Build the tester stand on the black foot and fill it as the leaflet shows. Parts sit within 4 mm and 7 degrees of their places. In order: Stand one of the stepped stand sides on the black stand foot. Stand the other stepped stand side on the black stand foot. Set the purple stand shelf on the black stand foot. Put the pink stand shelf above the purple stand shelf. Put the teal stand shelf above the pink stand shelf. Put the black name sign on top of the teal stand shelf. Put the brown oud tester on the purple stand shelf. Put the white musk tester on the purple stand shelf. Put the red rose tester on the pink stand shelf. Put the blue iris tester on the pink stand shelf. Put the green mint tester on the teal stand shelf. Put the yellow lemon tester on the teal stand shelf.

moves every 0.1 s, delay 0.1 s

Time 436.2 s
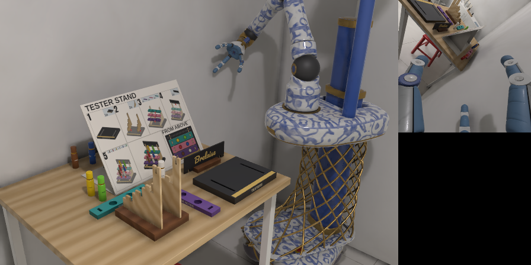C523 R529600703446539426416471546142t500418647i571541647m429541647e595523697

hold
R500497500
R500490500e500491500
R500482500e500482500
R500477500e500478499
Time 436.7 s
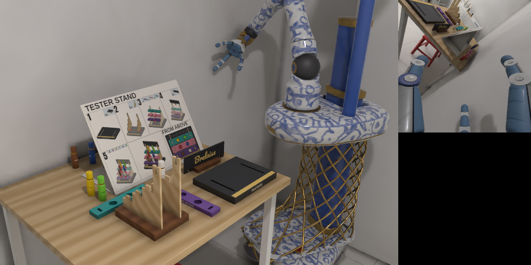C523 R529595703446539426416471546142t500418647i571541647m429541647e595519696

R500476500e500478498
R500477500e500479499
R500482500e500481502
R500491500e499487504
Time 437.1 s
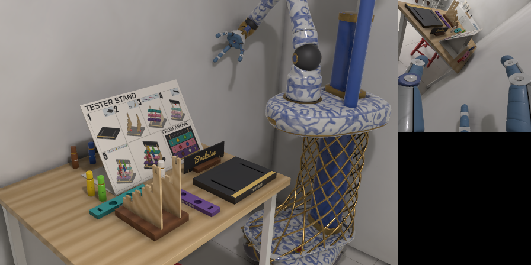C523 R529586703446539426416471546142t500418647i571541647m429541647e596511696

hold
hold
hold
hold
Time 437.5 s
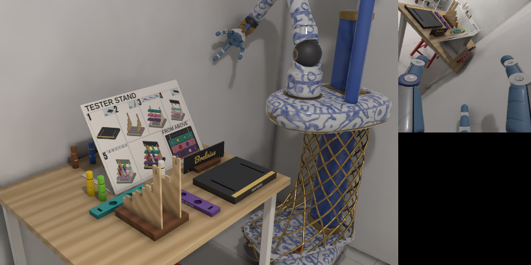C523 R529585703446539426416471546142t500418647i571541647m429541647e595508697

R508500492t500501500i499500500m501500500
R517500483t500507500i494497500m506497500
R526500473501499499500t500512500i490494500m510494500
R530500466503497499500t500511500i491494500m509494500
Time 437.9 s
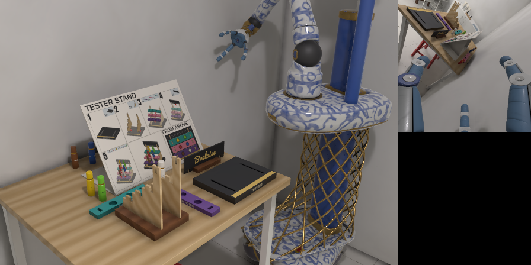C523 R534585698445539426416471546139t500423647i567539647m433539647e597506694

R525502458504496498500t500509499i491495499m509495499
R516505452505495497500t500506500i491495500m509495500
R503507448507493496500t500505500i490495500m510495500
R491508448508492496500t500505500i490494500m510494500
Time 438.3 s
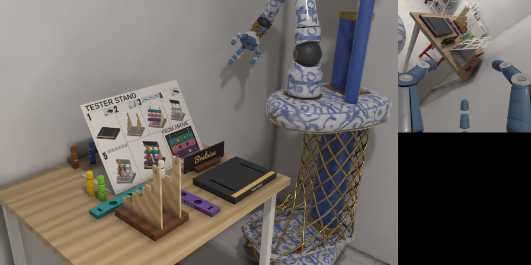C523 R543587676452547426412470538110t500435647i554531647m446531647e600497675

R485509449508492496500t500507500i490494500m510494500
R483509450508491496500t500508500i490494500m510494500
R482509450508491496500t500508500i490494500m510494500
R481509449509491496500t500508500i490494500m510494500
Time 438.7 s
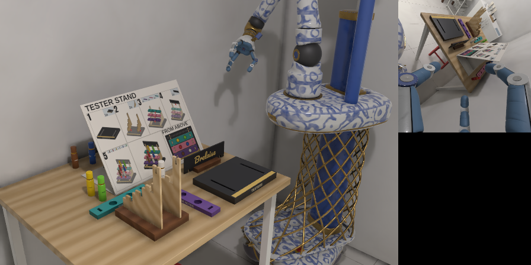C523 R537591656463557427407471524089t500443647i543525647m457525647e599495665

R482509450509490495500t500508500i490494500m510494500
R482509449509490495500t500508500i489494500m511494500
R481509449509490496500t500510500i489494500m511494500
R481508449508490496500t500512500i490494500m510494500
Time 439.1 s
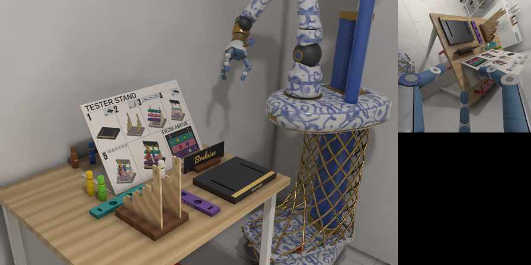C523 R529597632481571432403477504060t500454647i529517647m470517647e596494657

R481508449507490496500t500512500i495497500m505497500
R480508448507490495500t500512500i497498500m503498500e471507514
R481508448507490495500t500503499i498499499m502499499
R480508449506490496500t500506498i490494496m510494496
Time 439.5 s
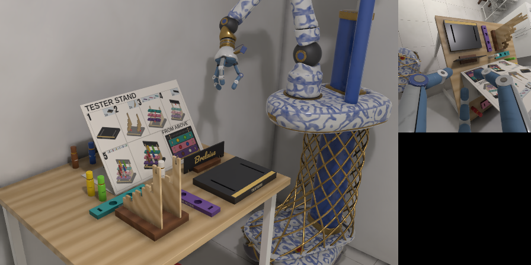C523 R521601610497580440402485486042t500468647i524514647m476514647e583497662

R481509448506490496500t500503500i499500500m501500500
R481509448506491496500i502501501
R481509449505492496500t500503501
R482509449504492497500t500504499i495497498m505497498
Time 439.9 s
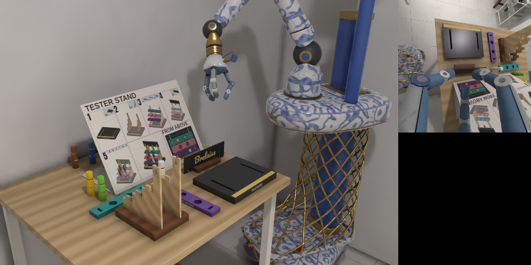C523 R514606588511585448405494470038t500471647i523513647m478513647e563506656

R483511451503493497500t500502500i501500500m499500500
R485513457503495497500
R489516472502497499500m496502501
R494517486501498500500
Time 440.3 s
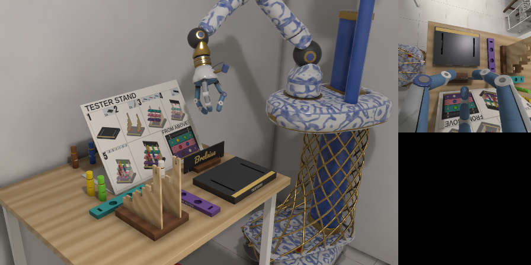C523 R508611571519587454407500462036t500473646i522513646m478513646e552514647

R498510496
R500503499
R500500500
hold
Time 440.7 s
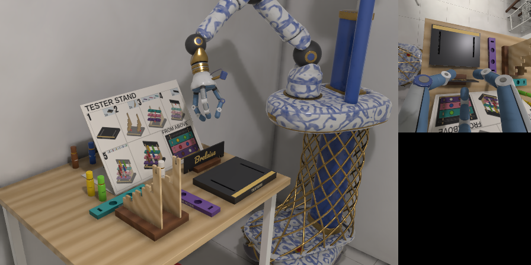C523 R508614569519587454408500461038t500473647i523513646m477514646e548518644

hold
B503498505
B508495513
B515492521
B521489529
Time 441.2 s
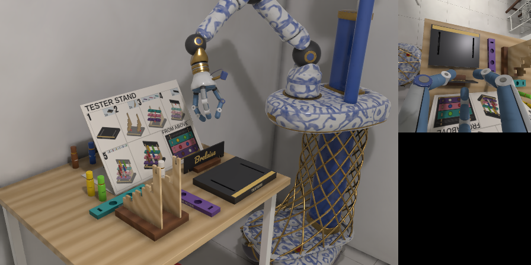C523 R507614567520587454409499459038t500473647i523513646m477514646e546518643

B526486538
B530484545
B535482551
B538480556
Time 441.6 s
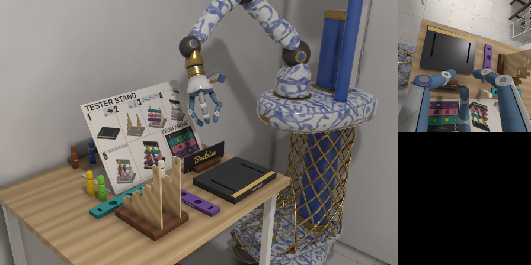C523 R505614554526587457415499448038t500473647i523513646m477514646e532518633

B541479560
B542478562
B544478564
B544478564
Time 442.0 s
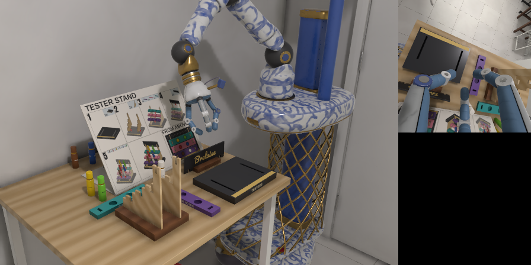C523 R506614536533587463426500433038t500473647i523513646m477514646e517518617

B542478561
B541478560
B538480556
B535482552
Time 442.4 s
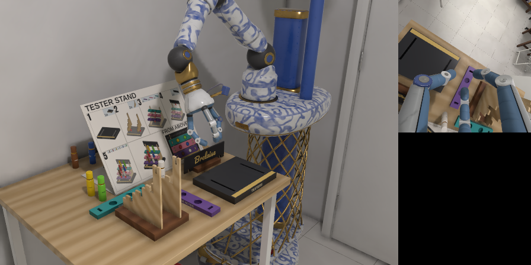C523 R509614517540587470440500420038t500473647i523513646m477514646e506518600

B531484546
B527486539
B522488532
B516491523
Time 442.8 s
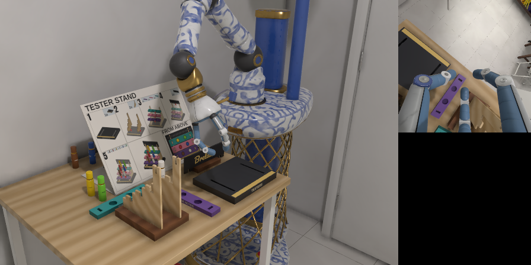C523 R514614505543587475450500413038t500473647i523513646m477514646e501518589

B509495514
hold
hold
hold
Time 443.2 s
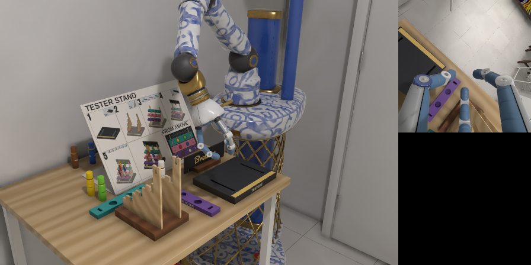C523 R516614501544587477454500411038t500473647i523513646m477514646e499518584

hold
hold
hold
R490498499500501500500
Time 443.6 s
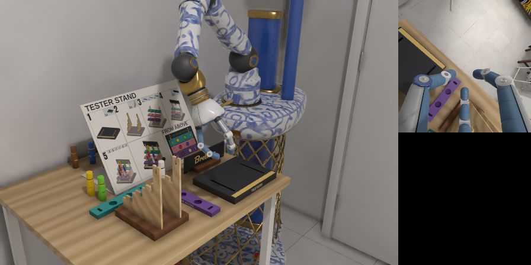C523 R516614501544587477454500411038t500473647i523513646m477514646e499518584

R479495498500502500500
R467493497500503500500
R459491496500504500500
R453490496500505500500
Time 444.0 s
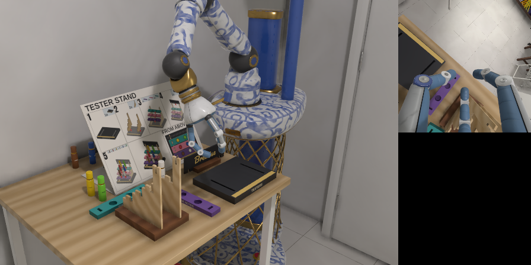C523 R507613500543587476452500412038t500473647i523513646m477514646e497519585

R451489496500506500500
R451489496500507500500
R452492495500508500500
R457503494500507500500
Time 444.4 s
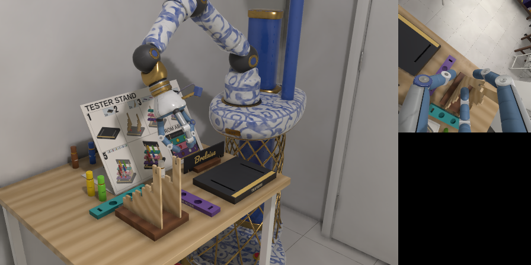C523 R486608498541587472444500417038t500473647i523513646m477514646e491524585

R464516494500506500500
R479529495499506500500
R494537496499505501500
R502532497500504501500
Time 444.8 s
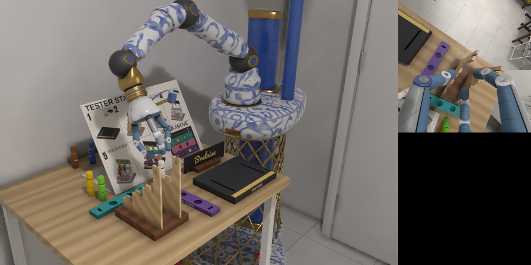C523 R471614495539586468436501423038t500473647i523513646m477514646e485533582

R503522497
R502511499
R501503500
hold
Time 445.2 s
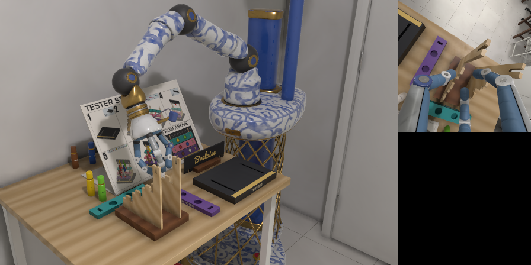C523 R472625494537587467434500425038t500473647i523513646m477514646e484536580

hold
R502511500
R503522500501501501500
R503525499
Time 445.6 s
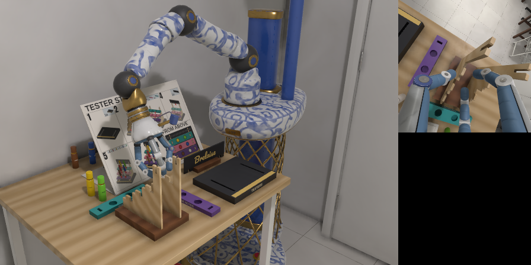C523 R472629494537587467433500425038t500473647i523513646m477514646e484538579

R503524499
R502521499
R502517499
R501509499500500500500
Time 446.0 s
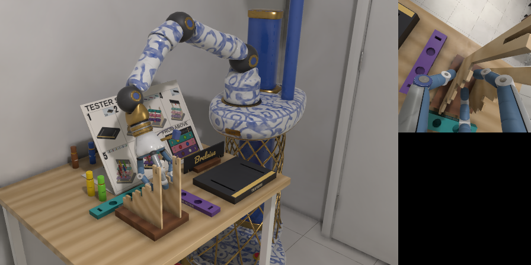C523 R474638494536587468433500426038t500473647i523513646m477514646e483542577

hold
R500500500
hold
Rt500503500i498499500m502499500
Rt500505500i496498500m504498500
Ri496498500
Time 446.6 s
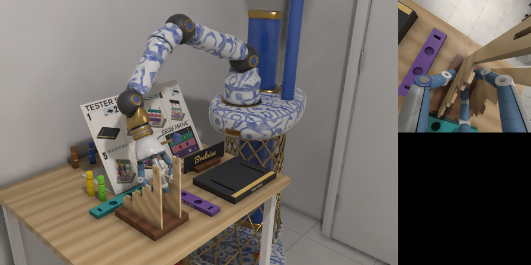C523 R474640493536587468433500426036t500474647i523513646m477513646e482544577

Rt500505500i496498500m504498500
Rt500505500i496498500m504497500
Rt500505500i496498500m504497500
Rt500505500i496498500m504497500
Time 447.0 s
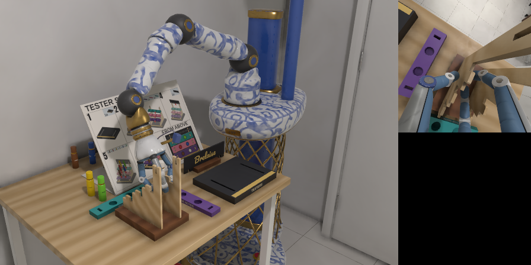C523 R474640493536587468433500426024t500481647i518510647m482510647e482544577

Rt500505500i496498500m504498500
Rt500505500i496498500m504498500
Rt500505500i496497500m504498500
Rt500505500i496497500m504498500
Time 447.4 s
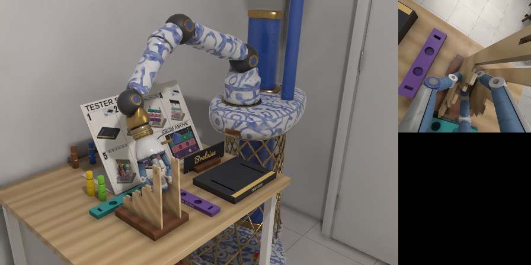C523 R474640493536587468433500426013t500487647i513508647m487508647e482544577

Rt500499500i495497500m504497500
Rt500499500i495497500m500499500
Ri494496499
Ri494496499
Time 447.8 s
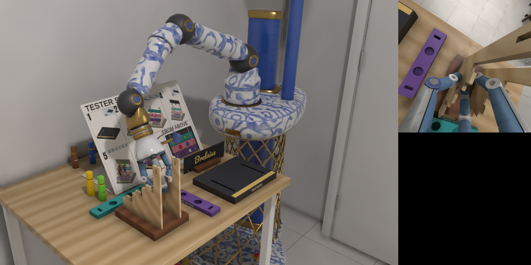C523 R474640493536587468433500426009t500486647i509506648m489506647e482543577

Rt500505497i494496496m506497497
Rt500515492i484490488m518490489
Rt500523487i476485479m527485481
R500498500t500525485i475483477m526484478
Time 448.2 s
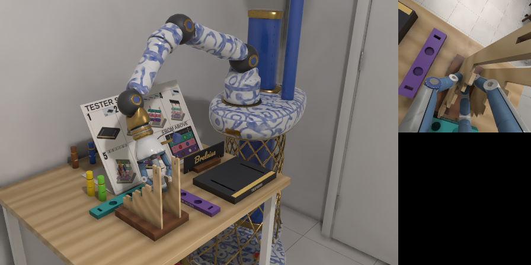C523 R474640493536587468433500426002t500488646i504505645m493505645e482544577

R501492500m525485479
R501485500500499501500t500523486
R502480503499495503500
R504478504499490506500
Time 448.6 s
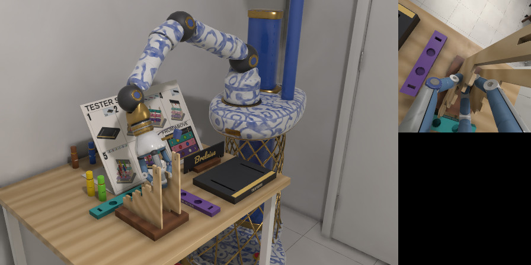C523 R474635494536588468435499424001t500489646i504505645m494505644e483542577

R505482505499489507500i475483477
R505487504499490506500
R502493502499494503500
R501498501
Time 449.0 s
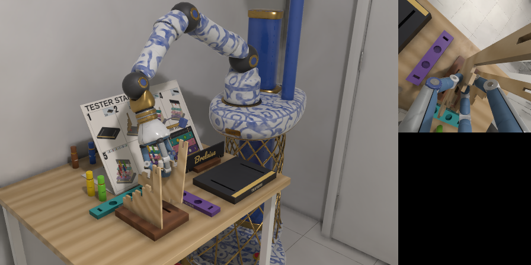C523 R476628496532590471447492415001t500489646i504505645m494505644e486535579

hold
hold
R504499505500495503500
R509499510499489507500
R513499513498483510500
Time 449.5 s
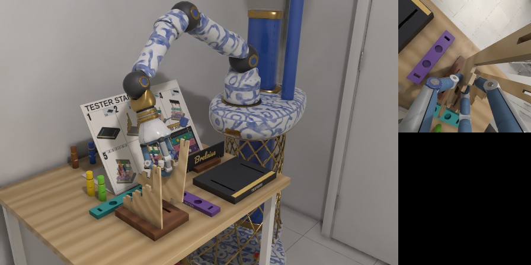C523 R476628496532591472450491414001t500489646i504505645m494505644e487534579

R515499515499478512500
R515499515499475513500
R515499515500473513500
R513499514501473512500
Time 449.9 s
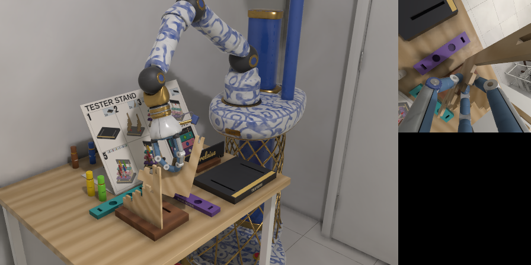C523 R482628503524595479482483403001t500489646i504505645m494505644e491526582

R512499512501473511500
R512499512502472511500
R513499512503473511500
R512499511503472510500e508494500
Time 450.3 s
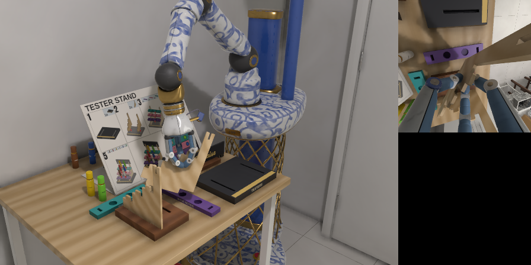C523 R488628510512599489531486406001t500489646i504505645m494505644e498520582

R512500511504472509500
R510500511505472508500
R511499511506473508500
R511499511506473507500
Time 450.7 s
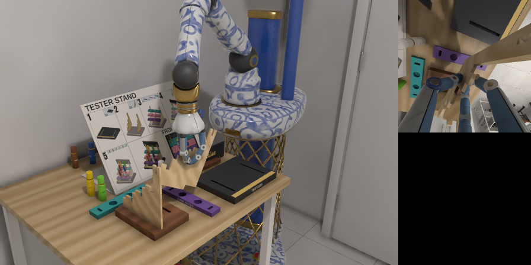C523 R492628515502600498569498428001t500489646i504505645m494505644e502518582

R511500511507472506500
R511500510508472506500
R511500510509472505500
R511499511509472504500
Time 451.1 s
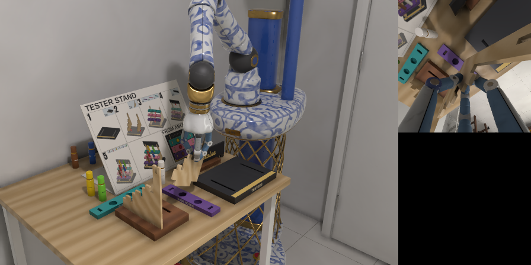C523 R497628520491599508593511464001t500489646i504505645m494505644e505517580

R511500512509473504500
R511500512510473503500
R512500511512473503500
R512500512512473502500
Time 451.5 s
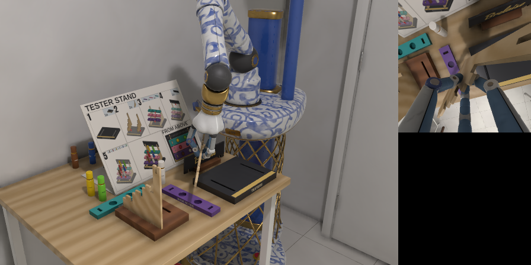C523 R501628525481597517598518507001t500489646i504505645m494505644e508517578

R513500513512474501500
R513500514513474500500
R514501514514474500500
R514504514514476500500
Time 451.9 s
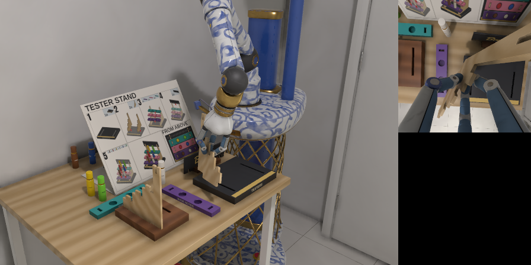C523 R506628531471592525586514549001t500489646i504505645m494505644e511518576

R512508513514478499500
R508511508511483499500
R504511504507489499500
R502507502504495499500
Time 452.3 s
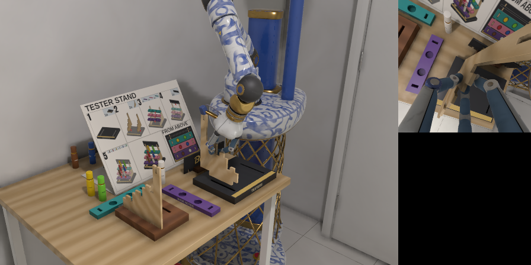C523 R511631536463587532568502574001t500489646i504505645m494505644e512522571

hold
R499500500500500500500
hold
hold
R501501498
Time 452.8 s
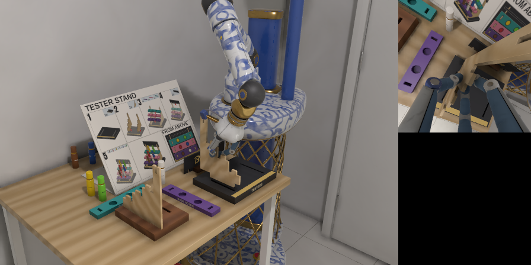C523 R511633536462587533566500575001t500489646i504505645m494505644e512522570

R502503497499500501500
R501504497
R501504499
R500504500
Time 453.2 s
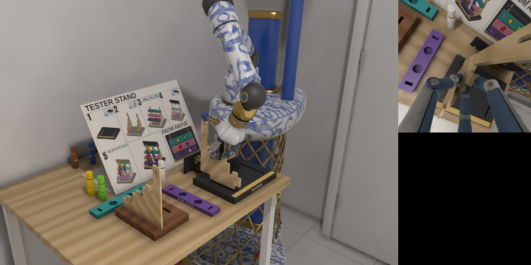C523 R511634535462586532566501575001t500489646i504505645m494505644e512524569

R500505500e497505497
R500505500e497505497
R500505500e498504497
R500504500
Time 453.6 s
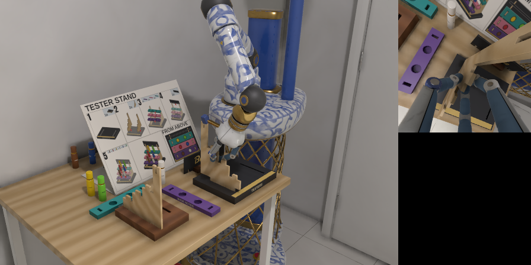C523 R511637535461586532566501575001t500489646i504505645m494505644e511525568

R500504500
R500505500
R500505500
R500503500
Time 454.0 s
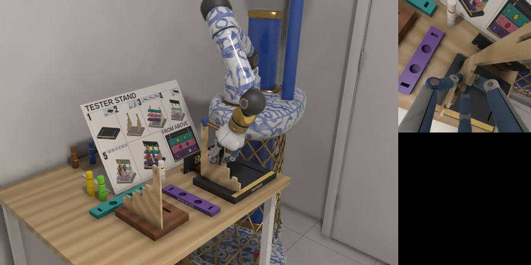C523 R511639535462586532566501575001t500489646i504505645m494505644e511527567

R500501500
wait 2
Rt500513493i485490489m514491490
Rt500501499i498499499m502499499
Rt500499500i501500500m499500500
Rt500499500i501501500m499501500
Rt500499500i501501500m499501500
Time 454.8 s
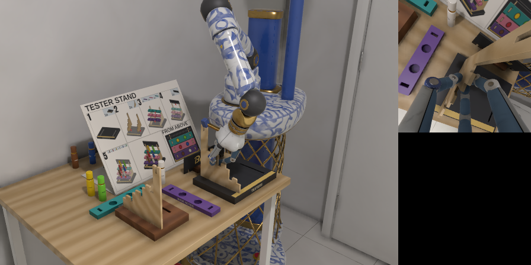C523 R511639535462587532566501575005t500486647i506506646m492506645e511527566

Rt500498499i502501499m498501499
Rt500492499i510504500m493503500
Rt500485500i515507501m487506501
Rt500489501i514506501m487506502
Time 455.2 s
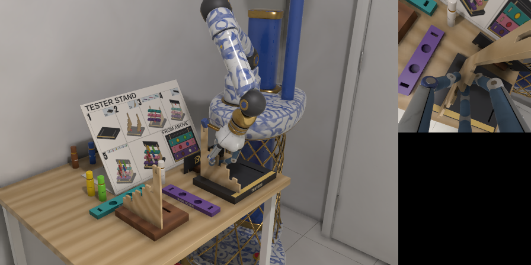C523 R511639535462587532566501575020t500478646i514509646m486509645e511527566

Ri510504501
hold
hold
Rm499501500
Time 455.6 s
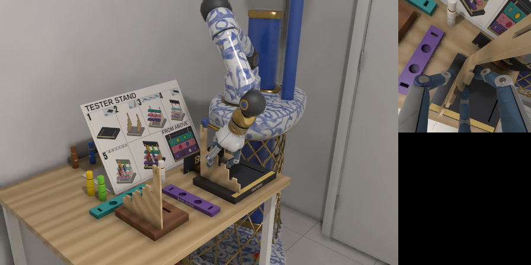C523 R511639535462587532566501575037t500472647i523513647m478513646e511527566

hold
R501495500t500501500
R502485499
R501473496498503501500
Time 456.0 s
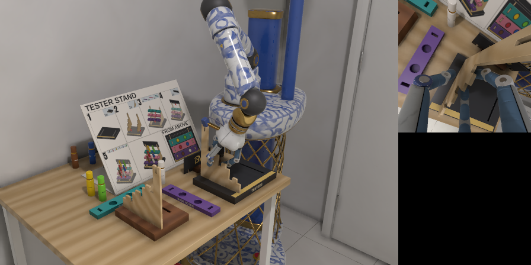C523 R512637535461587532566501576038t500473647i523513647m477514646e511526567

R498464491494509501500
R492465486490516501500
R482477481487522501500
R476488478485526500500
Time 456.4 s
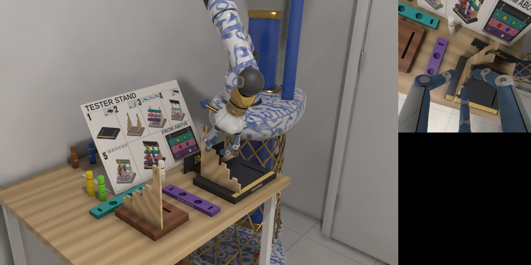C523 R509624530466590528578510562037t500473647i523513647m477514646e512519573

R475493479485527500500
R477493481486527500500
R479493482486528499500
R480494483487528498500
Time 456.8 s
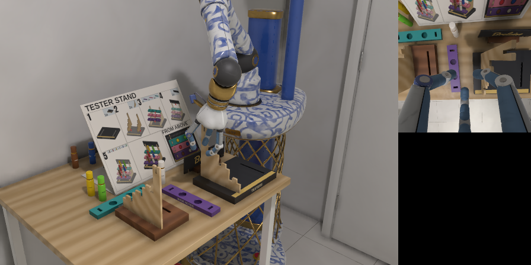C523 R500620520476595520596520522037t500473647i523513647m477514646e509518577

R480494484488528497500
R481494484488529496500
R481495485489529496500
R481495486490529495500
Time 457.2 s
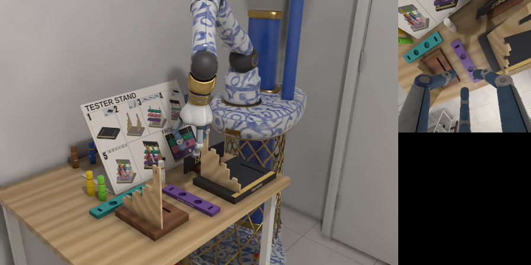C523 R490618512489599508594513470037t500473647i523513647m477514646e504518579

R481495486491529494500
R482494485492529493500
R483494485493529493500
R482495486494529492500e486510501
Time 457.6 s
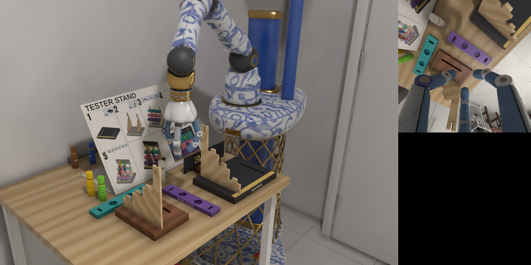C523 R483616505500600499572499430037t500473647i523513647m477514646e500521579

R482495486494529491500
R481495485495529490500
R482495485496529490500
R481495485497529489500
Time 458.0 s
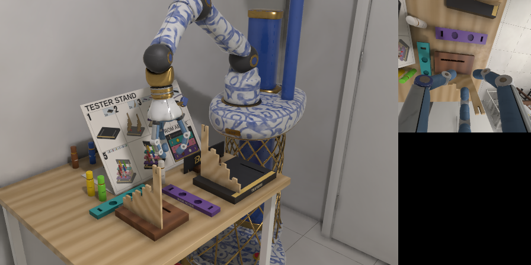C523 R476614499510599490539487409037t500473647i523513647m477514646e496525579

R480495485498528488500
R480495484498528488500
R480495484499528487500
R480497483500527486500
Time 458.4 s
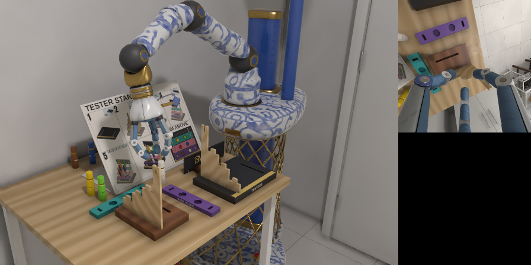C523 R467611491523595480487482402037t500473647i523513647m477514646e489536575

R479503481501527486500
R484512482501527486500
R491523485502525485500
R496527489502521487500
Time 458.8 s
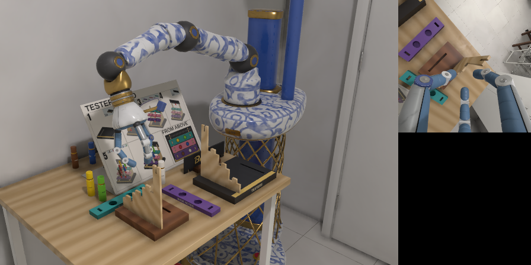C523 R461616483533590471447492416037t500473647i523513647m477514646e485553569

R499526493501516490500
R501517497501510494500
R500507499500504497500
hold
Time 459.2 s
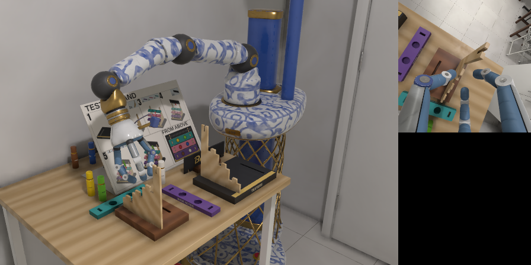C523 R461624481537587467433500426037t500473647i523513647m477514646e484558568

hold
hold
R501511501501500501500
R501523501502500502500
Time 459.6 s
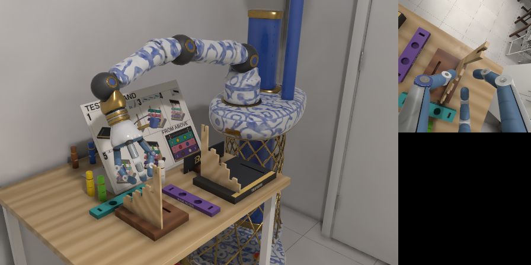C523 R461624481537587466433500426037t500473647i523513647m477514646e483558568

R502526500
R503524499
R502522498
R502518498
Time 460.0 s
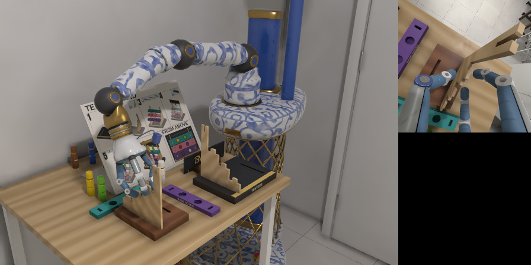C523 R462637481536588468433500426037t500473647i523513647m477514646e483564567

R501510499
hold
hold
hold
Rt500506500i496498500m504497500
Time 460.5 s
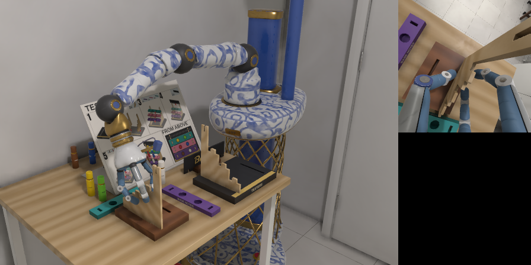C523 R462639481536588468433500425037t500473647i523513647m477514646e483565566

hold
Rt500506500i495498500
Rt500506500i495497500m504498500
R500500500t500506500i496497500m504498500
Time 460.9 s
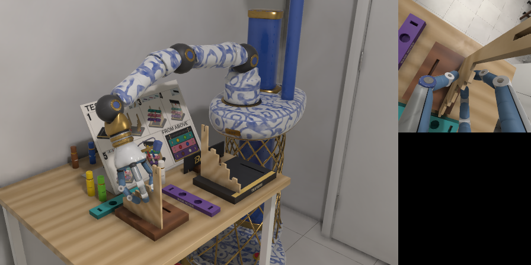C523 R462639481536588468433500426026t500481647i518511647m481511646e483565566

Rt500506500i496497500m504498500
Rt500506500i495497500m504498500
Rt500506500i495498500m504498500
Rt500506500i495497500m504498500
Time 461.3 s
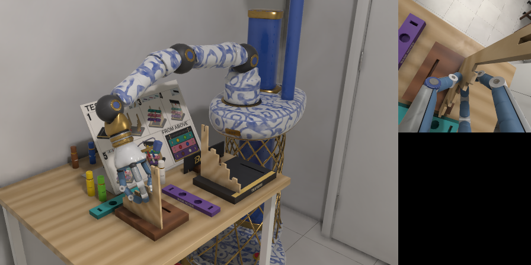C523 R462639481536588468433500426014t500488647i514508647m486508647e483565566

Rt500501499i495497499m504497500
Ri495496499m500499500
Ri494496499
Ri495496499
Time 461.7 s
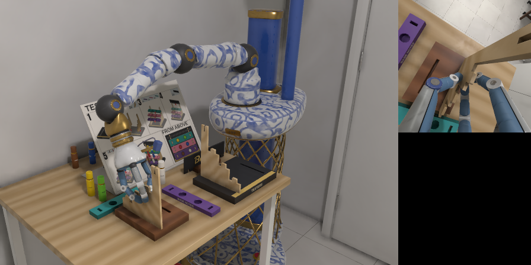C523 R462639481536588468433500426010t500487647i509507647m487507647e483565566

Ri495496500
Rt500505497i494495496m506497497
Rt500514493i484489488m517490490
Rt500522487i475484478m526485481
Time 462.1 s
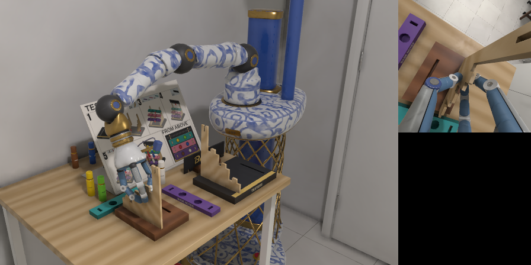C523 R462639481536588468433500426004t500488646i504505646m491506645e483565566

Rt500525485i475483477m524485481
R500495500i476483478m524486481
R500488500
R501481500500498501500
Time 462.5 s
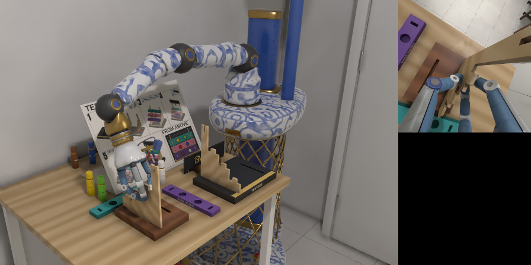C523 R462637480536588468433500426001t500489646i504505645m493505644e483564567

R503474501500496503500
R504473501499495504500
R504477502499495503500
R503484502500496502500
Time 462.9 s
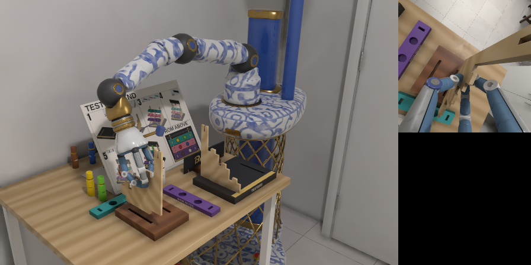C523 R463628481534589469438497422001t500489646i504505645m493505644e485557567

R502493501500498501500
hold
hold
R504490501500497502500
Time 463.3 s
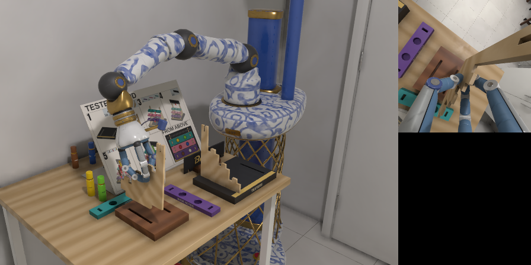C523 R464625481534589470440496420001t500489646i504505645m493505644e485554568

R508478503499492504500i477482479
R514466506499487507500
R517458507498483510500
R521454510498478512500
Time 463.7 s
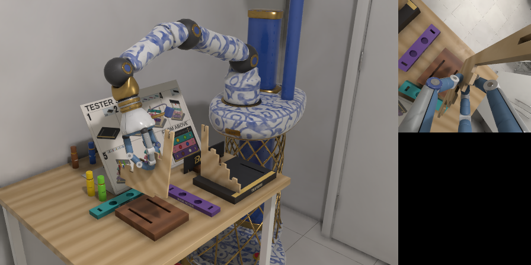C523 R468614483530591473453490413001t500489646i504505645m493505644e488546569

R524455514499475513500
R526462519500473513500
R528468523500472513500e518463519
R528476525501472512500e517467521
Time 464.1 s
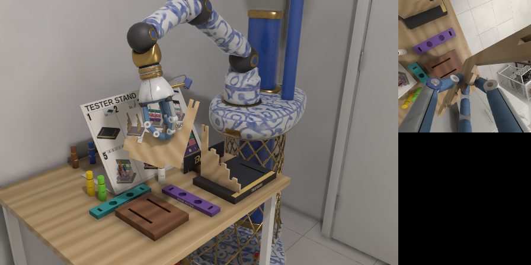C523 R479595491519596482497482402001t500489646i504505645m493505644e498524578

R528483528502472511500e518470521
R528490529503472511500t500523485i478481479
R527494530504471510500
R526498530504471509500
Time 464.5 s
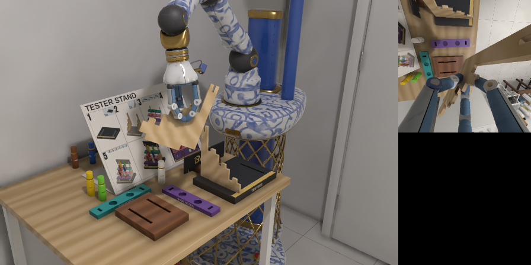C523 R491589504509599491541488410001t500489646i504505645m494505644e506512587

R525501530505471509500
R525503530506472508500
R525506529507471507500
R524508528507471506500
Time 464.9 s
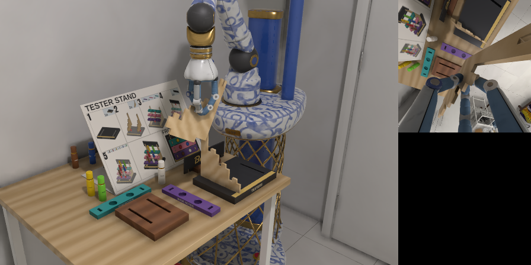C523 R502591518498600501577502436001t500489646i504505645m494505644e514504595

R524510528508472506500
R524512528509472505500
R523514527510472504500
R523517527510472504500
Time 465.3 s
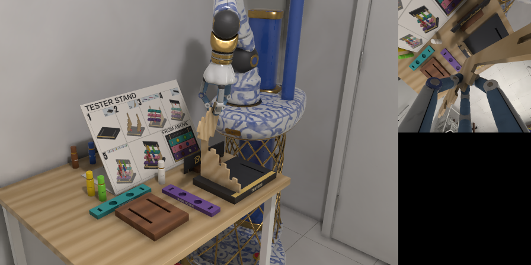C523 R512596531488599510596514476001t500489646i504505645m494505644e520501598

R523520527510472503500t500524484i479481480
R523522527511472502500
R523525527513472502500
R524527527513473501500
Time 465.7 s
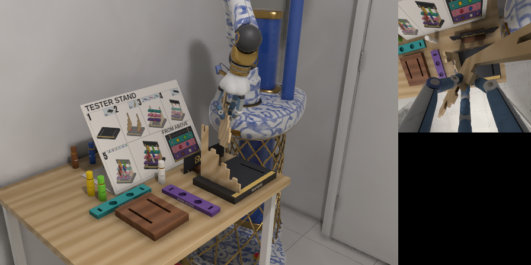C523 R521606543477595519596519521001t500489646i504505645m494505644e523501597

R524528528513474500500e497508484
R525529531514474500500e496511479
R526531532514475499500
R525531529513479499500
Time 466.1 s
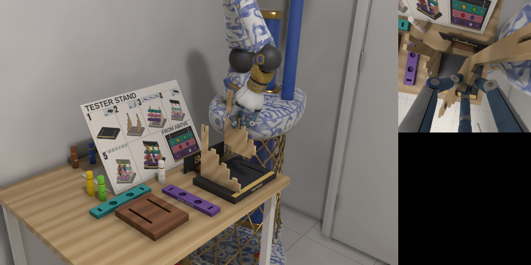C523 R532619556467590528579510560001t500489646i504505645m494505644e522505588

R522530526511483499500
R514526517508488498500
R507520508505493498500
R502511502503497499500
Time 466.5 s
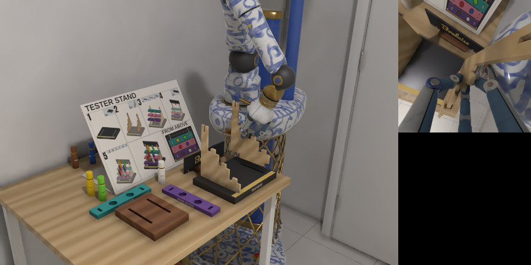C523 R538631564462587532566500575001t500489646i504505645m494505644e523513576

R500503500
R500500500
hold
Ri480480481
R500502499499500500500
R501504498
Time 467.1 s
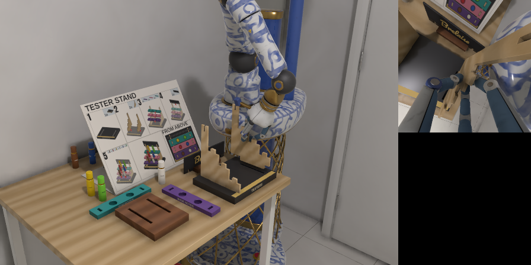C523 R538632564462587533565500576001t500489646i504505645m494505644e522514575

R501505498499501501500
R501505499
R500505500
R500504500
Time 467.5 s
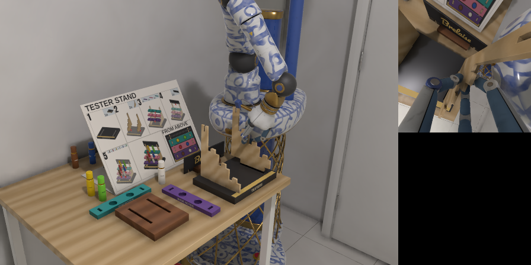C523 R539634564462587532566501575001t500489646i504505645m494505644e523515573

R500504500
R500505500
R500505500
R500505500
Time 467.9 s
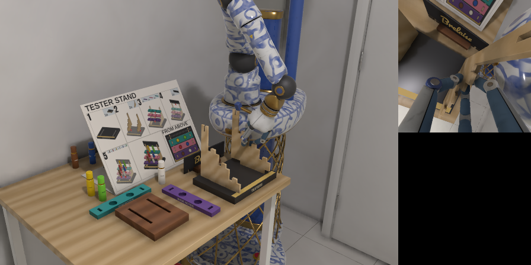C523 R539636564462587532566501575001t500489646i504505646m494505644e523517571

R501506499
R502506498
R501499499
R502497498
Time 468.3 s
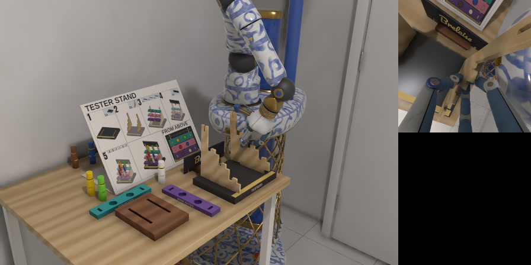C523 R538638564462587532566501575001t500489646i505505646m495505643e523517571

hold
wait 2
Rt499525483i479481481
R501501498
R502503498
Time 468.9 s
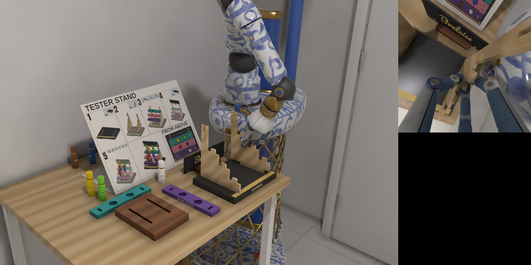C523 R538637564462587532566501575001t500489646i505505646m495505643e523517571

R502504498
R502505498
R502506497
R503507497
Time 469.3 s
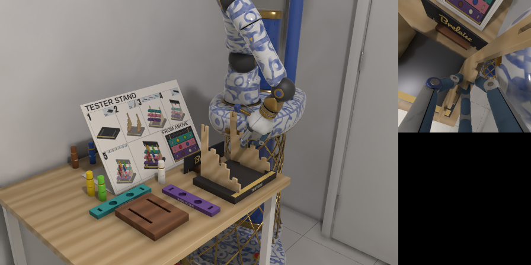C523 R538638564462586532566501575001t500490646i506505646m496505643e523518570

R503507497t500522486i472482476
hold
R501499499
R499496502500500500500m519485483
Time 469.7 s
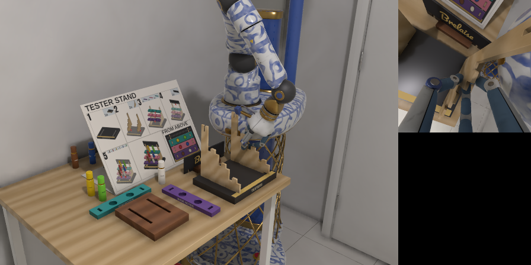C523 R539640563462587532566501575001t500490646i506505646m497506643e523518569

R499498501
hold
hold
hold
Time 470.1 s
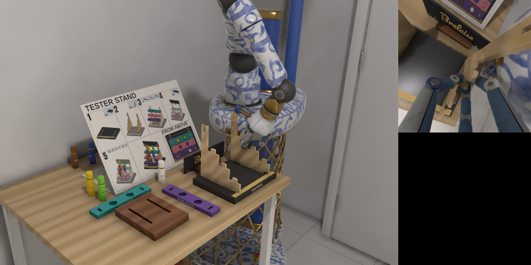C523 R539639564462587532566501575001t500489646i506505646m497505643e523518570

R501500500
R501502500
R500504500
R500504500
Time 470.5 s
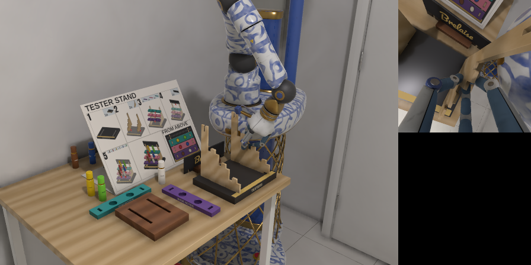C523 R539640563462587532566501575001t500489646i506505646m497505643e523519569

R500503500
R499503501
hold
hold
R500500500
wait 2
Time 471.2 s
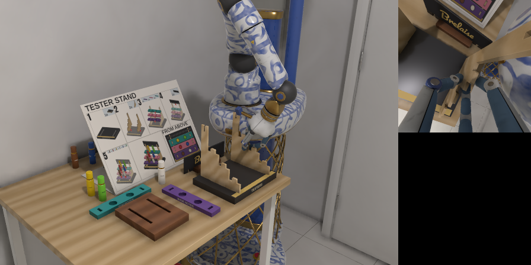C523 R539640563462587532566501575002t500489646i506506646m496506643e524519569

hold
R500500500
hold
Ri473482476
Ri474482476m518485483
Rt500516491i481487485m512489489
R499501501t500505498i496496497m502497497
R498502501t500499500i503500500m497500500
Rt500499500i505500500m496501500
Rt500499499i505500500m496501500
R499501501t500498499i504501500m496501500
Rt500494499i508504500m493503501
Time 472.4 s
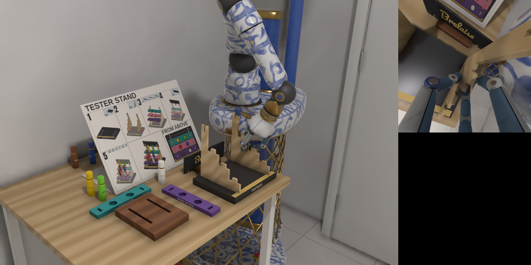C523 R539640564462587532566501575009t500486646i511507646m492507643e523519569

R500500500t500487500i513507500m488505503
Rt500490501i510505500m489504503
Rt500495501
hold
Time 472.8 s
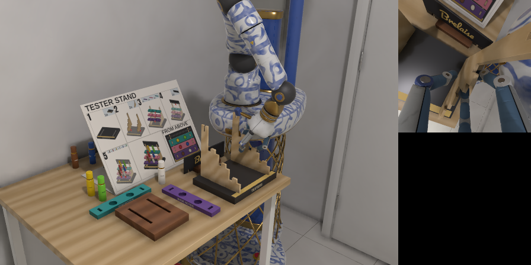C523 R539641564462587532566501575032t500475646i522512646m481511645e523519568

Rt500501500i500500501m498501501
R500497500i499499500
R501488499
R502477497499501500500
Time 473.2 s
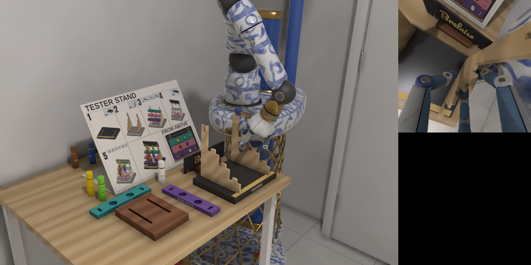C523 R539638563462587532566501575033t500476646i522512647m479512646e523518570

R501464493496506500500i499500500
R497456489493512501500
R487458484489519501500
R479464478486525501500
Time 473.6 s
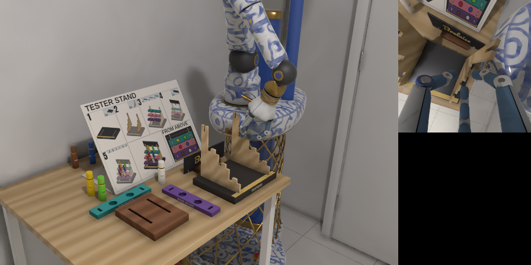C523 R537621558467590528578510562032t500476646i521512647m479512646e524506586

R477469478486527501500
R478471479487528501500
R479474481487528500500
R480476481487529500500
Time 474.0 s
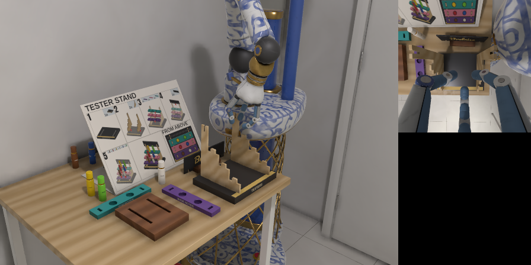C523 R529610550475594522595518527032t500476646i521512647m479512646e525501596

R480479481489528499500
R480482481489528498500
R479486480490529497500
R478491480490529497500
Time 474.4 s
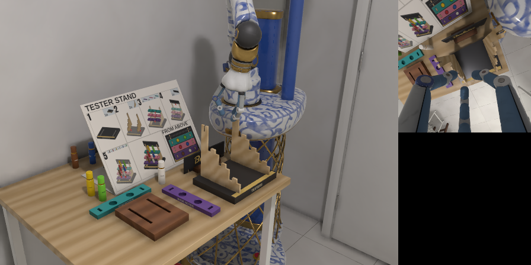C523 R520601540487598512595516475032t500476646i521512647m479512646e525498603

R477497479491529496500
R478503479492529495500
R479509480493530495500
R481514482493530494500
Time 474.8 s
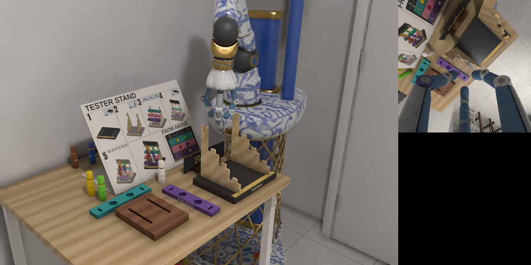C523 R510602531497600504575504434032t500476646i521512647m479512646e520500600

R482518484494529493500
R483520485495529493500
R485523486495530492500
R486524487496529491500
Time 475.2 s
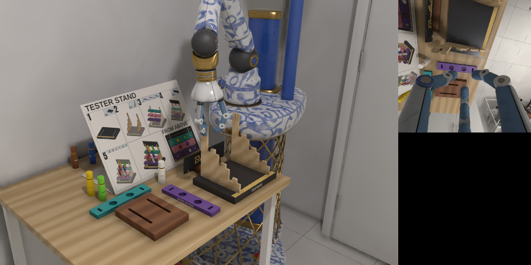C523 R503611524508600494538492408032t500476646i521512647m479512646e512505595

R486525487497529491500
R485527487497529490500
R485527486498529489500
R484528486499529489500
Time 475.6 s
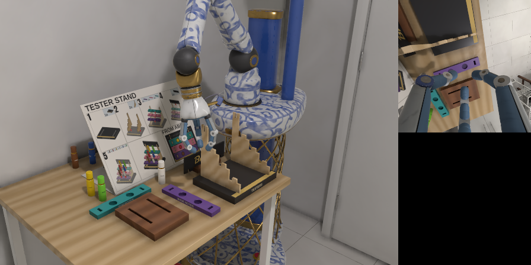C523 R498622517519597485493487401032t500476646i521512647m479512646e503512589

R483531485500528488500e472526488
R483533484501527487500
R482536483501526487500
R484537485501524488500
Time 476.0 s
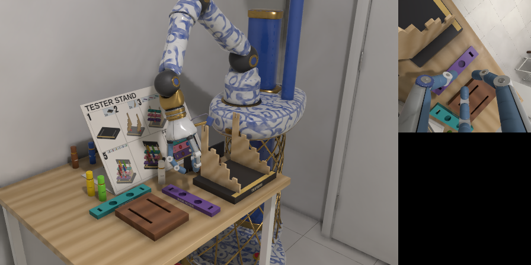C523 R490637510529593477451494413032t500476646i521512647m479512646e492525582

R489531490501517492500
R495521496500510495500
R500510499500505498500
R500503500
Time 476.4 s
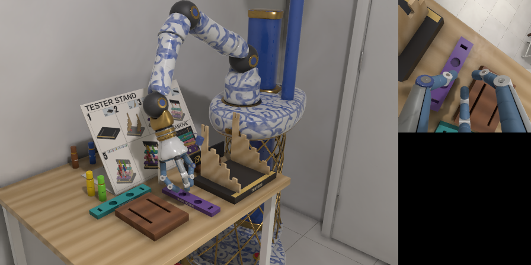C523 R487647507533591473436501423032t500476646i521512647m479512646e486533580

hold
hold
Rt500485500i494496501m507496501
Rt500480503
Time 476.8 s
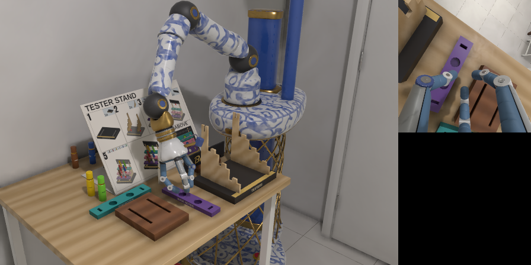C523 R487647507532591473435500424033t500473646i520512647m480512647e486534580

Rt500479502i494496501
Rt500479500i493496500m507496500
Rt500483498i492496499m507496499
Rt500488498i493496499m507496499
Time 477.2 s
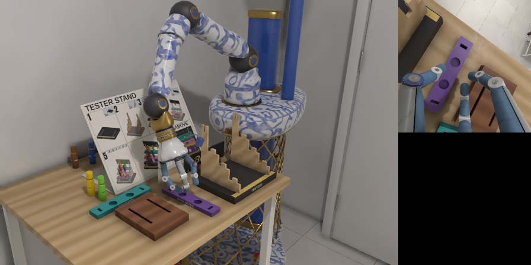C523 R488647507532591473435500424038t500449648i513507648m487507648e486534580

hold
hold
hold
R499509503
R498518505
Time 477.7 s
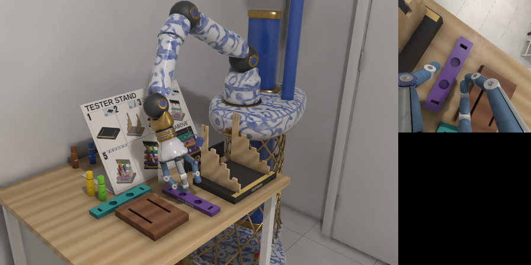C523 R488647507532591473436500424035t500440647i508504647m492504647e486534580

R498521504500499501500
R498520503
R499518501
R500516501
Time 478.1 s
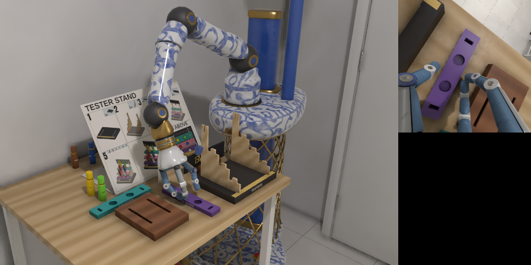C523 R487657509532591474436500423035t500440647i508504647m492504647e483540578

R500509500
R500502500
hold
Rm500501501
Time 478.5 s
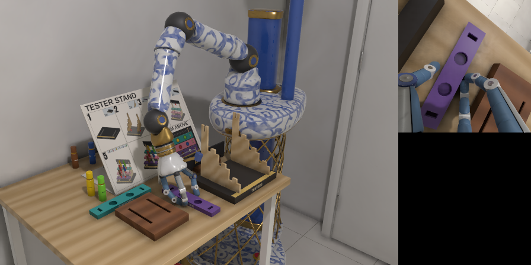C523 R487660509532591473436500423035t500440647i508504647m493504646e483542577

Rt500515500
Rt500519501
Rt500518501
Rt500516501i499499499m500501501
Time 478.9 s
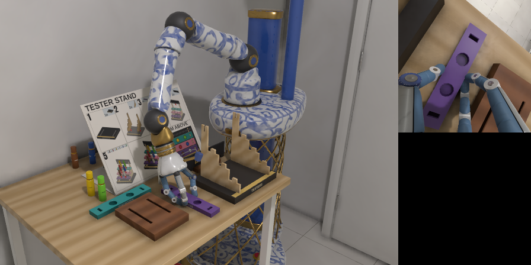C523 R487660509532591473436500423028t500453648i508506648m494506647e483542577

Rt500518499i498497498m499499500
Rt500517499i496494497m498495499
Ri495489495m498491498
Ri494485494m498487497
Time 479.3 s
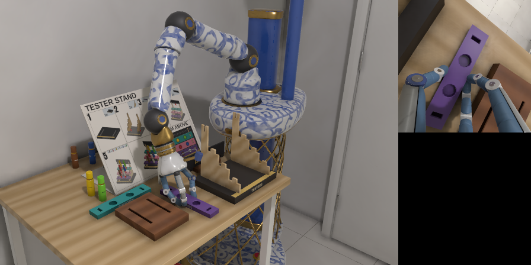C523 R487660509532591473436500423028t500457649i508509648m493509647e483542577

Ri493483492m500486496
hold
hold
R501494500
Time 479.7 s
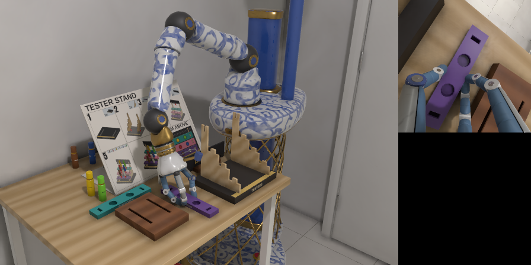C523 R487660509532591474436500423027t500454650i507506647m492506647e483542577

R502486501501498501500
R506478502501494502500
R509474503500492502500
R510477503500492501500
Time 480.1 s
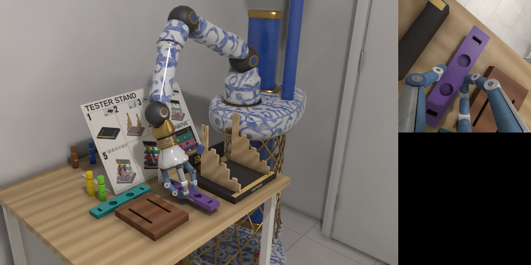C523 R489651510532592476442499418027t500453650i506505646m491504647e486535579

R509482503501493501500
R506490502501495501500
hold
hold
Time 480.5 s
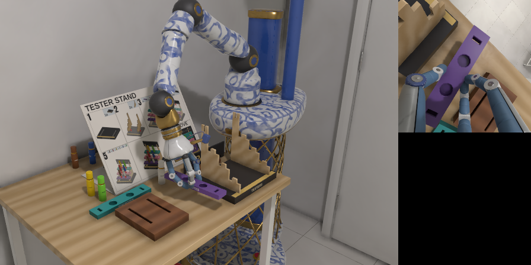C523 R491646511532592479448499415027t500453650i506505646m491504647e489531579

hold
R506492502500497500500
R512483504501493501500
R519473506501488503500
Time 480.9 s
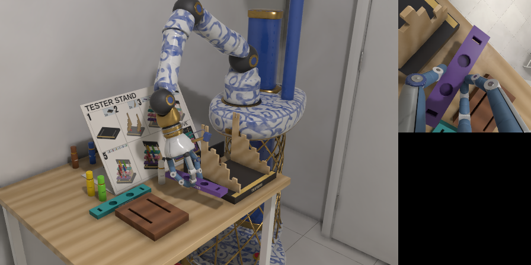C523 R493644511533593481451499413027t500453650i506505646m491504647e489530580

R525466508501483504500
R528461509502478504500
R529460509502474504500
R530463509502472503500
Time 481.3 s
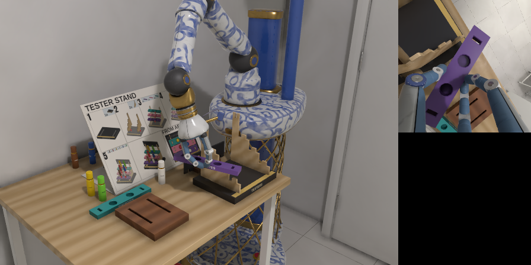C523 R505627516530595493482498402027t500453650i506505646m491504647e500518583

R532467510503471502500
R536477511503471500500
R540488512503470499500
R541504512503470498500
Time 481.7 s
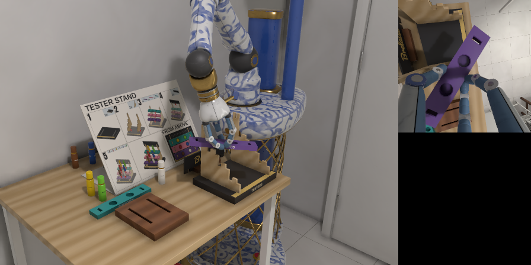C523 R520617521528595509526502403027t500453650i506505646m491504647e508513584

R540517512504471498500
R537526511504473497500
R535531511503475495500
R532532511502478495500
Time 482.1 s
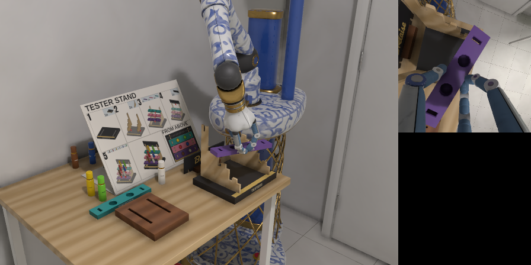C523 R537627527526593526564504423027t500453650i506505646m491504647e509520574

R527531509502482496500
R517526505502488497500
R507519502501493498500
R502510501
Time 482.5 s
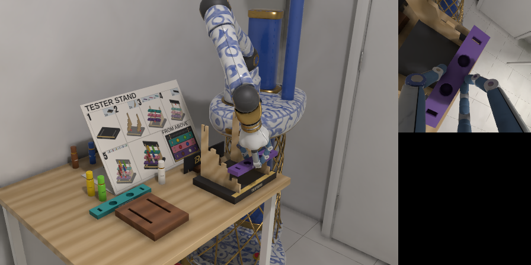C523 R545638529524591534578503437027t500453650i506505646m491504647e510526567

hold
hold
hold
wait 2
R498501501500500501500
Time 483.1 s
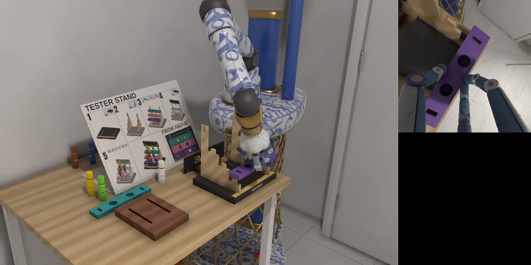C523 R545639530524591534578503438027t500453650i506505646m491504647e510528566

R497503502
R496503503500500501500
R496503503
R497503503500499501500
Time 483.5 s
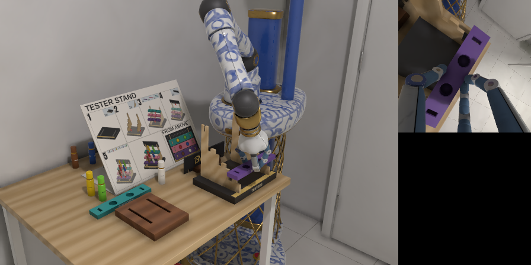C523 R544641531522591534578504438027t500453650i506505646m491504647e510528566

R497503502
R498504501501500501500
R499505501
R500504500
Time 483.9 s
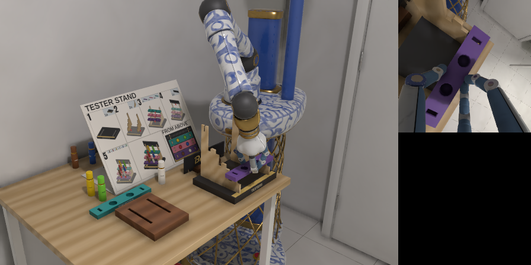C523 R543643531521591535579505439027t500453650i506505646m491504647e510529565

R500504500
R499504500
R499504500
R500505500
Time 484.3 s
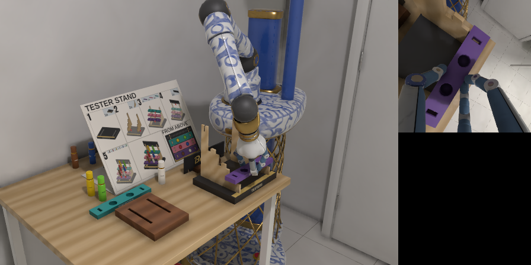C523 R542645531521591535579505439027t500453650i506505646m491504647e510530564

R500505500
R500504500
R500503501
hold
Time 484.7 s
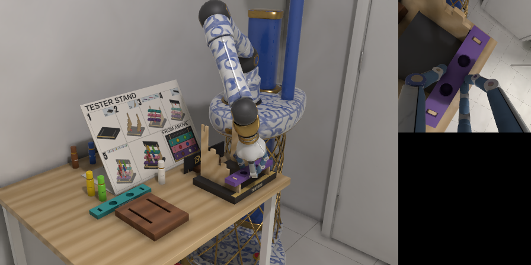C523 R542647531521591535579505439027t500453650i506505646m491504647e510532563

hold
R500501500t500513499i501499501m501500500
Rt500505500i501500500
Rt500499500m499500500
Rt500498500i501499499m498499500
Rt500498500i502499500m497499500
Rt500498500i502500500m497500500
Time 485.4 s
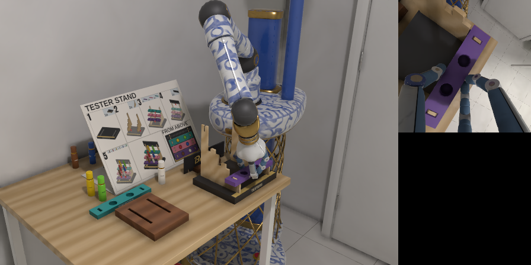C523 R542647531521591535579505439031t500451650i507507646m490506647e510532563

Rt500496499i507503500m493503500
Rt500494497i520509500m482510499
Rt500492497i528514500m475514499
Rt500490498i528515501m475515500
Rt500490499i522512500m480512500
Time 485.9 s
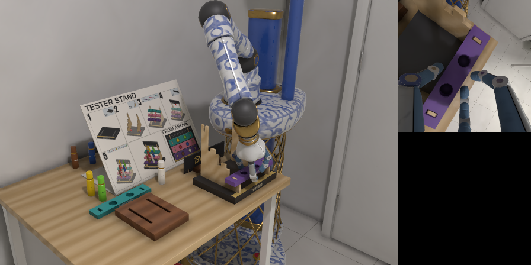C523 R542647531521591535579505439065t500443647i527516646m472516646e510532563

Rt500495500
Rt500500499
Rt500503500
R500497500t500504500
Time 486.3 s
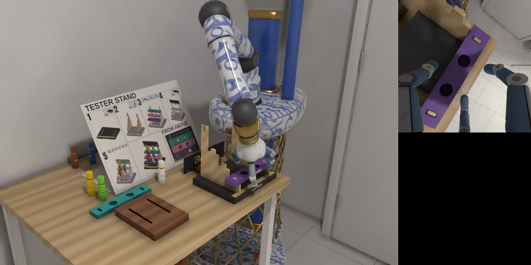C523 R542647531521591535579505439093t500438647i544525646m457525647e510532563

R500488500t500504500e497494506
R498478502t500505500
R490471511499500500500t500505500
R481467521t500505500
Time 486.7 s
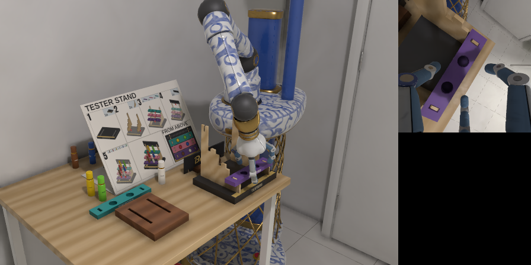C523 R542640532521592534579505439090t500443647i544525646m456525646e508526569

R473470529t500504500
R468474533500500501500t500504500
R467476535499500501500
R467476536
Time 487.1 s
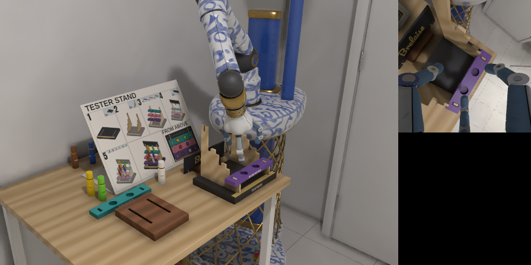C523 R529628545520592533578504438086t500448647i544525646m456525646e506513586

R466476536500500501500
R465477534500500501500
R464476534500500501500
R464476532499500501500
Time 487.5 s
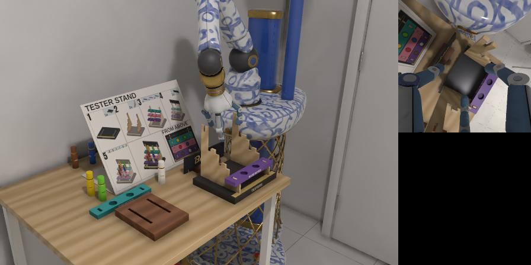C523 R514617560520593531578504438086t500449647i544525646m456525646e510503603

R462475530
R460476529500500501500
R458476527499501501500
R458476524
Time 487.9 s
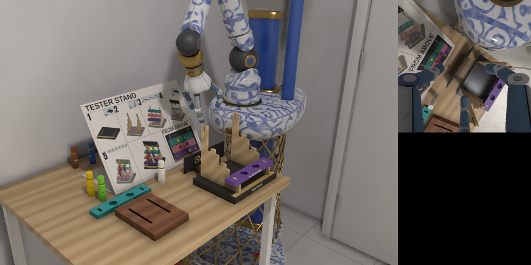C523 R498606573519594528578503437086t500449647i544525646m456525646e516498614

R457475522499500501500
R456476521499500502500
R456476519
R454476517499500501500
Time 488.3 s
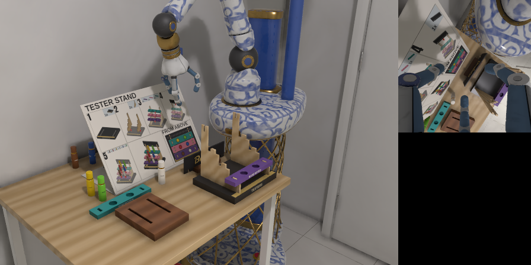C523 R481597582519595526577502436086t500449647i544525646m456525646e517497617

R453476515499500501500
R453477514499501501500
R452481514499501502500
R451487514499500501500e471513505
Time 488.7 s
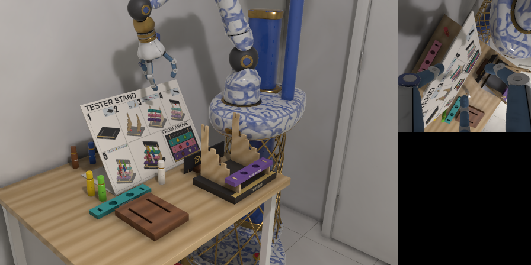C523 R458585589518595524576502435086t500449647i544525646m456525646e508500620

R451500514499500501500
R454514514498501501500
R464531511498501502500
R475544509
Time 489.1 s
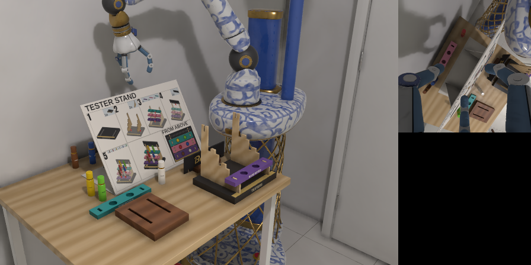C523 R440585595518596522576500435086t500449647i544525646m456525646e497506621

R485551506499500502500
R492554503
R496554502498501501500
R496555502
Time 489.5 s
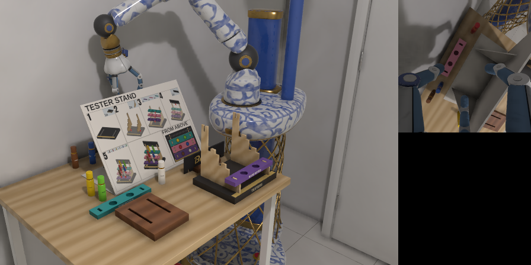C523 R432606598517596520576501434086t500449647i544525646m456525646e487513621

R496555503499500502500
R497553503499500502500
R497551503e479524502
R497548502498501501500e480524502
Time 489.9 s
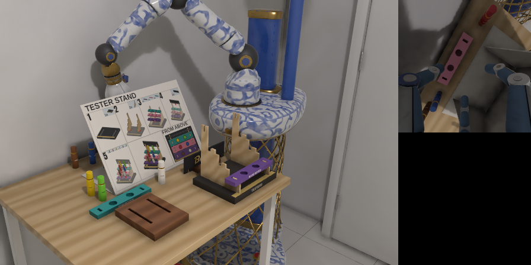C523 R430633600516597518575500434086t500449647i544525646m456525646e475525621

R498537501
R500524500
R501512500
hold
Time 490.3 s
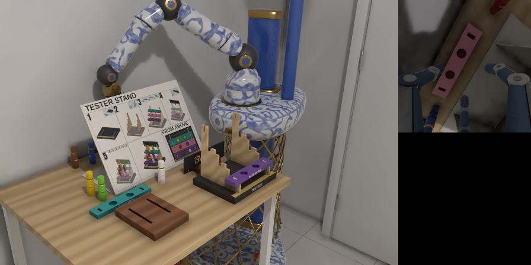C523 R429647600516597517575499434086t500449647i544525646m456525646e471531621

hold
hold
hold
Rt500491500i491495500m510495500
Ri492495502m508496502
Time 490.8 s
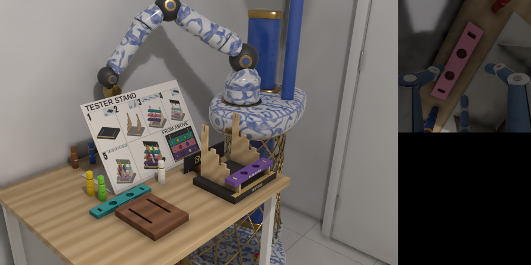C523 R429648600515597517575500434085t500447647i543525646m457524647e471531620

Rt500493500i494497503m506497503
Ri494497503m506496503
Ri494497503m506496503
Ri494496502m507496502
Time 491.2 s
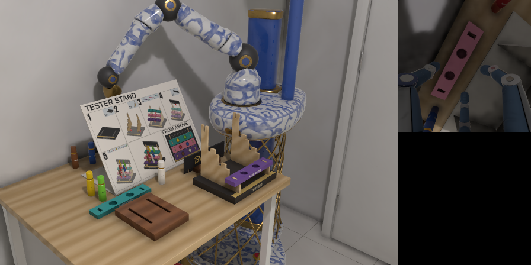C523 R429648600515597517575500434077t500441647i535520650m466520650e471531620

Ri492495501m508495501
Ri491495500m510494500
Ri490494500m511494499
Ri490494499m511494498
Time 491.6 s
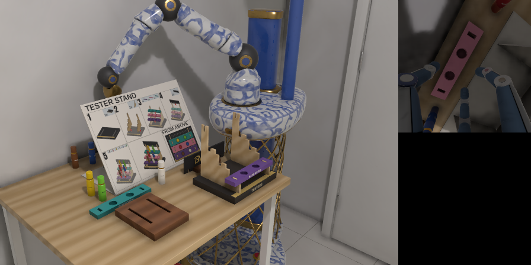C523 R429648600515597517575500434062t500440647i525515651m476514651e471531620

Ri489494498m511494498
Ri489494497m511494497
R500501500i489494497m511494497
R502507503i491495498
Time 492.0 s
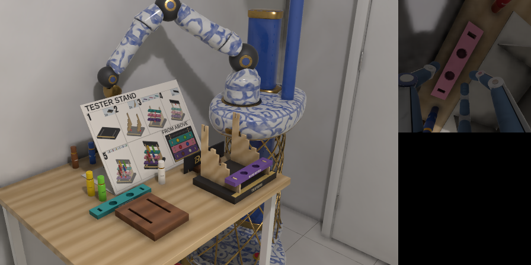C523 R429648600515597517575500434042t500440647i513508648m489507648e470531620

R504515505501500500500
R504519504i497498499
R503519502
R501517502
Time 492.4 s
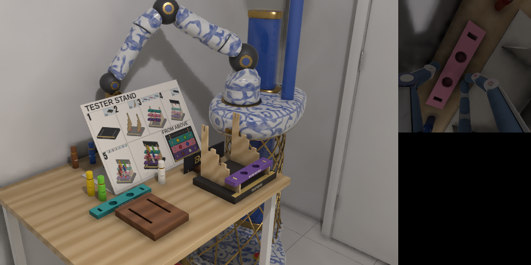C523 R431656602515597518575500434035t500440647i508504647m493504647e468535620

R500514501
R500508500
hold
hold
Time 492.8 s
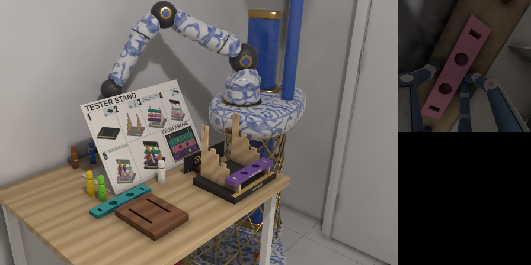C523 R431660602515597518575500434035t500440647i508504647m493504647e467537619

Rt500513500
Rt500520501m500499500
Rt500519501
Rt500517500i499499499m499499500
Rt500519499i498497499m499497500
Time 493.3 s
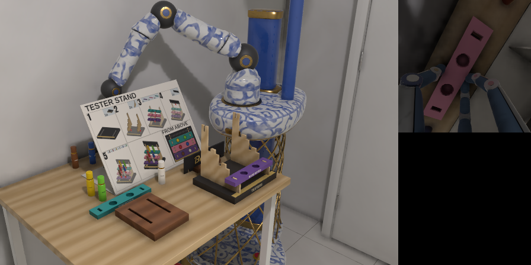C523 R431660602515597518575500434028t500453648i508506647m493506647e467537619

Rt500519498i497494498m499494499
Ri496490497m499490498
Ri496485495m500486497
Ri495483493m502485495
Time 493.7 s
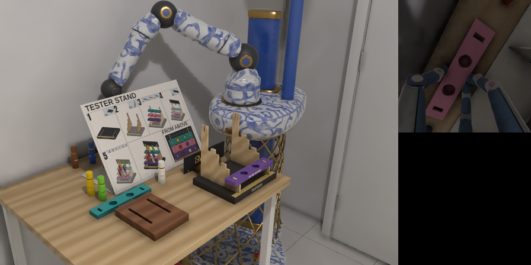C523 R431659602515597518575500434028t500457649i507508648m493508647e467537619

hold
hold
R500494500
R500486500
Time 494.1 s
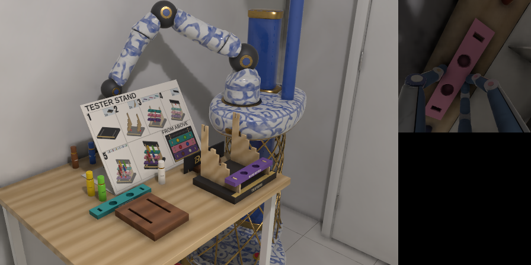C523 R431659602515597518575501434027t500454649i507506647m492505647e468536619

R501478500
R501474499
R501476499
R501481499
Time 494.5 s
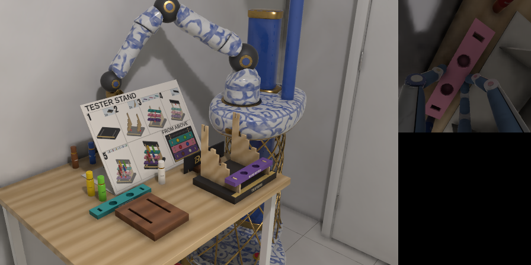C523 R431650602515597518575500434027t500454650i507505647m492505647e471530621

R501489500
hold
hold
hold
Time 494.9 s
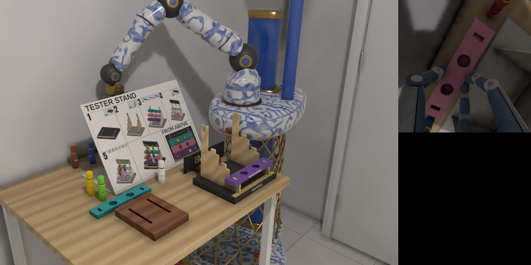C523 R432646602515597518575500434027t500454650i507505647m492505647e472528621

R500488498
R501475497
R502463497
R502453497
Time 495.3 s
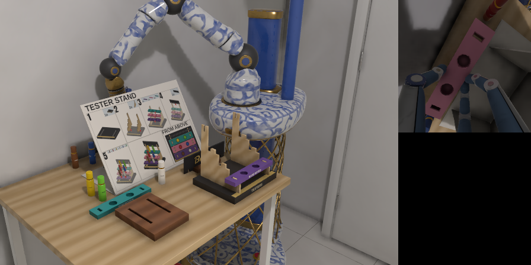C523 R432638601515597517575500434027t500454650i507505647m492505647e475525621

R503448496500499500500
R503447496
R503447496
R503446495
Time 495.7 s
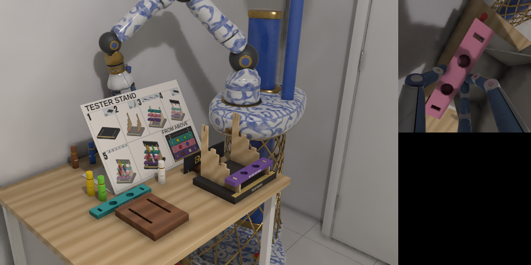C523 R433616599514597517575501434027t500454650i507505647m492505647e484515622

R505447493
R507448490
R512451484501500500500
R518456479
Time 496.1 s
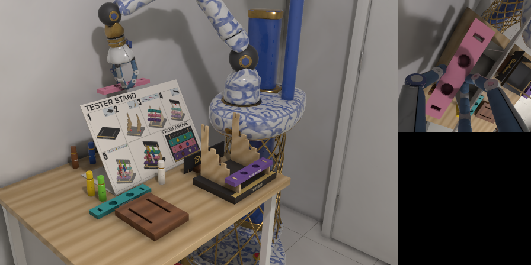C523 R436592595514597517575501434027t500454650i507505647m492505647e494508622

R525464473
R530472467
R533482463
R536489461500499500500
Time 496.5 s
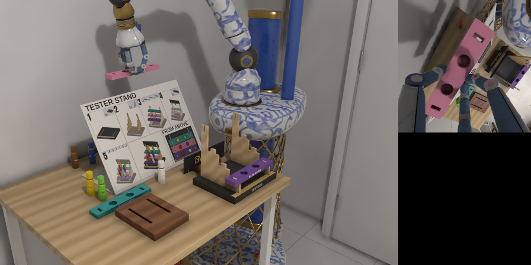C523 R449577580514597518575502434027t500454650i507505647m492505647e505502617

R538495462e511497493
R539498462e509498493
R540500465
R542500466
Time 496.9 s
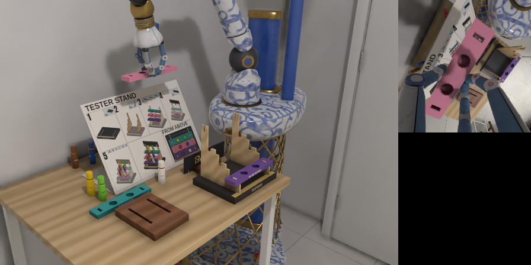C523 R464576566513597518576503435027t500454650i507505647m492505647e509501615

R544499469
R546499472
R548500476
R549500478
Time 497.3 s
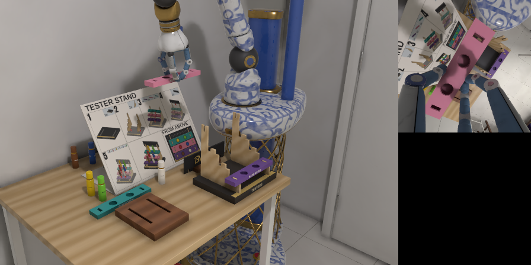C523 R487576551513597518575503434027t500454650i507505647m492505647e516499610

R551499481
R552499484
R552502486500500500500
R551505487
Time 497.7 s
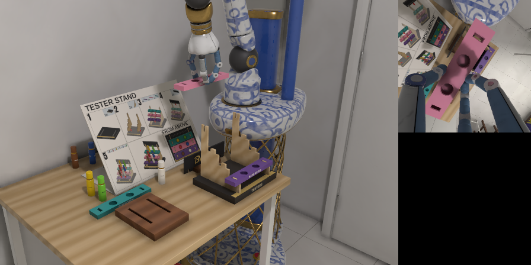C523 R510576544512598518575503434027t500454650i507505647m492505647e523497609

R549513488
R546521489
R538532491
R530541493
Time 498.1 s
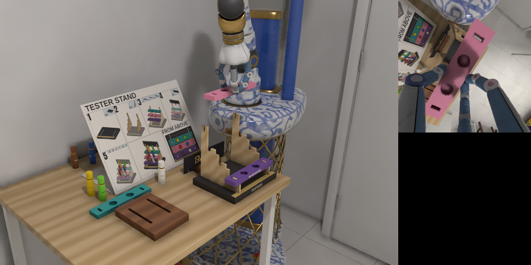C523 R530586539511598518576503435027t500454650i507505647m492505647e525498605

R520548495e485510479
R511551497500500500500
R504553499
R501553500
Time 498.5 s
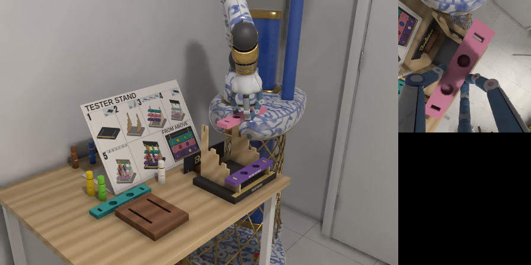C523 R536608538512597519576504435027t500454650i507505647m492505647e518503594

R500551500
R500547500
R500537500
R500525500
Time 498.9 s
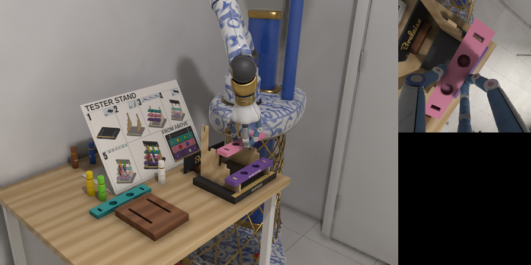C523 R536629538512597519576504435027t500454650i507505647m492505647e513511583

R499511500
R499503501
hold
R500499500
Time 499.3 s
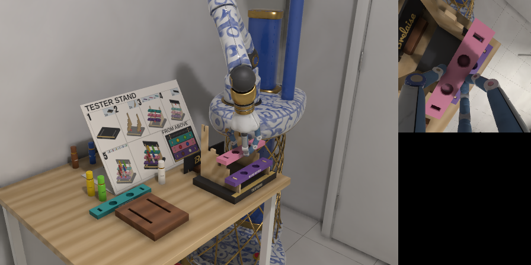C523 R536632538512598519576503435027t500454650i507505647m492505647e512513581

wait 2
R499500501
R498502502500500501500
R497503502
R497504502500500501500
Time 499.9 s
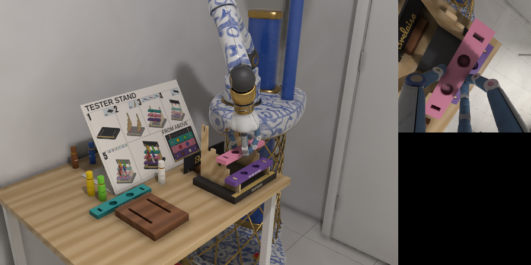C523 R535632538511598518576504435027t500454650i507505647m492505647e513513581

R497504502501500501500
R499504502
R500505501500499501500
R500505500
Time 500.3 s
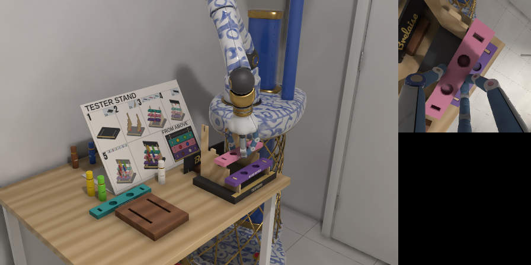C523 R534634539510598519576505435027t500454650i507505647m492505647e512513580

R500504500
R500504500
R500504500
R500505500
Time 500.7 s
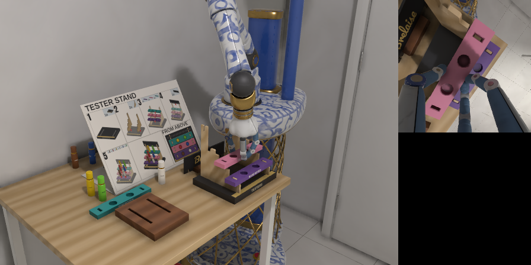C523 R535636539509598519576505436027t500454650i507505647m492505647e512515579

R500505500
R500503500
hold
hold
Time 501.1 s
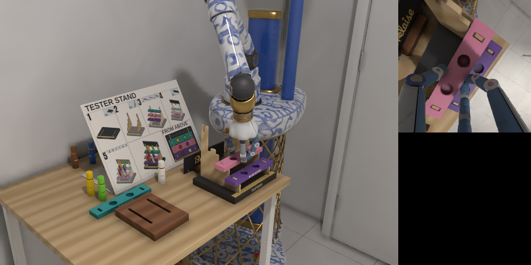C523 R534638539509598519576506436027t500454650i507506647m492506647e512515578

Rt500510499i500499500m501500500
Rt500501500i499500500m501500500
Rt500499500i501500500m499500500
R500499500t500498500i502499500m498499500
R500490500t500498500i503500500m497500500
R498480499500501500500t500498500i503501500m497501500
R492473490498504501500t500495498i512506499m488506499
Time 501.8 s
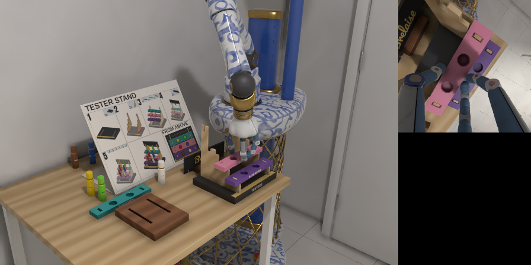C523 R534634539509598519576505435032t500450650i509506647m490506647e513513580

R485472479496506502500t500492497i520511499m480511499
R478476469495508502500t500489498i528515500m473515500
R474482463494510503500t500487498i527515500m474515500
R473485461493511503500t500492499
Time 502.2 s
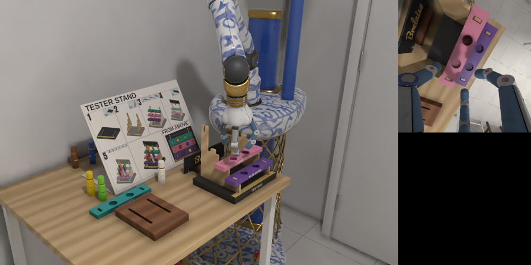C523 R525623526507599511567503426078t500439647i534520647m465520647e513511583

R472485461492512503500t500498500
R470486462492513503500t500502500i504502500
R469487463491514503500t500504500e493507495
R466490465490515502500t500505500
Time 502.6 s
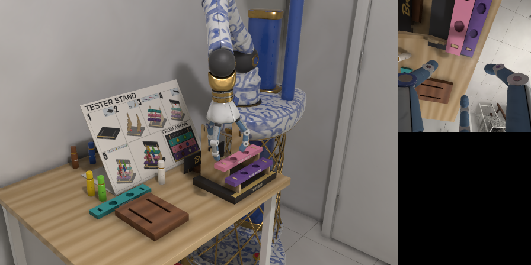C523 R513617508504600498552496415093t500437647i544526647m456525646e511514581

R461494469489515502500t500505500
R457500476489515502500t500505500
R454505482489515501500t500504500
R451510491488515500500t500504500
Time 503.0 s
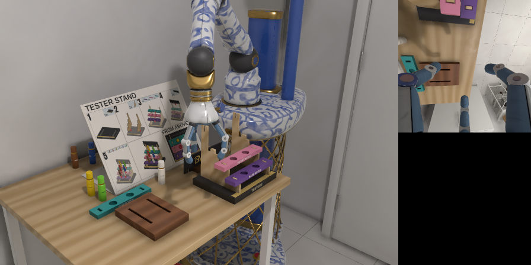C523 R494616497500598482531483407090t500443647i544526647m456525646e505518580

R451515498488515500500t500504500
R453518505489515500500t500505500
R454522510489514499500
R455523514489513498500t500502500
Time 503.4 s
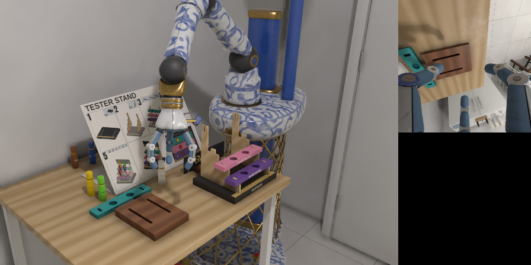C523 R473624497496594466510467406086t500448647i544526647m456525646e497521583

R456523515489513498500
R455523514490512498500
R456524514491510498500
R459524513492509498500
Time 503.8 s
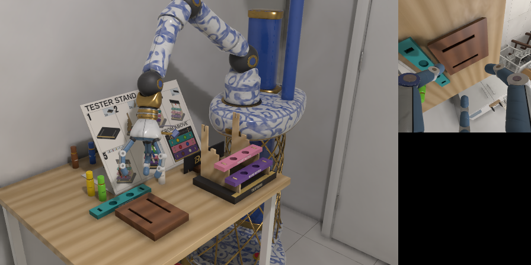C523 R456633502492589455494455411086t500449647i544526647m456525646e487525588

R465523511494507498500
R477522508496505498500
R490519504497503499500
R497511501
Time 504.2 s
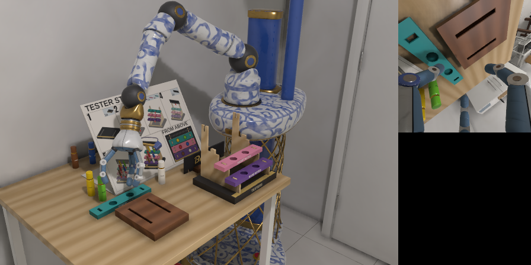C523 R443644506491585448484448416086t500449647i544526647m456525646e475537594

hold
hold
hold
R501501501
R501503502500501500500
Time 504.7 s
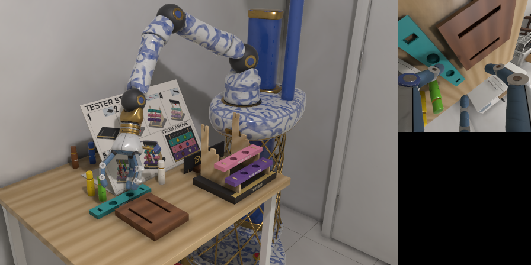C523 R443645506491585448484447416086t500449647i544526647m456525646e475537594

R500504502
R500504502501500501500
R500505502
R501505502
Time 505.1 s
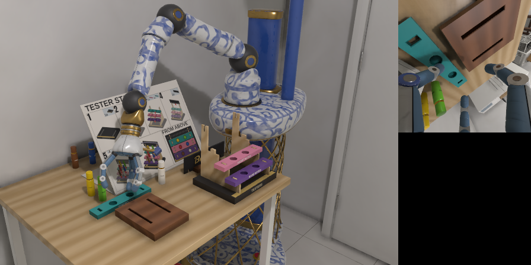C523 R443647507490585449484448416086t500449647i544526647m456525646e475538593

R501505503
R501505502500500501500
R500505501
R500505500
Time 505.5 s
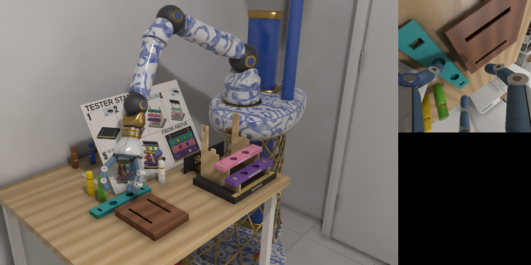C523 R443650508489585449485448416086t500449647i544526647m456525646e474539592

R500505500
R500505500
R500504500
R500504500
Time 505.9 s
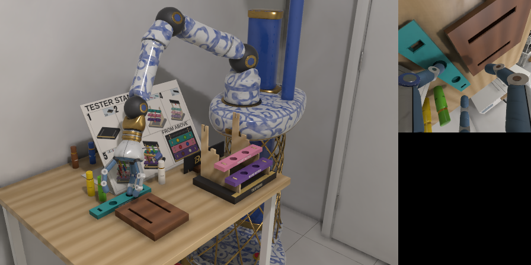C523 R443652508489585449485448416086t500449647i544526647m456525646e474540592

R500504500
R500503500
hold
hold
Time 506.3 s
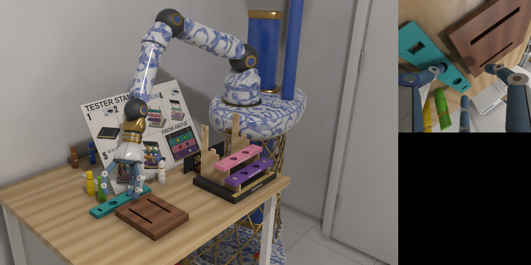C523 R443653508489585449485448416086t500449647i544526647m456525646e474541592

R495500493
R489500486
R486500482
R485500482
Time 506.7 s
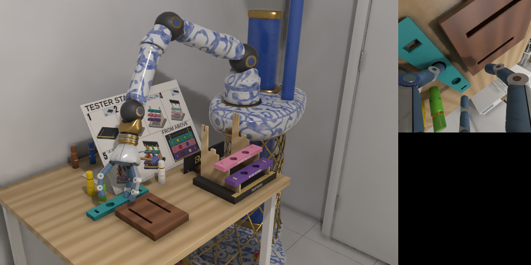C523 R439653503489585449485448416086t500449647i544526647m456525646e473545589

R485499482500501500500
R485499482
R486500481
R485500482
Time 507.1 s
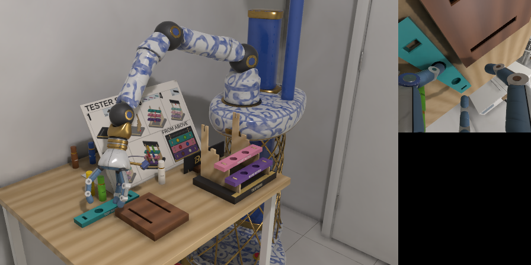C523 R433653494489586450484448416086t500449647i544526647m456525646e473553584

R485500482
R486500482
R486500483
R488500486
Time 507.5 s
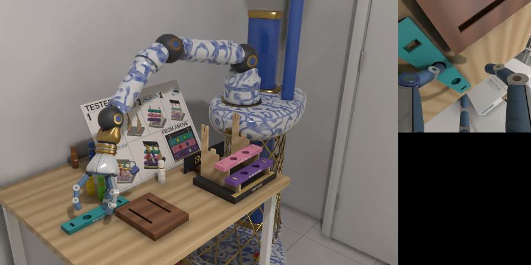C523 R427653486489586450484448416086t500449647i544526647m456525646e474562578

R493500492
hold
hold
hold
R500492500500498501500t500506500i495497500m505497500
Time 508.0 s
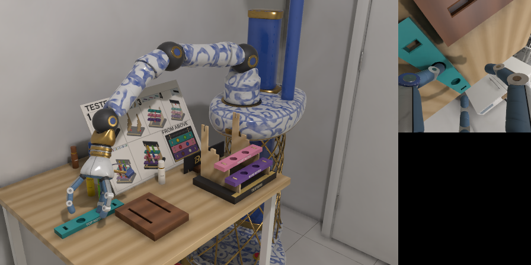C523 R425653484489586449484448416086t500449647i544526647m456525646e474565577

R500484500501496503500t500511500i490494500m510494500
R500484500504490508500t500512500i490494500m510494500
R501489500507484513500t500512500i490494500m510494500
R501491499508481515500t500512500i490494500m510494500
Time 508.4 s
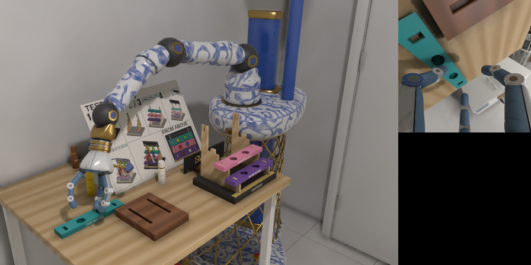C523 R425649484487586451494450414068t500458647i537521647m464521646e475562577

R501492498509480515500t500512500i489494500m510494500
R500492496510480515500t500511500i489494500m510494500
R500494495510479515500t500505500i495497500m504498500
R500499496511479514500t500503500i496497500m504498500
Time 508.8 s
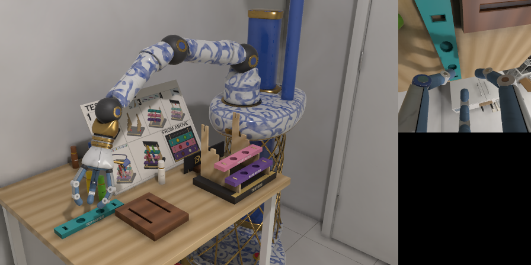C523 R425645483481589459536467413038t500474647i523514647m476514647e479560573

R500504498511480514500t500503499i496498499m504498499
R501507498510481513500t500508497i490494496m510495496
R501507499509482511500t500501499i498499499m502499499
R500507500508486508500t500498501i502501501m499501501
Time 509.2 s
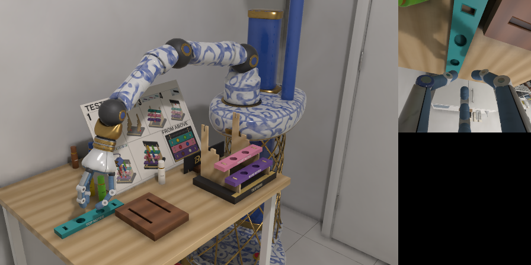C523 R425646482474590466565490425024t500480645i517510645m482510645e482563569

R500505500505491505500
R501503500502496503500
R500501500501499501500
hold
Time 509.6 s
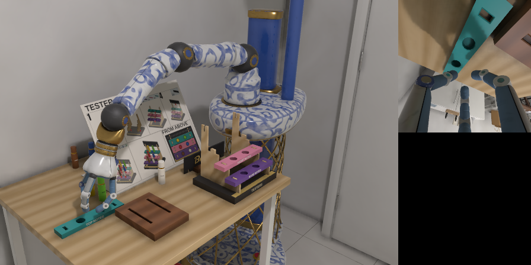C523 R425648483472591469574500433031t500476647i520512647m480512646e482564568

R500500500
Rt500487500i493496500m506496501
Rt500481502i494496501
Rt500480502i494496501m506496501
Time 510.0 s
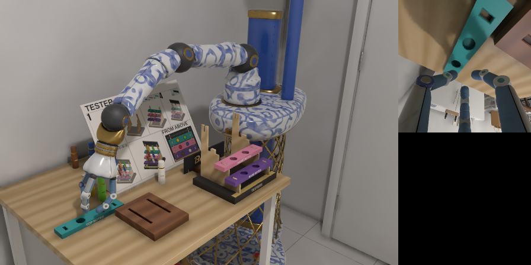C523 R425648482472591469574500433032t500474647i520511647m480512647e482564568

Rt500479500i493496500m507496500
Rt500482498i492496499m508496499
Rt500487498i493496499m507496499
Rt500493499
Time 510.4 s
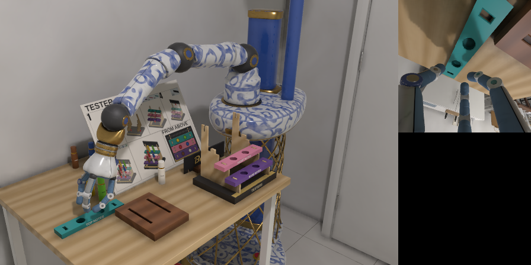C523 R425648482472591469574500433037t500447648i511506647m489507648e482564568

hold
hold
hold
R500508500500500501500
R501516499501501502500
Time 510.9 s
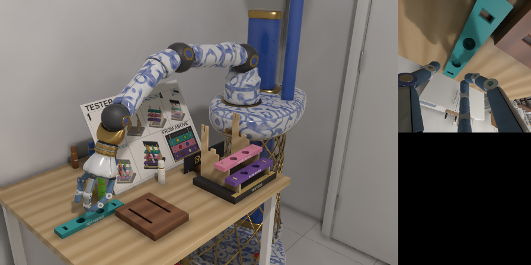C523 R425648482472591469574500433035t500440647i507504647m492504647e482564568

R501519499
R500519500
R499517500
R500514500
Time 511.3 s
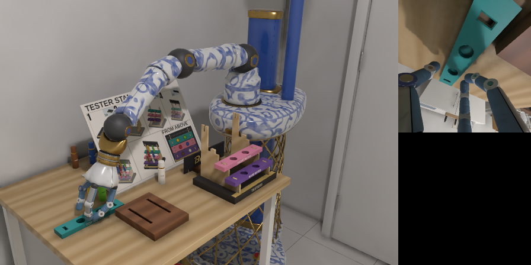C523 R425656482470591470574502432035t500440647i507504647m492504647e483570566

R500507500
hold
hold
Rt500522500i502501500
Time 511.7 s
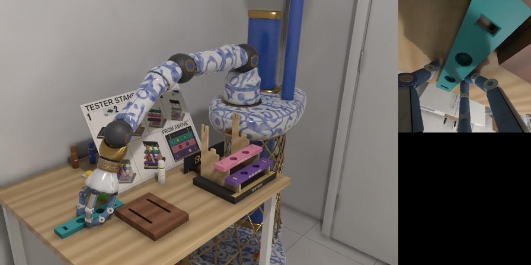C523 R425660482470591470574502432035t500440647i507504647m492504647e483573565

Rt500520501i500501500
Rt500518501
Rt500518500i499499500m501498499
Rt500518499i499495499m501495498
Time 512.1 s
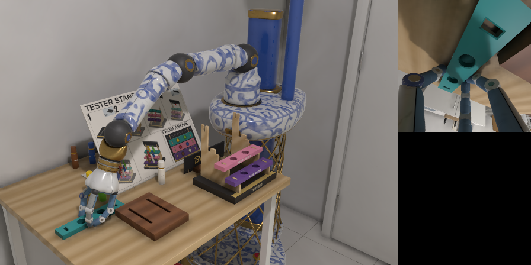C523 R424660482470591470574502432028t500455649i507508647m492508648e483572565

Ri499492498m502491497
Ri499487497m503486496
Ri498485496m505484494
Ri496484495m507483493
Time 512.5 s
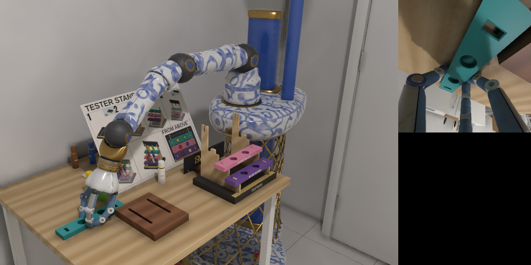C523 R425659482470590470574502432027t500456649i507507648m492507648e483572565

hold
hold
R500494501
R501486501
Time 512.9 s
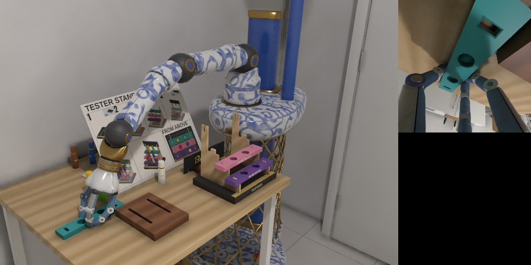C523 R425659482470591470574502432026t500453650i507504647m493505647e483571565

R505478504500503498500
R510474507500506497500
R511477508499507496500
R510483507499506496500
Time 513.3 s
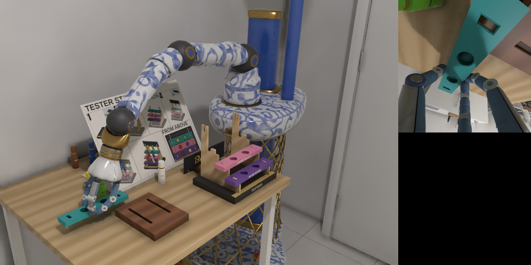C523 R428650484471591471569499428026t500453650i508504647m493504647e484563567

R506491504500503498500
hold
hold
hold
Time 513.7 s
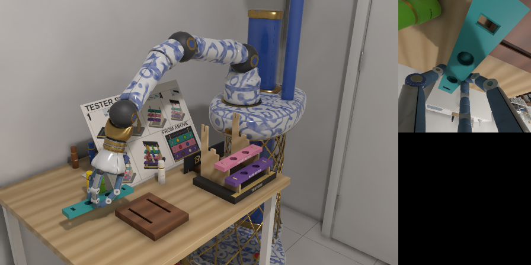C523 R430647486472592472566497425026t500453650i508504647m493504647e484556568

R508493505500503498500e498490505
R517486510500506497500e502475508
R524478516499510495500e508463510
R532473520499514493500
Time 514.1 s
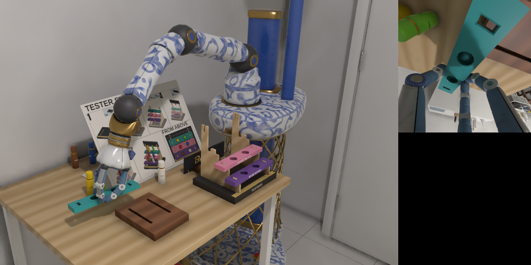C523 R436642490473593473559494420026t500453650i508504647m494504647e486546571

R535470524500517491500
R536469524500519490500
R536469524500522489500
R536469524500524489500
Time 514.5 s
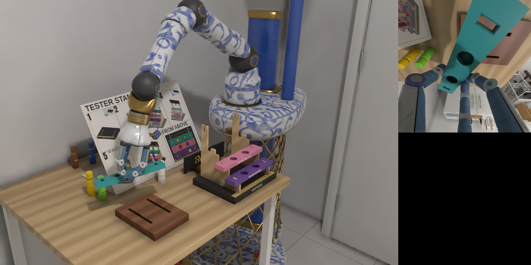C523 R451628501479595479532486406026t500453650i508504647m494504647e494527578

R537468524501525489500
R537468523502526489500
R536469523502528489500
R535470523502529489500
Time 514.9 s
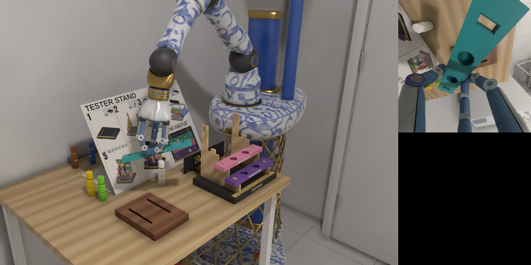C523 R467615511486598486491485402026t500453650i508504647m494504647e505514585

R535470523503530490500
R534470523504529490500
R533471522505529491500
R533471521505530492500
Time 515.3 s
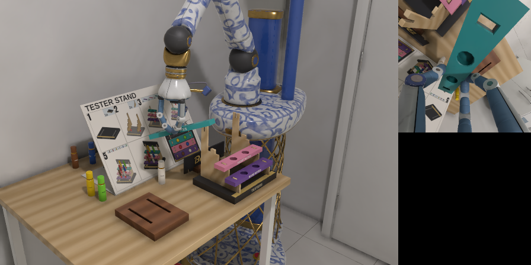C523 R480604521494600493452491413026t500453650i508504647m494504647e513507591

R533472521506530492500
R533472522507530493500
R533472522507530494500
R533471521507530494500
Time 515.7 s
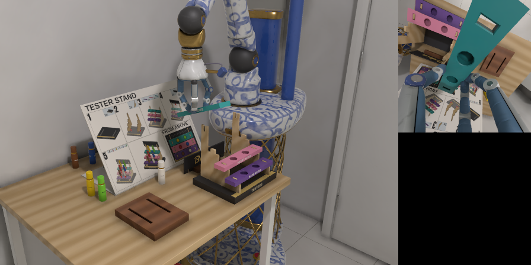C523 R497590532503600503415504447026t500453650i508504647m494504647e525499600

R533471522508529494500
R534472522509529495500
R537475524510530496500
R537483526510529497500
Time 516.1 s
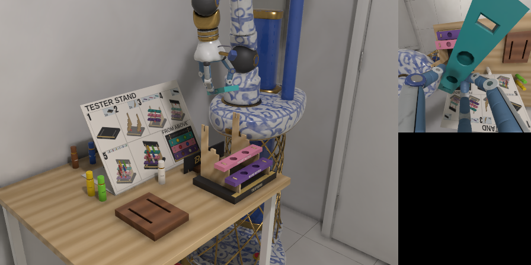C523 R512578542512599511401513491026t500453650i508504647m494504647e532496609

R532505525510528497500
R525527522511528498500
R513542515511526498500
R504550509511524499500
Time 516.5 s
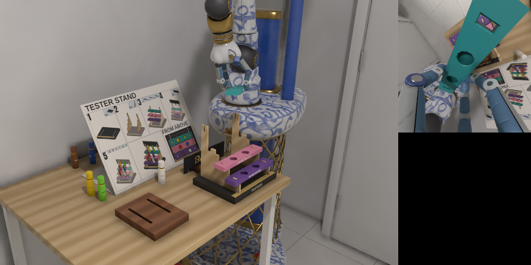C523 R523588552521596519407513534026t500453650i508504647m494504647e534495611

R498551505510522500500
R497551504509520500500
R497550504507517501500
R498546503506514501500
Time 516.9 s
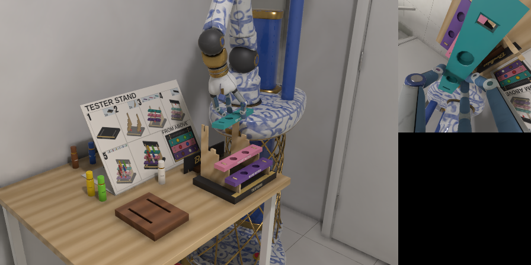C523 R523608554527593525420507560026t500453650i508504647m494504647e528499600

R499535502504510501500
R499523501503507501500
R500511501
R500503500
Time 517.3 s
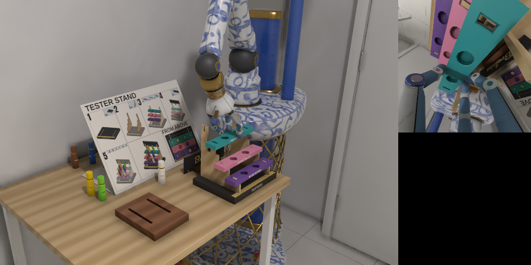C523 R522622555529592527429501571026t500453650i508504647m494504647e523504589

hold
hold
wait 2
R499500502
R498502504499501500500
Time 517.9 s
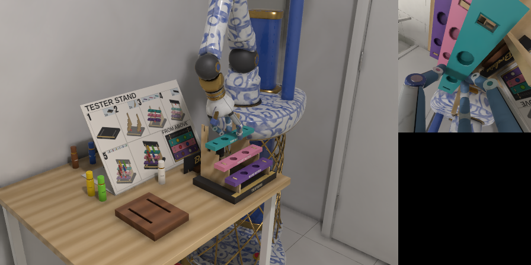C523 R522623555529592527429502570026t500453650i508504647m494504647e523504589

R498503505
R498503504
R498503503
R499504502
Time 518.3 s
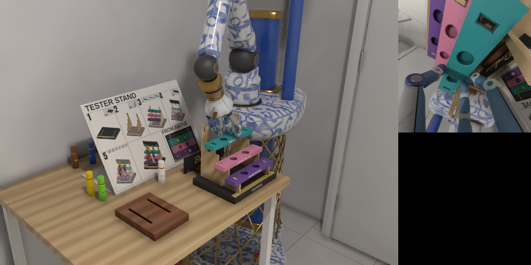C523 R521624557529592526430502571026t500453650i508504647m494504647e522504590

R500505501
R500505500e495502499
R500505500
R500505500
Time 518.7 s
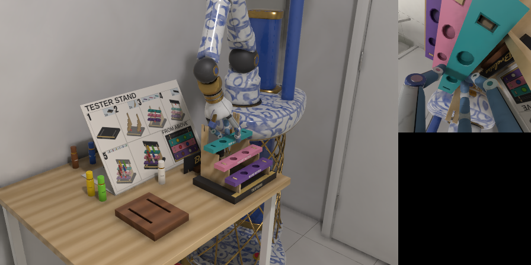C523 R521626557529592526430502571026t500453650i508504647m494504647e520505589

R500504500
R500504500
R500505500
hold
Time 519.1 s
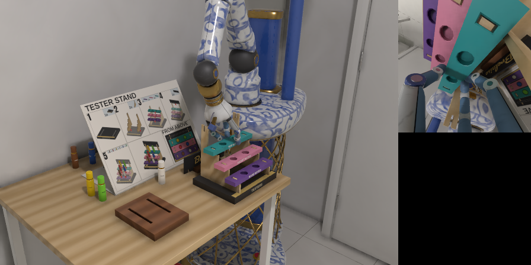C523 R521629557529592526429502571026t500453650i508504647m494504647e520506587

hold
Rt500516498i499500499m499500500
Rt500507500m499500500
Rt500499500i500499500
Rt500497500i501498500m499498500
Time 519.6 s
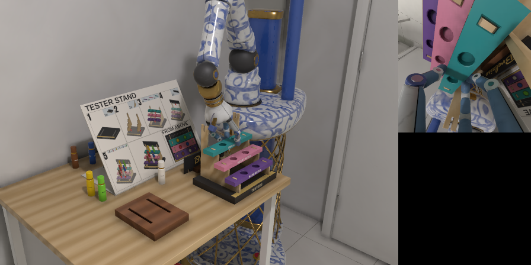C523 R521629557529592526429502571029t500453650i508506648m493507647e520506587

Rt500497500i502499500m499499500
Rt500498500i503500500m498500500
Rt500497499i505502499m495502499
Rt500495498i514507499m484508499
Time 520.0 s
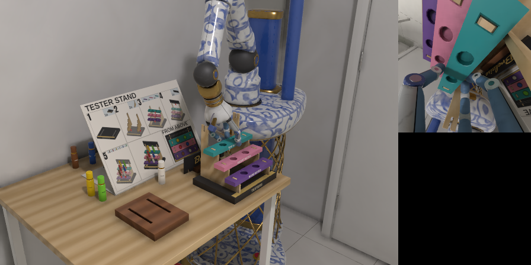C523 R521629557529592526430502571033t500449650i510506647m491506647e520506587

Rt500492497i522512499m477512499
Rt500489498i527516500m472515500
Rt500487498i525515500m476514500
Rt500493499i516510500
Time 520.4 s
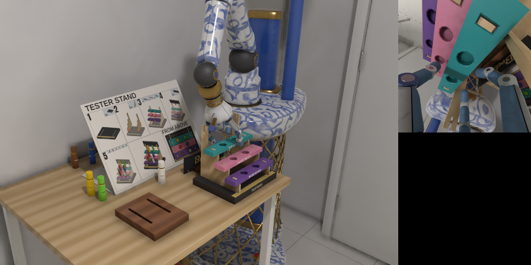C523 R521629557529592526430502571081t500437647i536521647m464521647e520506587

Rt500499500m492505500
Rt500503500
Rt500504500
Rt500504500
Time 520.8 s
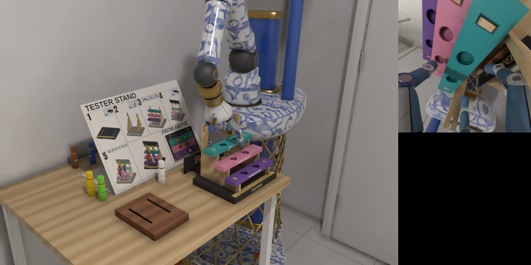C523 R521629557529592526430502571093t500438647i544525647m456525647e520506587

Rt500504500
Rt500505500
Rt500505500
Rt500505500
Rt500505500
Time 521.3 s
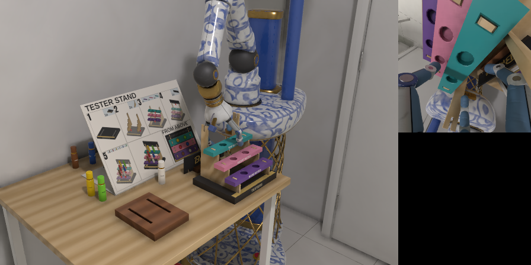C523 R521629557529592526430502571089t500443647i544525647m456525647e520506587

Rt500505500
hold
hold
hold
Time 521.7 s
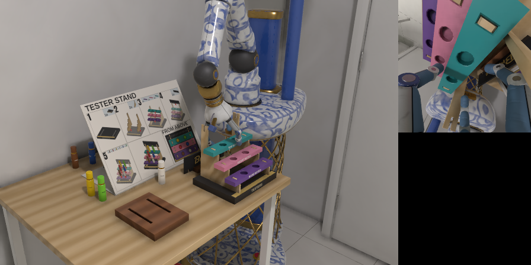C523 R521629557529592526430502571086t500448647i544525647m456525647e520506587

R500491501
R499480501
R490475509498500502500
R479477520496500505500
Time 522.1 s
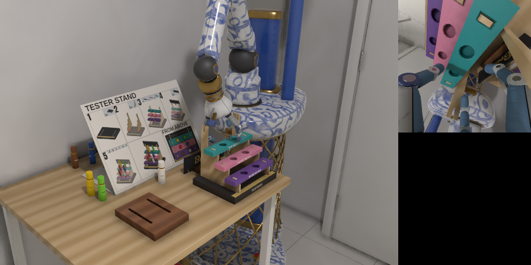C523 R520623558529592525429502571086t500449647i544525647m456525647e521504590

R471493527495500507500
R469514529494499508500
R471529525495499507500
R477535521495499507500
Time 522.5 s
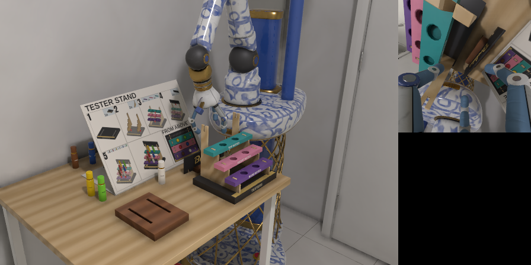C523 R506626570518597516429502570086t500449647i544526647m456525647e522500600

R485532514496499506500
R493525507498500504500
R498514502499500502500
R500505500
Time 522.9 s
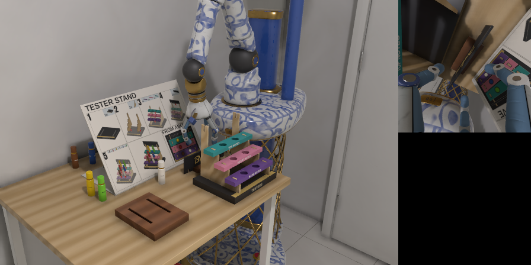C523 R502637574513598513428500570086t500449647i544526647m456525647e517503596

hold
hold
R500499500t500502500i499499500m501499500
Rt500507500i494496500m506496500
Rt500512500i490494500m510494500
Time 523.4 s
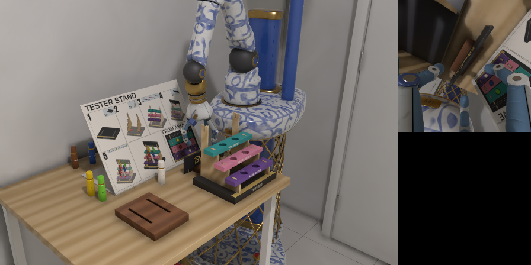C523 R502637574513598512428500570085t500450647i544525647m457525647e517503596

Rt500512500i490494500m510494500
Rt500512500i489494500m511494500
Rt500512500i489494500m511494500
Rt500506500i495497500m505497500
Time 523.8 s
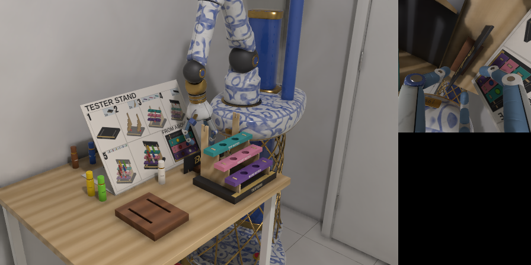C523 R502637574513598512428500570057t500464647i532518647m468518647e517503596

Rt500509497i489493496m511494496
R500500500t500503500i497498500m503499500
Rt500505499i494496498m506497498
Rt500512496i485492494m515491494
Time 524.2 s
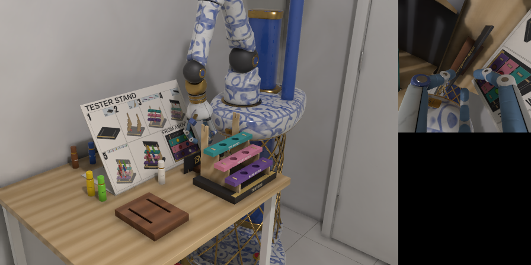C523 R502637574513598512428500570038t500473646i523513646m477514645e517503596

Rt500499501i500501501m499500501
R500500500t500506499i492496498m507496498
R501507500t500494503i508505504m492505504
R502516501i506503502
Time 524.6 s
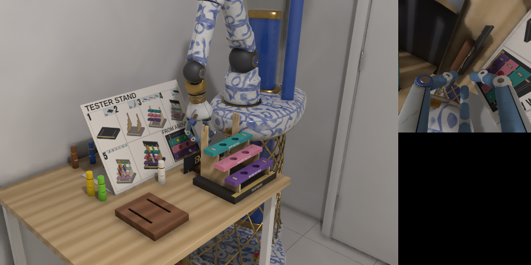C523 R502637574513598512428500570024t500478645i516510644m483510644e516504595

R502520501500501500500
R501520501
R501518501t500499500
R500515500
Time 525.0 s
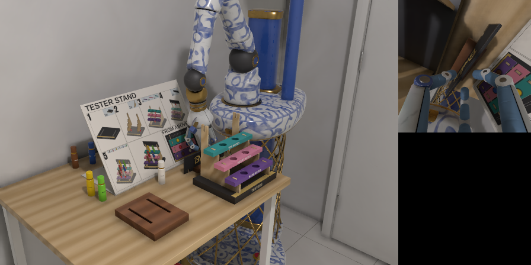C523 R503646574513598513429500570037t500474647i523513646m477514646e512509588

R500509500
R500503500
hold
R500500500
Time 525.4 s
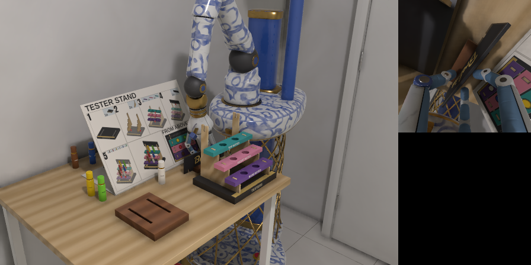C523 R503650574513598512429500570037t500473646i523513646m477514646e510510586

Rt500501500i499499500m501499500
Rt500505500i496498500m504497500
hold
Rt500505500i496498500m504498500
Rt500505500i496498500m504498500
Rt500505500i496498500m504498500
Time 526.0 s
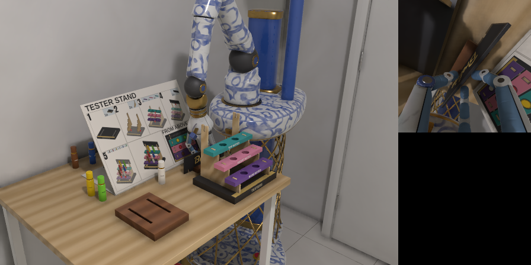C523 R503650574513598512429500570028t500479646i519511646m481511647e510510586

Rt500505500i496498500m504498500
Rt500505500i496498500m504497500
Rt500505500i496497500m504497500
Rt500505500i496497500m504497500
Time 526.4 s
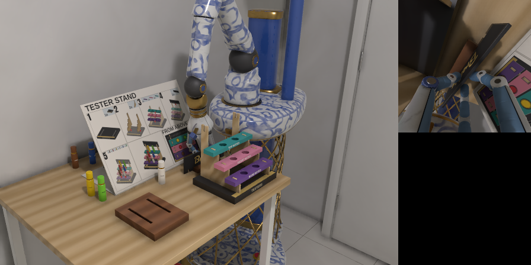C523 R503650574513598512429500570017t500485647i515509647m485508647e510510586

Rt500505500i496497500m505498500
Rt500501500i496498500m505498500
Rt500499500i499500500m505497500
Rm505496499
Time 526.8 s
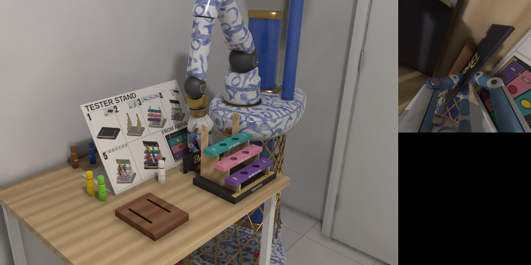C523 R503649574513598512429500570009t500488647i511507647m490507647e510510586

Rm506496499
Rt500505498i495497498m505496497
Rt500515492i484490490m514491489
Rt500523486i475485481m523485480
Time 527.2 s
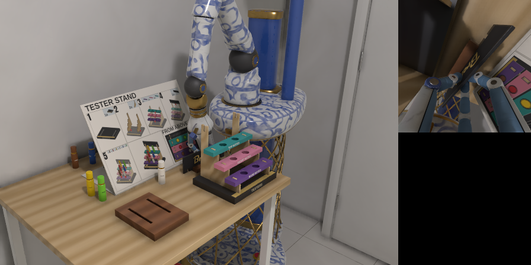C523 R503649574513598512429500570005t500487647i509506646m494505647e510510586

R500499500t500525484i474484479m525483477
R500494500i475485479m524484478
R500486500m524484479
R501478499t500523486m525484478
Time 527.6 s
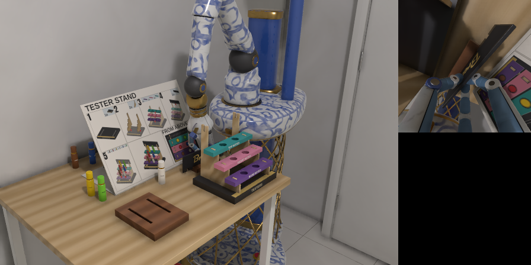C523 R503649574513598512429500570000t500489646i506505644m495504645e511510587

R501472498
R501473498
R501479498
R501488498501499500500
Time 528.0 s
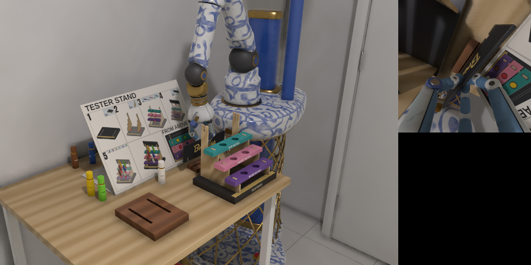C523 R504637573512598512429500570000t500490646i506505644m496504645e519502596

hold
R500499500
hold
R500499500
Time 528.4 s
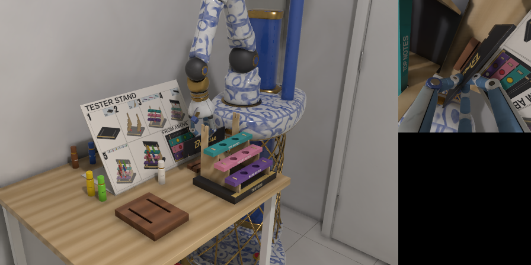C523 R504634573512598513428500570000t500490646i506505644m496504645e520502597

R502492498
R503482496
R505470495500499501500
R507460492501499501500
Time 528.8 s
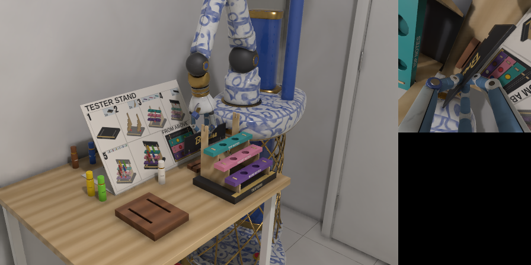C523 R505627572511599513428499569000t500490646i506505644m496504645e525499602

R508455491501499502500
R508453490501498502500
R509452489502498502500
R510452487502498502500
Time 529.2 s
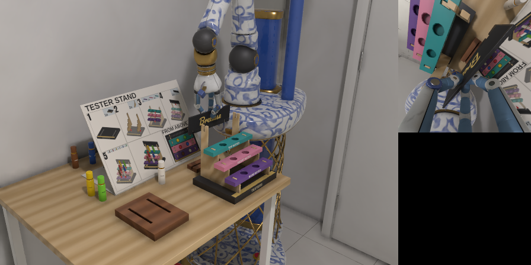C523 R508609568508599514427497568000t500490646i506505644m496504645e532495612

R514459482502498502500
R518469477
R515487480501499500500
R509504488
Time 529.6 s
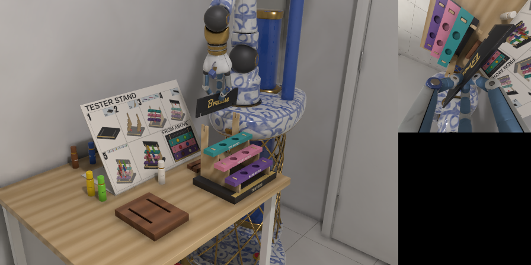C523 R514593560505599516425493566000t500490646i506505644m496504645e537494618

R504508495
R502503498500500500500
hold
hold
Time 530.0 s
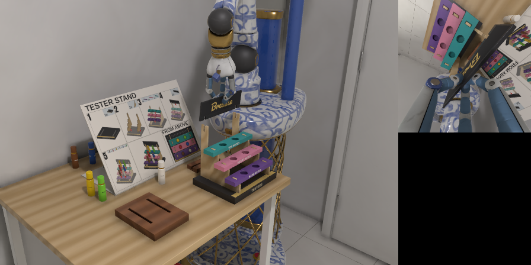C523 R516595558505598517425492566000t500490646i506505644m496504645e536494615

R499500500
R499501500499500499500
R499502500499501498500
R499502501499501498500
R500502501499501497500
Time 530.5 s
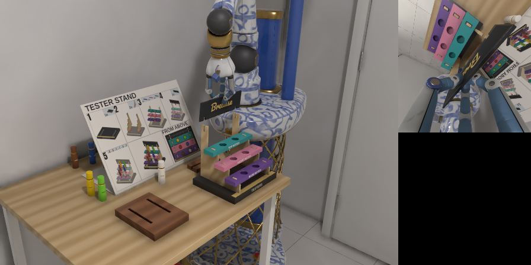C523 R516596558507599516426495567000t500490646i506505644m496504645e536494615

R500502500499500497500
R499502500499500497500
R499503500499501498500
R500504500499501498500
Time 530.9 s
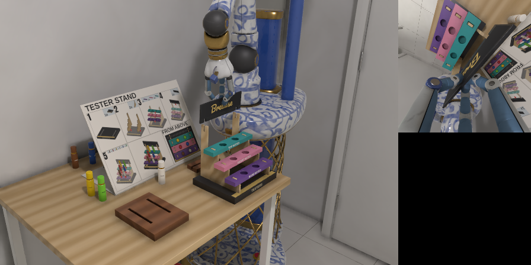C523 R516597558511598514426499567000t500490646i506505644m496504645e535494614

R500505500
R499505500
R500505500
R500505501
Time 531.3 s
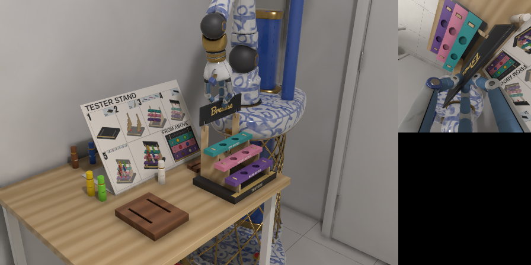C523 R516599558513598513426500567000t500490646i506505644m496504645e535495613

R500505501
R500505500
R500505500
R500505500
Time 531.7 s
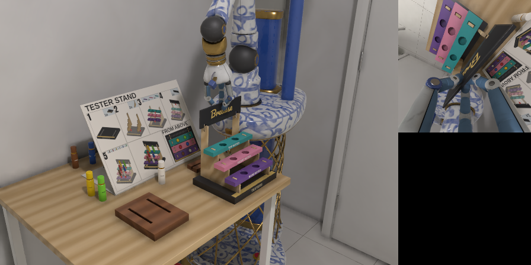C523 R516602558513598514426500567000t500490646i506505644m496504645e534495612

R500505500
R500505500
R500506500
R499506500
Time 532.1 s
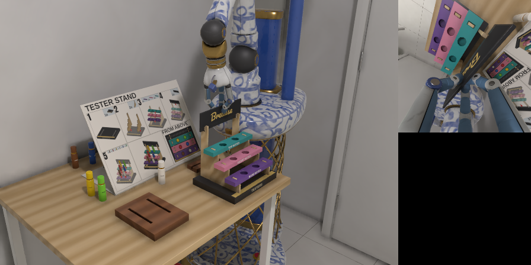C523 R516604558513598513426500567000t500490646i506505644m496504645e533495610

R500505500
R500505500
R500505500
R500505500
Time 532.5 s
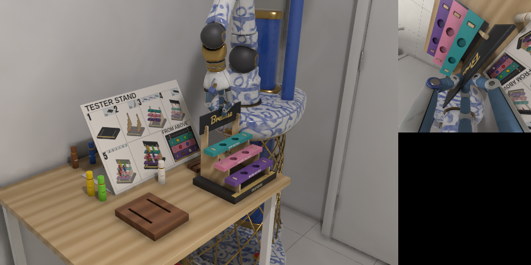C523 R516607558513598514426500567000t500490646i506505644m496504645e533496609

R500503501
hold
R500501500
hold
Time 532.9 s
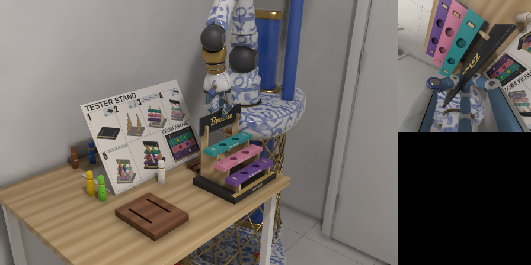C523 R516608558513598513426500567000t500490646i506505644m496504645e533496608

R500500500
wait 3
Rt500522487i477485481m524484479
Rt500511494i488492492m513492491
R499501500t500499500i501500500m499500500
Ri502501500m498500500
Rt500499500i503501500m498501500
Rt500499500m498501500
Rt500497500i503501500m497501500
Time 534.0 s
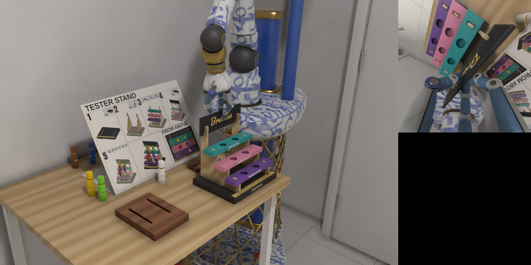C523 R516608558513598513426500567006t500487646i508506645m493506646e532496608

Rt500490500i510505501m488506500
Rt500485500i514507502m483508501
Rt500489500m486507501
hold
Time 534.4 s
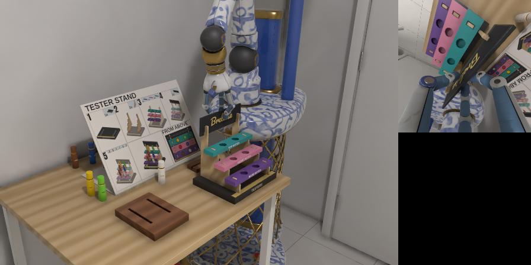C523 R516608558513598513426500567030t500475647i518511646m481512646e532496608

Rm497501500
Ri502501500
hold
hold
R500493500
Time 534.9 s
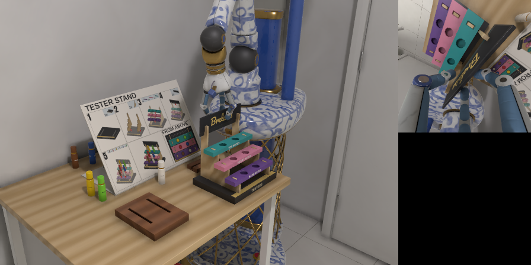C523 R516608558513598513426500567039t500472646i524514647m476514646e532496608

R500481500
R489475502499500501500
R472475503499500502500
R458481503499499502500
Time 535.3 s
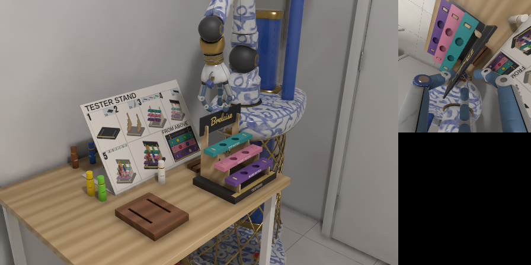C523 R510598558511599512426500567039t500472646i524514647m476514646e534495613

R449488504499499502500
R446492505498499503500
R445493505498499504500
R445493505498500504500
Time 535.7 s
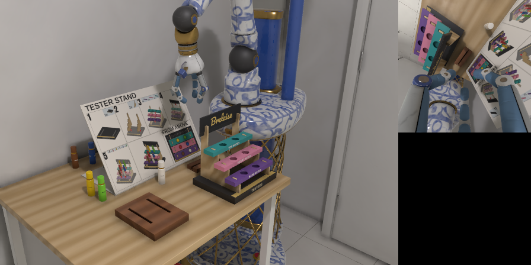C523 R487594560508599510425499566039t500472646i524514647m476514646e529496610

R445494505498500504500
R446494505498499505500
R446493505497499505500
R445493505497499505500
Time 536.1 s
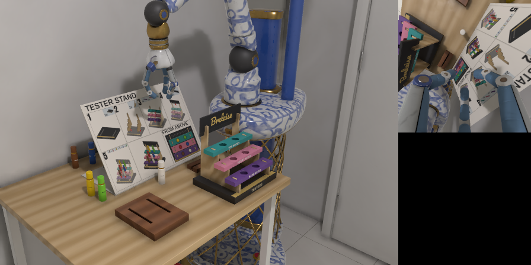C523 R463591562502600506425498566039t500472646i524514647m476514646e520499606

R445493505497499505500
R446493505497499505500
R445493504497499506500
R445493504497499506500
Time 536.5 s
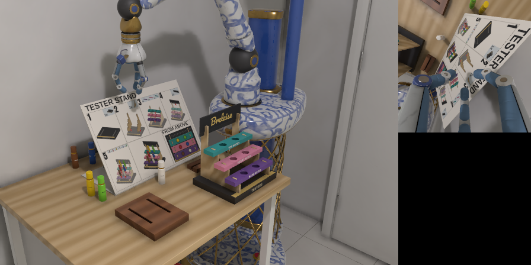C523 R441588564497600503424496565039t500472646i524514647m476514646e512502603

R446494505497499505500
R446497505497499505500
R446501504497499505500
R448511503497499505500
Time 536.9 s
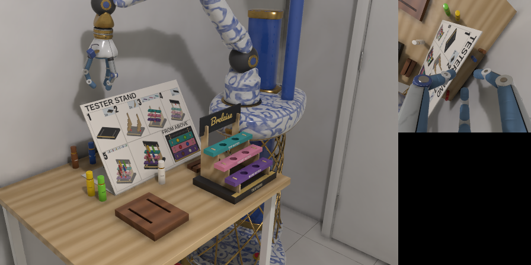C523 R414586566489599498424493564039t500472646i524514647m476514646e495513599

R451522504497499505500
R460533503497499505500
R469543501497499505500
R479550500498499505500
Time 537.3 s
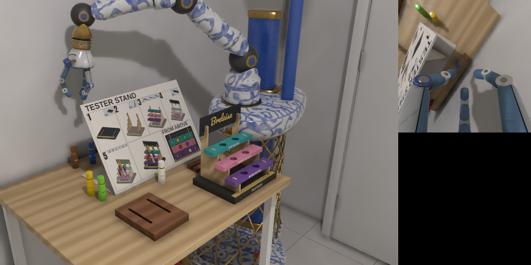C523 R396600568484598495423491563039t500472646i524514647m476514646e482525597

R487553499498500504500
R493554498498500504500
R496553498498500504500
R497545499
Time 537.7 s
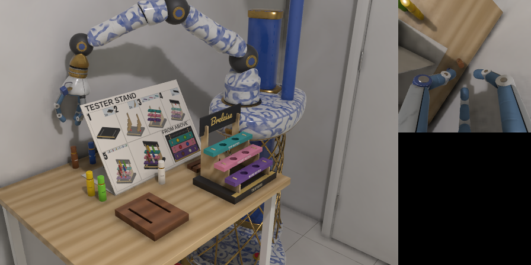C523 R392620568479598493423488563039t500472646i524514647m476514646e478531596

R498532499499500502500
R500518499
R501506499
R500501499499500500500
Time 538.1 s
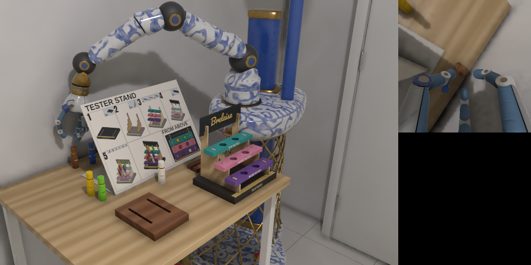C523 R391632568477597491423487563039t500472646i524514647m476514646e475536595

R500500500
hold
R501506501
R500515503501499500500
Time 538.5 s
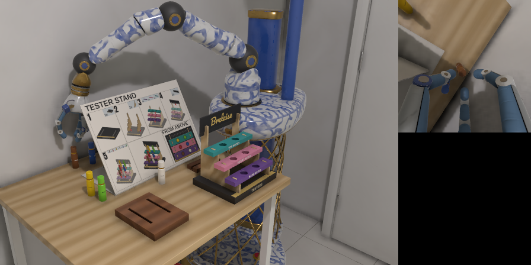C523 R391633568477597491423488563039t500472646i524514647m476514646e474536595

R499521503
R499522502
R499520501
R498518500
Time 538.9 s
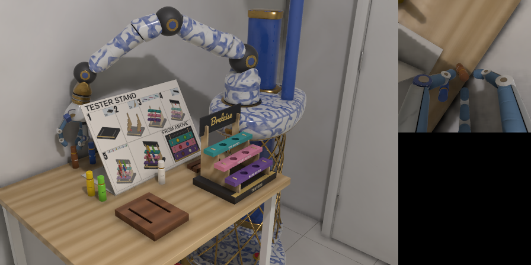C523 R390642569477597491423487562039t500472646i524514647m476514646e472541595

R498512499
R500505499
hold
hold
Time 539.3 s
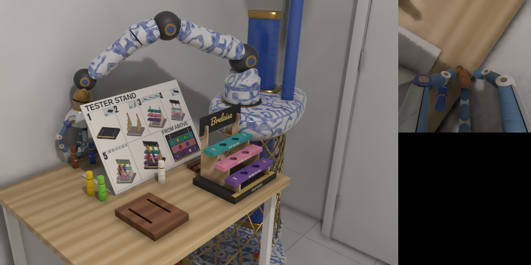C523 R390646568477597491423487562039t500472646i524514647m476514646e471543594

Ri499499500
Rt500505500i496497500m504498500
hold
Rt500505500i495497500m504498500
Rt500505500i495498500m504498500
Rt500505500i495498500m504498500
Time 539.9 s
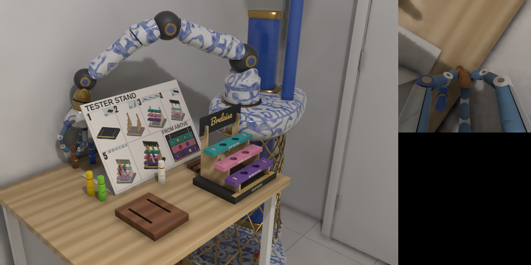C523 R390646568477597491423487562029t500478646i520511647m480512646e471543594

Rt500505500i495497500m504498500
Rt500505500i495497500m504498500
Rt500505500i495497500m504497500
Rt500499500i500500499m504497500
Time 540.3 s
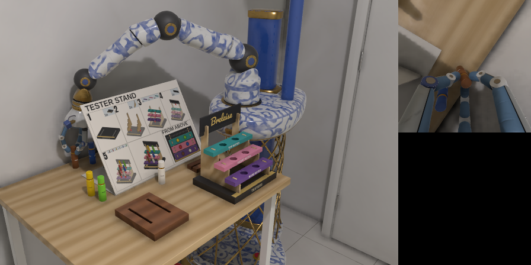C523 R390646568477597491423487562019t500483647i515509647m484509647e471543594

Rm504497500
Rt500504499i495496498m502499499
Rt500509497i490494496m505498497
Rm505498497
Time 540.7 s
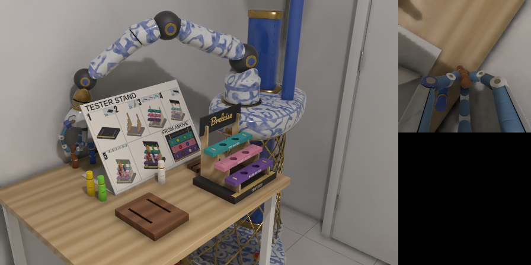C523 R390646568477597491423487562017t500483647i515509647m487508647e471543594

Ri491494496m506497497
R500495500e499497504
R500488500m506496497
R500480500500499500500
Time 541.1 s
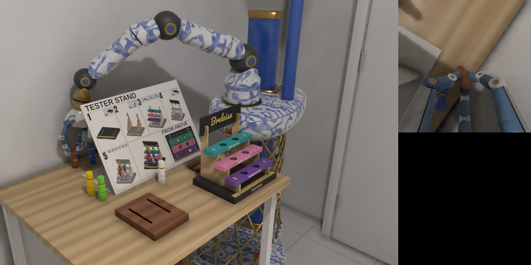C523 R390644568477597491422487562016t500484647i514509647m486508646e471542596

R501473500500498500500
R501473500500498500500
R501477499501498499500
R501486499
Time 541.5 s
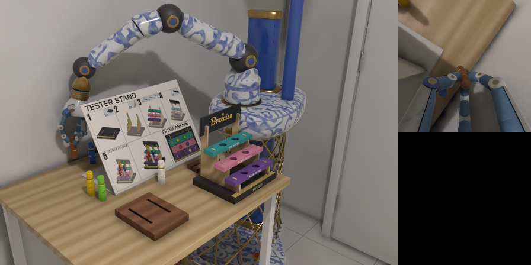C523 R390633568477597491421487560016t500484647i513509647m486508646e474536597

R500494500i493493496
hold
R500500500
hold
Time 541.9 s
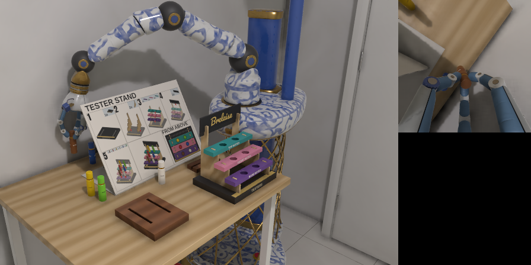C523 R390631568478597491420487559016t500484647i514509647m486508646e474536597

hold
R501489499500499500500
R502476498500498500500
R503462498500497500500
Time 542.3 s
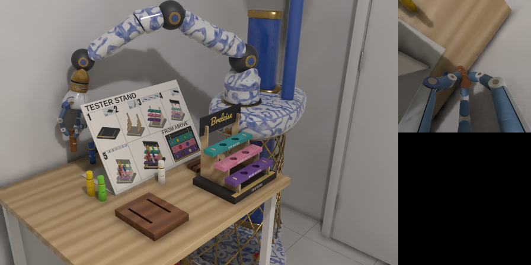C523 R391626568478597491420487558016t500484647i514509647m486508646e475533597

R503454498500496500500
R504449497500495499500
R504447496501494499500t500508497i492493496m508496496
R505447495501493499500t500509496i491492495m509496495
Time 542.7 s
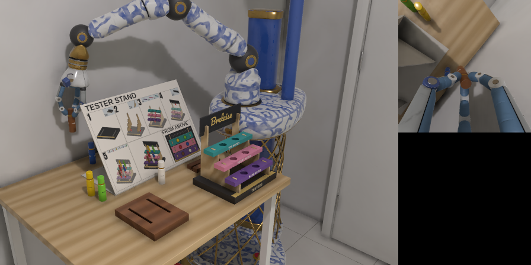C523 R392607566479597490416488553016t500484647i514509647m486508646e479527599

R508448494500493499500i490492495m509495495
R513450490500493499500
R518454485501493499500
R525460478501492499500
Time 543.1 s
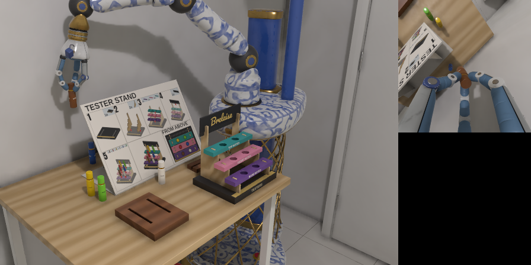C523 R397585563481598488411488544015t500484647i514508647m487508646e483522600

R531468474500492499500
R535477470500492499500
R539486468501492499500
R540493466501491499500t500507497i493494496m505497497
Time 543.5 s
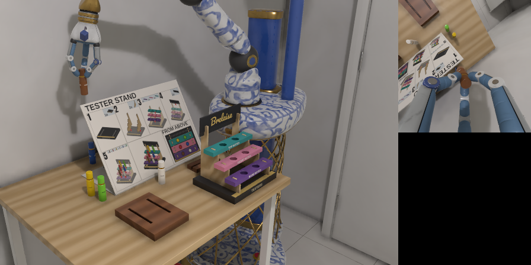C523 R413572549484598487406488531015t500484647i514508647m487508646e494514597

R541497465500491499500
R541500466500491499500
R542501468500491499500
R543503469500490499500
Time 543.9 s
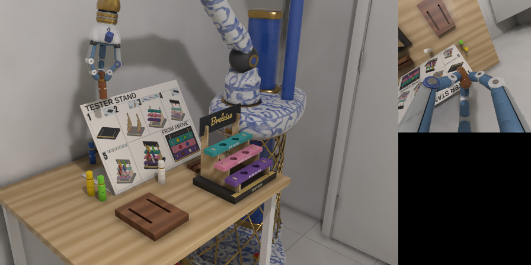C523 R429571536486598486403489519016t500484647i514508647m486508646e501510595

R545505472500490499500
R547508476499491499500
R548511480499491499500
R548513484500491499500t500508496i492493495m507496496
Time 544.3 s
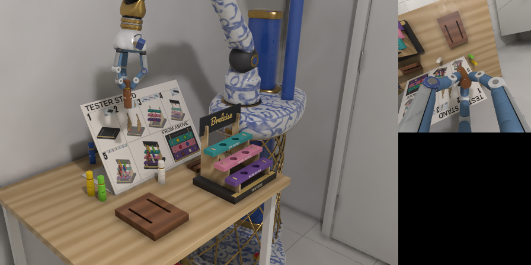C523 R452575523489598483401490503016t500484647i514508647m486508646e512505595

R548516487500491499500t500509496i491492495m508495496
R548519491500491499500i490492495
R549521496500491499500
R548523500499491499500
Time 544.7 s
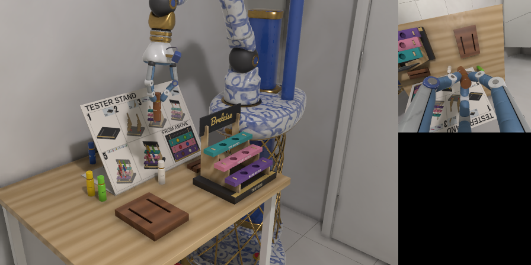C523 R471582519492598482401490491015t500484647i514508647m487508646e518502596

R546525504499491500500
R545526507499491500500
R545527509500492499500
R545527510500493499500
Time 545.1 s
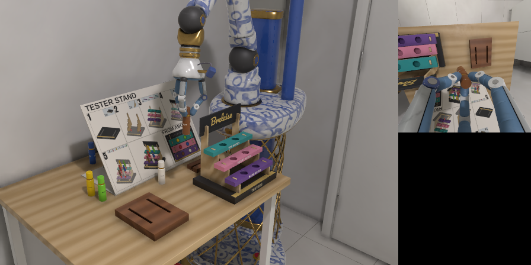C523 R494595522495598480403490477015t500484647i514508647m487508646e527498601

R544527509500493500500
R544528510499493500500
R544527510499493499500
R545527510500494499500
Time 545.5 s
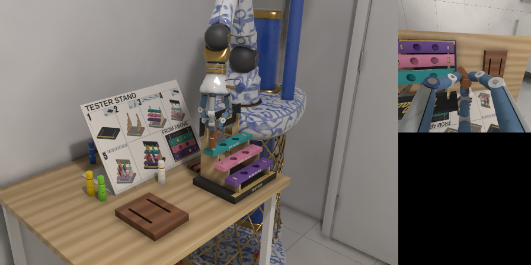C523 R513608526497598478406490467015t500484647i514508647m487508646e531497603

R544528509500494500500
R541528509499495500500
R536528508500496499500
R524525505500497499500
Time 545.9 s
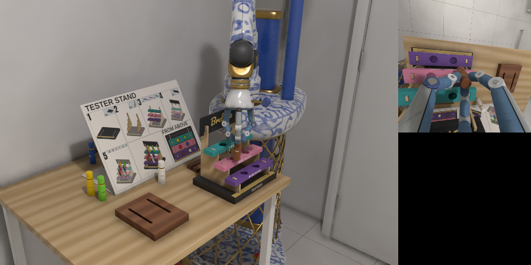C523 R531620530499597478409490460015t500484647i514508647m487508646e535498598

R511520502500498500500
R503511501
Ri492493496m506496497
R499500501500499499500t500507497i493494497m505497498
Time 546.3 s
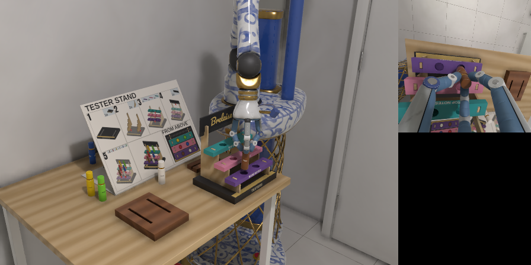C523 R534626530499597478410490458015t500484647i514508647m487508646e535500594

hold
R500499500i493494496
hold
R499502499499500500500
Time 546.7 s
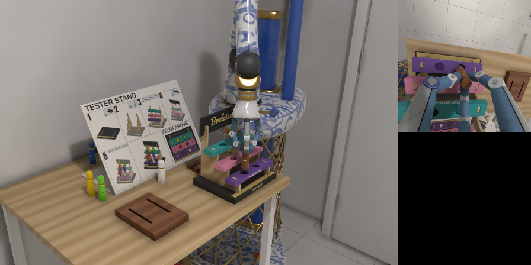C523 R534626531500597478410490457016t500484647i514508648m486508646e534500594

R498504499
R498505499499500500500
R498505499
R499505500499500499500
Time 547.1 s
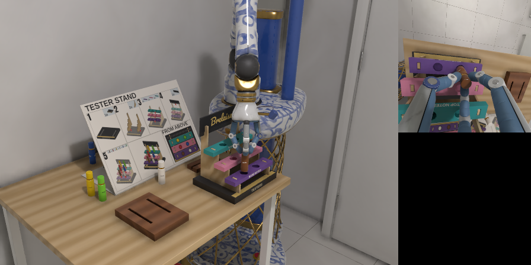C523 R534628530500597476410490457016t500484647i514508647m486508646e534501593

R499505500
R499505500
R500505500
R501504500
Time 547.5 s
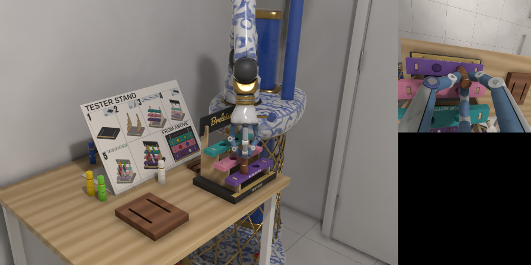C523 R533630530501597476410490457016t500484647i514509647m486508646e533502590

R500504500
R500505500
hold
R500501500
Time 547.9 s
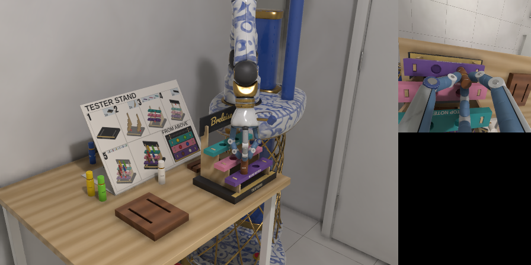C523 R534632530501597476410490457016t500484647i514509647m486508646e533503589

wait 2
Rt500504498i496496498m503498499
Rt500501500i499500500m501500500
Rt500499500i501500500m499500500
Rt500498500i501501500m498501500
Rt500498500i502501500m498501500
Rt500497500m497502500
Rt500493500i507504499m493504500
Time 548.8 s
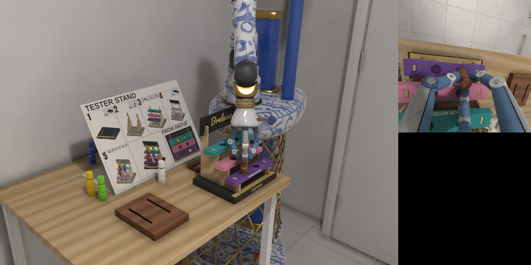C523 R534632530501597476410490457021t500482647i516510648m485509646e533503589

Rt500491499i508504499m492505500
hold
hold
Rt500499500
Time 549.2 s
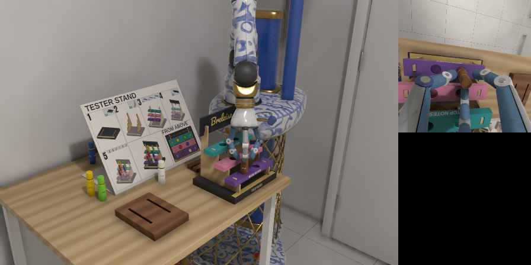C523 R534632530501597476410490457038t500473646i523514647m477514646e533503589

Rm499500500
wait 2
R500495501i499500500
R500485502
R495478500500502500500
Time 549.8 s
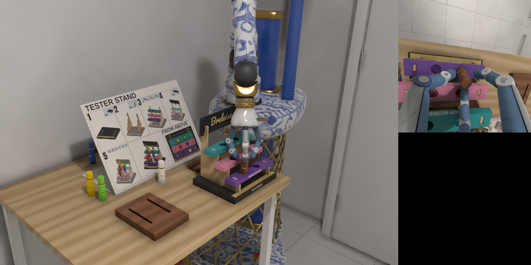C523 R534631530501597476410490457039t500473646i524514647m476514646e533502590

R485476492501504500500e494495515
R474481482501505500500
R465492475501507500500
R461501470501509500500
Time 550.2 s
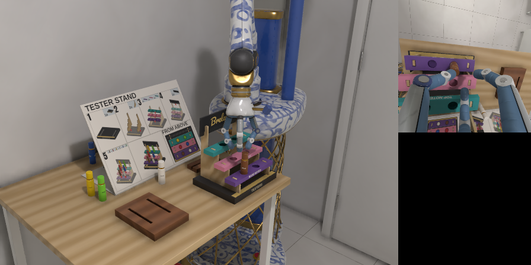C523 R525622525500597476408491463039t500473646i524514647m476514646e529501593

R459504469502511500500
R456504473501512500500
R454503480501512500500
R452503491501512500500
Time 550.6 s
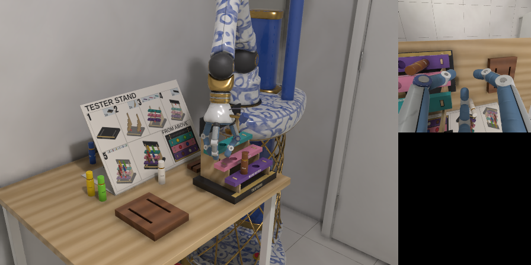C523 R507623513496598480403492479039t500473646i524514647m476514646e522508583

R453505505500512501500
R457504519500512501500
R462503531501512501500
R467503538501512501500
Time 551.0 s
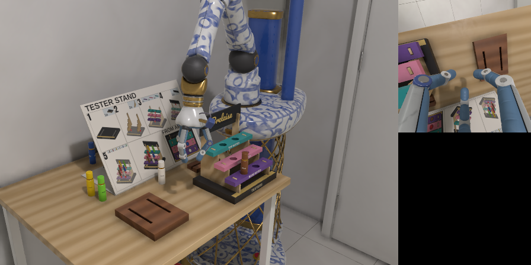C523 R489625515493598482400492495039t500473646i524514647m476514646e517510583

R470503542501511501500
R472504541501510501500
R473506539501508500500
R479509530500506500500
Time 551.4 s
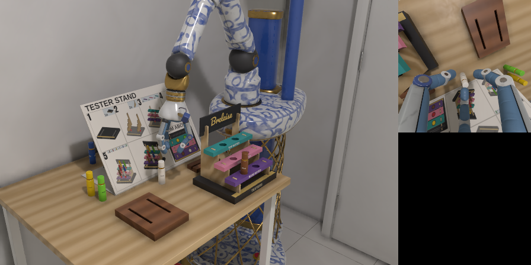C523 R473627535489598484401491513039t500473646i524514647m476514646e512507591

R487514518500505501500
R495514507
R498507501
hold
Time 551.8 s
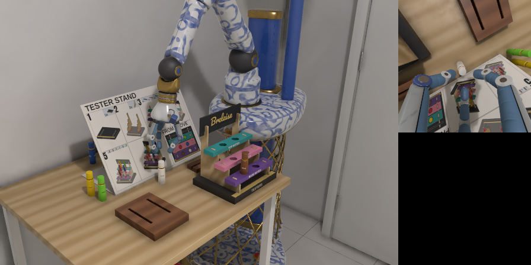C523 R468632541488598485402491518039t500473646i524514647m476514646e510508591

hold
hold
R501509500501500500500
R501519501502500500500
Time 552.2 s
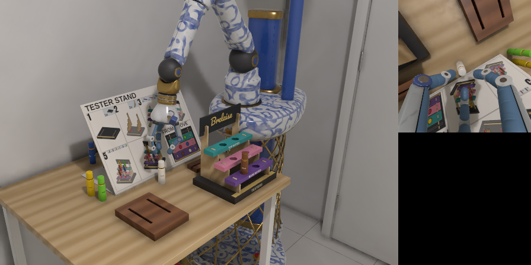C523 R468633542488598485402490518039t500473646i524514647m476514646e510508591

R500522500
R499521500
R499519501
R499516500
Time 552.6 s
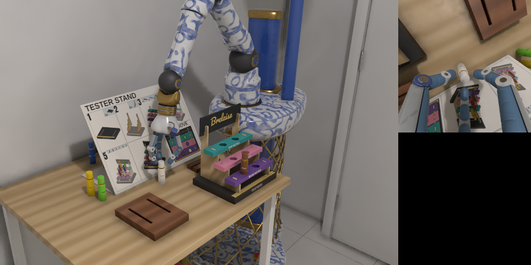C523 R468642542488598487402490518039t500473646i524514647m476514646e507513585

R500508500
R500502500
hold
R500500500
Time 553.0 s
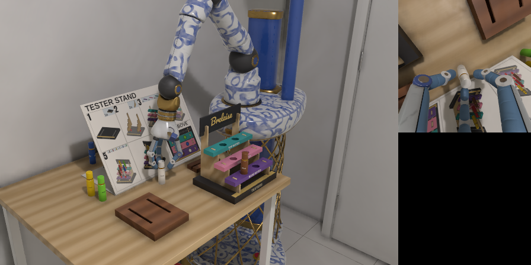C523 R468645541488598487402490518039t500473646i524514647m476514646e505515583

Rt500502500i497498500m502499500
Rt500504500i495497500m504498500
Rt500504500
Rt500504500i495497500m504498500
Rt500504500i495497500m504498500
Rt500504500i495497500m504498500
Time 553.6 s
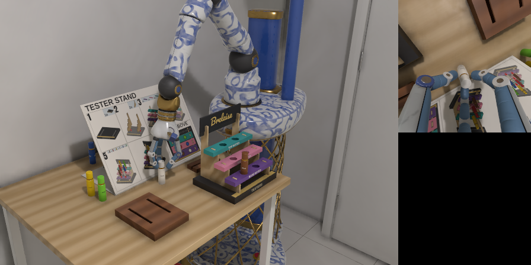C523 R468645542488598487402490518028t500478646i518511647m480512646e505515583

Rt500504500i495497499m504497500
Rt500504500i495497499m504497500
Rt500504500i495497500m504497500
Rt500502500i498499500m504498500
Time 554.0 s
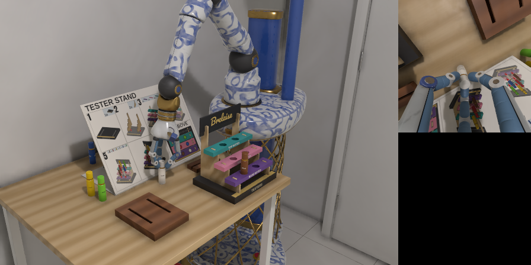C523 R468645542488598487402490518018t500482647i513508647m484509647e505515583

Rt500502499i497498498m503498498
Rt500505497i493496495m507496496
R500499500t500508496i490494494m510495494
R500492500t500505498i494496497m506497497
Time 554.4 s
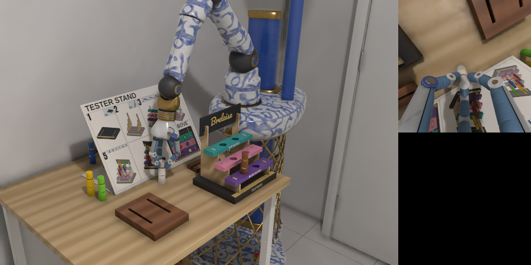C523 R468645542488598487402490518015t500483646i512507646m486508646e505515583

R502485499500499500500
R506480495500498499500e507490510
R509477491501498499500e510489509
R510479490501497500500
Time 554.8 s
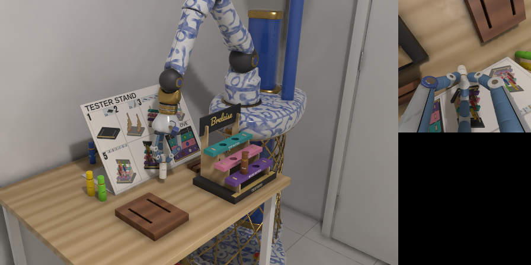C523 R470638540489598487402491517016t500483646i512507646m486508646e507512586

R510485491
R506492494500499500500
hold
hold
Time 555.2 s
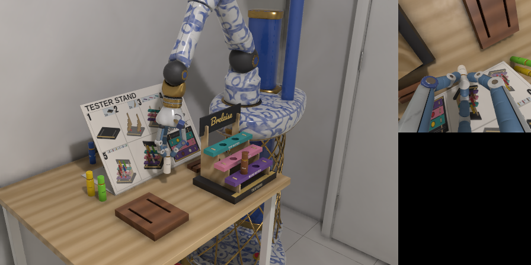C523 R473633537489599487401490514016t500483646i512507646m486508646e511509588

hold
R500488500500499500500
R500476500500497500500
R501463500500495499500
R503454499501494499500
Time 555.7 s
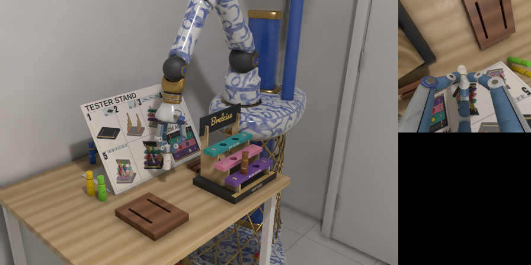C523 R473626537489599487401491511016t500483646i512507646m486508646e514505593

R512452495501492499500
R523456490501491499500t500506497i493496496m506495496
R535468485501490499500t500507497i492496496m507494496
R543480481501490499500i491495496m508494496
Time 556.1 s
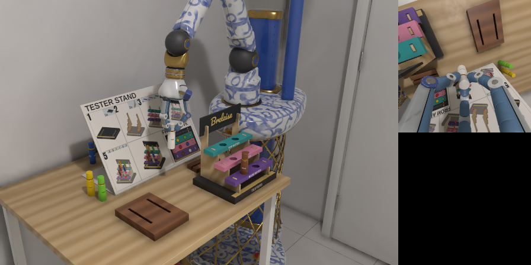C523 R480606534492599487400492499015t500483646i512507646m486508646e522500601

R548491481501489499500i492495496m508495496
R551497484501489499500t500507497
R552500491500489499500t500506498i494496497m507496497
R552500498500488499500t500506497i493496496
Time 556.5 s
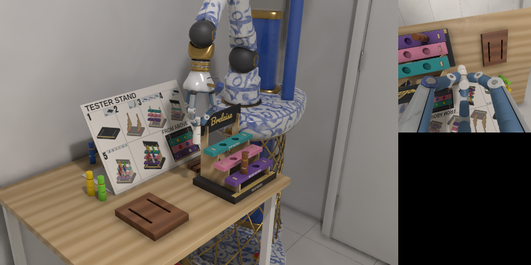C523 R502603527495599487402492482015t500483646i511507646m485508646e529498601

R552499507500488498500t500507497i492495496m508495496
R551500514501489498500
R549502520501489499500
R546506523500490499500
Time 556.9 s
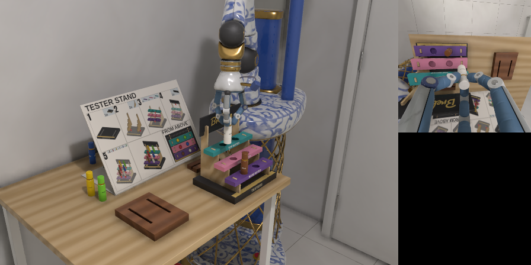C523 R525603531498599487406494465015t500483646i511507646m485508646e535496607

R541516523500490498500
R535528520500491498500
R524538514500492499500
R514542508500494499500
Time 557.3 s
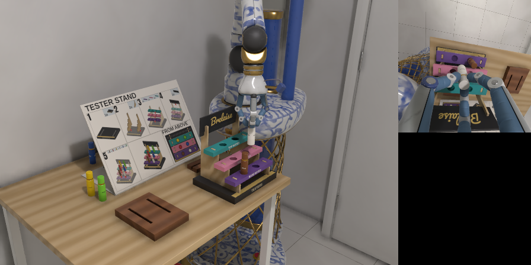C523 R542612540501599486412494452015t500483646i511507646m485508646e538496607

R506535503500496499500
R501525501500497499500
R500512501
hold
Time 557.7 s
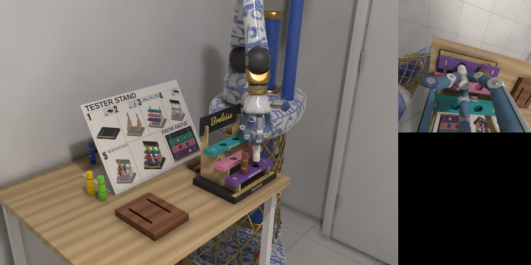C523 R544625541503599487415495447015t500483646i511507646m485508646e536498599

hold
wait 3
R499499499
hold
hold
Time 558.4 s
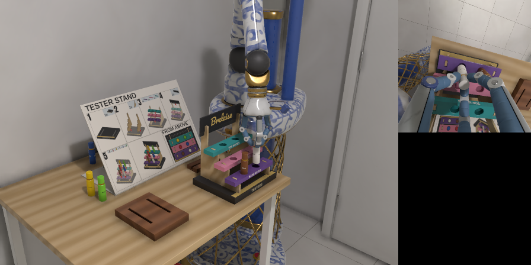C523 R544626541503599486415496447015t500483646i511507646m485508646e536499598

hold
R500501500500500501500
R501502500501500502500
R502503499502500502500
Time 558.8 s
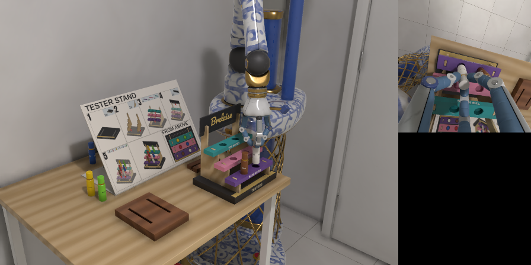C523 R544627541502599487415495447015t500483646i511507646m485508646e536499597

R502504499502500502500
R501505500
R500505500500500501500
R500504500
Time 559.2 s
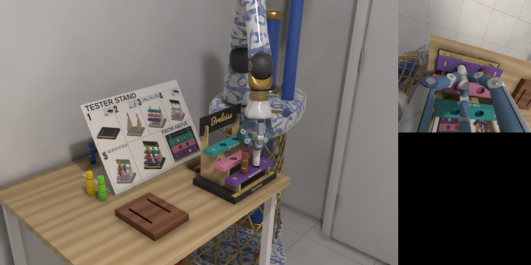C523 R544629541500599489416494447015t500483646i511507646m485508646e537500594

R500504500
R500505501
R500505501
R500504500
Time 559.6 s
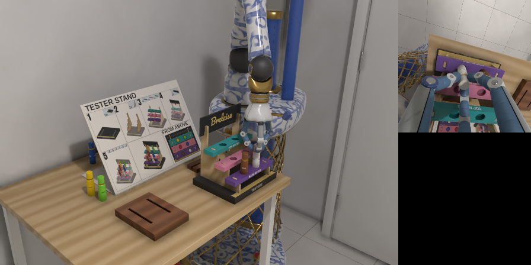C523 R544631541500599489416494447015t500483646i511507646m485508646e537501593

R500504500
R500503500
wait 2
R500501500t500504498i496497498m504498498
Rt500499500i499500500m501500500
Ri501500500m499500500
Rt500498500i502501500m498501500
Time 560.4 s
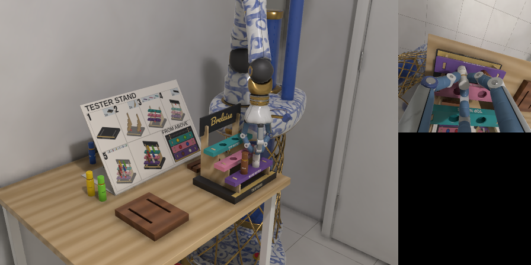C523 R544632541500599488416493447017t500482646i512508646m485508646e537501591

Rt500498500m498501500
Rt500497500i502501500m497501500
Rt500492500i510505500m493504500
Ri510505500
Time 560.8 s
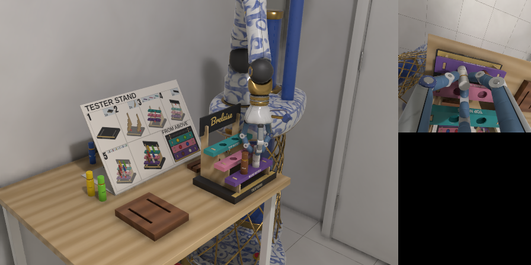C523 R545632541500599489416493447025t500478646i515509646m481510646e538501591

Rm495504500
hold
Ri502501500
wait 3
R500494501
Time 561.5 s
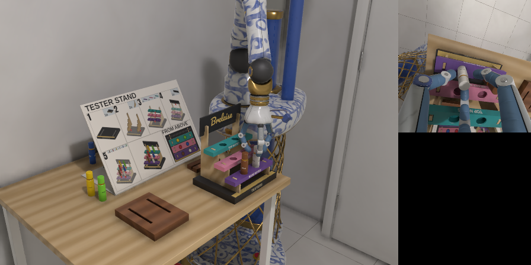C523 R545632541500599489416493447038t500473646i524513646m476514646e538501591

R500483501
R500470502
R499458502
R499450501
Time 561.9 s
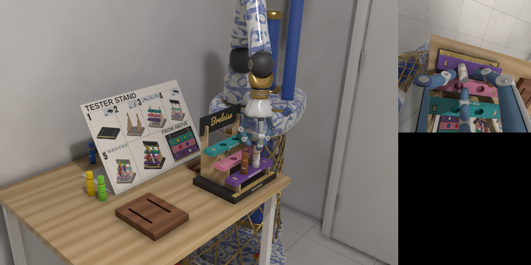C523 R544623541500599488416493447038t500473646i524513646m476514646e538497603

R500447500
R497448503501501500500
R491450508501504500500
R481458518501509500500
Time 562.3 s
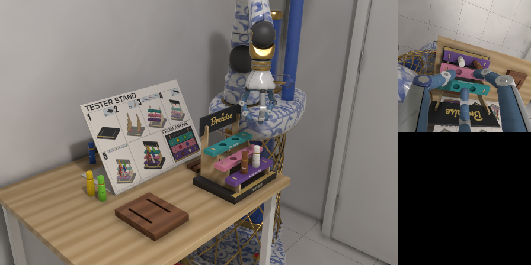C523 R543600543499599488415493448039t500473646i524514646m476514646e542493621

R471472528501513500500
R465486534502515499500
R462494536502517500500
R460499537502520500500
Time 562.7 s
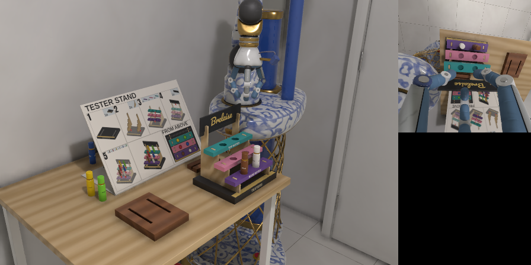C523 R531589555499599489406495466039t500473646i524514646m476514646e546494636

R460500539502521500500e515503518
R460500538502522501500e516504515
R461501538502523501500e513504511
R461501539502524501500e511503507
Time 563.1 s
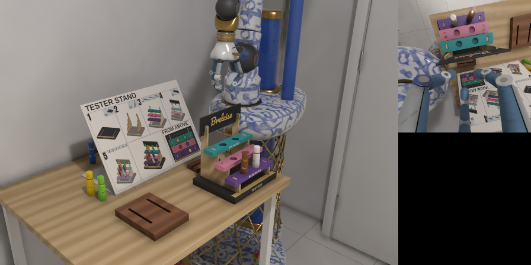C523 R514589572496600492400496497039t500473646i524513646m476514646e552496643

R460500538501525501500
R461500538501525501500
R460500539501525501500
R460500539501524502500
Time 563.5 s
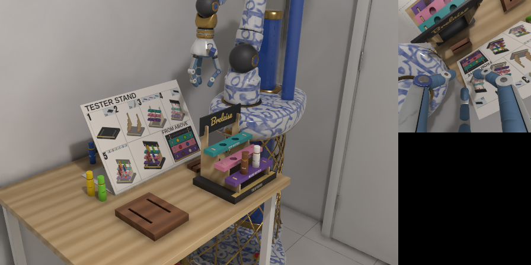C523 R497589589494600494406496533039t500473646i524513646m476514646e556496643

R460501539501524502500
R460501539501523502500
R460500538501522502500
R461501539501522502500
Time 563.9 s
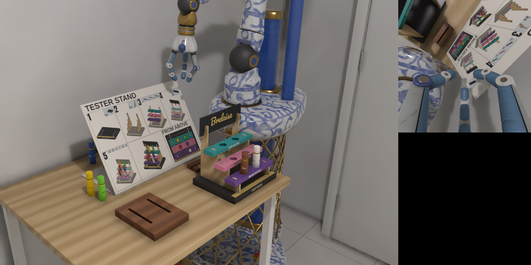C523 R480589605491600497423495563039t500473646i524513646m476514646e552495638

R461501539500520502500
R461505539500518503500
R463513538501517502500
R469525533501514502500
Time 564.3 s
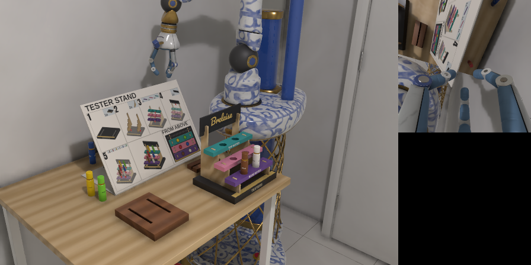C523 R463591622489599499444495583039t500473646i524513646m476514646e541493631

R479539526500510502500
R490548517501506502500
R498552510501503501500
R503553505
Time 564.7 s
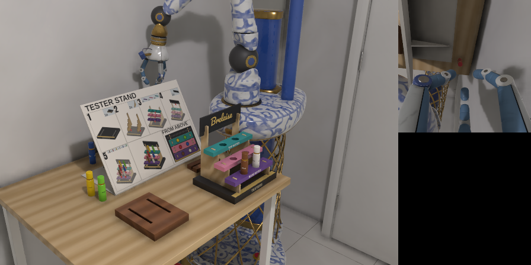C523 R456605631488599500455494589039t500473646i524513646m476514646e528494626

R504552503
R503544502
R502532502
R501519502
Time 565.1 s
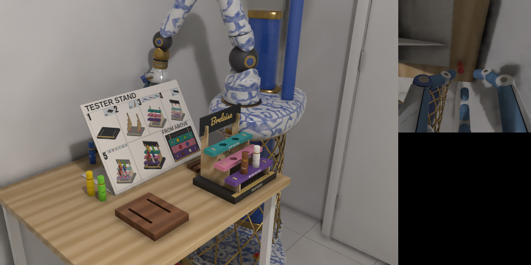C523 R457628632488599501456494589039t500473646i524513646m476514646e509500620

R501508501
hold
hold
hold
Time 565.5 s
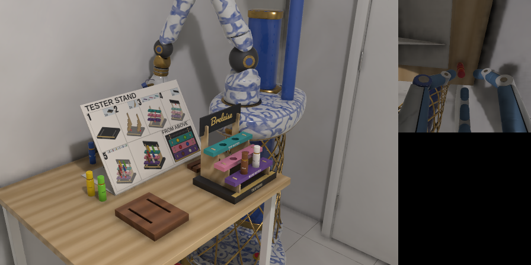C523 R457632632487599501456494589039t500473646i524513646m476514646e507501621

R503508502
R506518503501500500500
R505522503
R503521501
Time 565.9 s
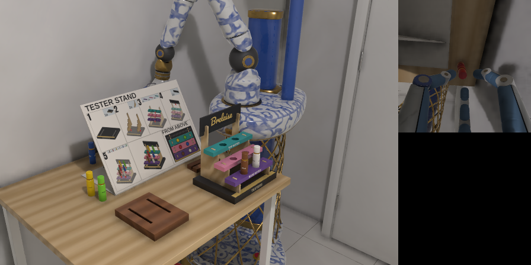C523 R459638633487599502456493589039t500473646i524513646m476514646e501503622

R501519501
R500516501
R500509500
hold
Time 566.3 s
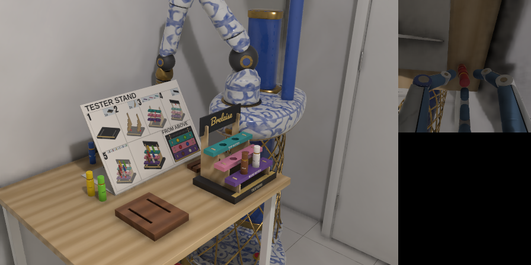C523 R459645634487599502456493589039t500473646i524513646m476514646e495507625

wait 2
R499500500t500502500i498499500m502499500
Rt500504500i496498500m504498500
hold
Rt500504500i496498500m504498500
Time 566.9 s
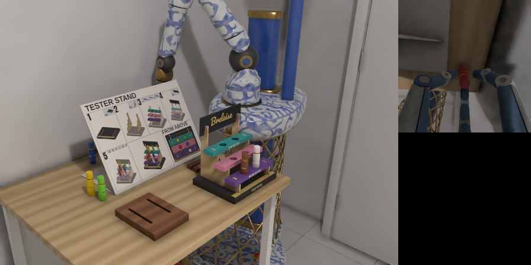C523 R459645634487599502456493589034t500476646i522512646m478513646e495507625

Rt500504500i496498500m504497500
Rt500504500i496498500m504497500
Rt500504500i496498500m504497500
Rt500504500i496498500m504498500
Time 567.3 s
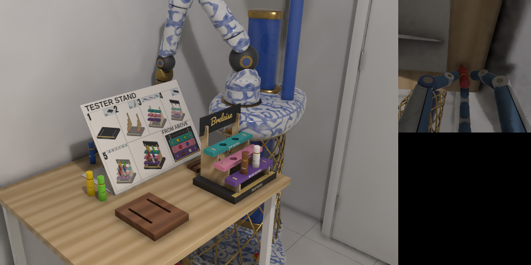C523 R459645634487599502456493589024t500480646i517510646m483510647e495507625

Rt500504500i496498500m504498500
Rt500504500i496498500m504498500
Rt500500499i499499500m501499500
Rt500503498i495497497m505497497
Rt500506497i491495495m509495495
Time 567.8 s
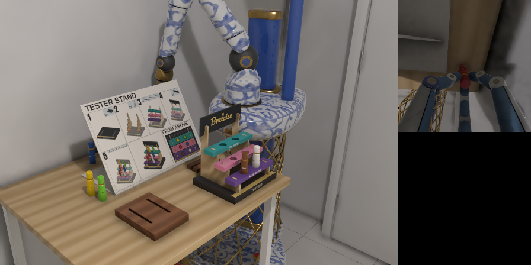C523 R459645634487599502456493589017t500483647i515509647m486508647e495507625

Rt500507497i491495495m510495495
R500498500t500507497m509495495
R500492500
R500485500
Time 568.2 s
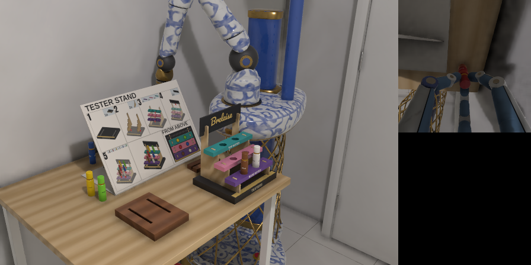C523 R459644634487599502456493589015t500484646i513508646m487508646e496506624

R501478500500498500500
R500473500500497500500
R500474500500497499500
R500480500
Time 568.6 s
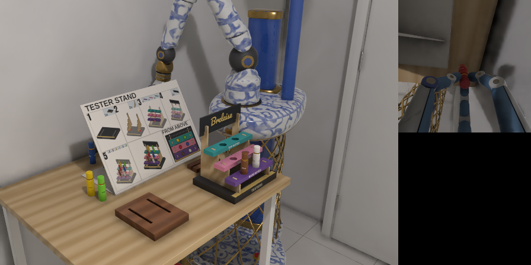C523 R459636634487599501454493588015t500484646i513508646m487507646e504502622

R499490500
hold
R500500500
hold
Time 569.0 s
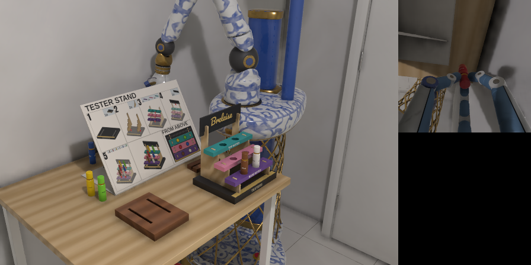C523 R459630633488599501452493588015t500484646i513508646m487507646e509500621

hold
hold
R500488500500498500500
R500475500500496500500
R500462499500495500500
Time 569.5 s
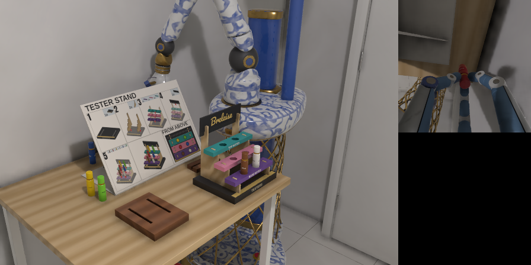C523 R459627634488599501450493587015t500484646i513508646m487507646e514498622

R499453500501494499500
R499448500501493499500
R500446500500492499500
R501445498500490499500
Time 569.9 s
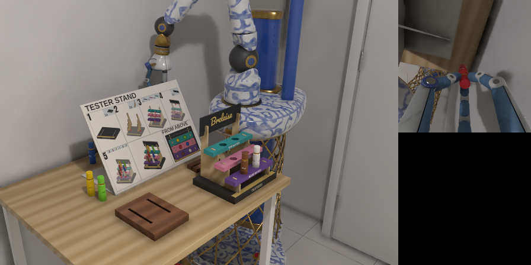C523 R459606633488599500442493581015t500484646i513508646m487507646e532494628

R503446495501489499500
R507448488501489499500
R512452480500489498500
R518460472500488498500
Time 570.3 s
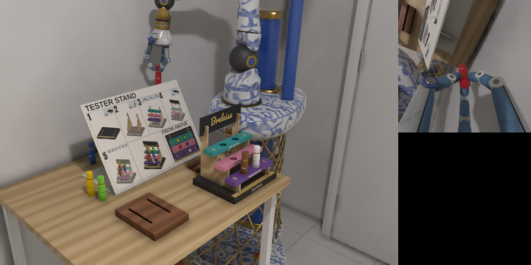C523 R461583630489599499430493571015t500484646i513508646m487507646e546494635

R524469464500487499500
R528479459500487499500
R530488456500487498500
R530495454499487498500
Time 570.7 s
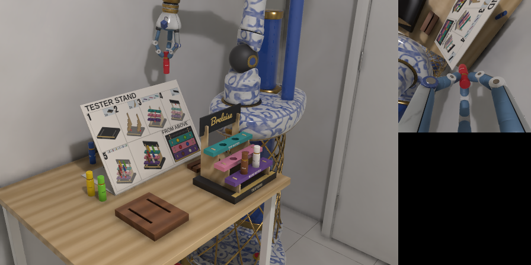C523 R472571614490599498418493557015t500484646i513508646m487507646e555495640

R531499453499486498500
R532500454499486498500
R532500454499486499500
R531500453499486499500
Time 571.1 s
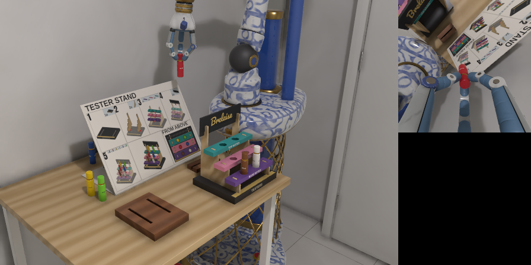C523 R485570595492600496408494539015t500484646i513508646m487507646e557496642

R531501454499486499500i493494496m508494496
R532501453498486498500
R532500454498486498500
R531500454499486499500
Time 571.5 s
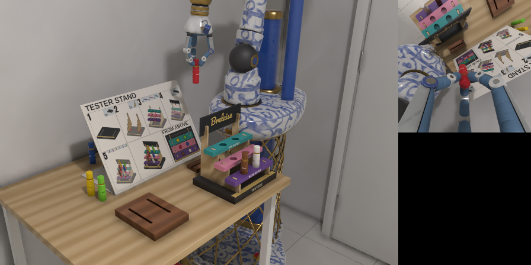C523 R499570575494600494402495519015t500484646i514507646m487507646e553495640

R532501453499486499500
R532505454498487499500
R531509455498487499500
R530517457498487499500
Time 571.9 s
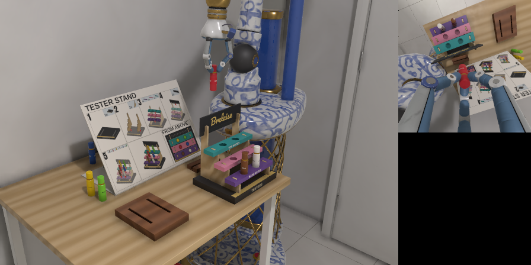C523 R511571558495600493400495502015t500484646i514507646m487507646e548494634

R527527461498489499500
R522537469498489499500
R517546476498489499500
R511551485499490499500
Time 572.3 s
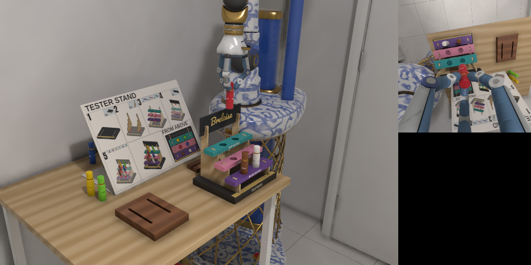C523 R522582541497600491401495484015t500484646i514507646m487507646e541493622

R506553493499491499500
R503553497498492500500
R501549499498493500500
R501538500499495500500i492496496
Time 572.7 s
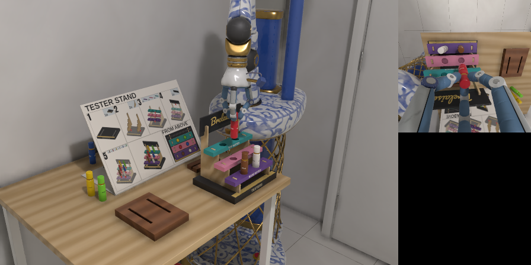C523 R525607537498599490405495469015t500484646i514507646m487507646e533496606

R501526501499497500500
R501513501
R500504501
hold
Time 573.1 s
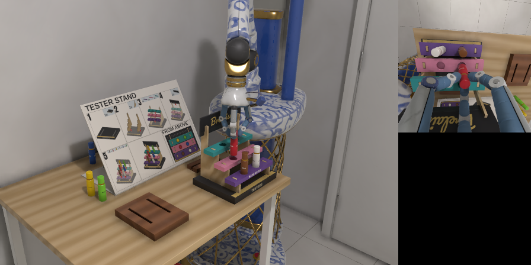C523 R525617537499599489406495466015t500484646i513508646m487507646e531498602

hold
R500500499
R500502500
R500504500501500501500
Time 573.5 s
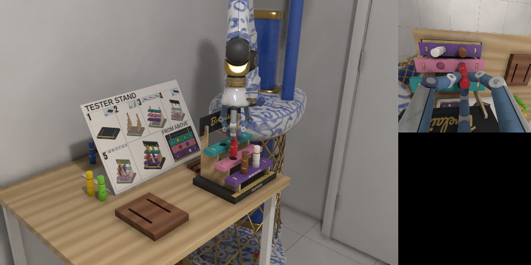C523 R525617537499599489406495466015t500484646i513508646m486507646e531498602

R500505500
R501506500501500500500
R500506500501500500500
R500505500
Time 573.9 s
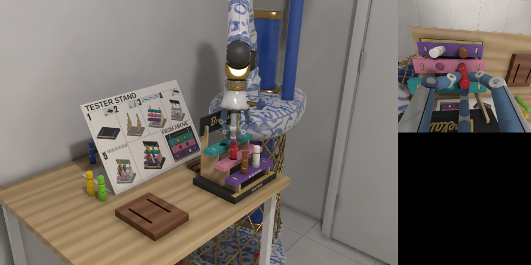C523 R525620537498600491406495466015t500484646i513508646m486507646e530499599

R500504500
R500504501
R500505500
R500505500
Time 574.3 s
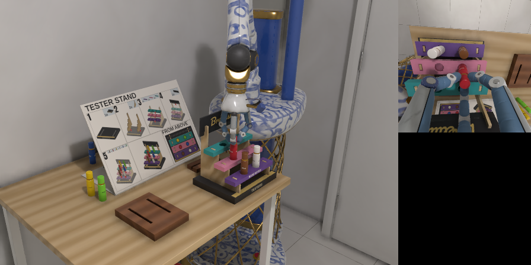C523 R525622537498600491406495466015t500484646i513508646m486507646e530499598

R500504500
R500502500
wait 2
Rt500505498i495496498m506496497
Rt500501499i499499499m502499499
Rt500499500i501500500m499500500
Rt500499500i501501500m499501500
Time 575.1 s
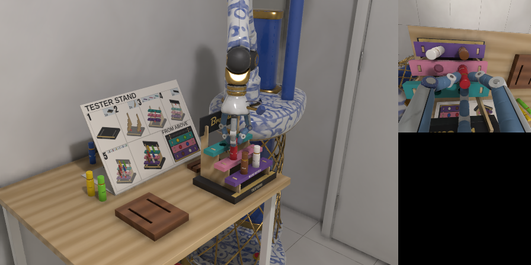C523 R525623537498600491406495466018t500482646i515508646m486508646e530500597

Rt500498500i501501500m498501500
Rt500497500i502501500m498501500
Rt500493500i506503500m493504500
Rt500492500i508505500m492505500
hold
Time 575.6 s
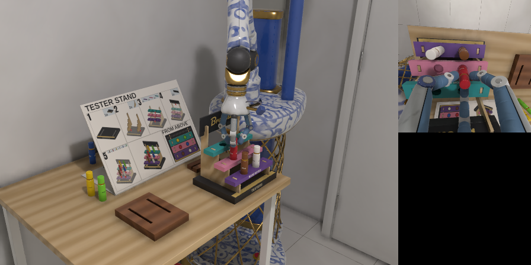C523 R525623537498600491406495466030t500476646i519511646m480511646e530500597

Rm496503500
hold
hold
R500497500
R500488501
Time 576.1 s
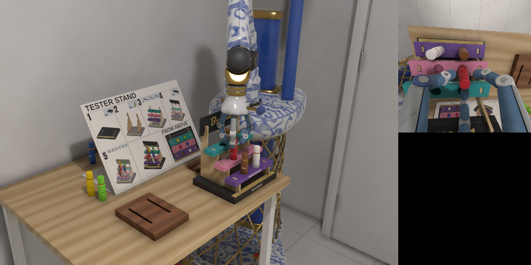C523 R525623537498600491406495466038t500473646i523514646m476514646e530500597

R499476501500501500500
R497463502500503500500
R494454503500506500500
R486452505500508500500
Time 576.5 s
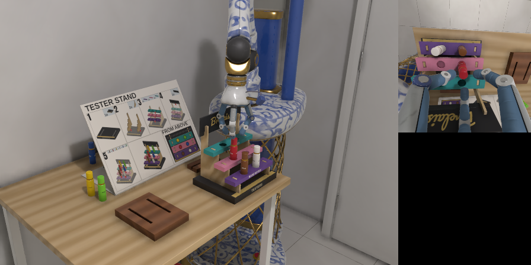C523 R524610538497599490405494469038t500473646i523514646m476514646e534496608

R477456507501509501500
R466464511501511501500
R458473513500512500500
R452483515500513500500
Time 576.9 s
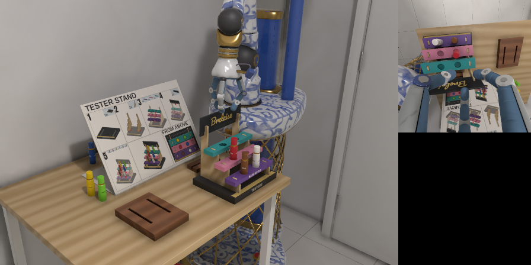C523 R512593542495599491402494484038t500473646i523514646m476514646e537494617

R450492516500514501500
R449498516499515501500
R448500516499515501500
R448500516499515501500
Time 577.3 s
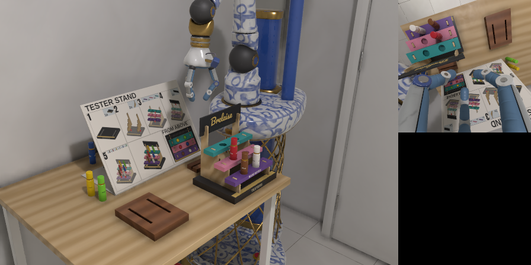C523 R490589549494599491400494505038t500473646i523514646m476514646e534494617

R449500516499516501500
R449500516499516502500
R449500516499516502500
R449500516499517501500
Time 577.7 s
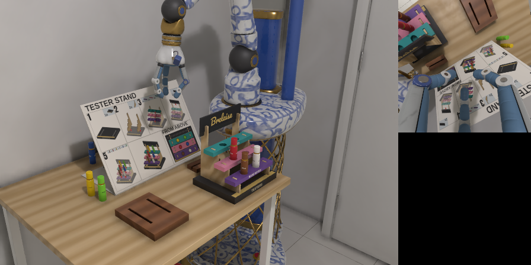C523 R468589555490599491404493529038t500473646i523514646m476514646e526496613

R449501516498517501500
R449501516498516502500
R449500516498516502500e474509494
R449500516498517501500e471511495
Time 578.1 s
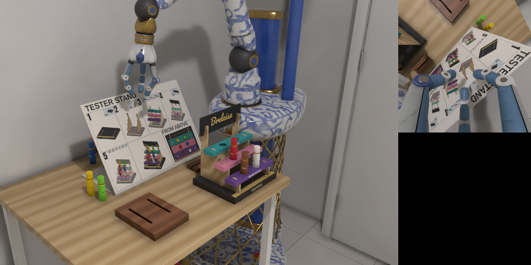C523 R445589563487599491415493552038t500473646i523514646m476514646e515499609

R449500516498516501500
R449500516498515502500
R450503516497515502500
R451510515497515501500
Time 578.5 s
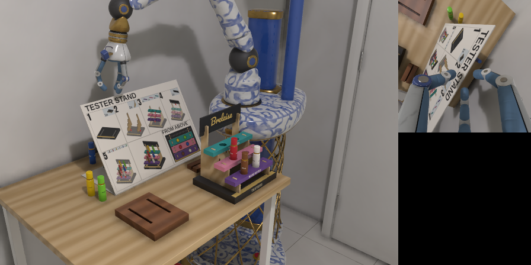C523 R423590570484598492430495571038t500473646i523514646m476514646e502506606

R455520514498514501500
R466533510498513502500
R478544506497513502500
R490550502497512501500
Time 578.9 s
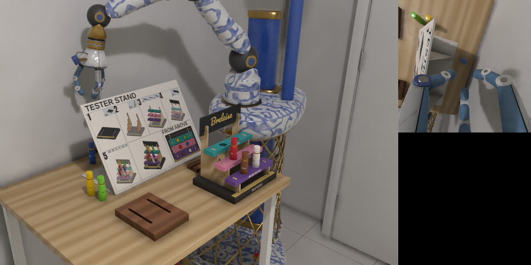C523 R405601575482598492447497585038t500473646i523514646m476514646e489515603

R498553501498511501500
R501551499498509501500
R501546499498507501500
R500536499499505501500
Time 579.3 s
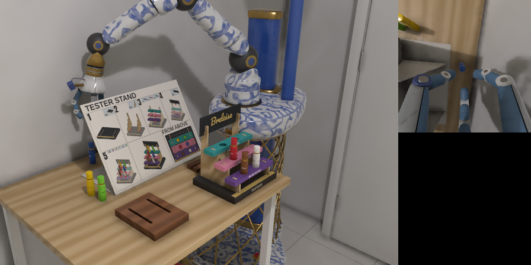C523 R403623575480598492461500592038t500473646i523514646m476514646e483523599

R500524499499504501500
R500511499
R500502500500500500500
hold
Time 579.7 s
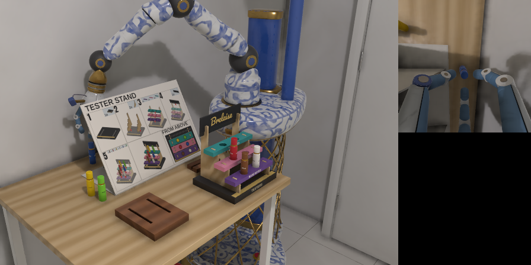C523 R403632575479597492465500594038t500473646i523514646m476514646e481525598

hold
R501509503
R502518505
R501522504501500501500
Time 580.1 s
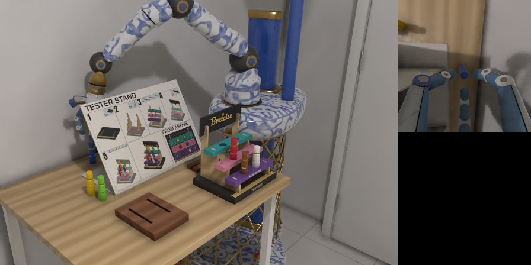C523 R403635576479597492465500594038t500473646i523514646m476514646e481526598

R500521502
R499519501
R499516500
R499509500
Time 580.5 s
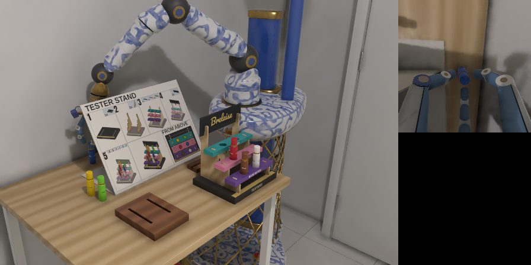C523 R403645577478597493465499593038t500473646i523514646m476514646e477531597

R500502500
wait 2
Rt500501500i499499500m502499500
Rt500504500i497498500m504498500
hold
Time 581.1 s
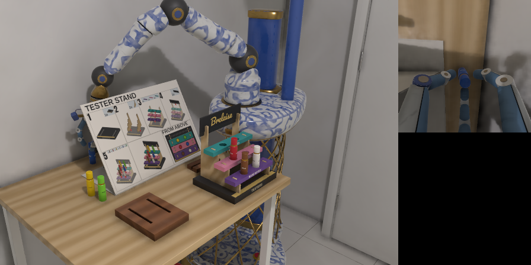C523 R403645577478597493465499593037t500473646i523513646m477513646e477532597

Rt500504500i497498500m504498500
Rt500504500i497498500m504498500
Ri497498500m504498500
Rt500504500i497498500m504497500
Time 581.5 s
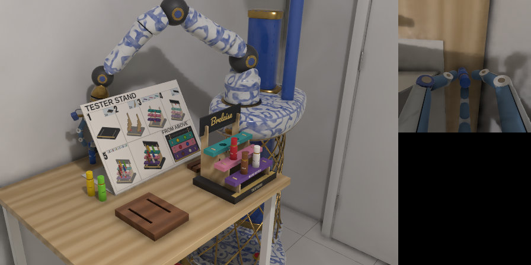C523 R403645577478597493465499594027t500479646i519511646m482511647e477532597

Rt500504500i496498500m504497500
Rt500504501m504497500
Rt500504501i496498501m504498500
Rt500499500i496498500m502499500
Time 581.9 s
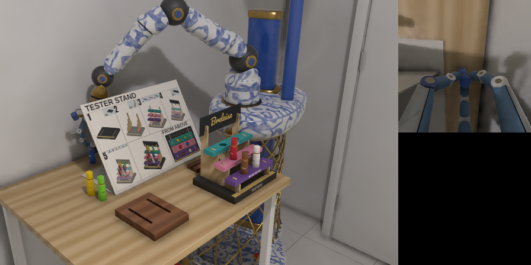C523 R403645577478597493465499594019t500483647i516509646m485508647e477532597

Rt500502499i498499499m503498499
Rt500505497i494497496m507496496
Rt500507497
R500499500m507496496
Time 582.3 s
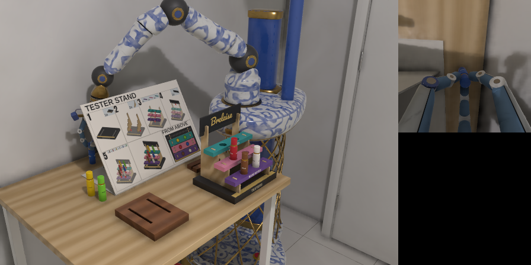C523 R403645577478597493465499594017t500484646i515508646m486508647e477532597

R500493500t500505498
R500485500
R500478500500499500500
R500474499
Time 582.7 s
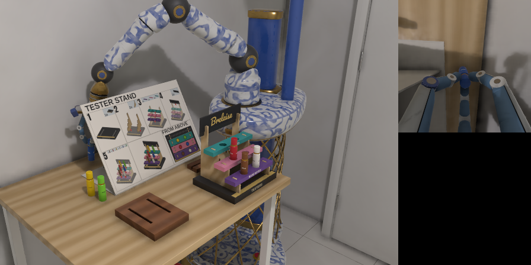C523 R403639577478597493464499593016t500484646i515508646m487508647e479528597

R500475498500499499500
R500481498e504492505
R499490499
R499496500
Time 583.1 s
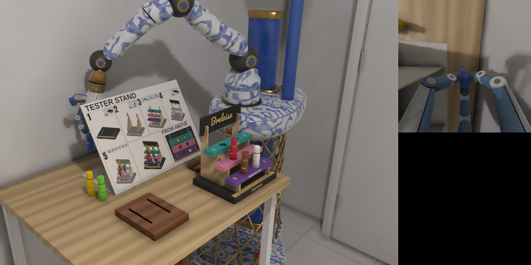C523 R403631576479597492463499593016t500484646i515508646m487508646e481525599

hold
hold
R499489499
R498476498
R498463498
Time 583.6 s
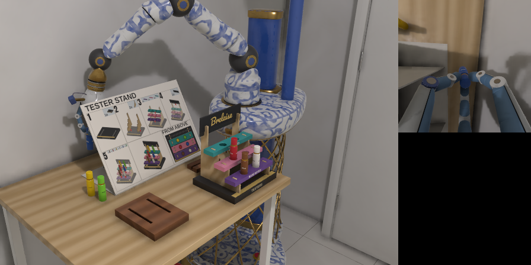C523 R403628576479597492463499593016t500484646i515508646m487508646e483523599

R497454497
R496448496
R496447496t500506498i494496497m508494496
R498446496500499500500t500507497i493495496m509494495
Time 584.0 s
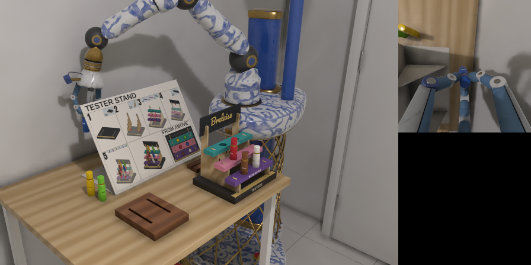C523 R401607574478597492464499593016t500484646i515508646m487508646e488517601

R501448496i492495496
R509448495m509494495
R518451493501498500500
R529460491502492499500
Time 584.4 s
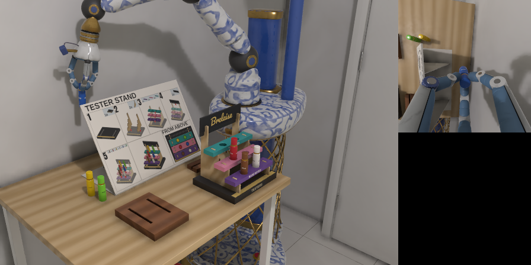C523 R404584572478597492463499593016t500484646i514508646m487507646e495511602

R538468490503486498500
R546478490503482498500
R551488491503480497500
R553495490504477497500
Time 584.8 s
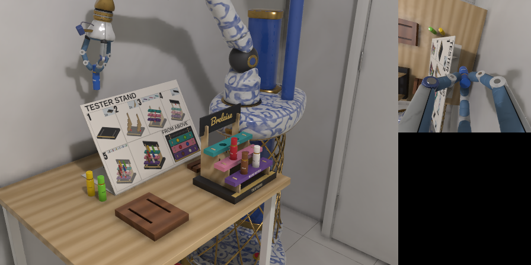C523 R421572568482598491443497582016t500484646i514508646m487507646e509502607

R552499490504475497500
R553500490504473497500
R554500491503471497500
R553500491502470496500
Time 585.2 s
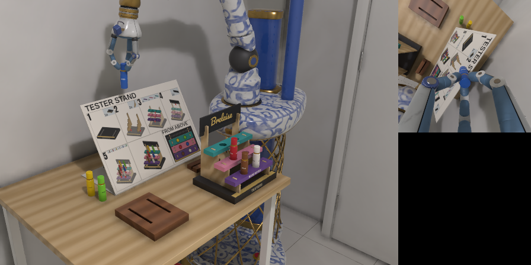C523 R444571564488599491416495555016t500484646i514508646m487507646e522497613

R553501491502469496500
R553501490502469497500
R553501490501469497500
R553501491500469496500
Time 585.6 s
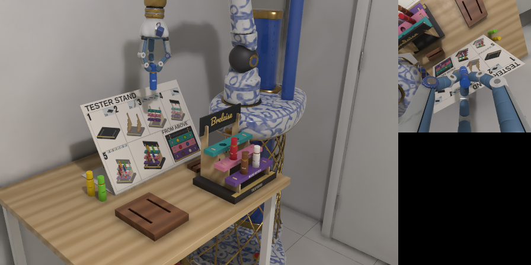C523 R468571560496599491401497511016t500484646i514508646m487507646e532494619

R553500491499469496500
R554500491499469497500
R553501491499471497500
R554501490498472497500
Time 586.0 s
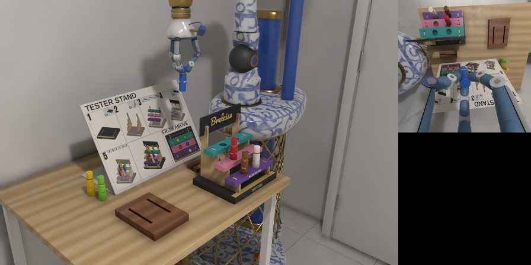C523 R488570557504599490404501471016t500484646i514508646m487507646e538493624

R554501490497473497500
R553504491497475497500
R551510491497478497500
R549519491497480497500
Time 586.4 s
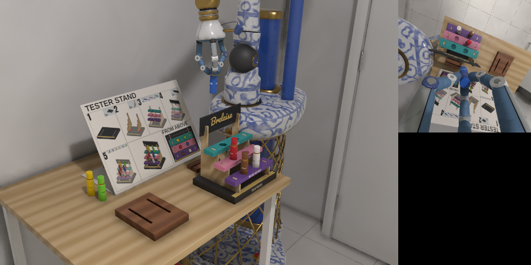C523 R514572553512599490426502433016t500484646i514508646m487507646e545493630

R544528492497483498500
R535537494498489499500
R526545496499495499500i493496497m509493495
R517550497
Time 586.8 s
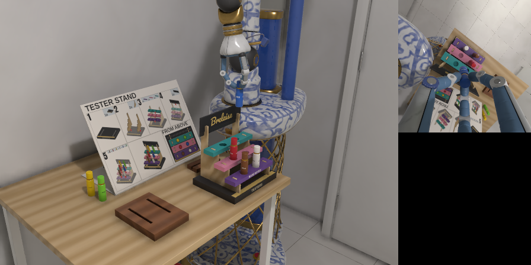C523 R532585550516598490441501419016t500484646i514508646m487507646e544493627

R509553499
R503552500
R501548500
R500537500
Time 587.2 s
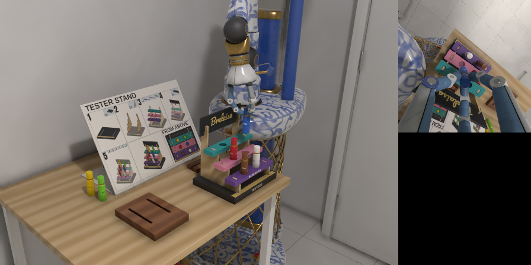C523 R535608549517598490442501419016t500484646i514508646m487507646e537494615

R500525501
R500513501
hold
hold
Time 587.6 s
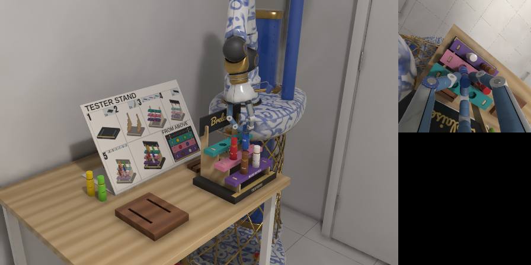C523 R536617549517598490442501419016t500484646i514508646m487507646e535495610

hold
R500501500
R501503500501500501500
R502505499
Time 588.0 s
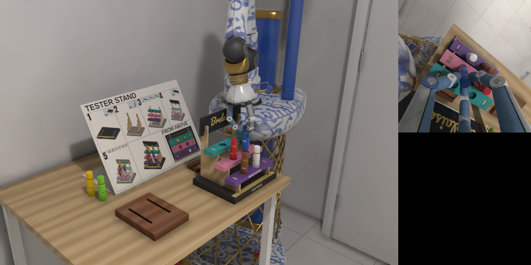C523 R536618549516598490442501419016t500484646i514508646m487507646e534495609

R501505499
R500505500
R500505500
R500505500501500500500
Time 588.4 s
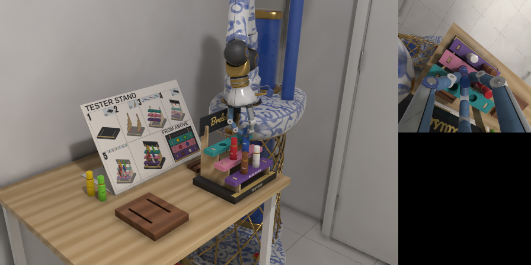C523 R536620549516598490442501419016t500484646i514508646m487507646e533496607

R500505500
R500504500
R500504501
R500505500
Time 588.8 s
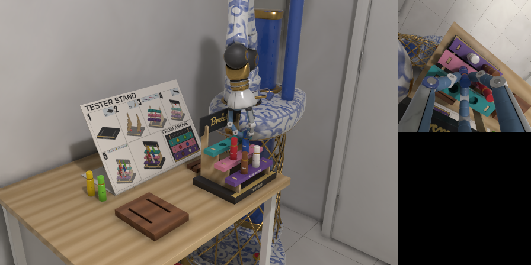C523 R536622549516598491442502419016t500484646i514508646m487507646e533497605

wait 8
Rt500504498i496497498m505496497
Rt500501500i499500500m501499500
Rt500499500i501500500m499500500
Rt500499500i501501500m499501500
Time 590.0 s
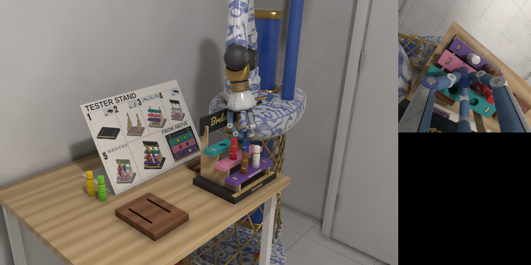C523 R536623549516598491442502419019t500482647i516509646m486508647e532497604

Rt500498500i502501500m498501500
Rt500497500i502502500m498501500
Rt500492500i506504500m492505500
Rt500492500i507504500m492505500
hold
Rt500497500
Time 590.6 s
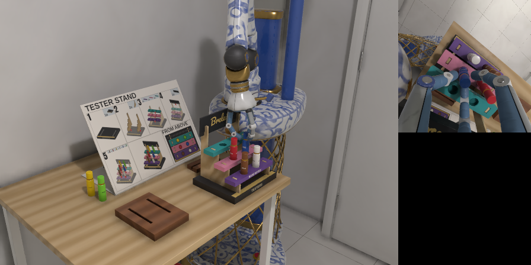C523 R536623549516598491442502419034t500475647i522512646m479512647e532497604

Rm498501500
hold
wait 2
R499495501
R499485501
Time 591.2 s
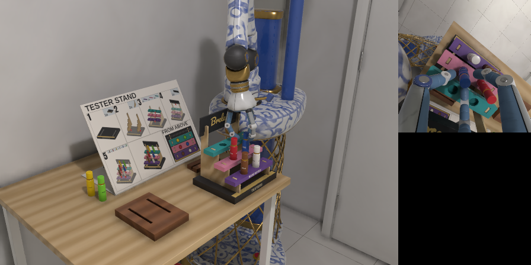C523 R536623549516598491442502419039t500473647i524513646m476513647e533497605

R495475498500501501500
R485469492501501503500
R475469483502501504500
R467474475502501506500
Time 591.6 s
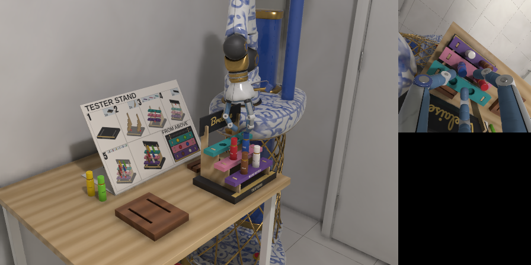C523 R531611547513599492441501419039t500473647i524513646m476513647e535495611

R462480471503502507500
R460482470503502508500
R460483469503502509500
R460484470503503509500
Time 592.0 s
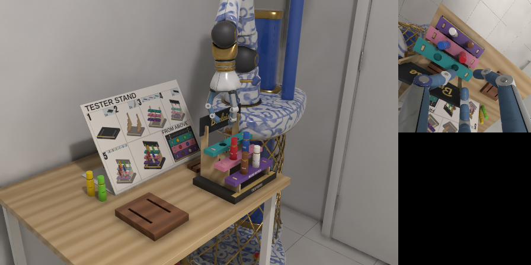C523 R514602534502600496439498421039t500473647i524513646m476513647e530497602

R457487471503503510500
R455491473503502511500
R454497476503502511500
R452503479502503511500
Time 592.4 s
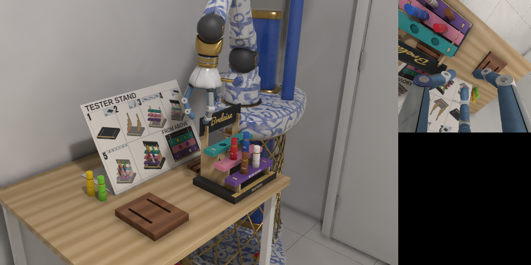C523 R495597522487599501437493423039t500473647i524513646m476513647e525503590

R451509482502503511500
R451515486502502512500
R453521490502502512500
R454525494502503511500
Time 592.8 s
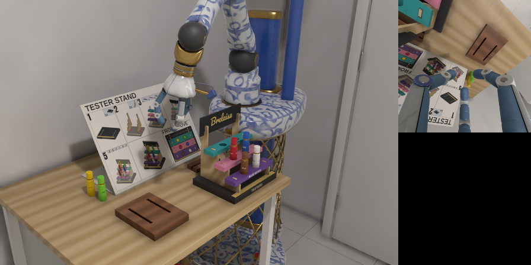C523 R473601515472596506435486425039t500473647i524513646m476513647e519512579

R454528496502502511500
R455530497502502511500
R457531498502502510500
R456531498502501509500
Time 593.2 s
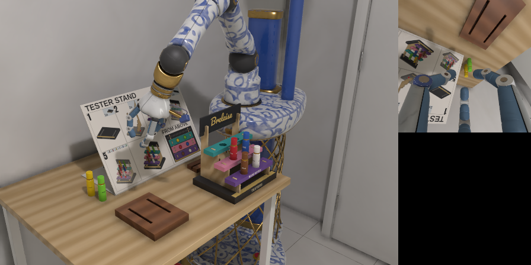C523 R452613513458590512435479427039t500473647i524513646m476513647e514523569

R456531499501501508500
R459531499501501507500
R466530500500501506500
R478526501500501504500
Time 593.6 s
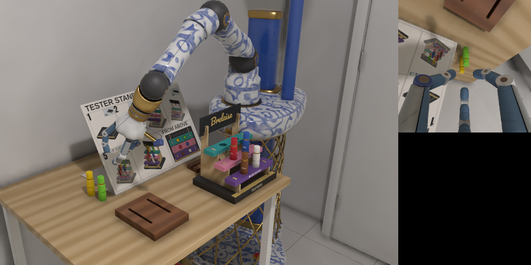C523 R435624512449585515436474428039t500473647i524513646m476513647e508534563

R489519501500500503500
hold
R500502500
hold
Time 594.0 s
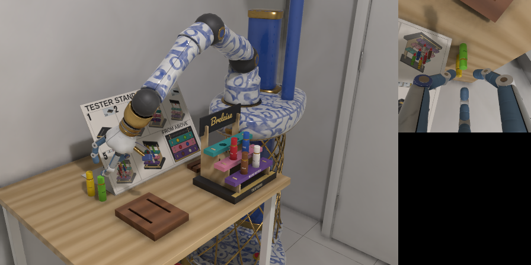C523 R429632513445582516436471428039t500473647i524513646m476513647e506541560

hold
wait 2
R501501500
hold
hold
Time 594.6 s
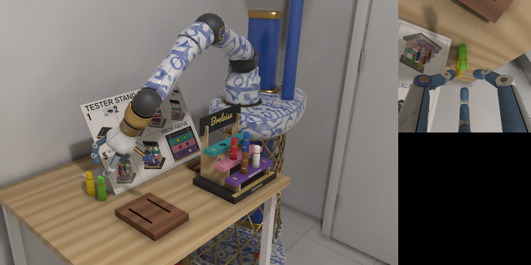C523 R429632513445582515436471428039t500473647i524513646m476513647e506541560

hold
R497508503500499500500
R493517506501499500500
R492521505
R493520504
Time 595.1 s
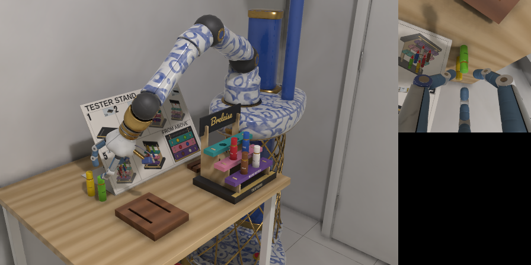C523 R427637514445582516437472427039t500473647i524513646m476513647e504544559

R494518503
R495515502500499500500
R497509501
hold
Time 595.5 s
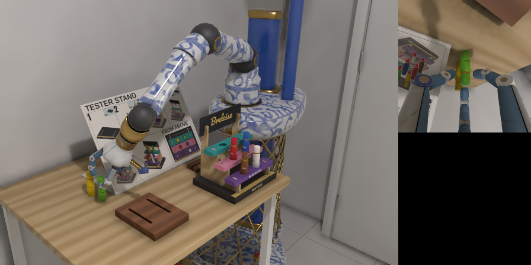C523 R425644515445582516437472427039t500473647i524513646m476513647e503548558

hold
Rt500503500i498500501m503499500
Rt500505500i497498501m505498500
Rt500505500i496498500
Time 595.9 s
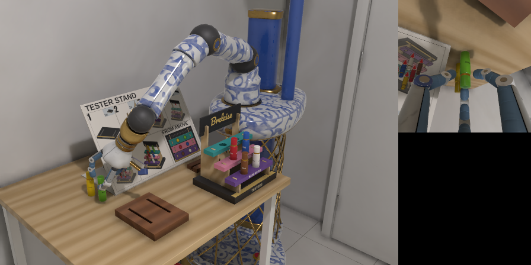C523 R425645515445582516438472427037t500474647i523513647m477513647e502549558

Rt500505500i495497500m505497500
Rt500505500i495497500m504497500
Rt500505500i495498500m504497500
Rt500505500i495497500m505497500
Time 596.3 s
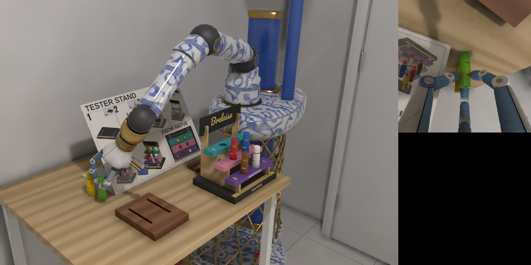C523 R425645515445582515438472427023t500481647i517510647m483510647e502549558

Rt500505500i495497500m505497500
Rt500501499i498499499m502499499
Rt500504498i494496497m505497497
Rt500507496i490494494m509495494
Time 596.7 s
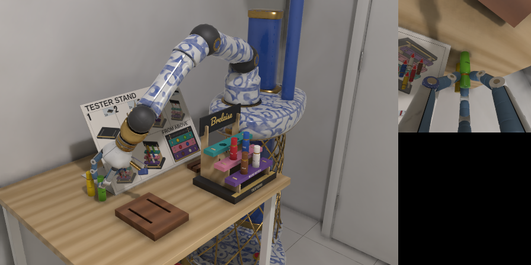C523 R425645515445582515438472427019t500483647i516509647m485508647e502549558

Rt500508496m510495494
R500499500m509495496
R500492500i490494495m507496497
R502484500
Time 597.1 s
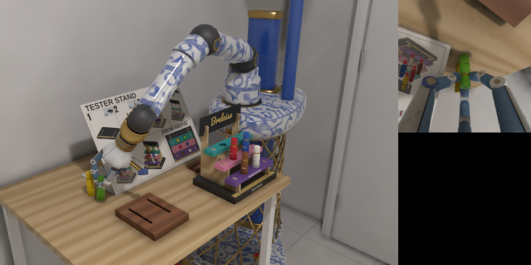C523 R425644515445582515438472427017t500484646i515509647m487508646e503548558

R509479499500500499500
R516477497500499499500
R517479497
R514484497e506486505
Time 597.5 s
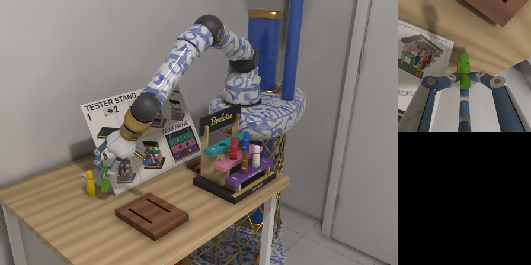C523 R430635514446583515438473426017t500484646i515509647m487508646e506540560

R508492498e501493504
R503498500e500498501
Ri491493495
hold
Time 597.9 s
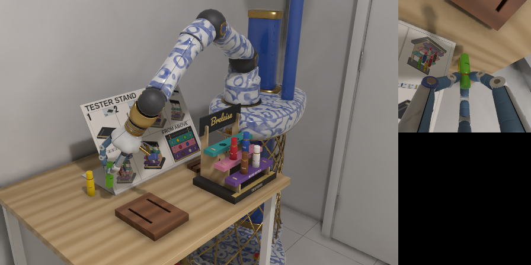C523 R432632514446583515438473426017t500484646i515509647m487508646e507538561

R501499500
R508493499500499499500
R518486497
R529479495500499499500
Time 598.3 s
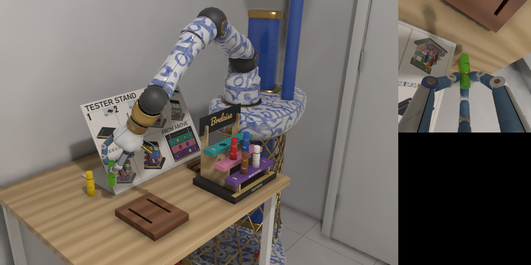C523 R436630513446583514439473426017t500484646i515509647m487507646e509535561

R536474494500499499500
R541471493500498499500
R542469493500498498500i490492494m506497497
R542469493500498498500
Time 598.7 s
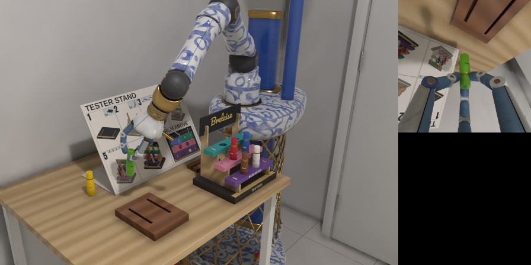C523 R454617510447584512440474424017t500484646i515509647m487508646e519524565

R542469493500497498500
R543469494500497498500
R544470495500497498500
R544472498500497498500
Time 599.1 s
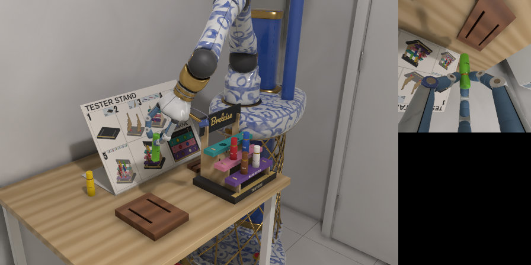C523 R472604508449586509443474422017t500484646i515508646m487508645e528515571

R545474503500497498500
R546478511500497498500
R546483517499497498500
R544490525499497498500
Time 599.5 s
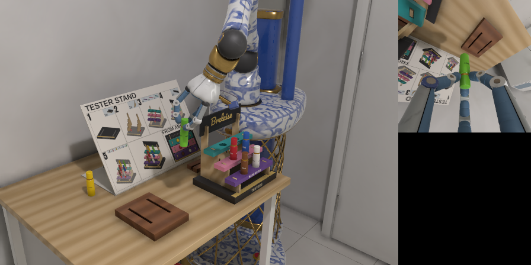C523 R493595512451587505447475419017t500484646i515508646m487508645e536507581

R542496531500497498500
R538501536500497498500m505496498
R534506540500498498500
R530510542500498498500
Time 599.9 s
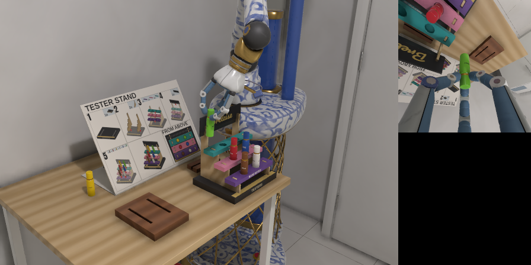C523 R509595527453588501450475417017t500483646i515508646m486507646e541499596

R528512543500498498500
R527513544501498498500
R527513543501498498500
R526514541500498498500
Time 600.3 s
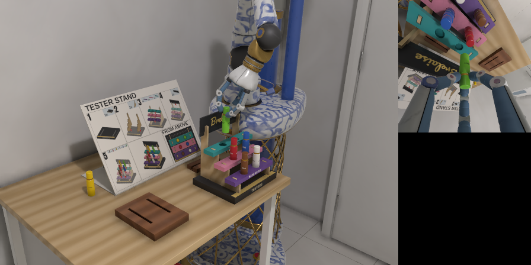C523 R520600543454589499453475415017t500483646i515508646m486507646e542495607

R522516536
R514518524
R507518511501500499500
R502511503
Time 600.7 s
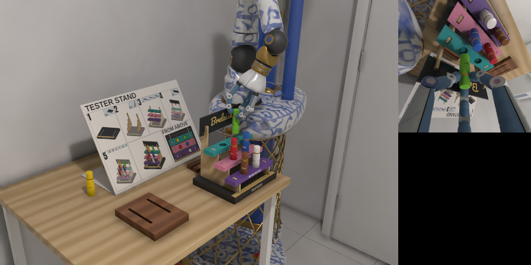C523 R528608557455589498454475415017t500483646i515508646m486507646e544494614

hold
R500500501
Rm505498498
hold
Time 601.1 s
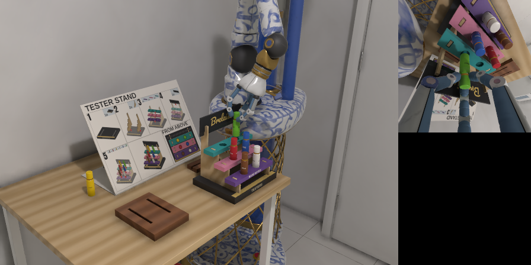C523 R529609557456590498454476415017t500483646i515508646m486507646e544494613

R499502499501500500500
R499504498502500501500
R499505498
R500505499501499501500
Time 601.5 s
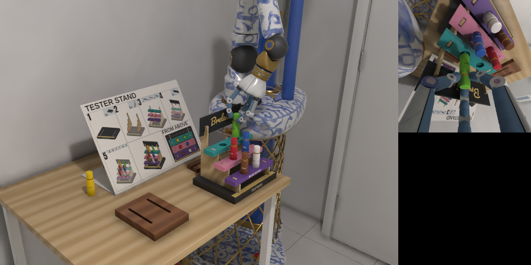C523 R528610556455589500454477414017t500483646i515508646m486507646e544495610

R500505500
R500505500
R500505500
R500505500
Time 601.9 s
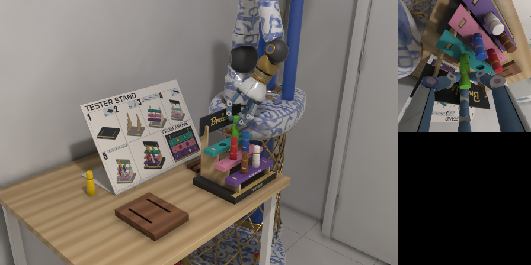C523 R528613556454589500455477414017t500483646i515508646m486507646e544495608

R500504500
R500504500
hold
hold
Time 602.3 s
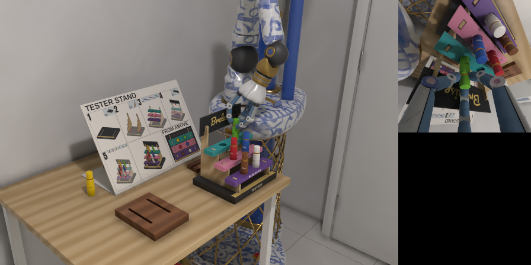C523 R528614556454589500455477414017t500484646i515509646m486507646e545496606

Rt501508497i491491495m504497499
hold
Rt501506498i493493496m503498499
Rt500502499i498498499m501500499
Rt500499500i501500500m500500499
Rt500498500i501501500m499501500
Rt500498500i501501500m498501500
Rt500498500i502501500m498501500
Rt500494500i505503500m494504500
Rt500492500i507504500m492505500
hold
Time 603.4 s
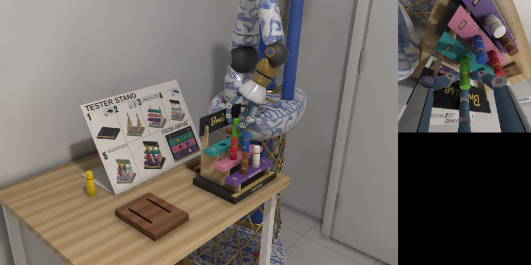C523 R528614556454589500455477414027t500478646i519511647m482510646e545496606

hold
hold
Rt500499500
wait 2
R500498500
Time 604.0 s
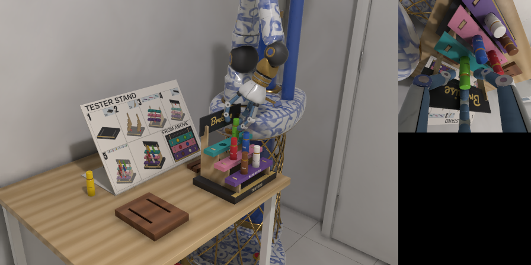C523 R528614556454589500455477414039t500472646i524514647m476513646e545496606

R502489500
R505478500500501500500
R506464500499503501500
R503456499499505502500
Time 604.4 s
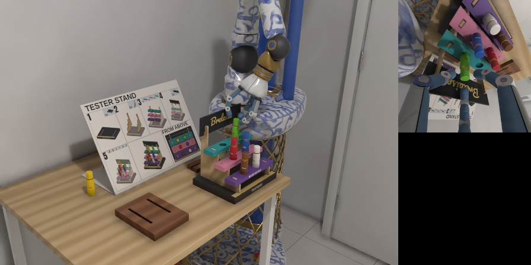C523 R530608556454589500454477414039t500472646i524514647m476513646e544495611

R490458495499507502500
R474468490499508502500
R460482485499509503500
R452494482499510503500
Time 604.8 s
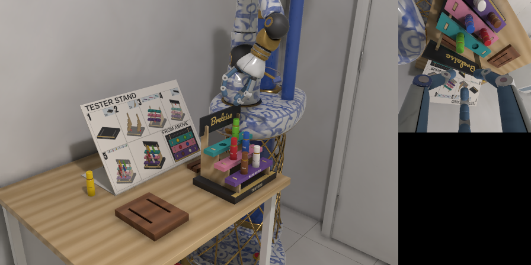C523 R520591553452588504445473421039t500472646i524514647m476513646e542493619

R448499481499511504500
R448501482498511505500
R449502482497511505500
R448504481497512505500
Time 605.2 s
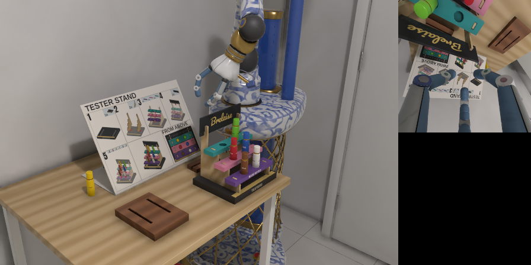C523 R498591545449585511434469432039t500472646i524514647m476513646e539496607

R448508481497512506500
R449511482497512506500
R450514482497511506500
R450517482497511506500
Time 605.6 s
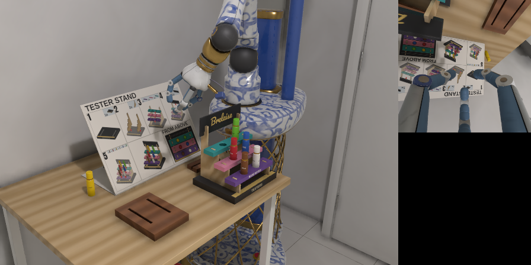C523 R476595537445582518425461446039t500472646i524514647m476513646e534502591

R451521483497512506500
R453524483496511506500
R454527484496511507500
R455529484497510507500
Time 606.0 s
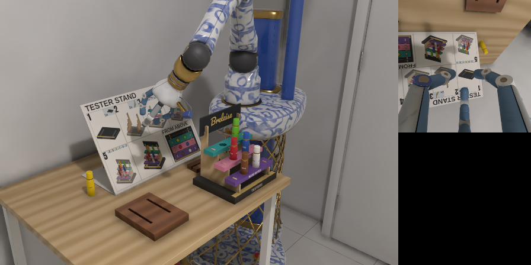C523 R455605530442578525420453462039t500472646i524514647m476513646e526513574

R456530484497509506500
R456531485496509506500
R456531485496508506500
R457531485497507506500
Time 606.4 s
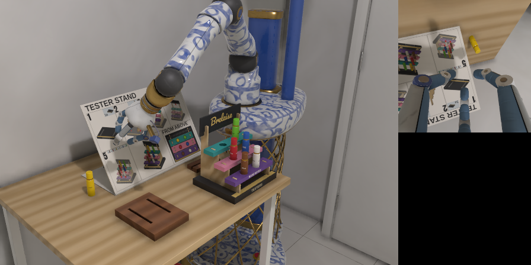C523 R436617523440574530420445476039t500472646i524514647m476513646e516531561

R458531487497507505500
R463530489497505504500
R474526494498503504500
R485520499
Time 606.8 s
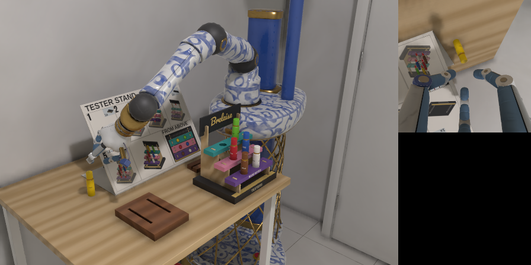C523 R421630518438571534422440484039t500472646i524514647m476513646e506551555

R493512500499500501500
R498504500499500501500
hold
hold
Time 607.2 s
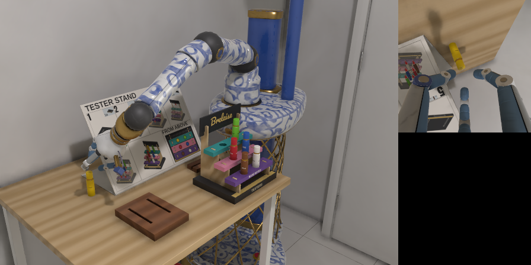C523 R419632518437571533423438485039t500472646i524514647m476513646e505554554

R497509503501500500500
R494518506502500500500
R492521506
R492520505
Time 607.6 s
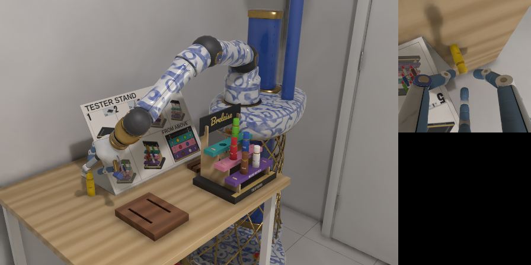C523 R418638520437570535423439484039t500472646i524514647m476513646e504557554

R493517505
R495514504
R497509502
hold
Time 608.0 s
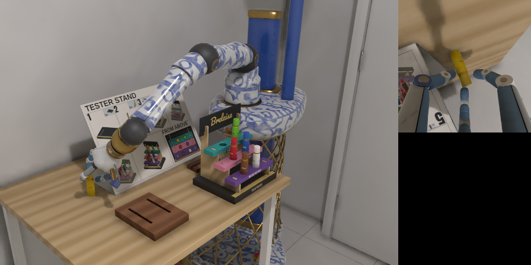C523 R415645522437570535423439484039t500472646i524514647m476513646e501563554

hold
hold
Rt500505500i496497500m504498500
hold
Rt500505500i496497500m504498500
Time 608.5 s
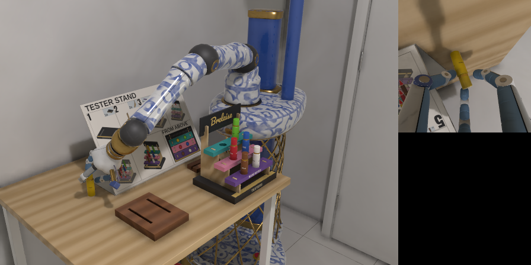C523 R415645522437570534423439484033t500476646i522512647m479512646e501563554

Rt500505500i495497500m504498500
Rt500505500i495498500m504498500
Rt500505500i495498500m504498500
Rt500505500i495497500m504498500
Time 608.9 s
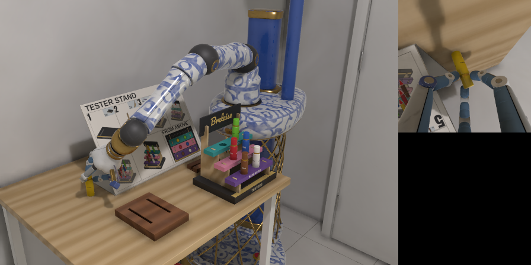C523 R415645522437570534423439484024t500481647i517510647m483510647e501563554

Rt500501500i498499499m501499500
Rt500504498i494496496m505497497
Rt500507496i490493494m509495495
R501495500t500508496i489493494m510495495
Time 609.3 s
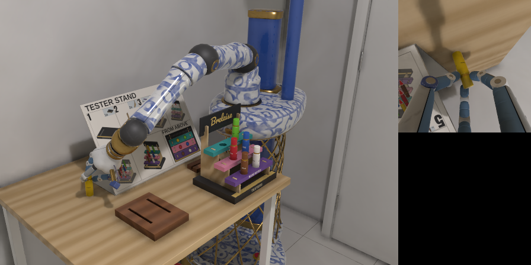C523 R415645522437570534423439484020t500482647i516510646m484508646e501563554

R501488500i490494495m508497496
R506482498t500504498m507499497
R514480495
R518480493500500499500
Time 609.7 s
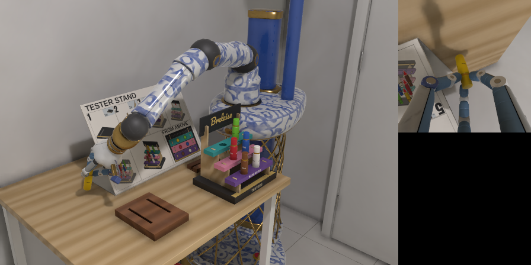C523 R417639521437570534423439484017t500485645i516509646m486507645e503559554

R517484494i489495495
R512490495
R506496498
hold
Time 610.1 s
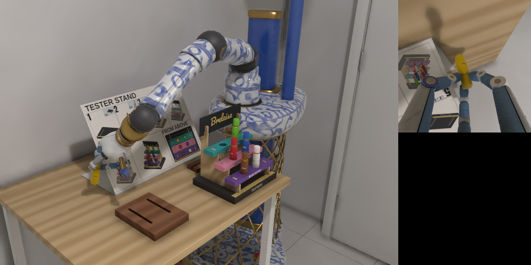C523 R423634518438571534422439484017t500485645i516509646m485507645e507553554

Ri489494495m508500498
hold
R504496499
R511490499
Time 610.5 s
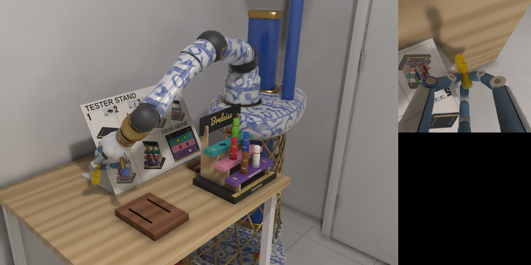C523 R424633518438571534422439484017t500485645i516509646m486508646e508552554

R521481499499501499500i489495495
R530474498499501498500m508500497
R536469497499500497500
R538467497498501497500e518466512
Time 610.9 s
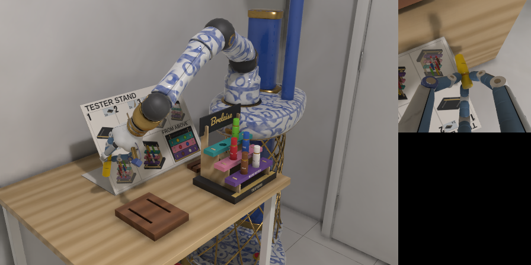C523 R436623517440573533421441485017t500485645i516509647m486508646e516540556

R539466498498501497500
R539465498499501497500
R539466497498501496500
R540468498498501496500
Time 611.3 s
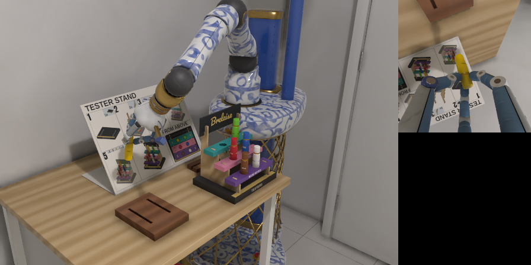C523 R451610517443576531419443488017t500485645i516509647m486508646e522529560

R541469501498501496500t500503499
R544472503498501496500i489495494
R546478508498501496500
R547484513498502496500i488495494
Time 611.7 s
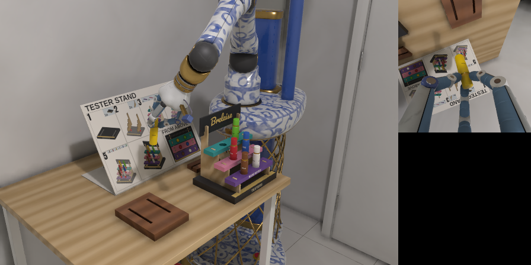C523 R472597518448581528415448491017t500485645i516509646m486508646e532515571

R547490517498502495500
R546497521498501495500
R545504524499501496500
R544509527499501496500
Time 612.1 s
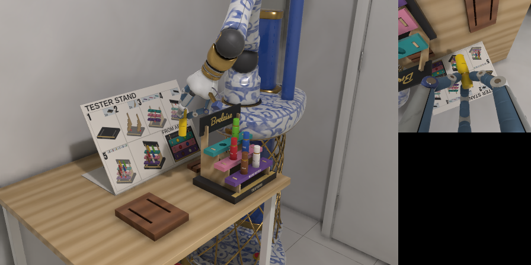C523 R492595527453584526412453494017t500485645i516509646m486508646e539506582

R542511528498501496500
R541512528498502497500t501502499
R539514527499502497500
R537516525500501497500
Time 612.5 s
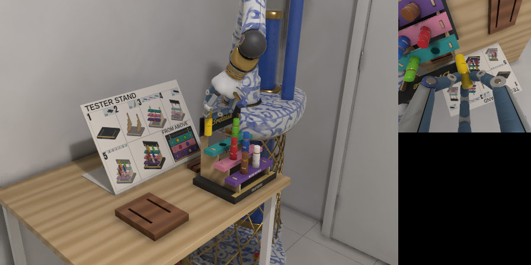C523 R510601539457587524410456497017t500485645i516509646m486508646e543501592

R528517519500500497500
R515518511t501502499
R506514504500501499500t501502499
Rt501502499
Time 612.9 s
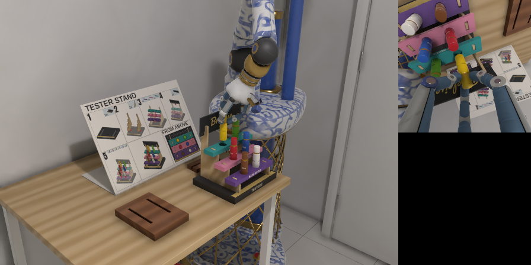C523 R518608545459588524409458497017t500485645i516509646m486508646e545501592

Rt501502499
Rt501502499
Rt501502499m508500497
Rt501502499
R500500500i488496494
R499502500
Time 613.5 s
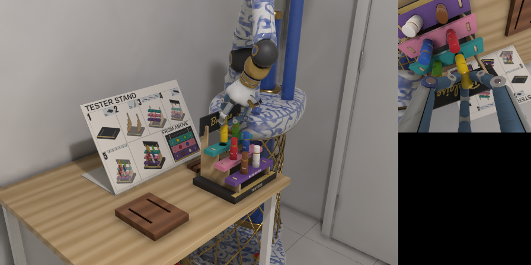C523 R518608545459588524409459497017t500485645i516509646m486508646e545501592

R499503499502500501500t501502500
R500503499503500502500t501502500
R500503499502500502500t501502499
R500504500501500501500t501502499
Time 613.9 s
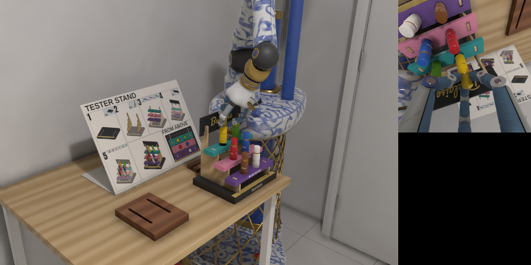C523 R518609545458587526410458496017t500485646i516509646m486508646e546502590

R500505500501500501500t501502499
R500505500t501502499
R500505500t501502499
R500505500t501502499
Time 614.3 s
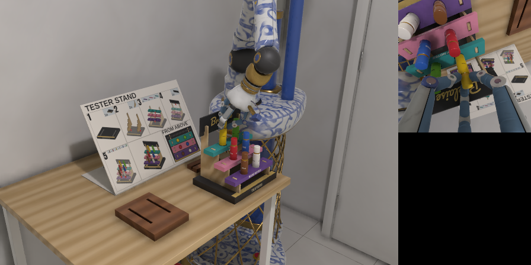C523 R518612545457586527410456496017t500485645i516509646m486508646e546503587

R500505500t501502499
R500505500t501502499
R500505501t501502499
Rt501502500
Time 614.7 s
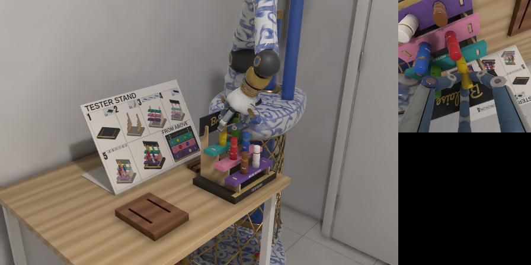C523 R518614545457586527410456496017t500485645i516509646m486508646e547504586

R500501500t501501500
Rt501501500
Rt501501500
R500500500t501501500
hold
hold
hold
R500500500
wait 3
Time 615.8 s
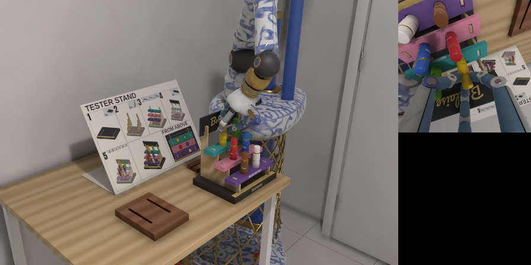C523 R518614545457586527410456496017t500485645i515510646m486509646e547504586

Ri489495495
Ri495498498m504500499
R499501500t500499500i500501500m499500500
Ri501500500
Rt500498500i501501500m499501500
Rt500497501i502501500m498501500
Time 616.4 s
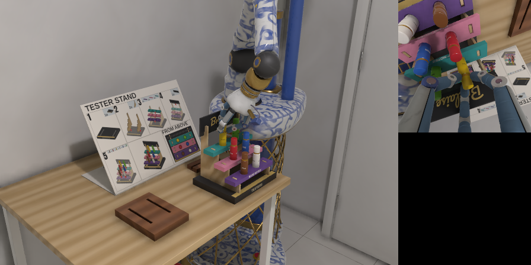C523 R518614545457586527410456496020t500485645i517511646m484509646e547504586

Rt500495501i503501500m497502500
Rt500490501i506503500m494503500
Rt500491501i504502500
hold
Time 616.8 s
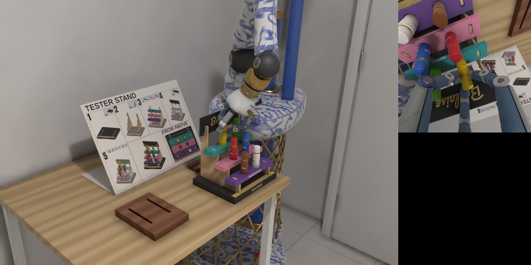C523 R518615545457586527410456496033t500476646i522513646m480512646e547504586

Rt500498500i501500500
Rm498501501
hold
R501494500m497502501
R503485499
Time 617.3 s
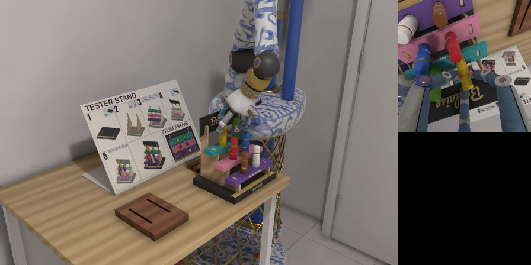C523 R518614544457586527410456496035t500474646i522513646m478512646e547504587

R506475501
R509466506m501500500
R511464517m501500500
R511467529
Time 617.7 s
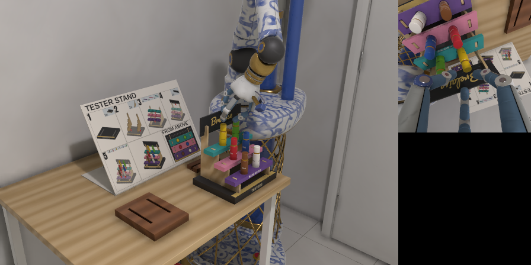C523 R522600548457586526410456496036t500474646i523513646m477513647e546499597

R510471535501500500500
R509473534
R507478528
R506484520
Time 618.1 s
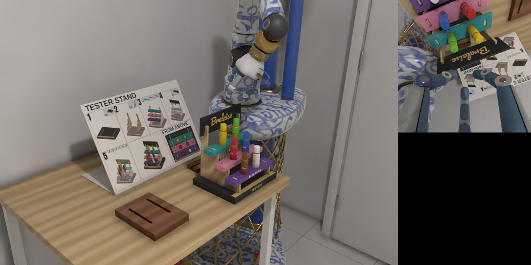C523 R526589562457586526410456496036t500474646i523513646m477513647e543494615

R503491511
R501497504
hold
hold
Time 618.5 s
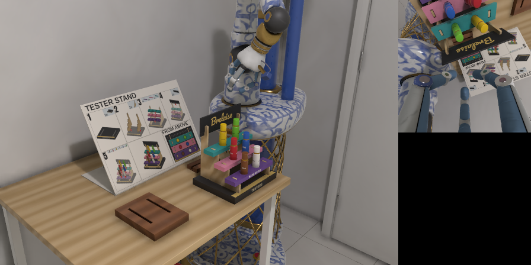C523 R527586565457586527410456496036t500474646i523513646m477513647e542494618

hold
hold
hold
hold
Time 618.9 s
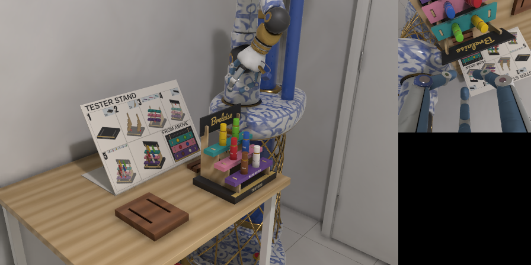C523 R527586565457586527410456496036t500474646i523513646m477513647e542494618

hold
hold
hold
hold
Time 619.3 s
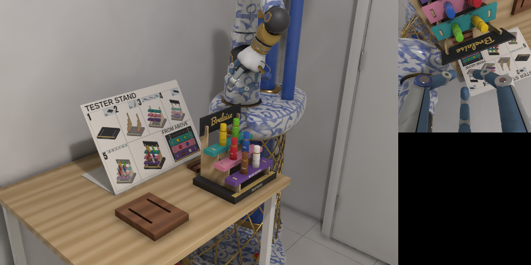C523 R527586565457586527410456496036t500474646i523513646m477513647e542494618

done
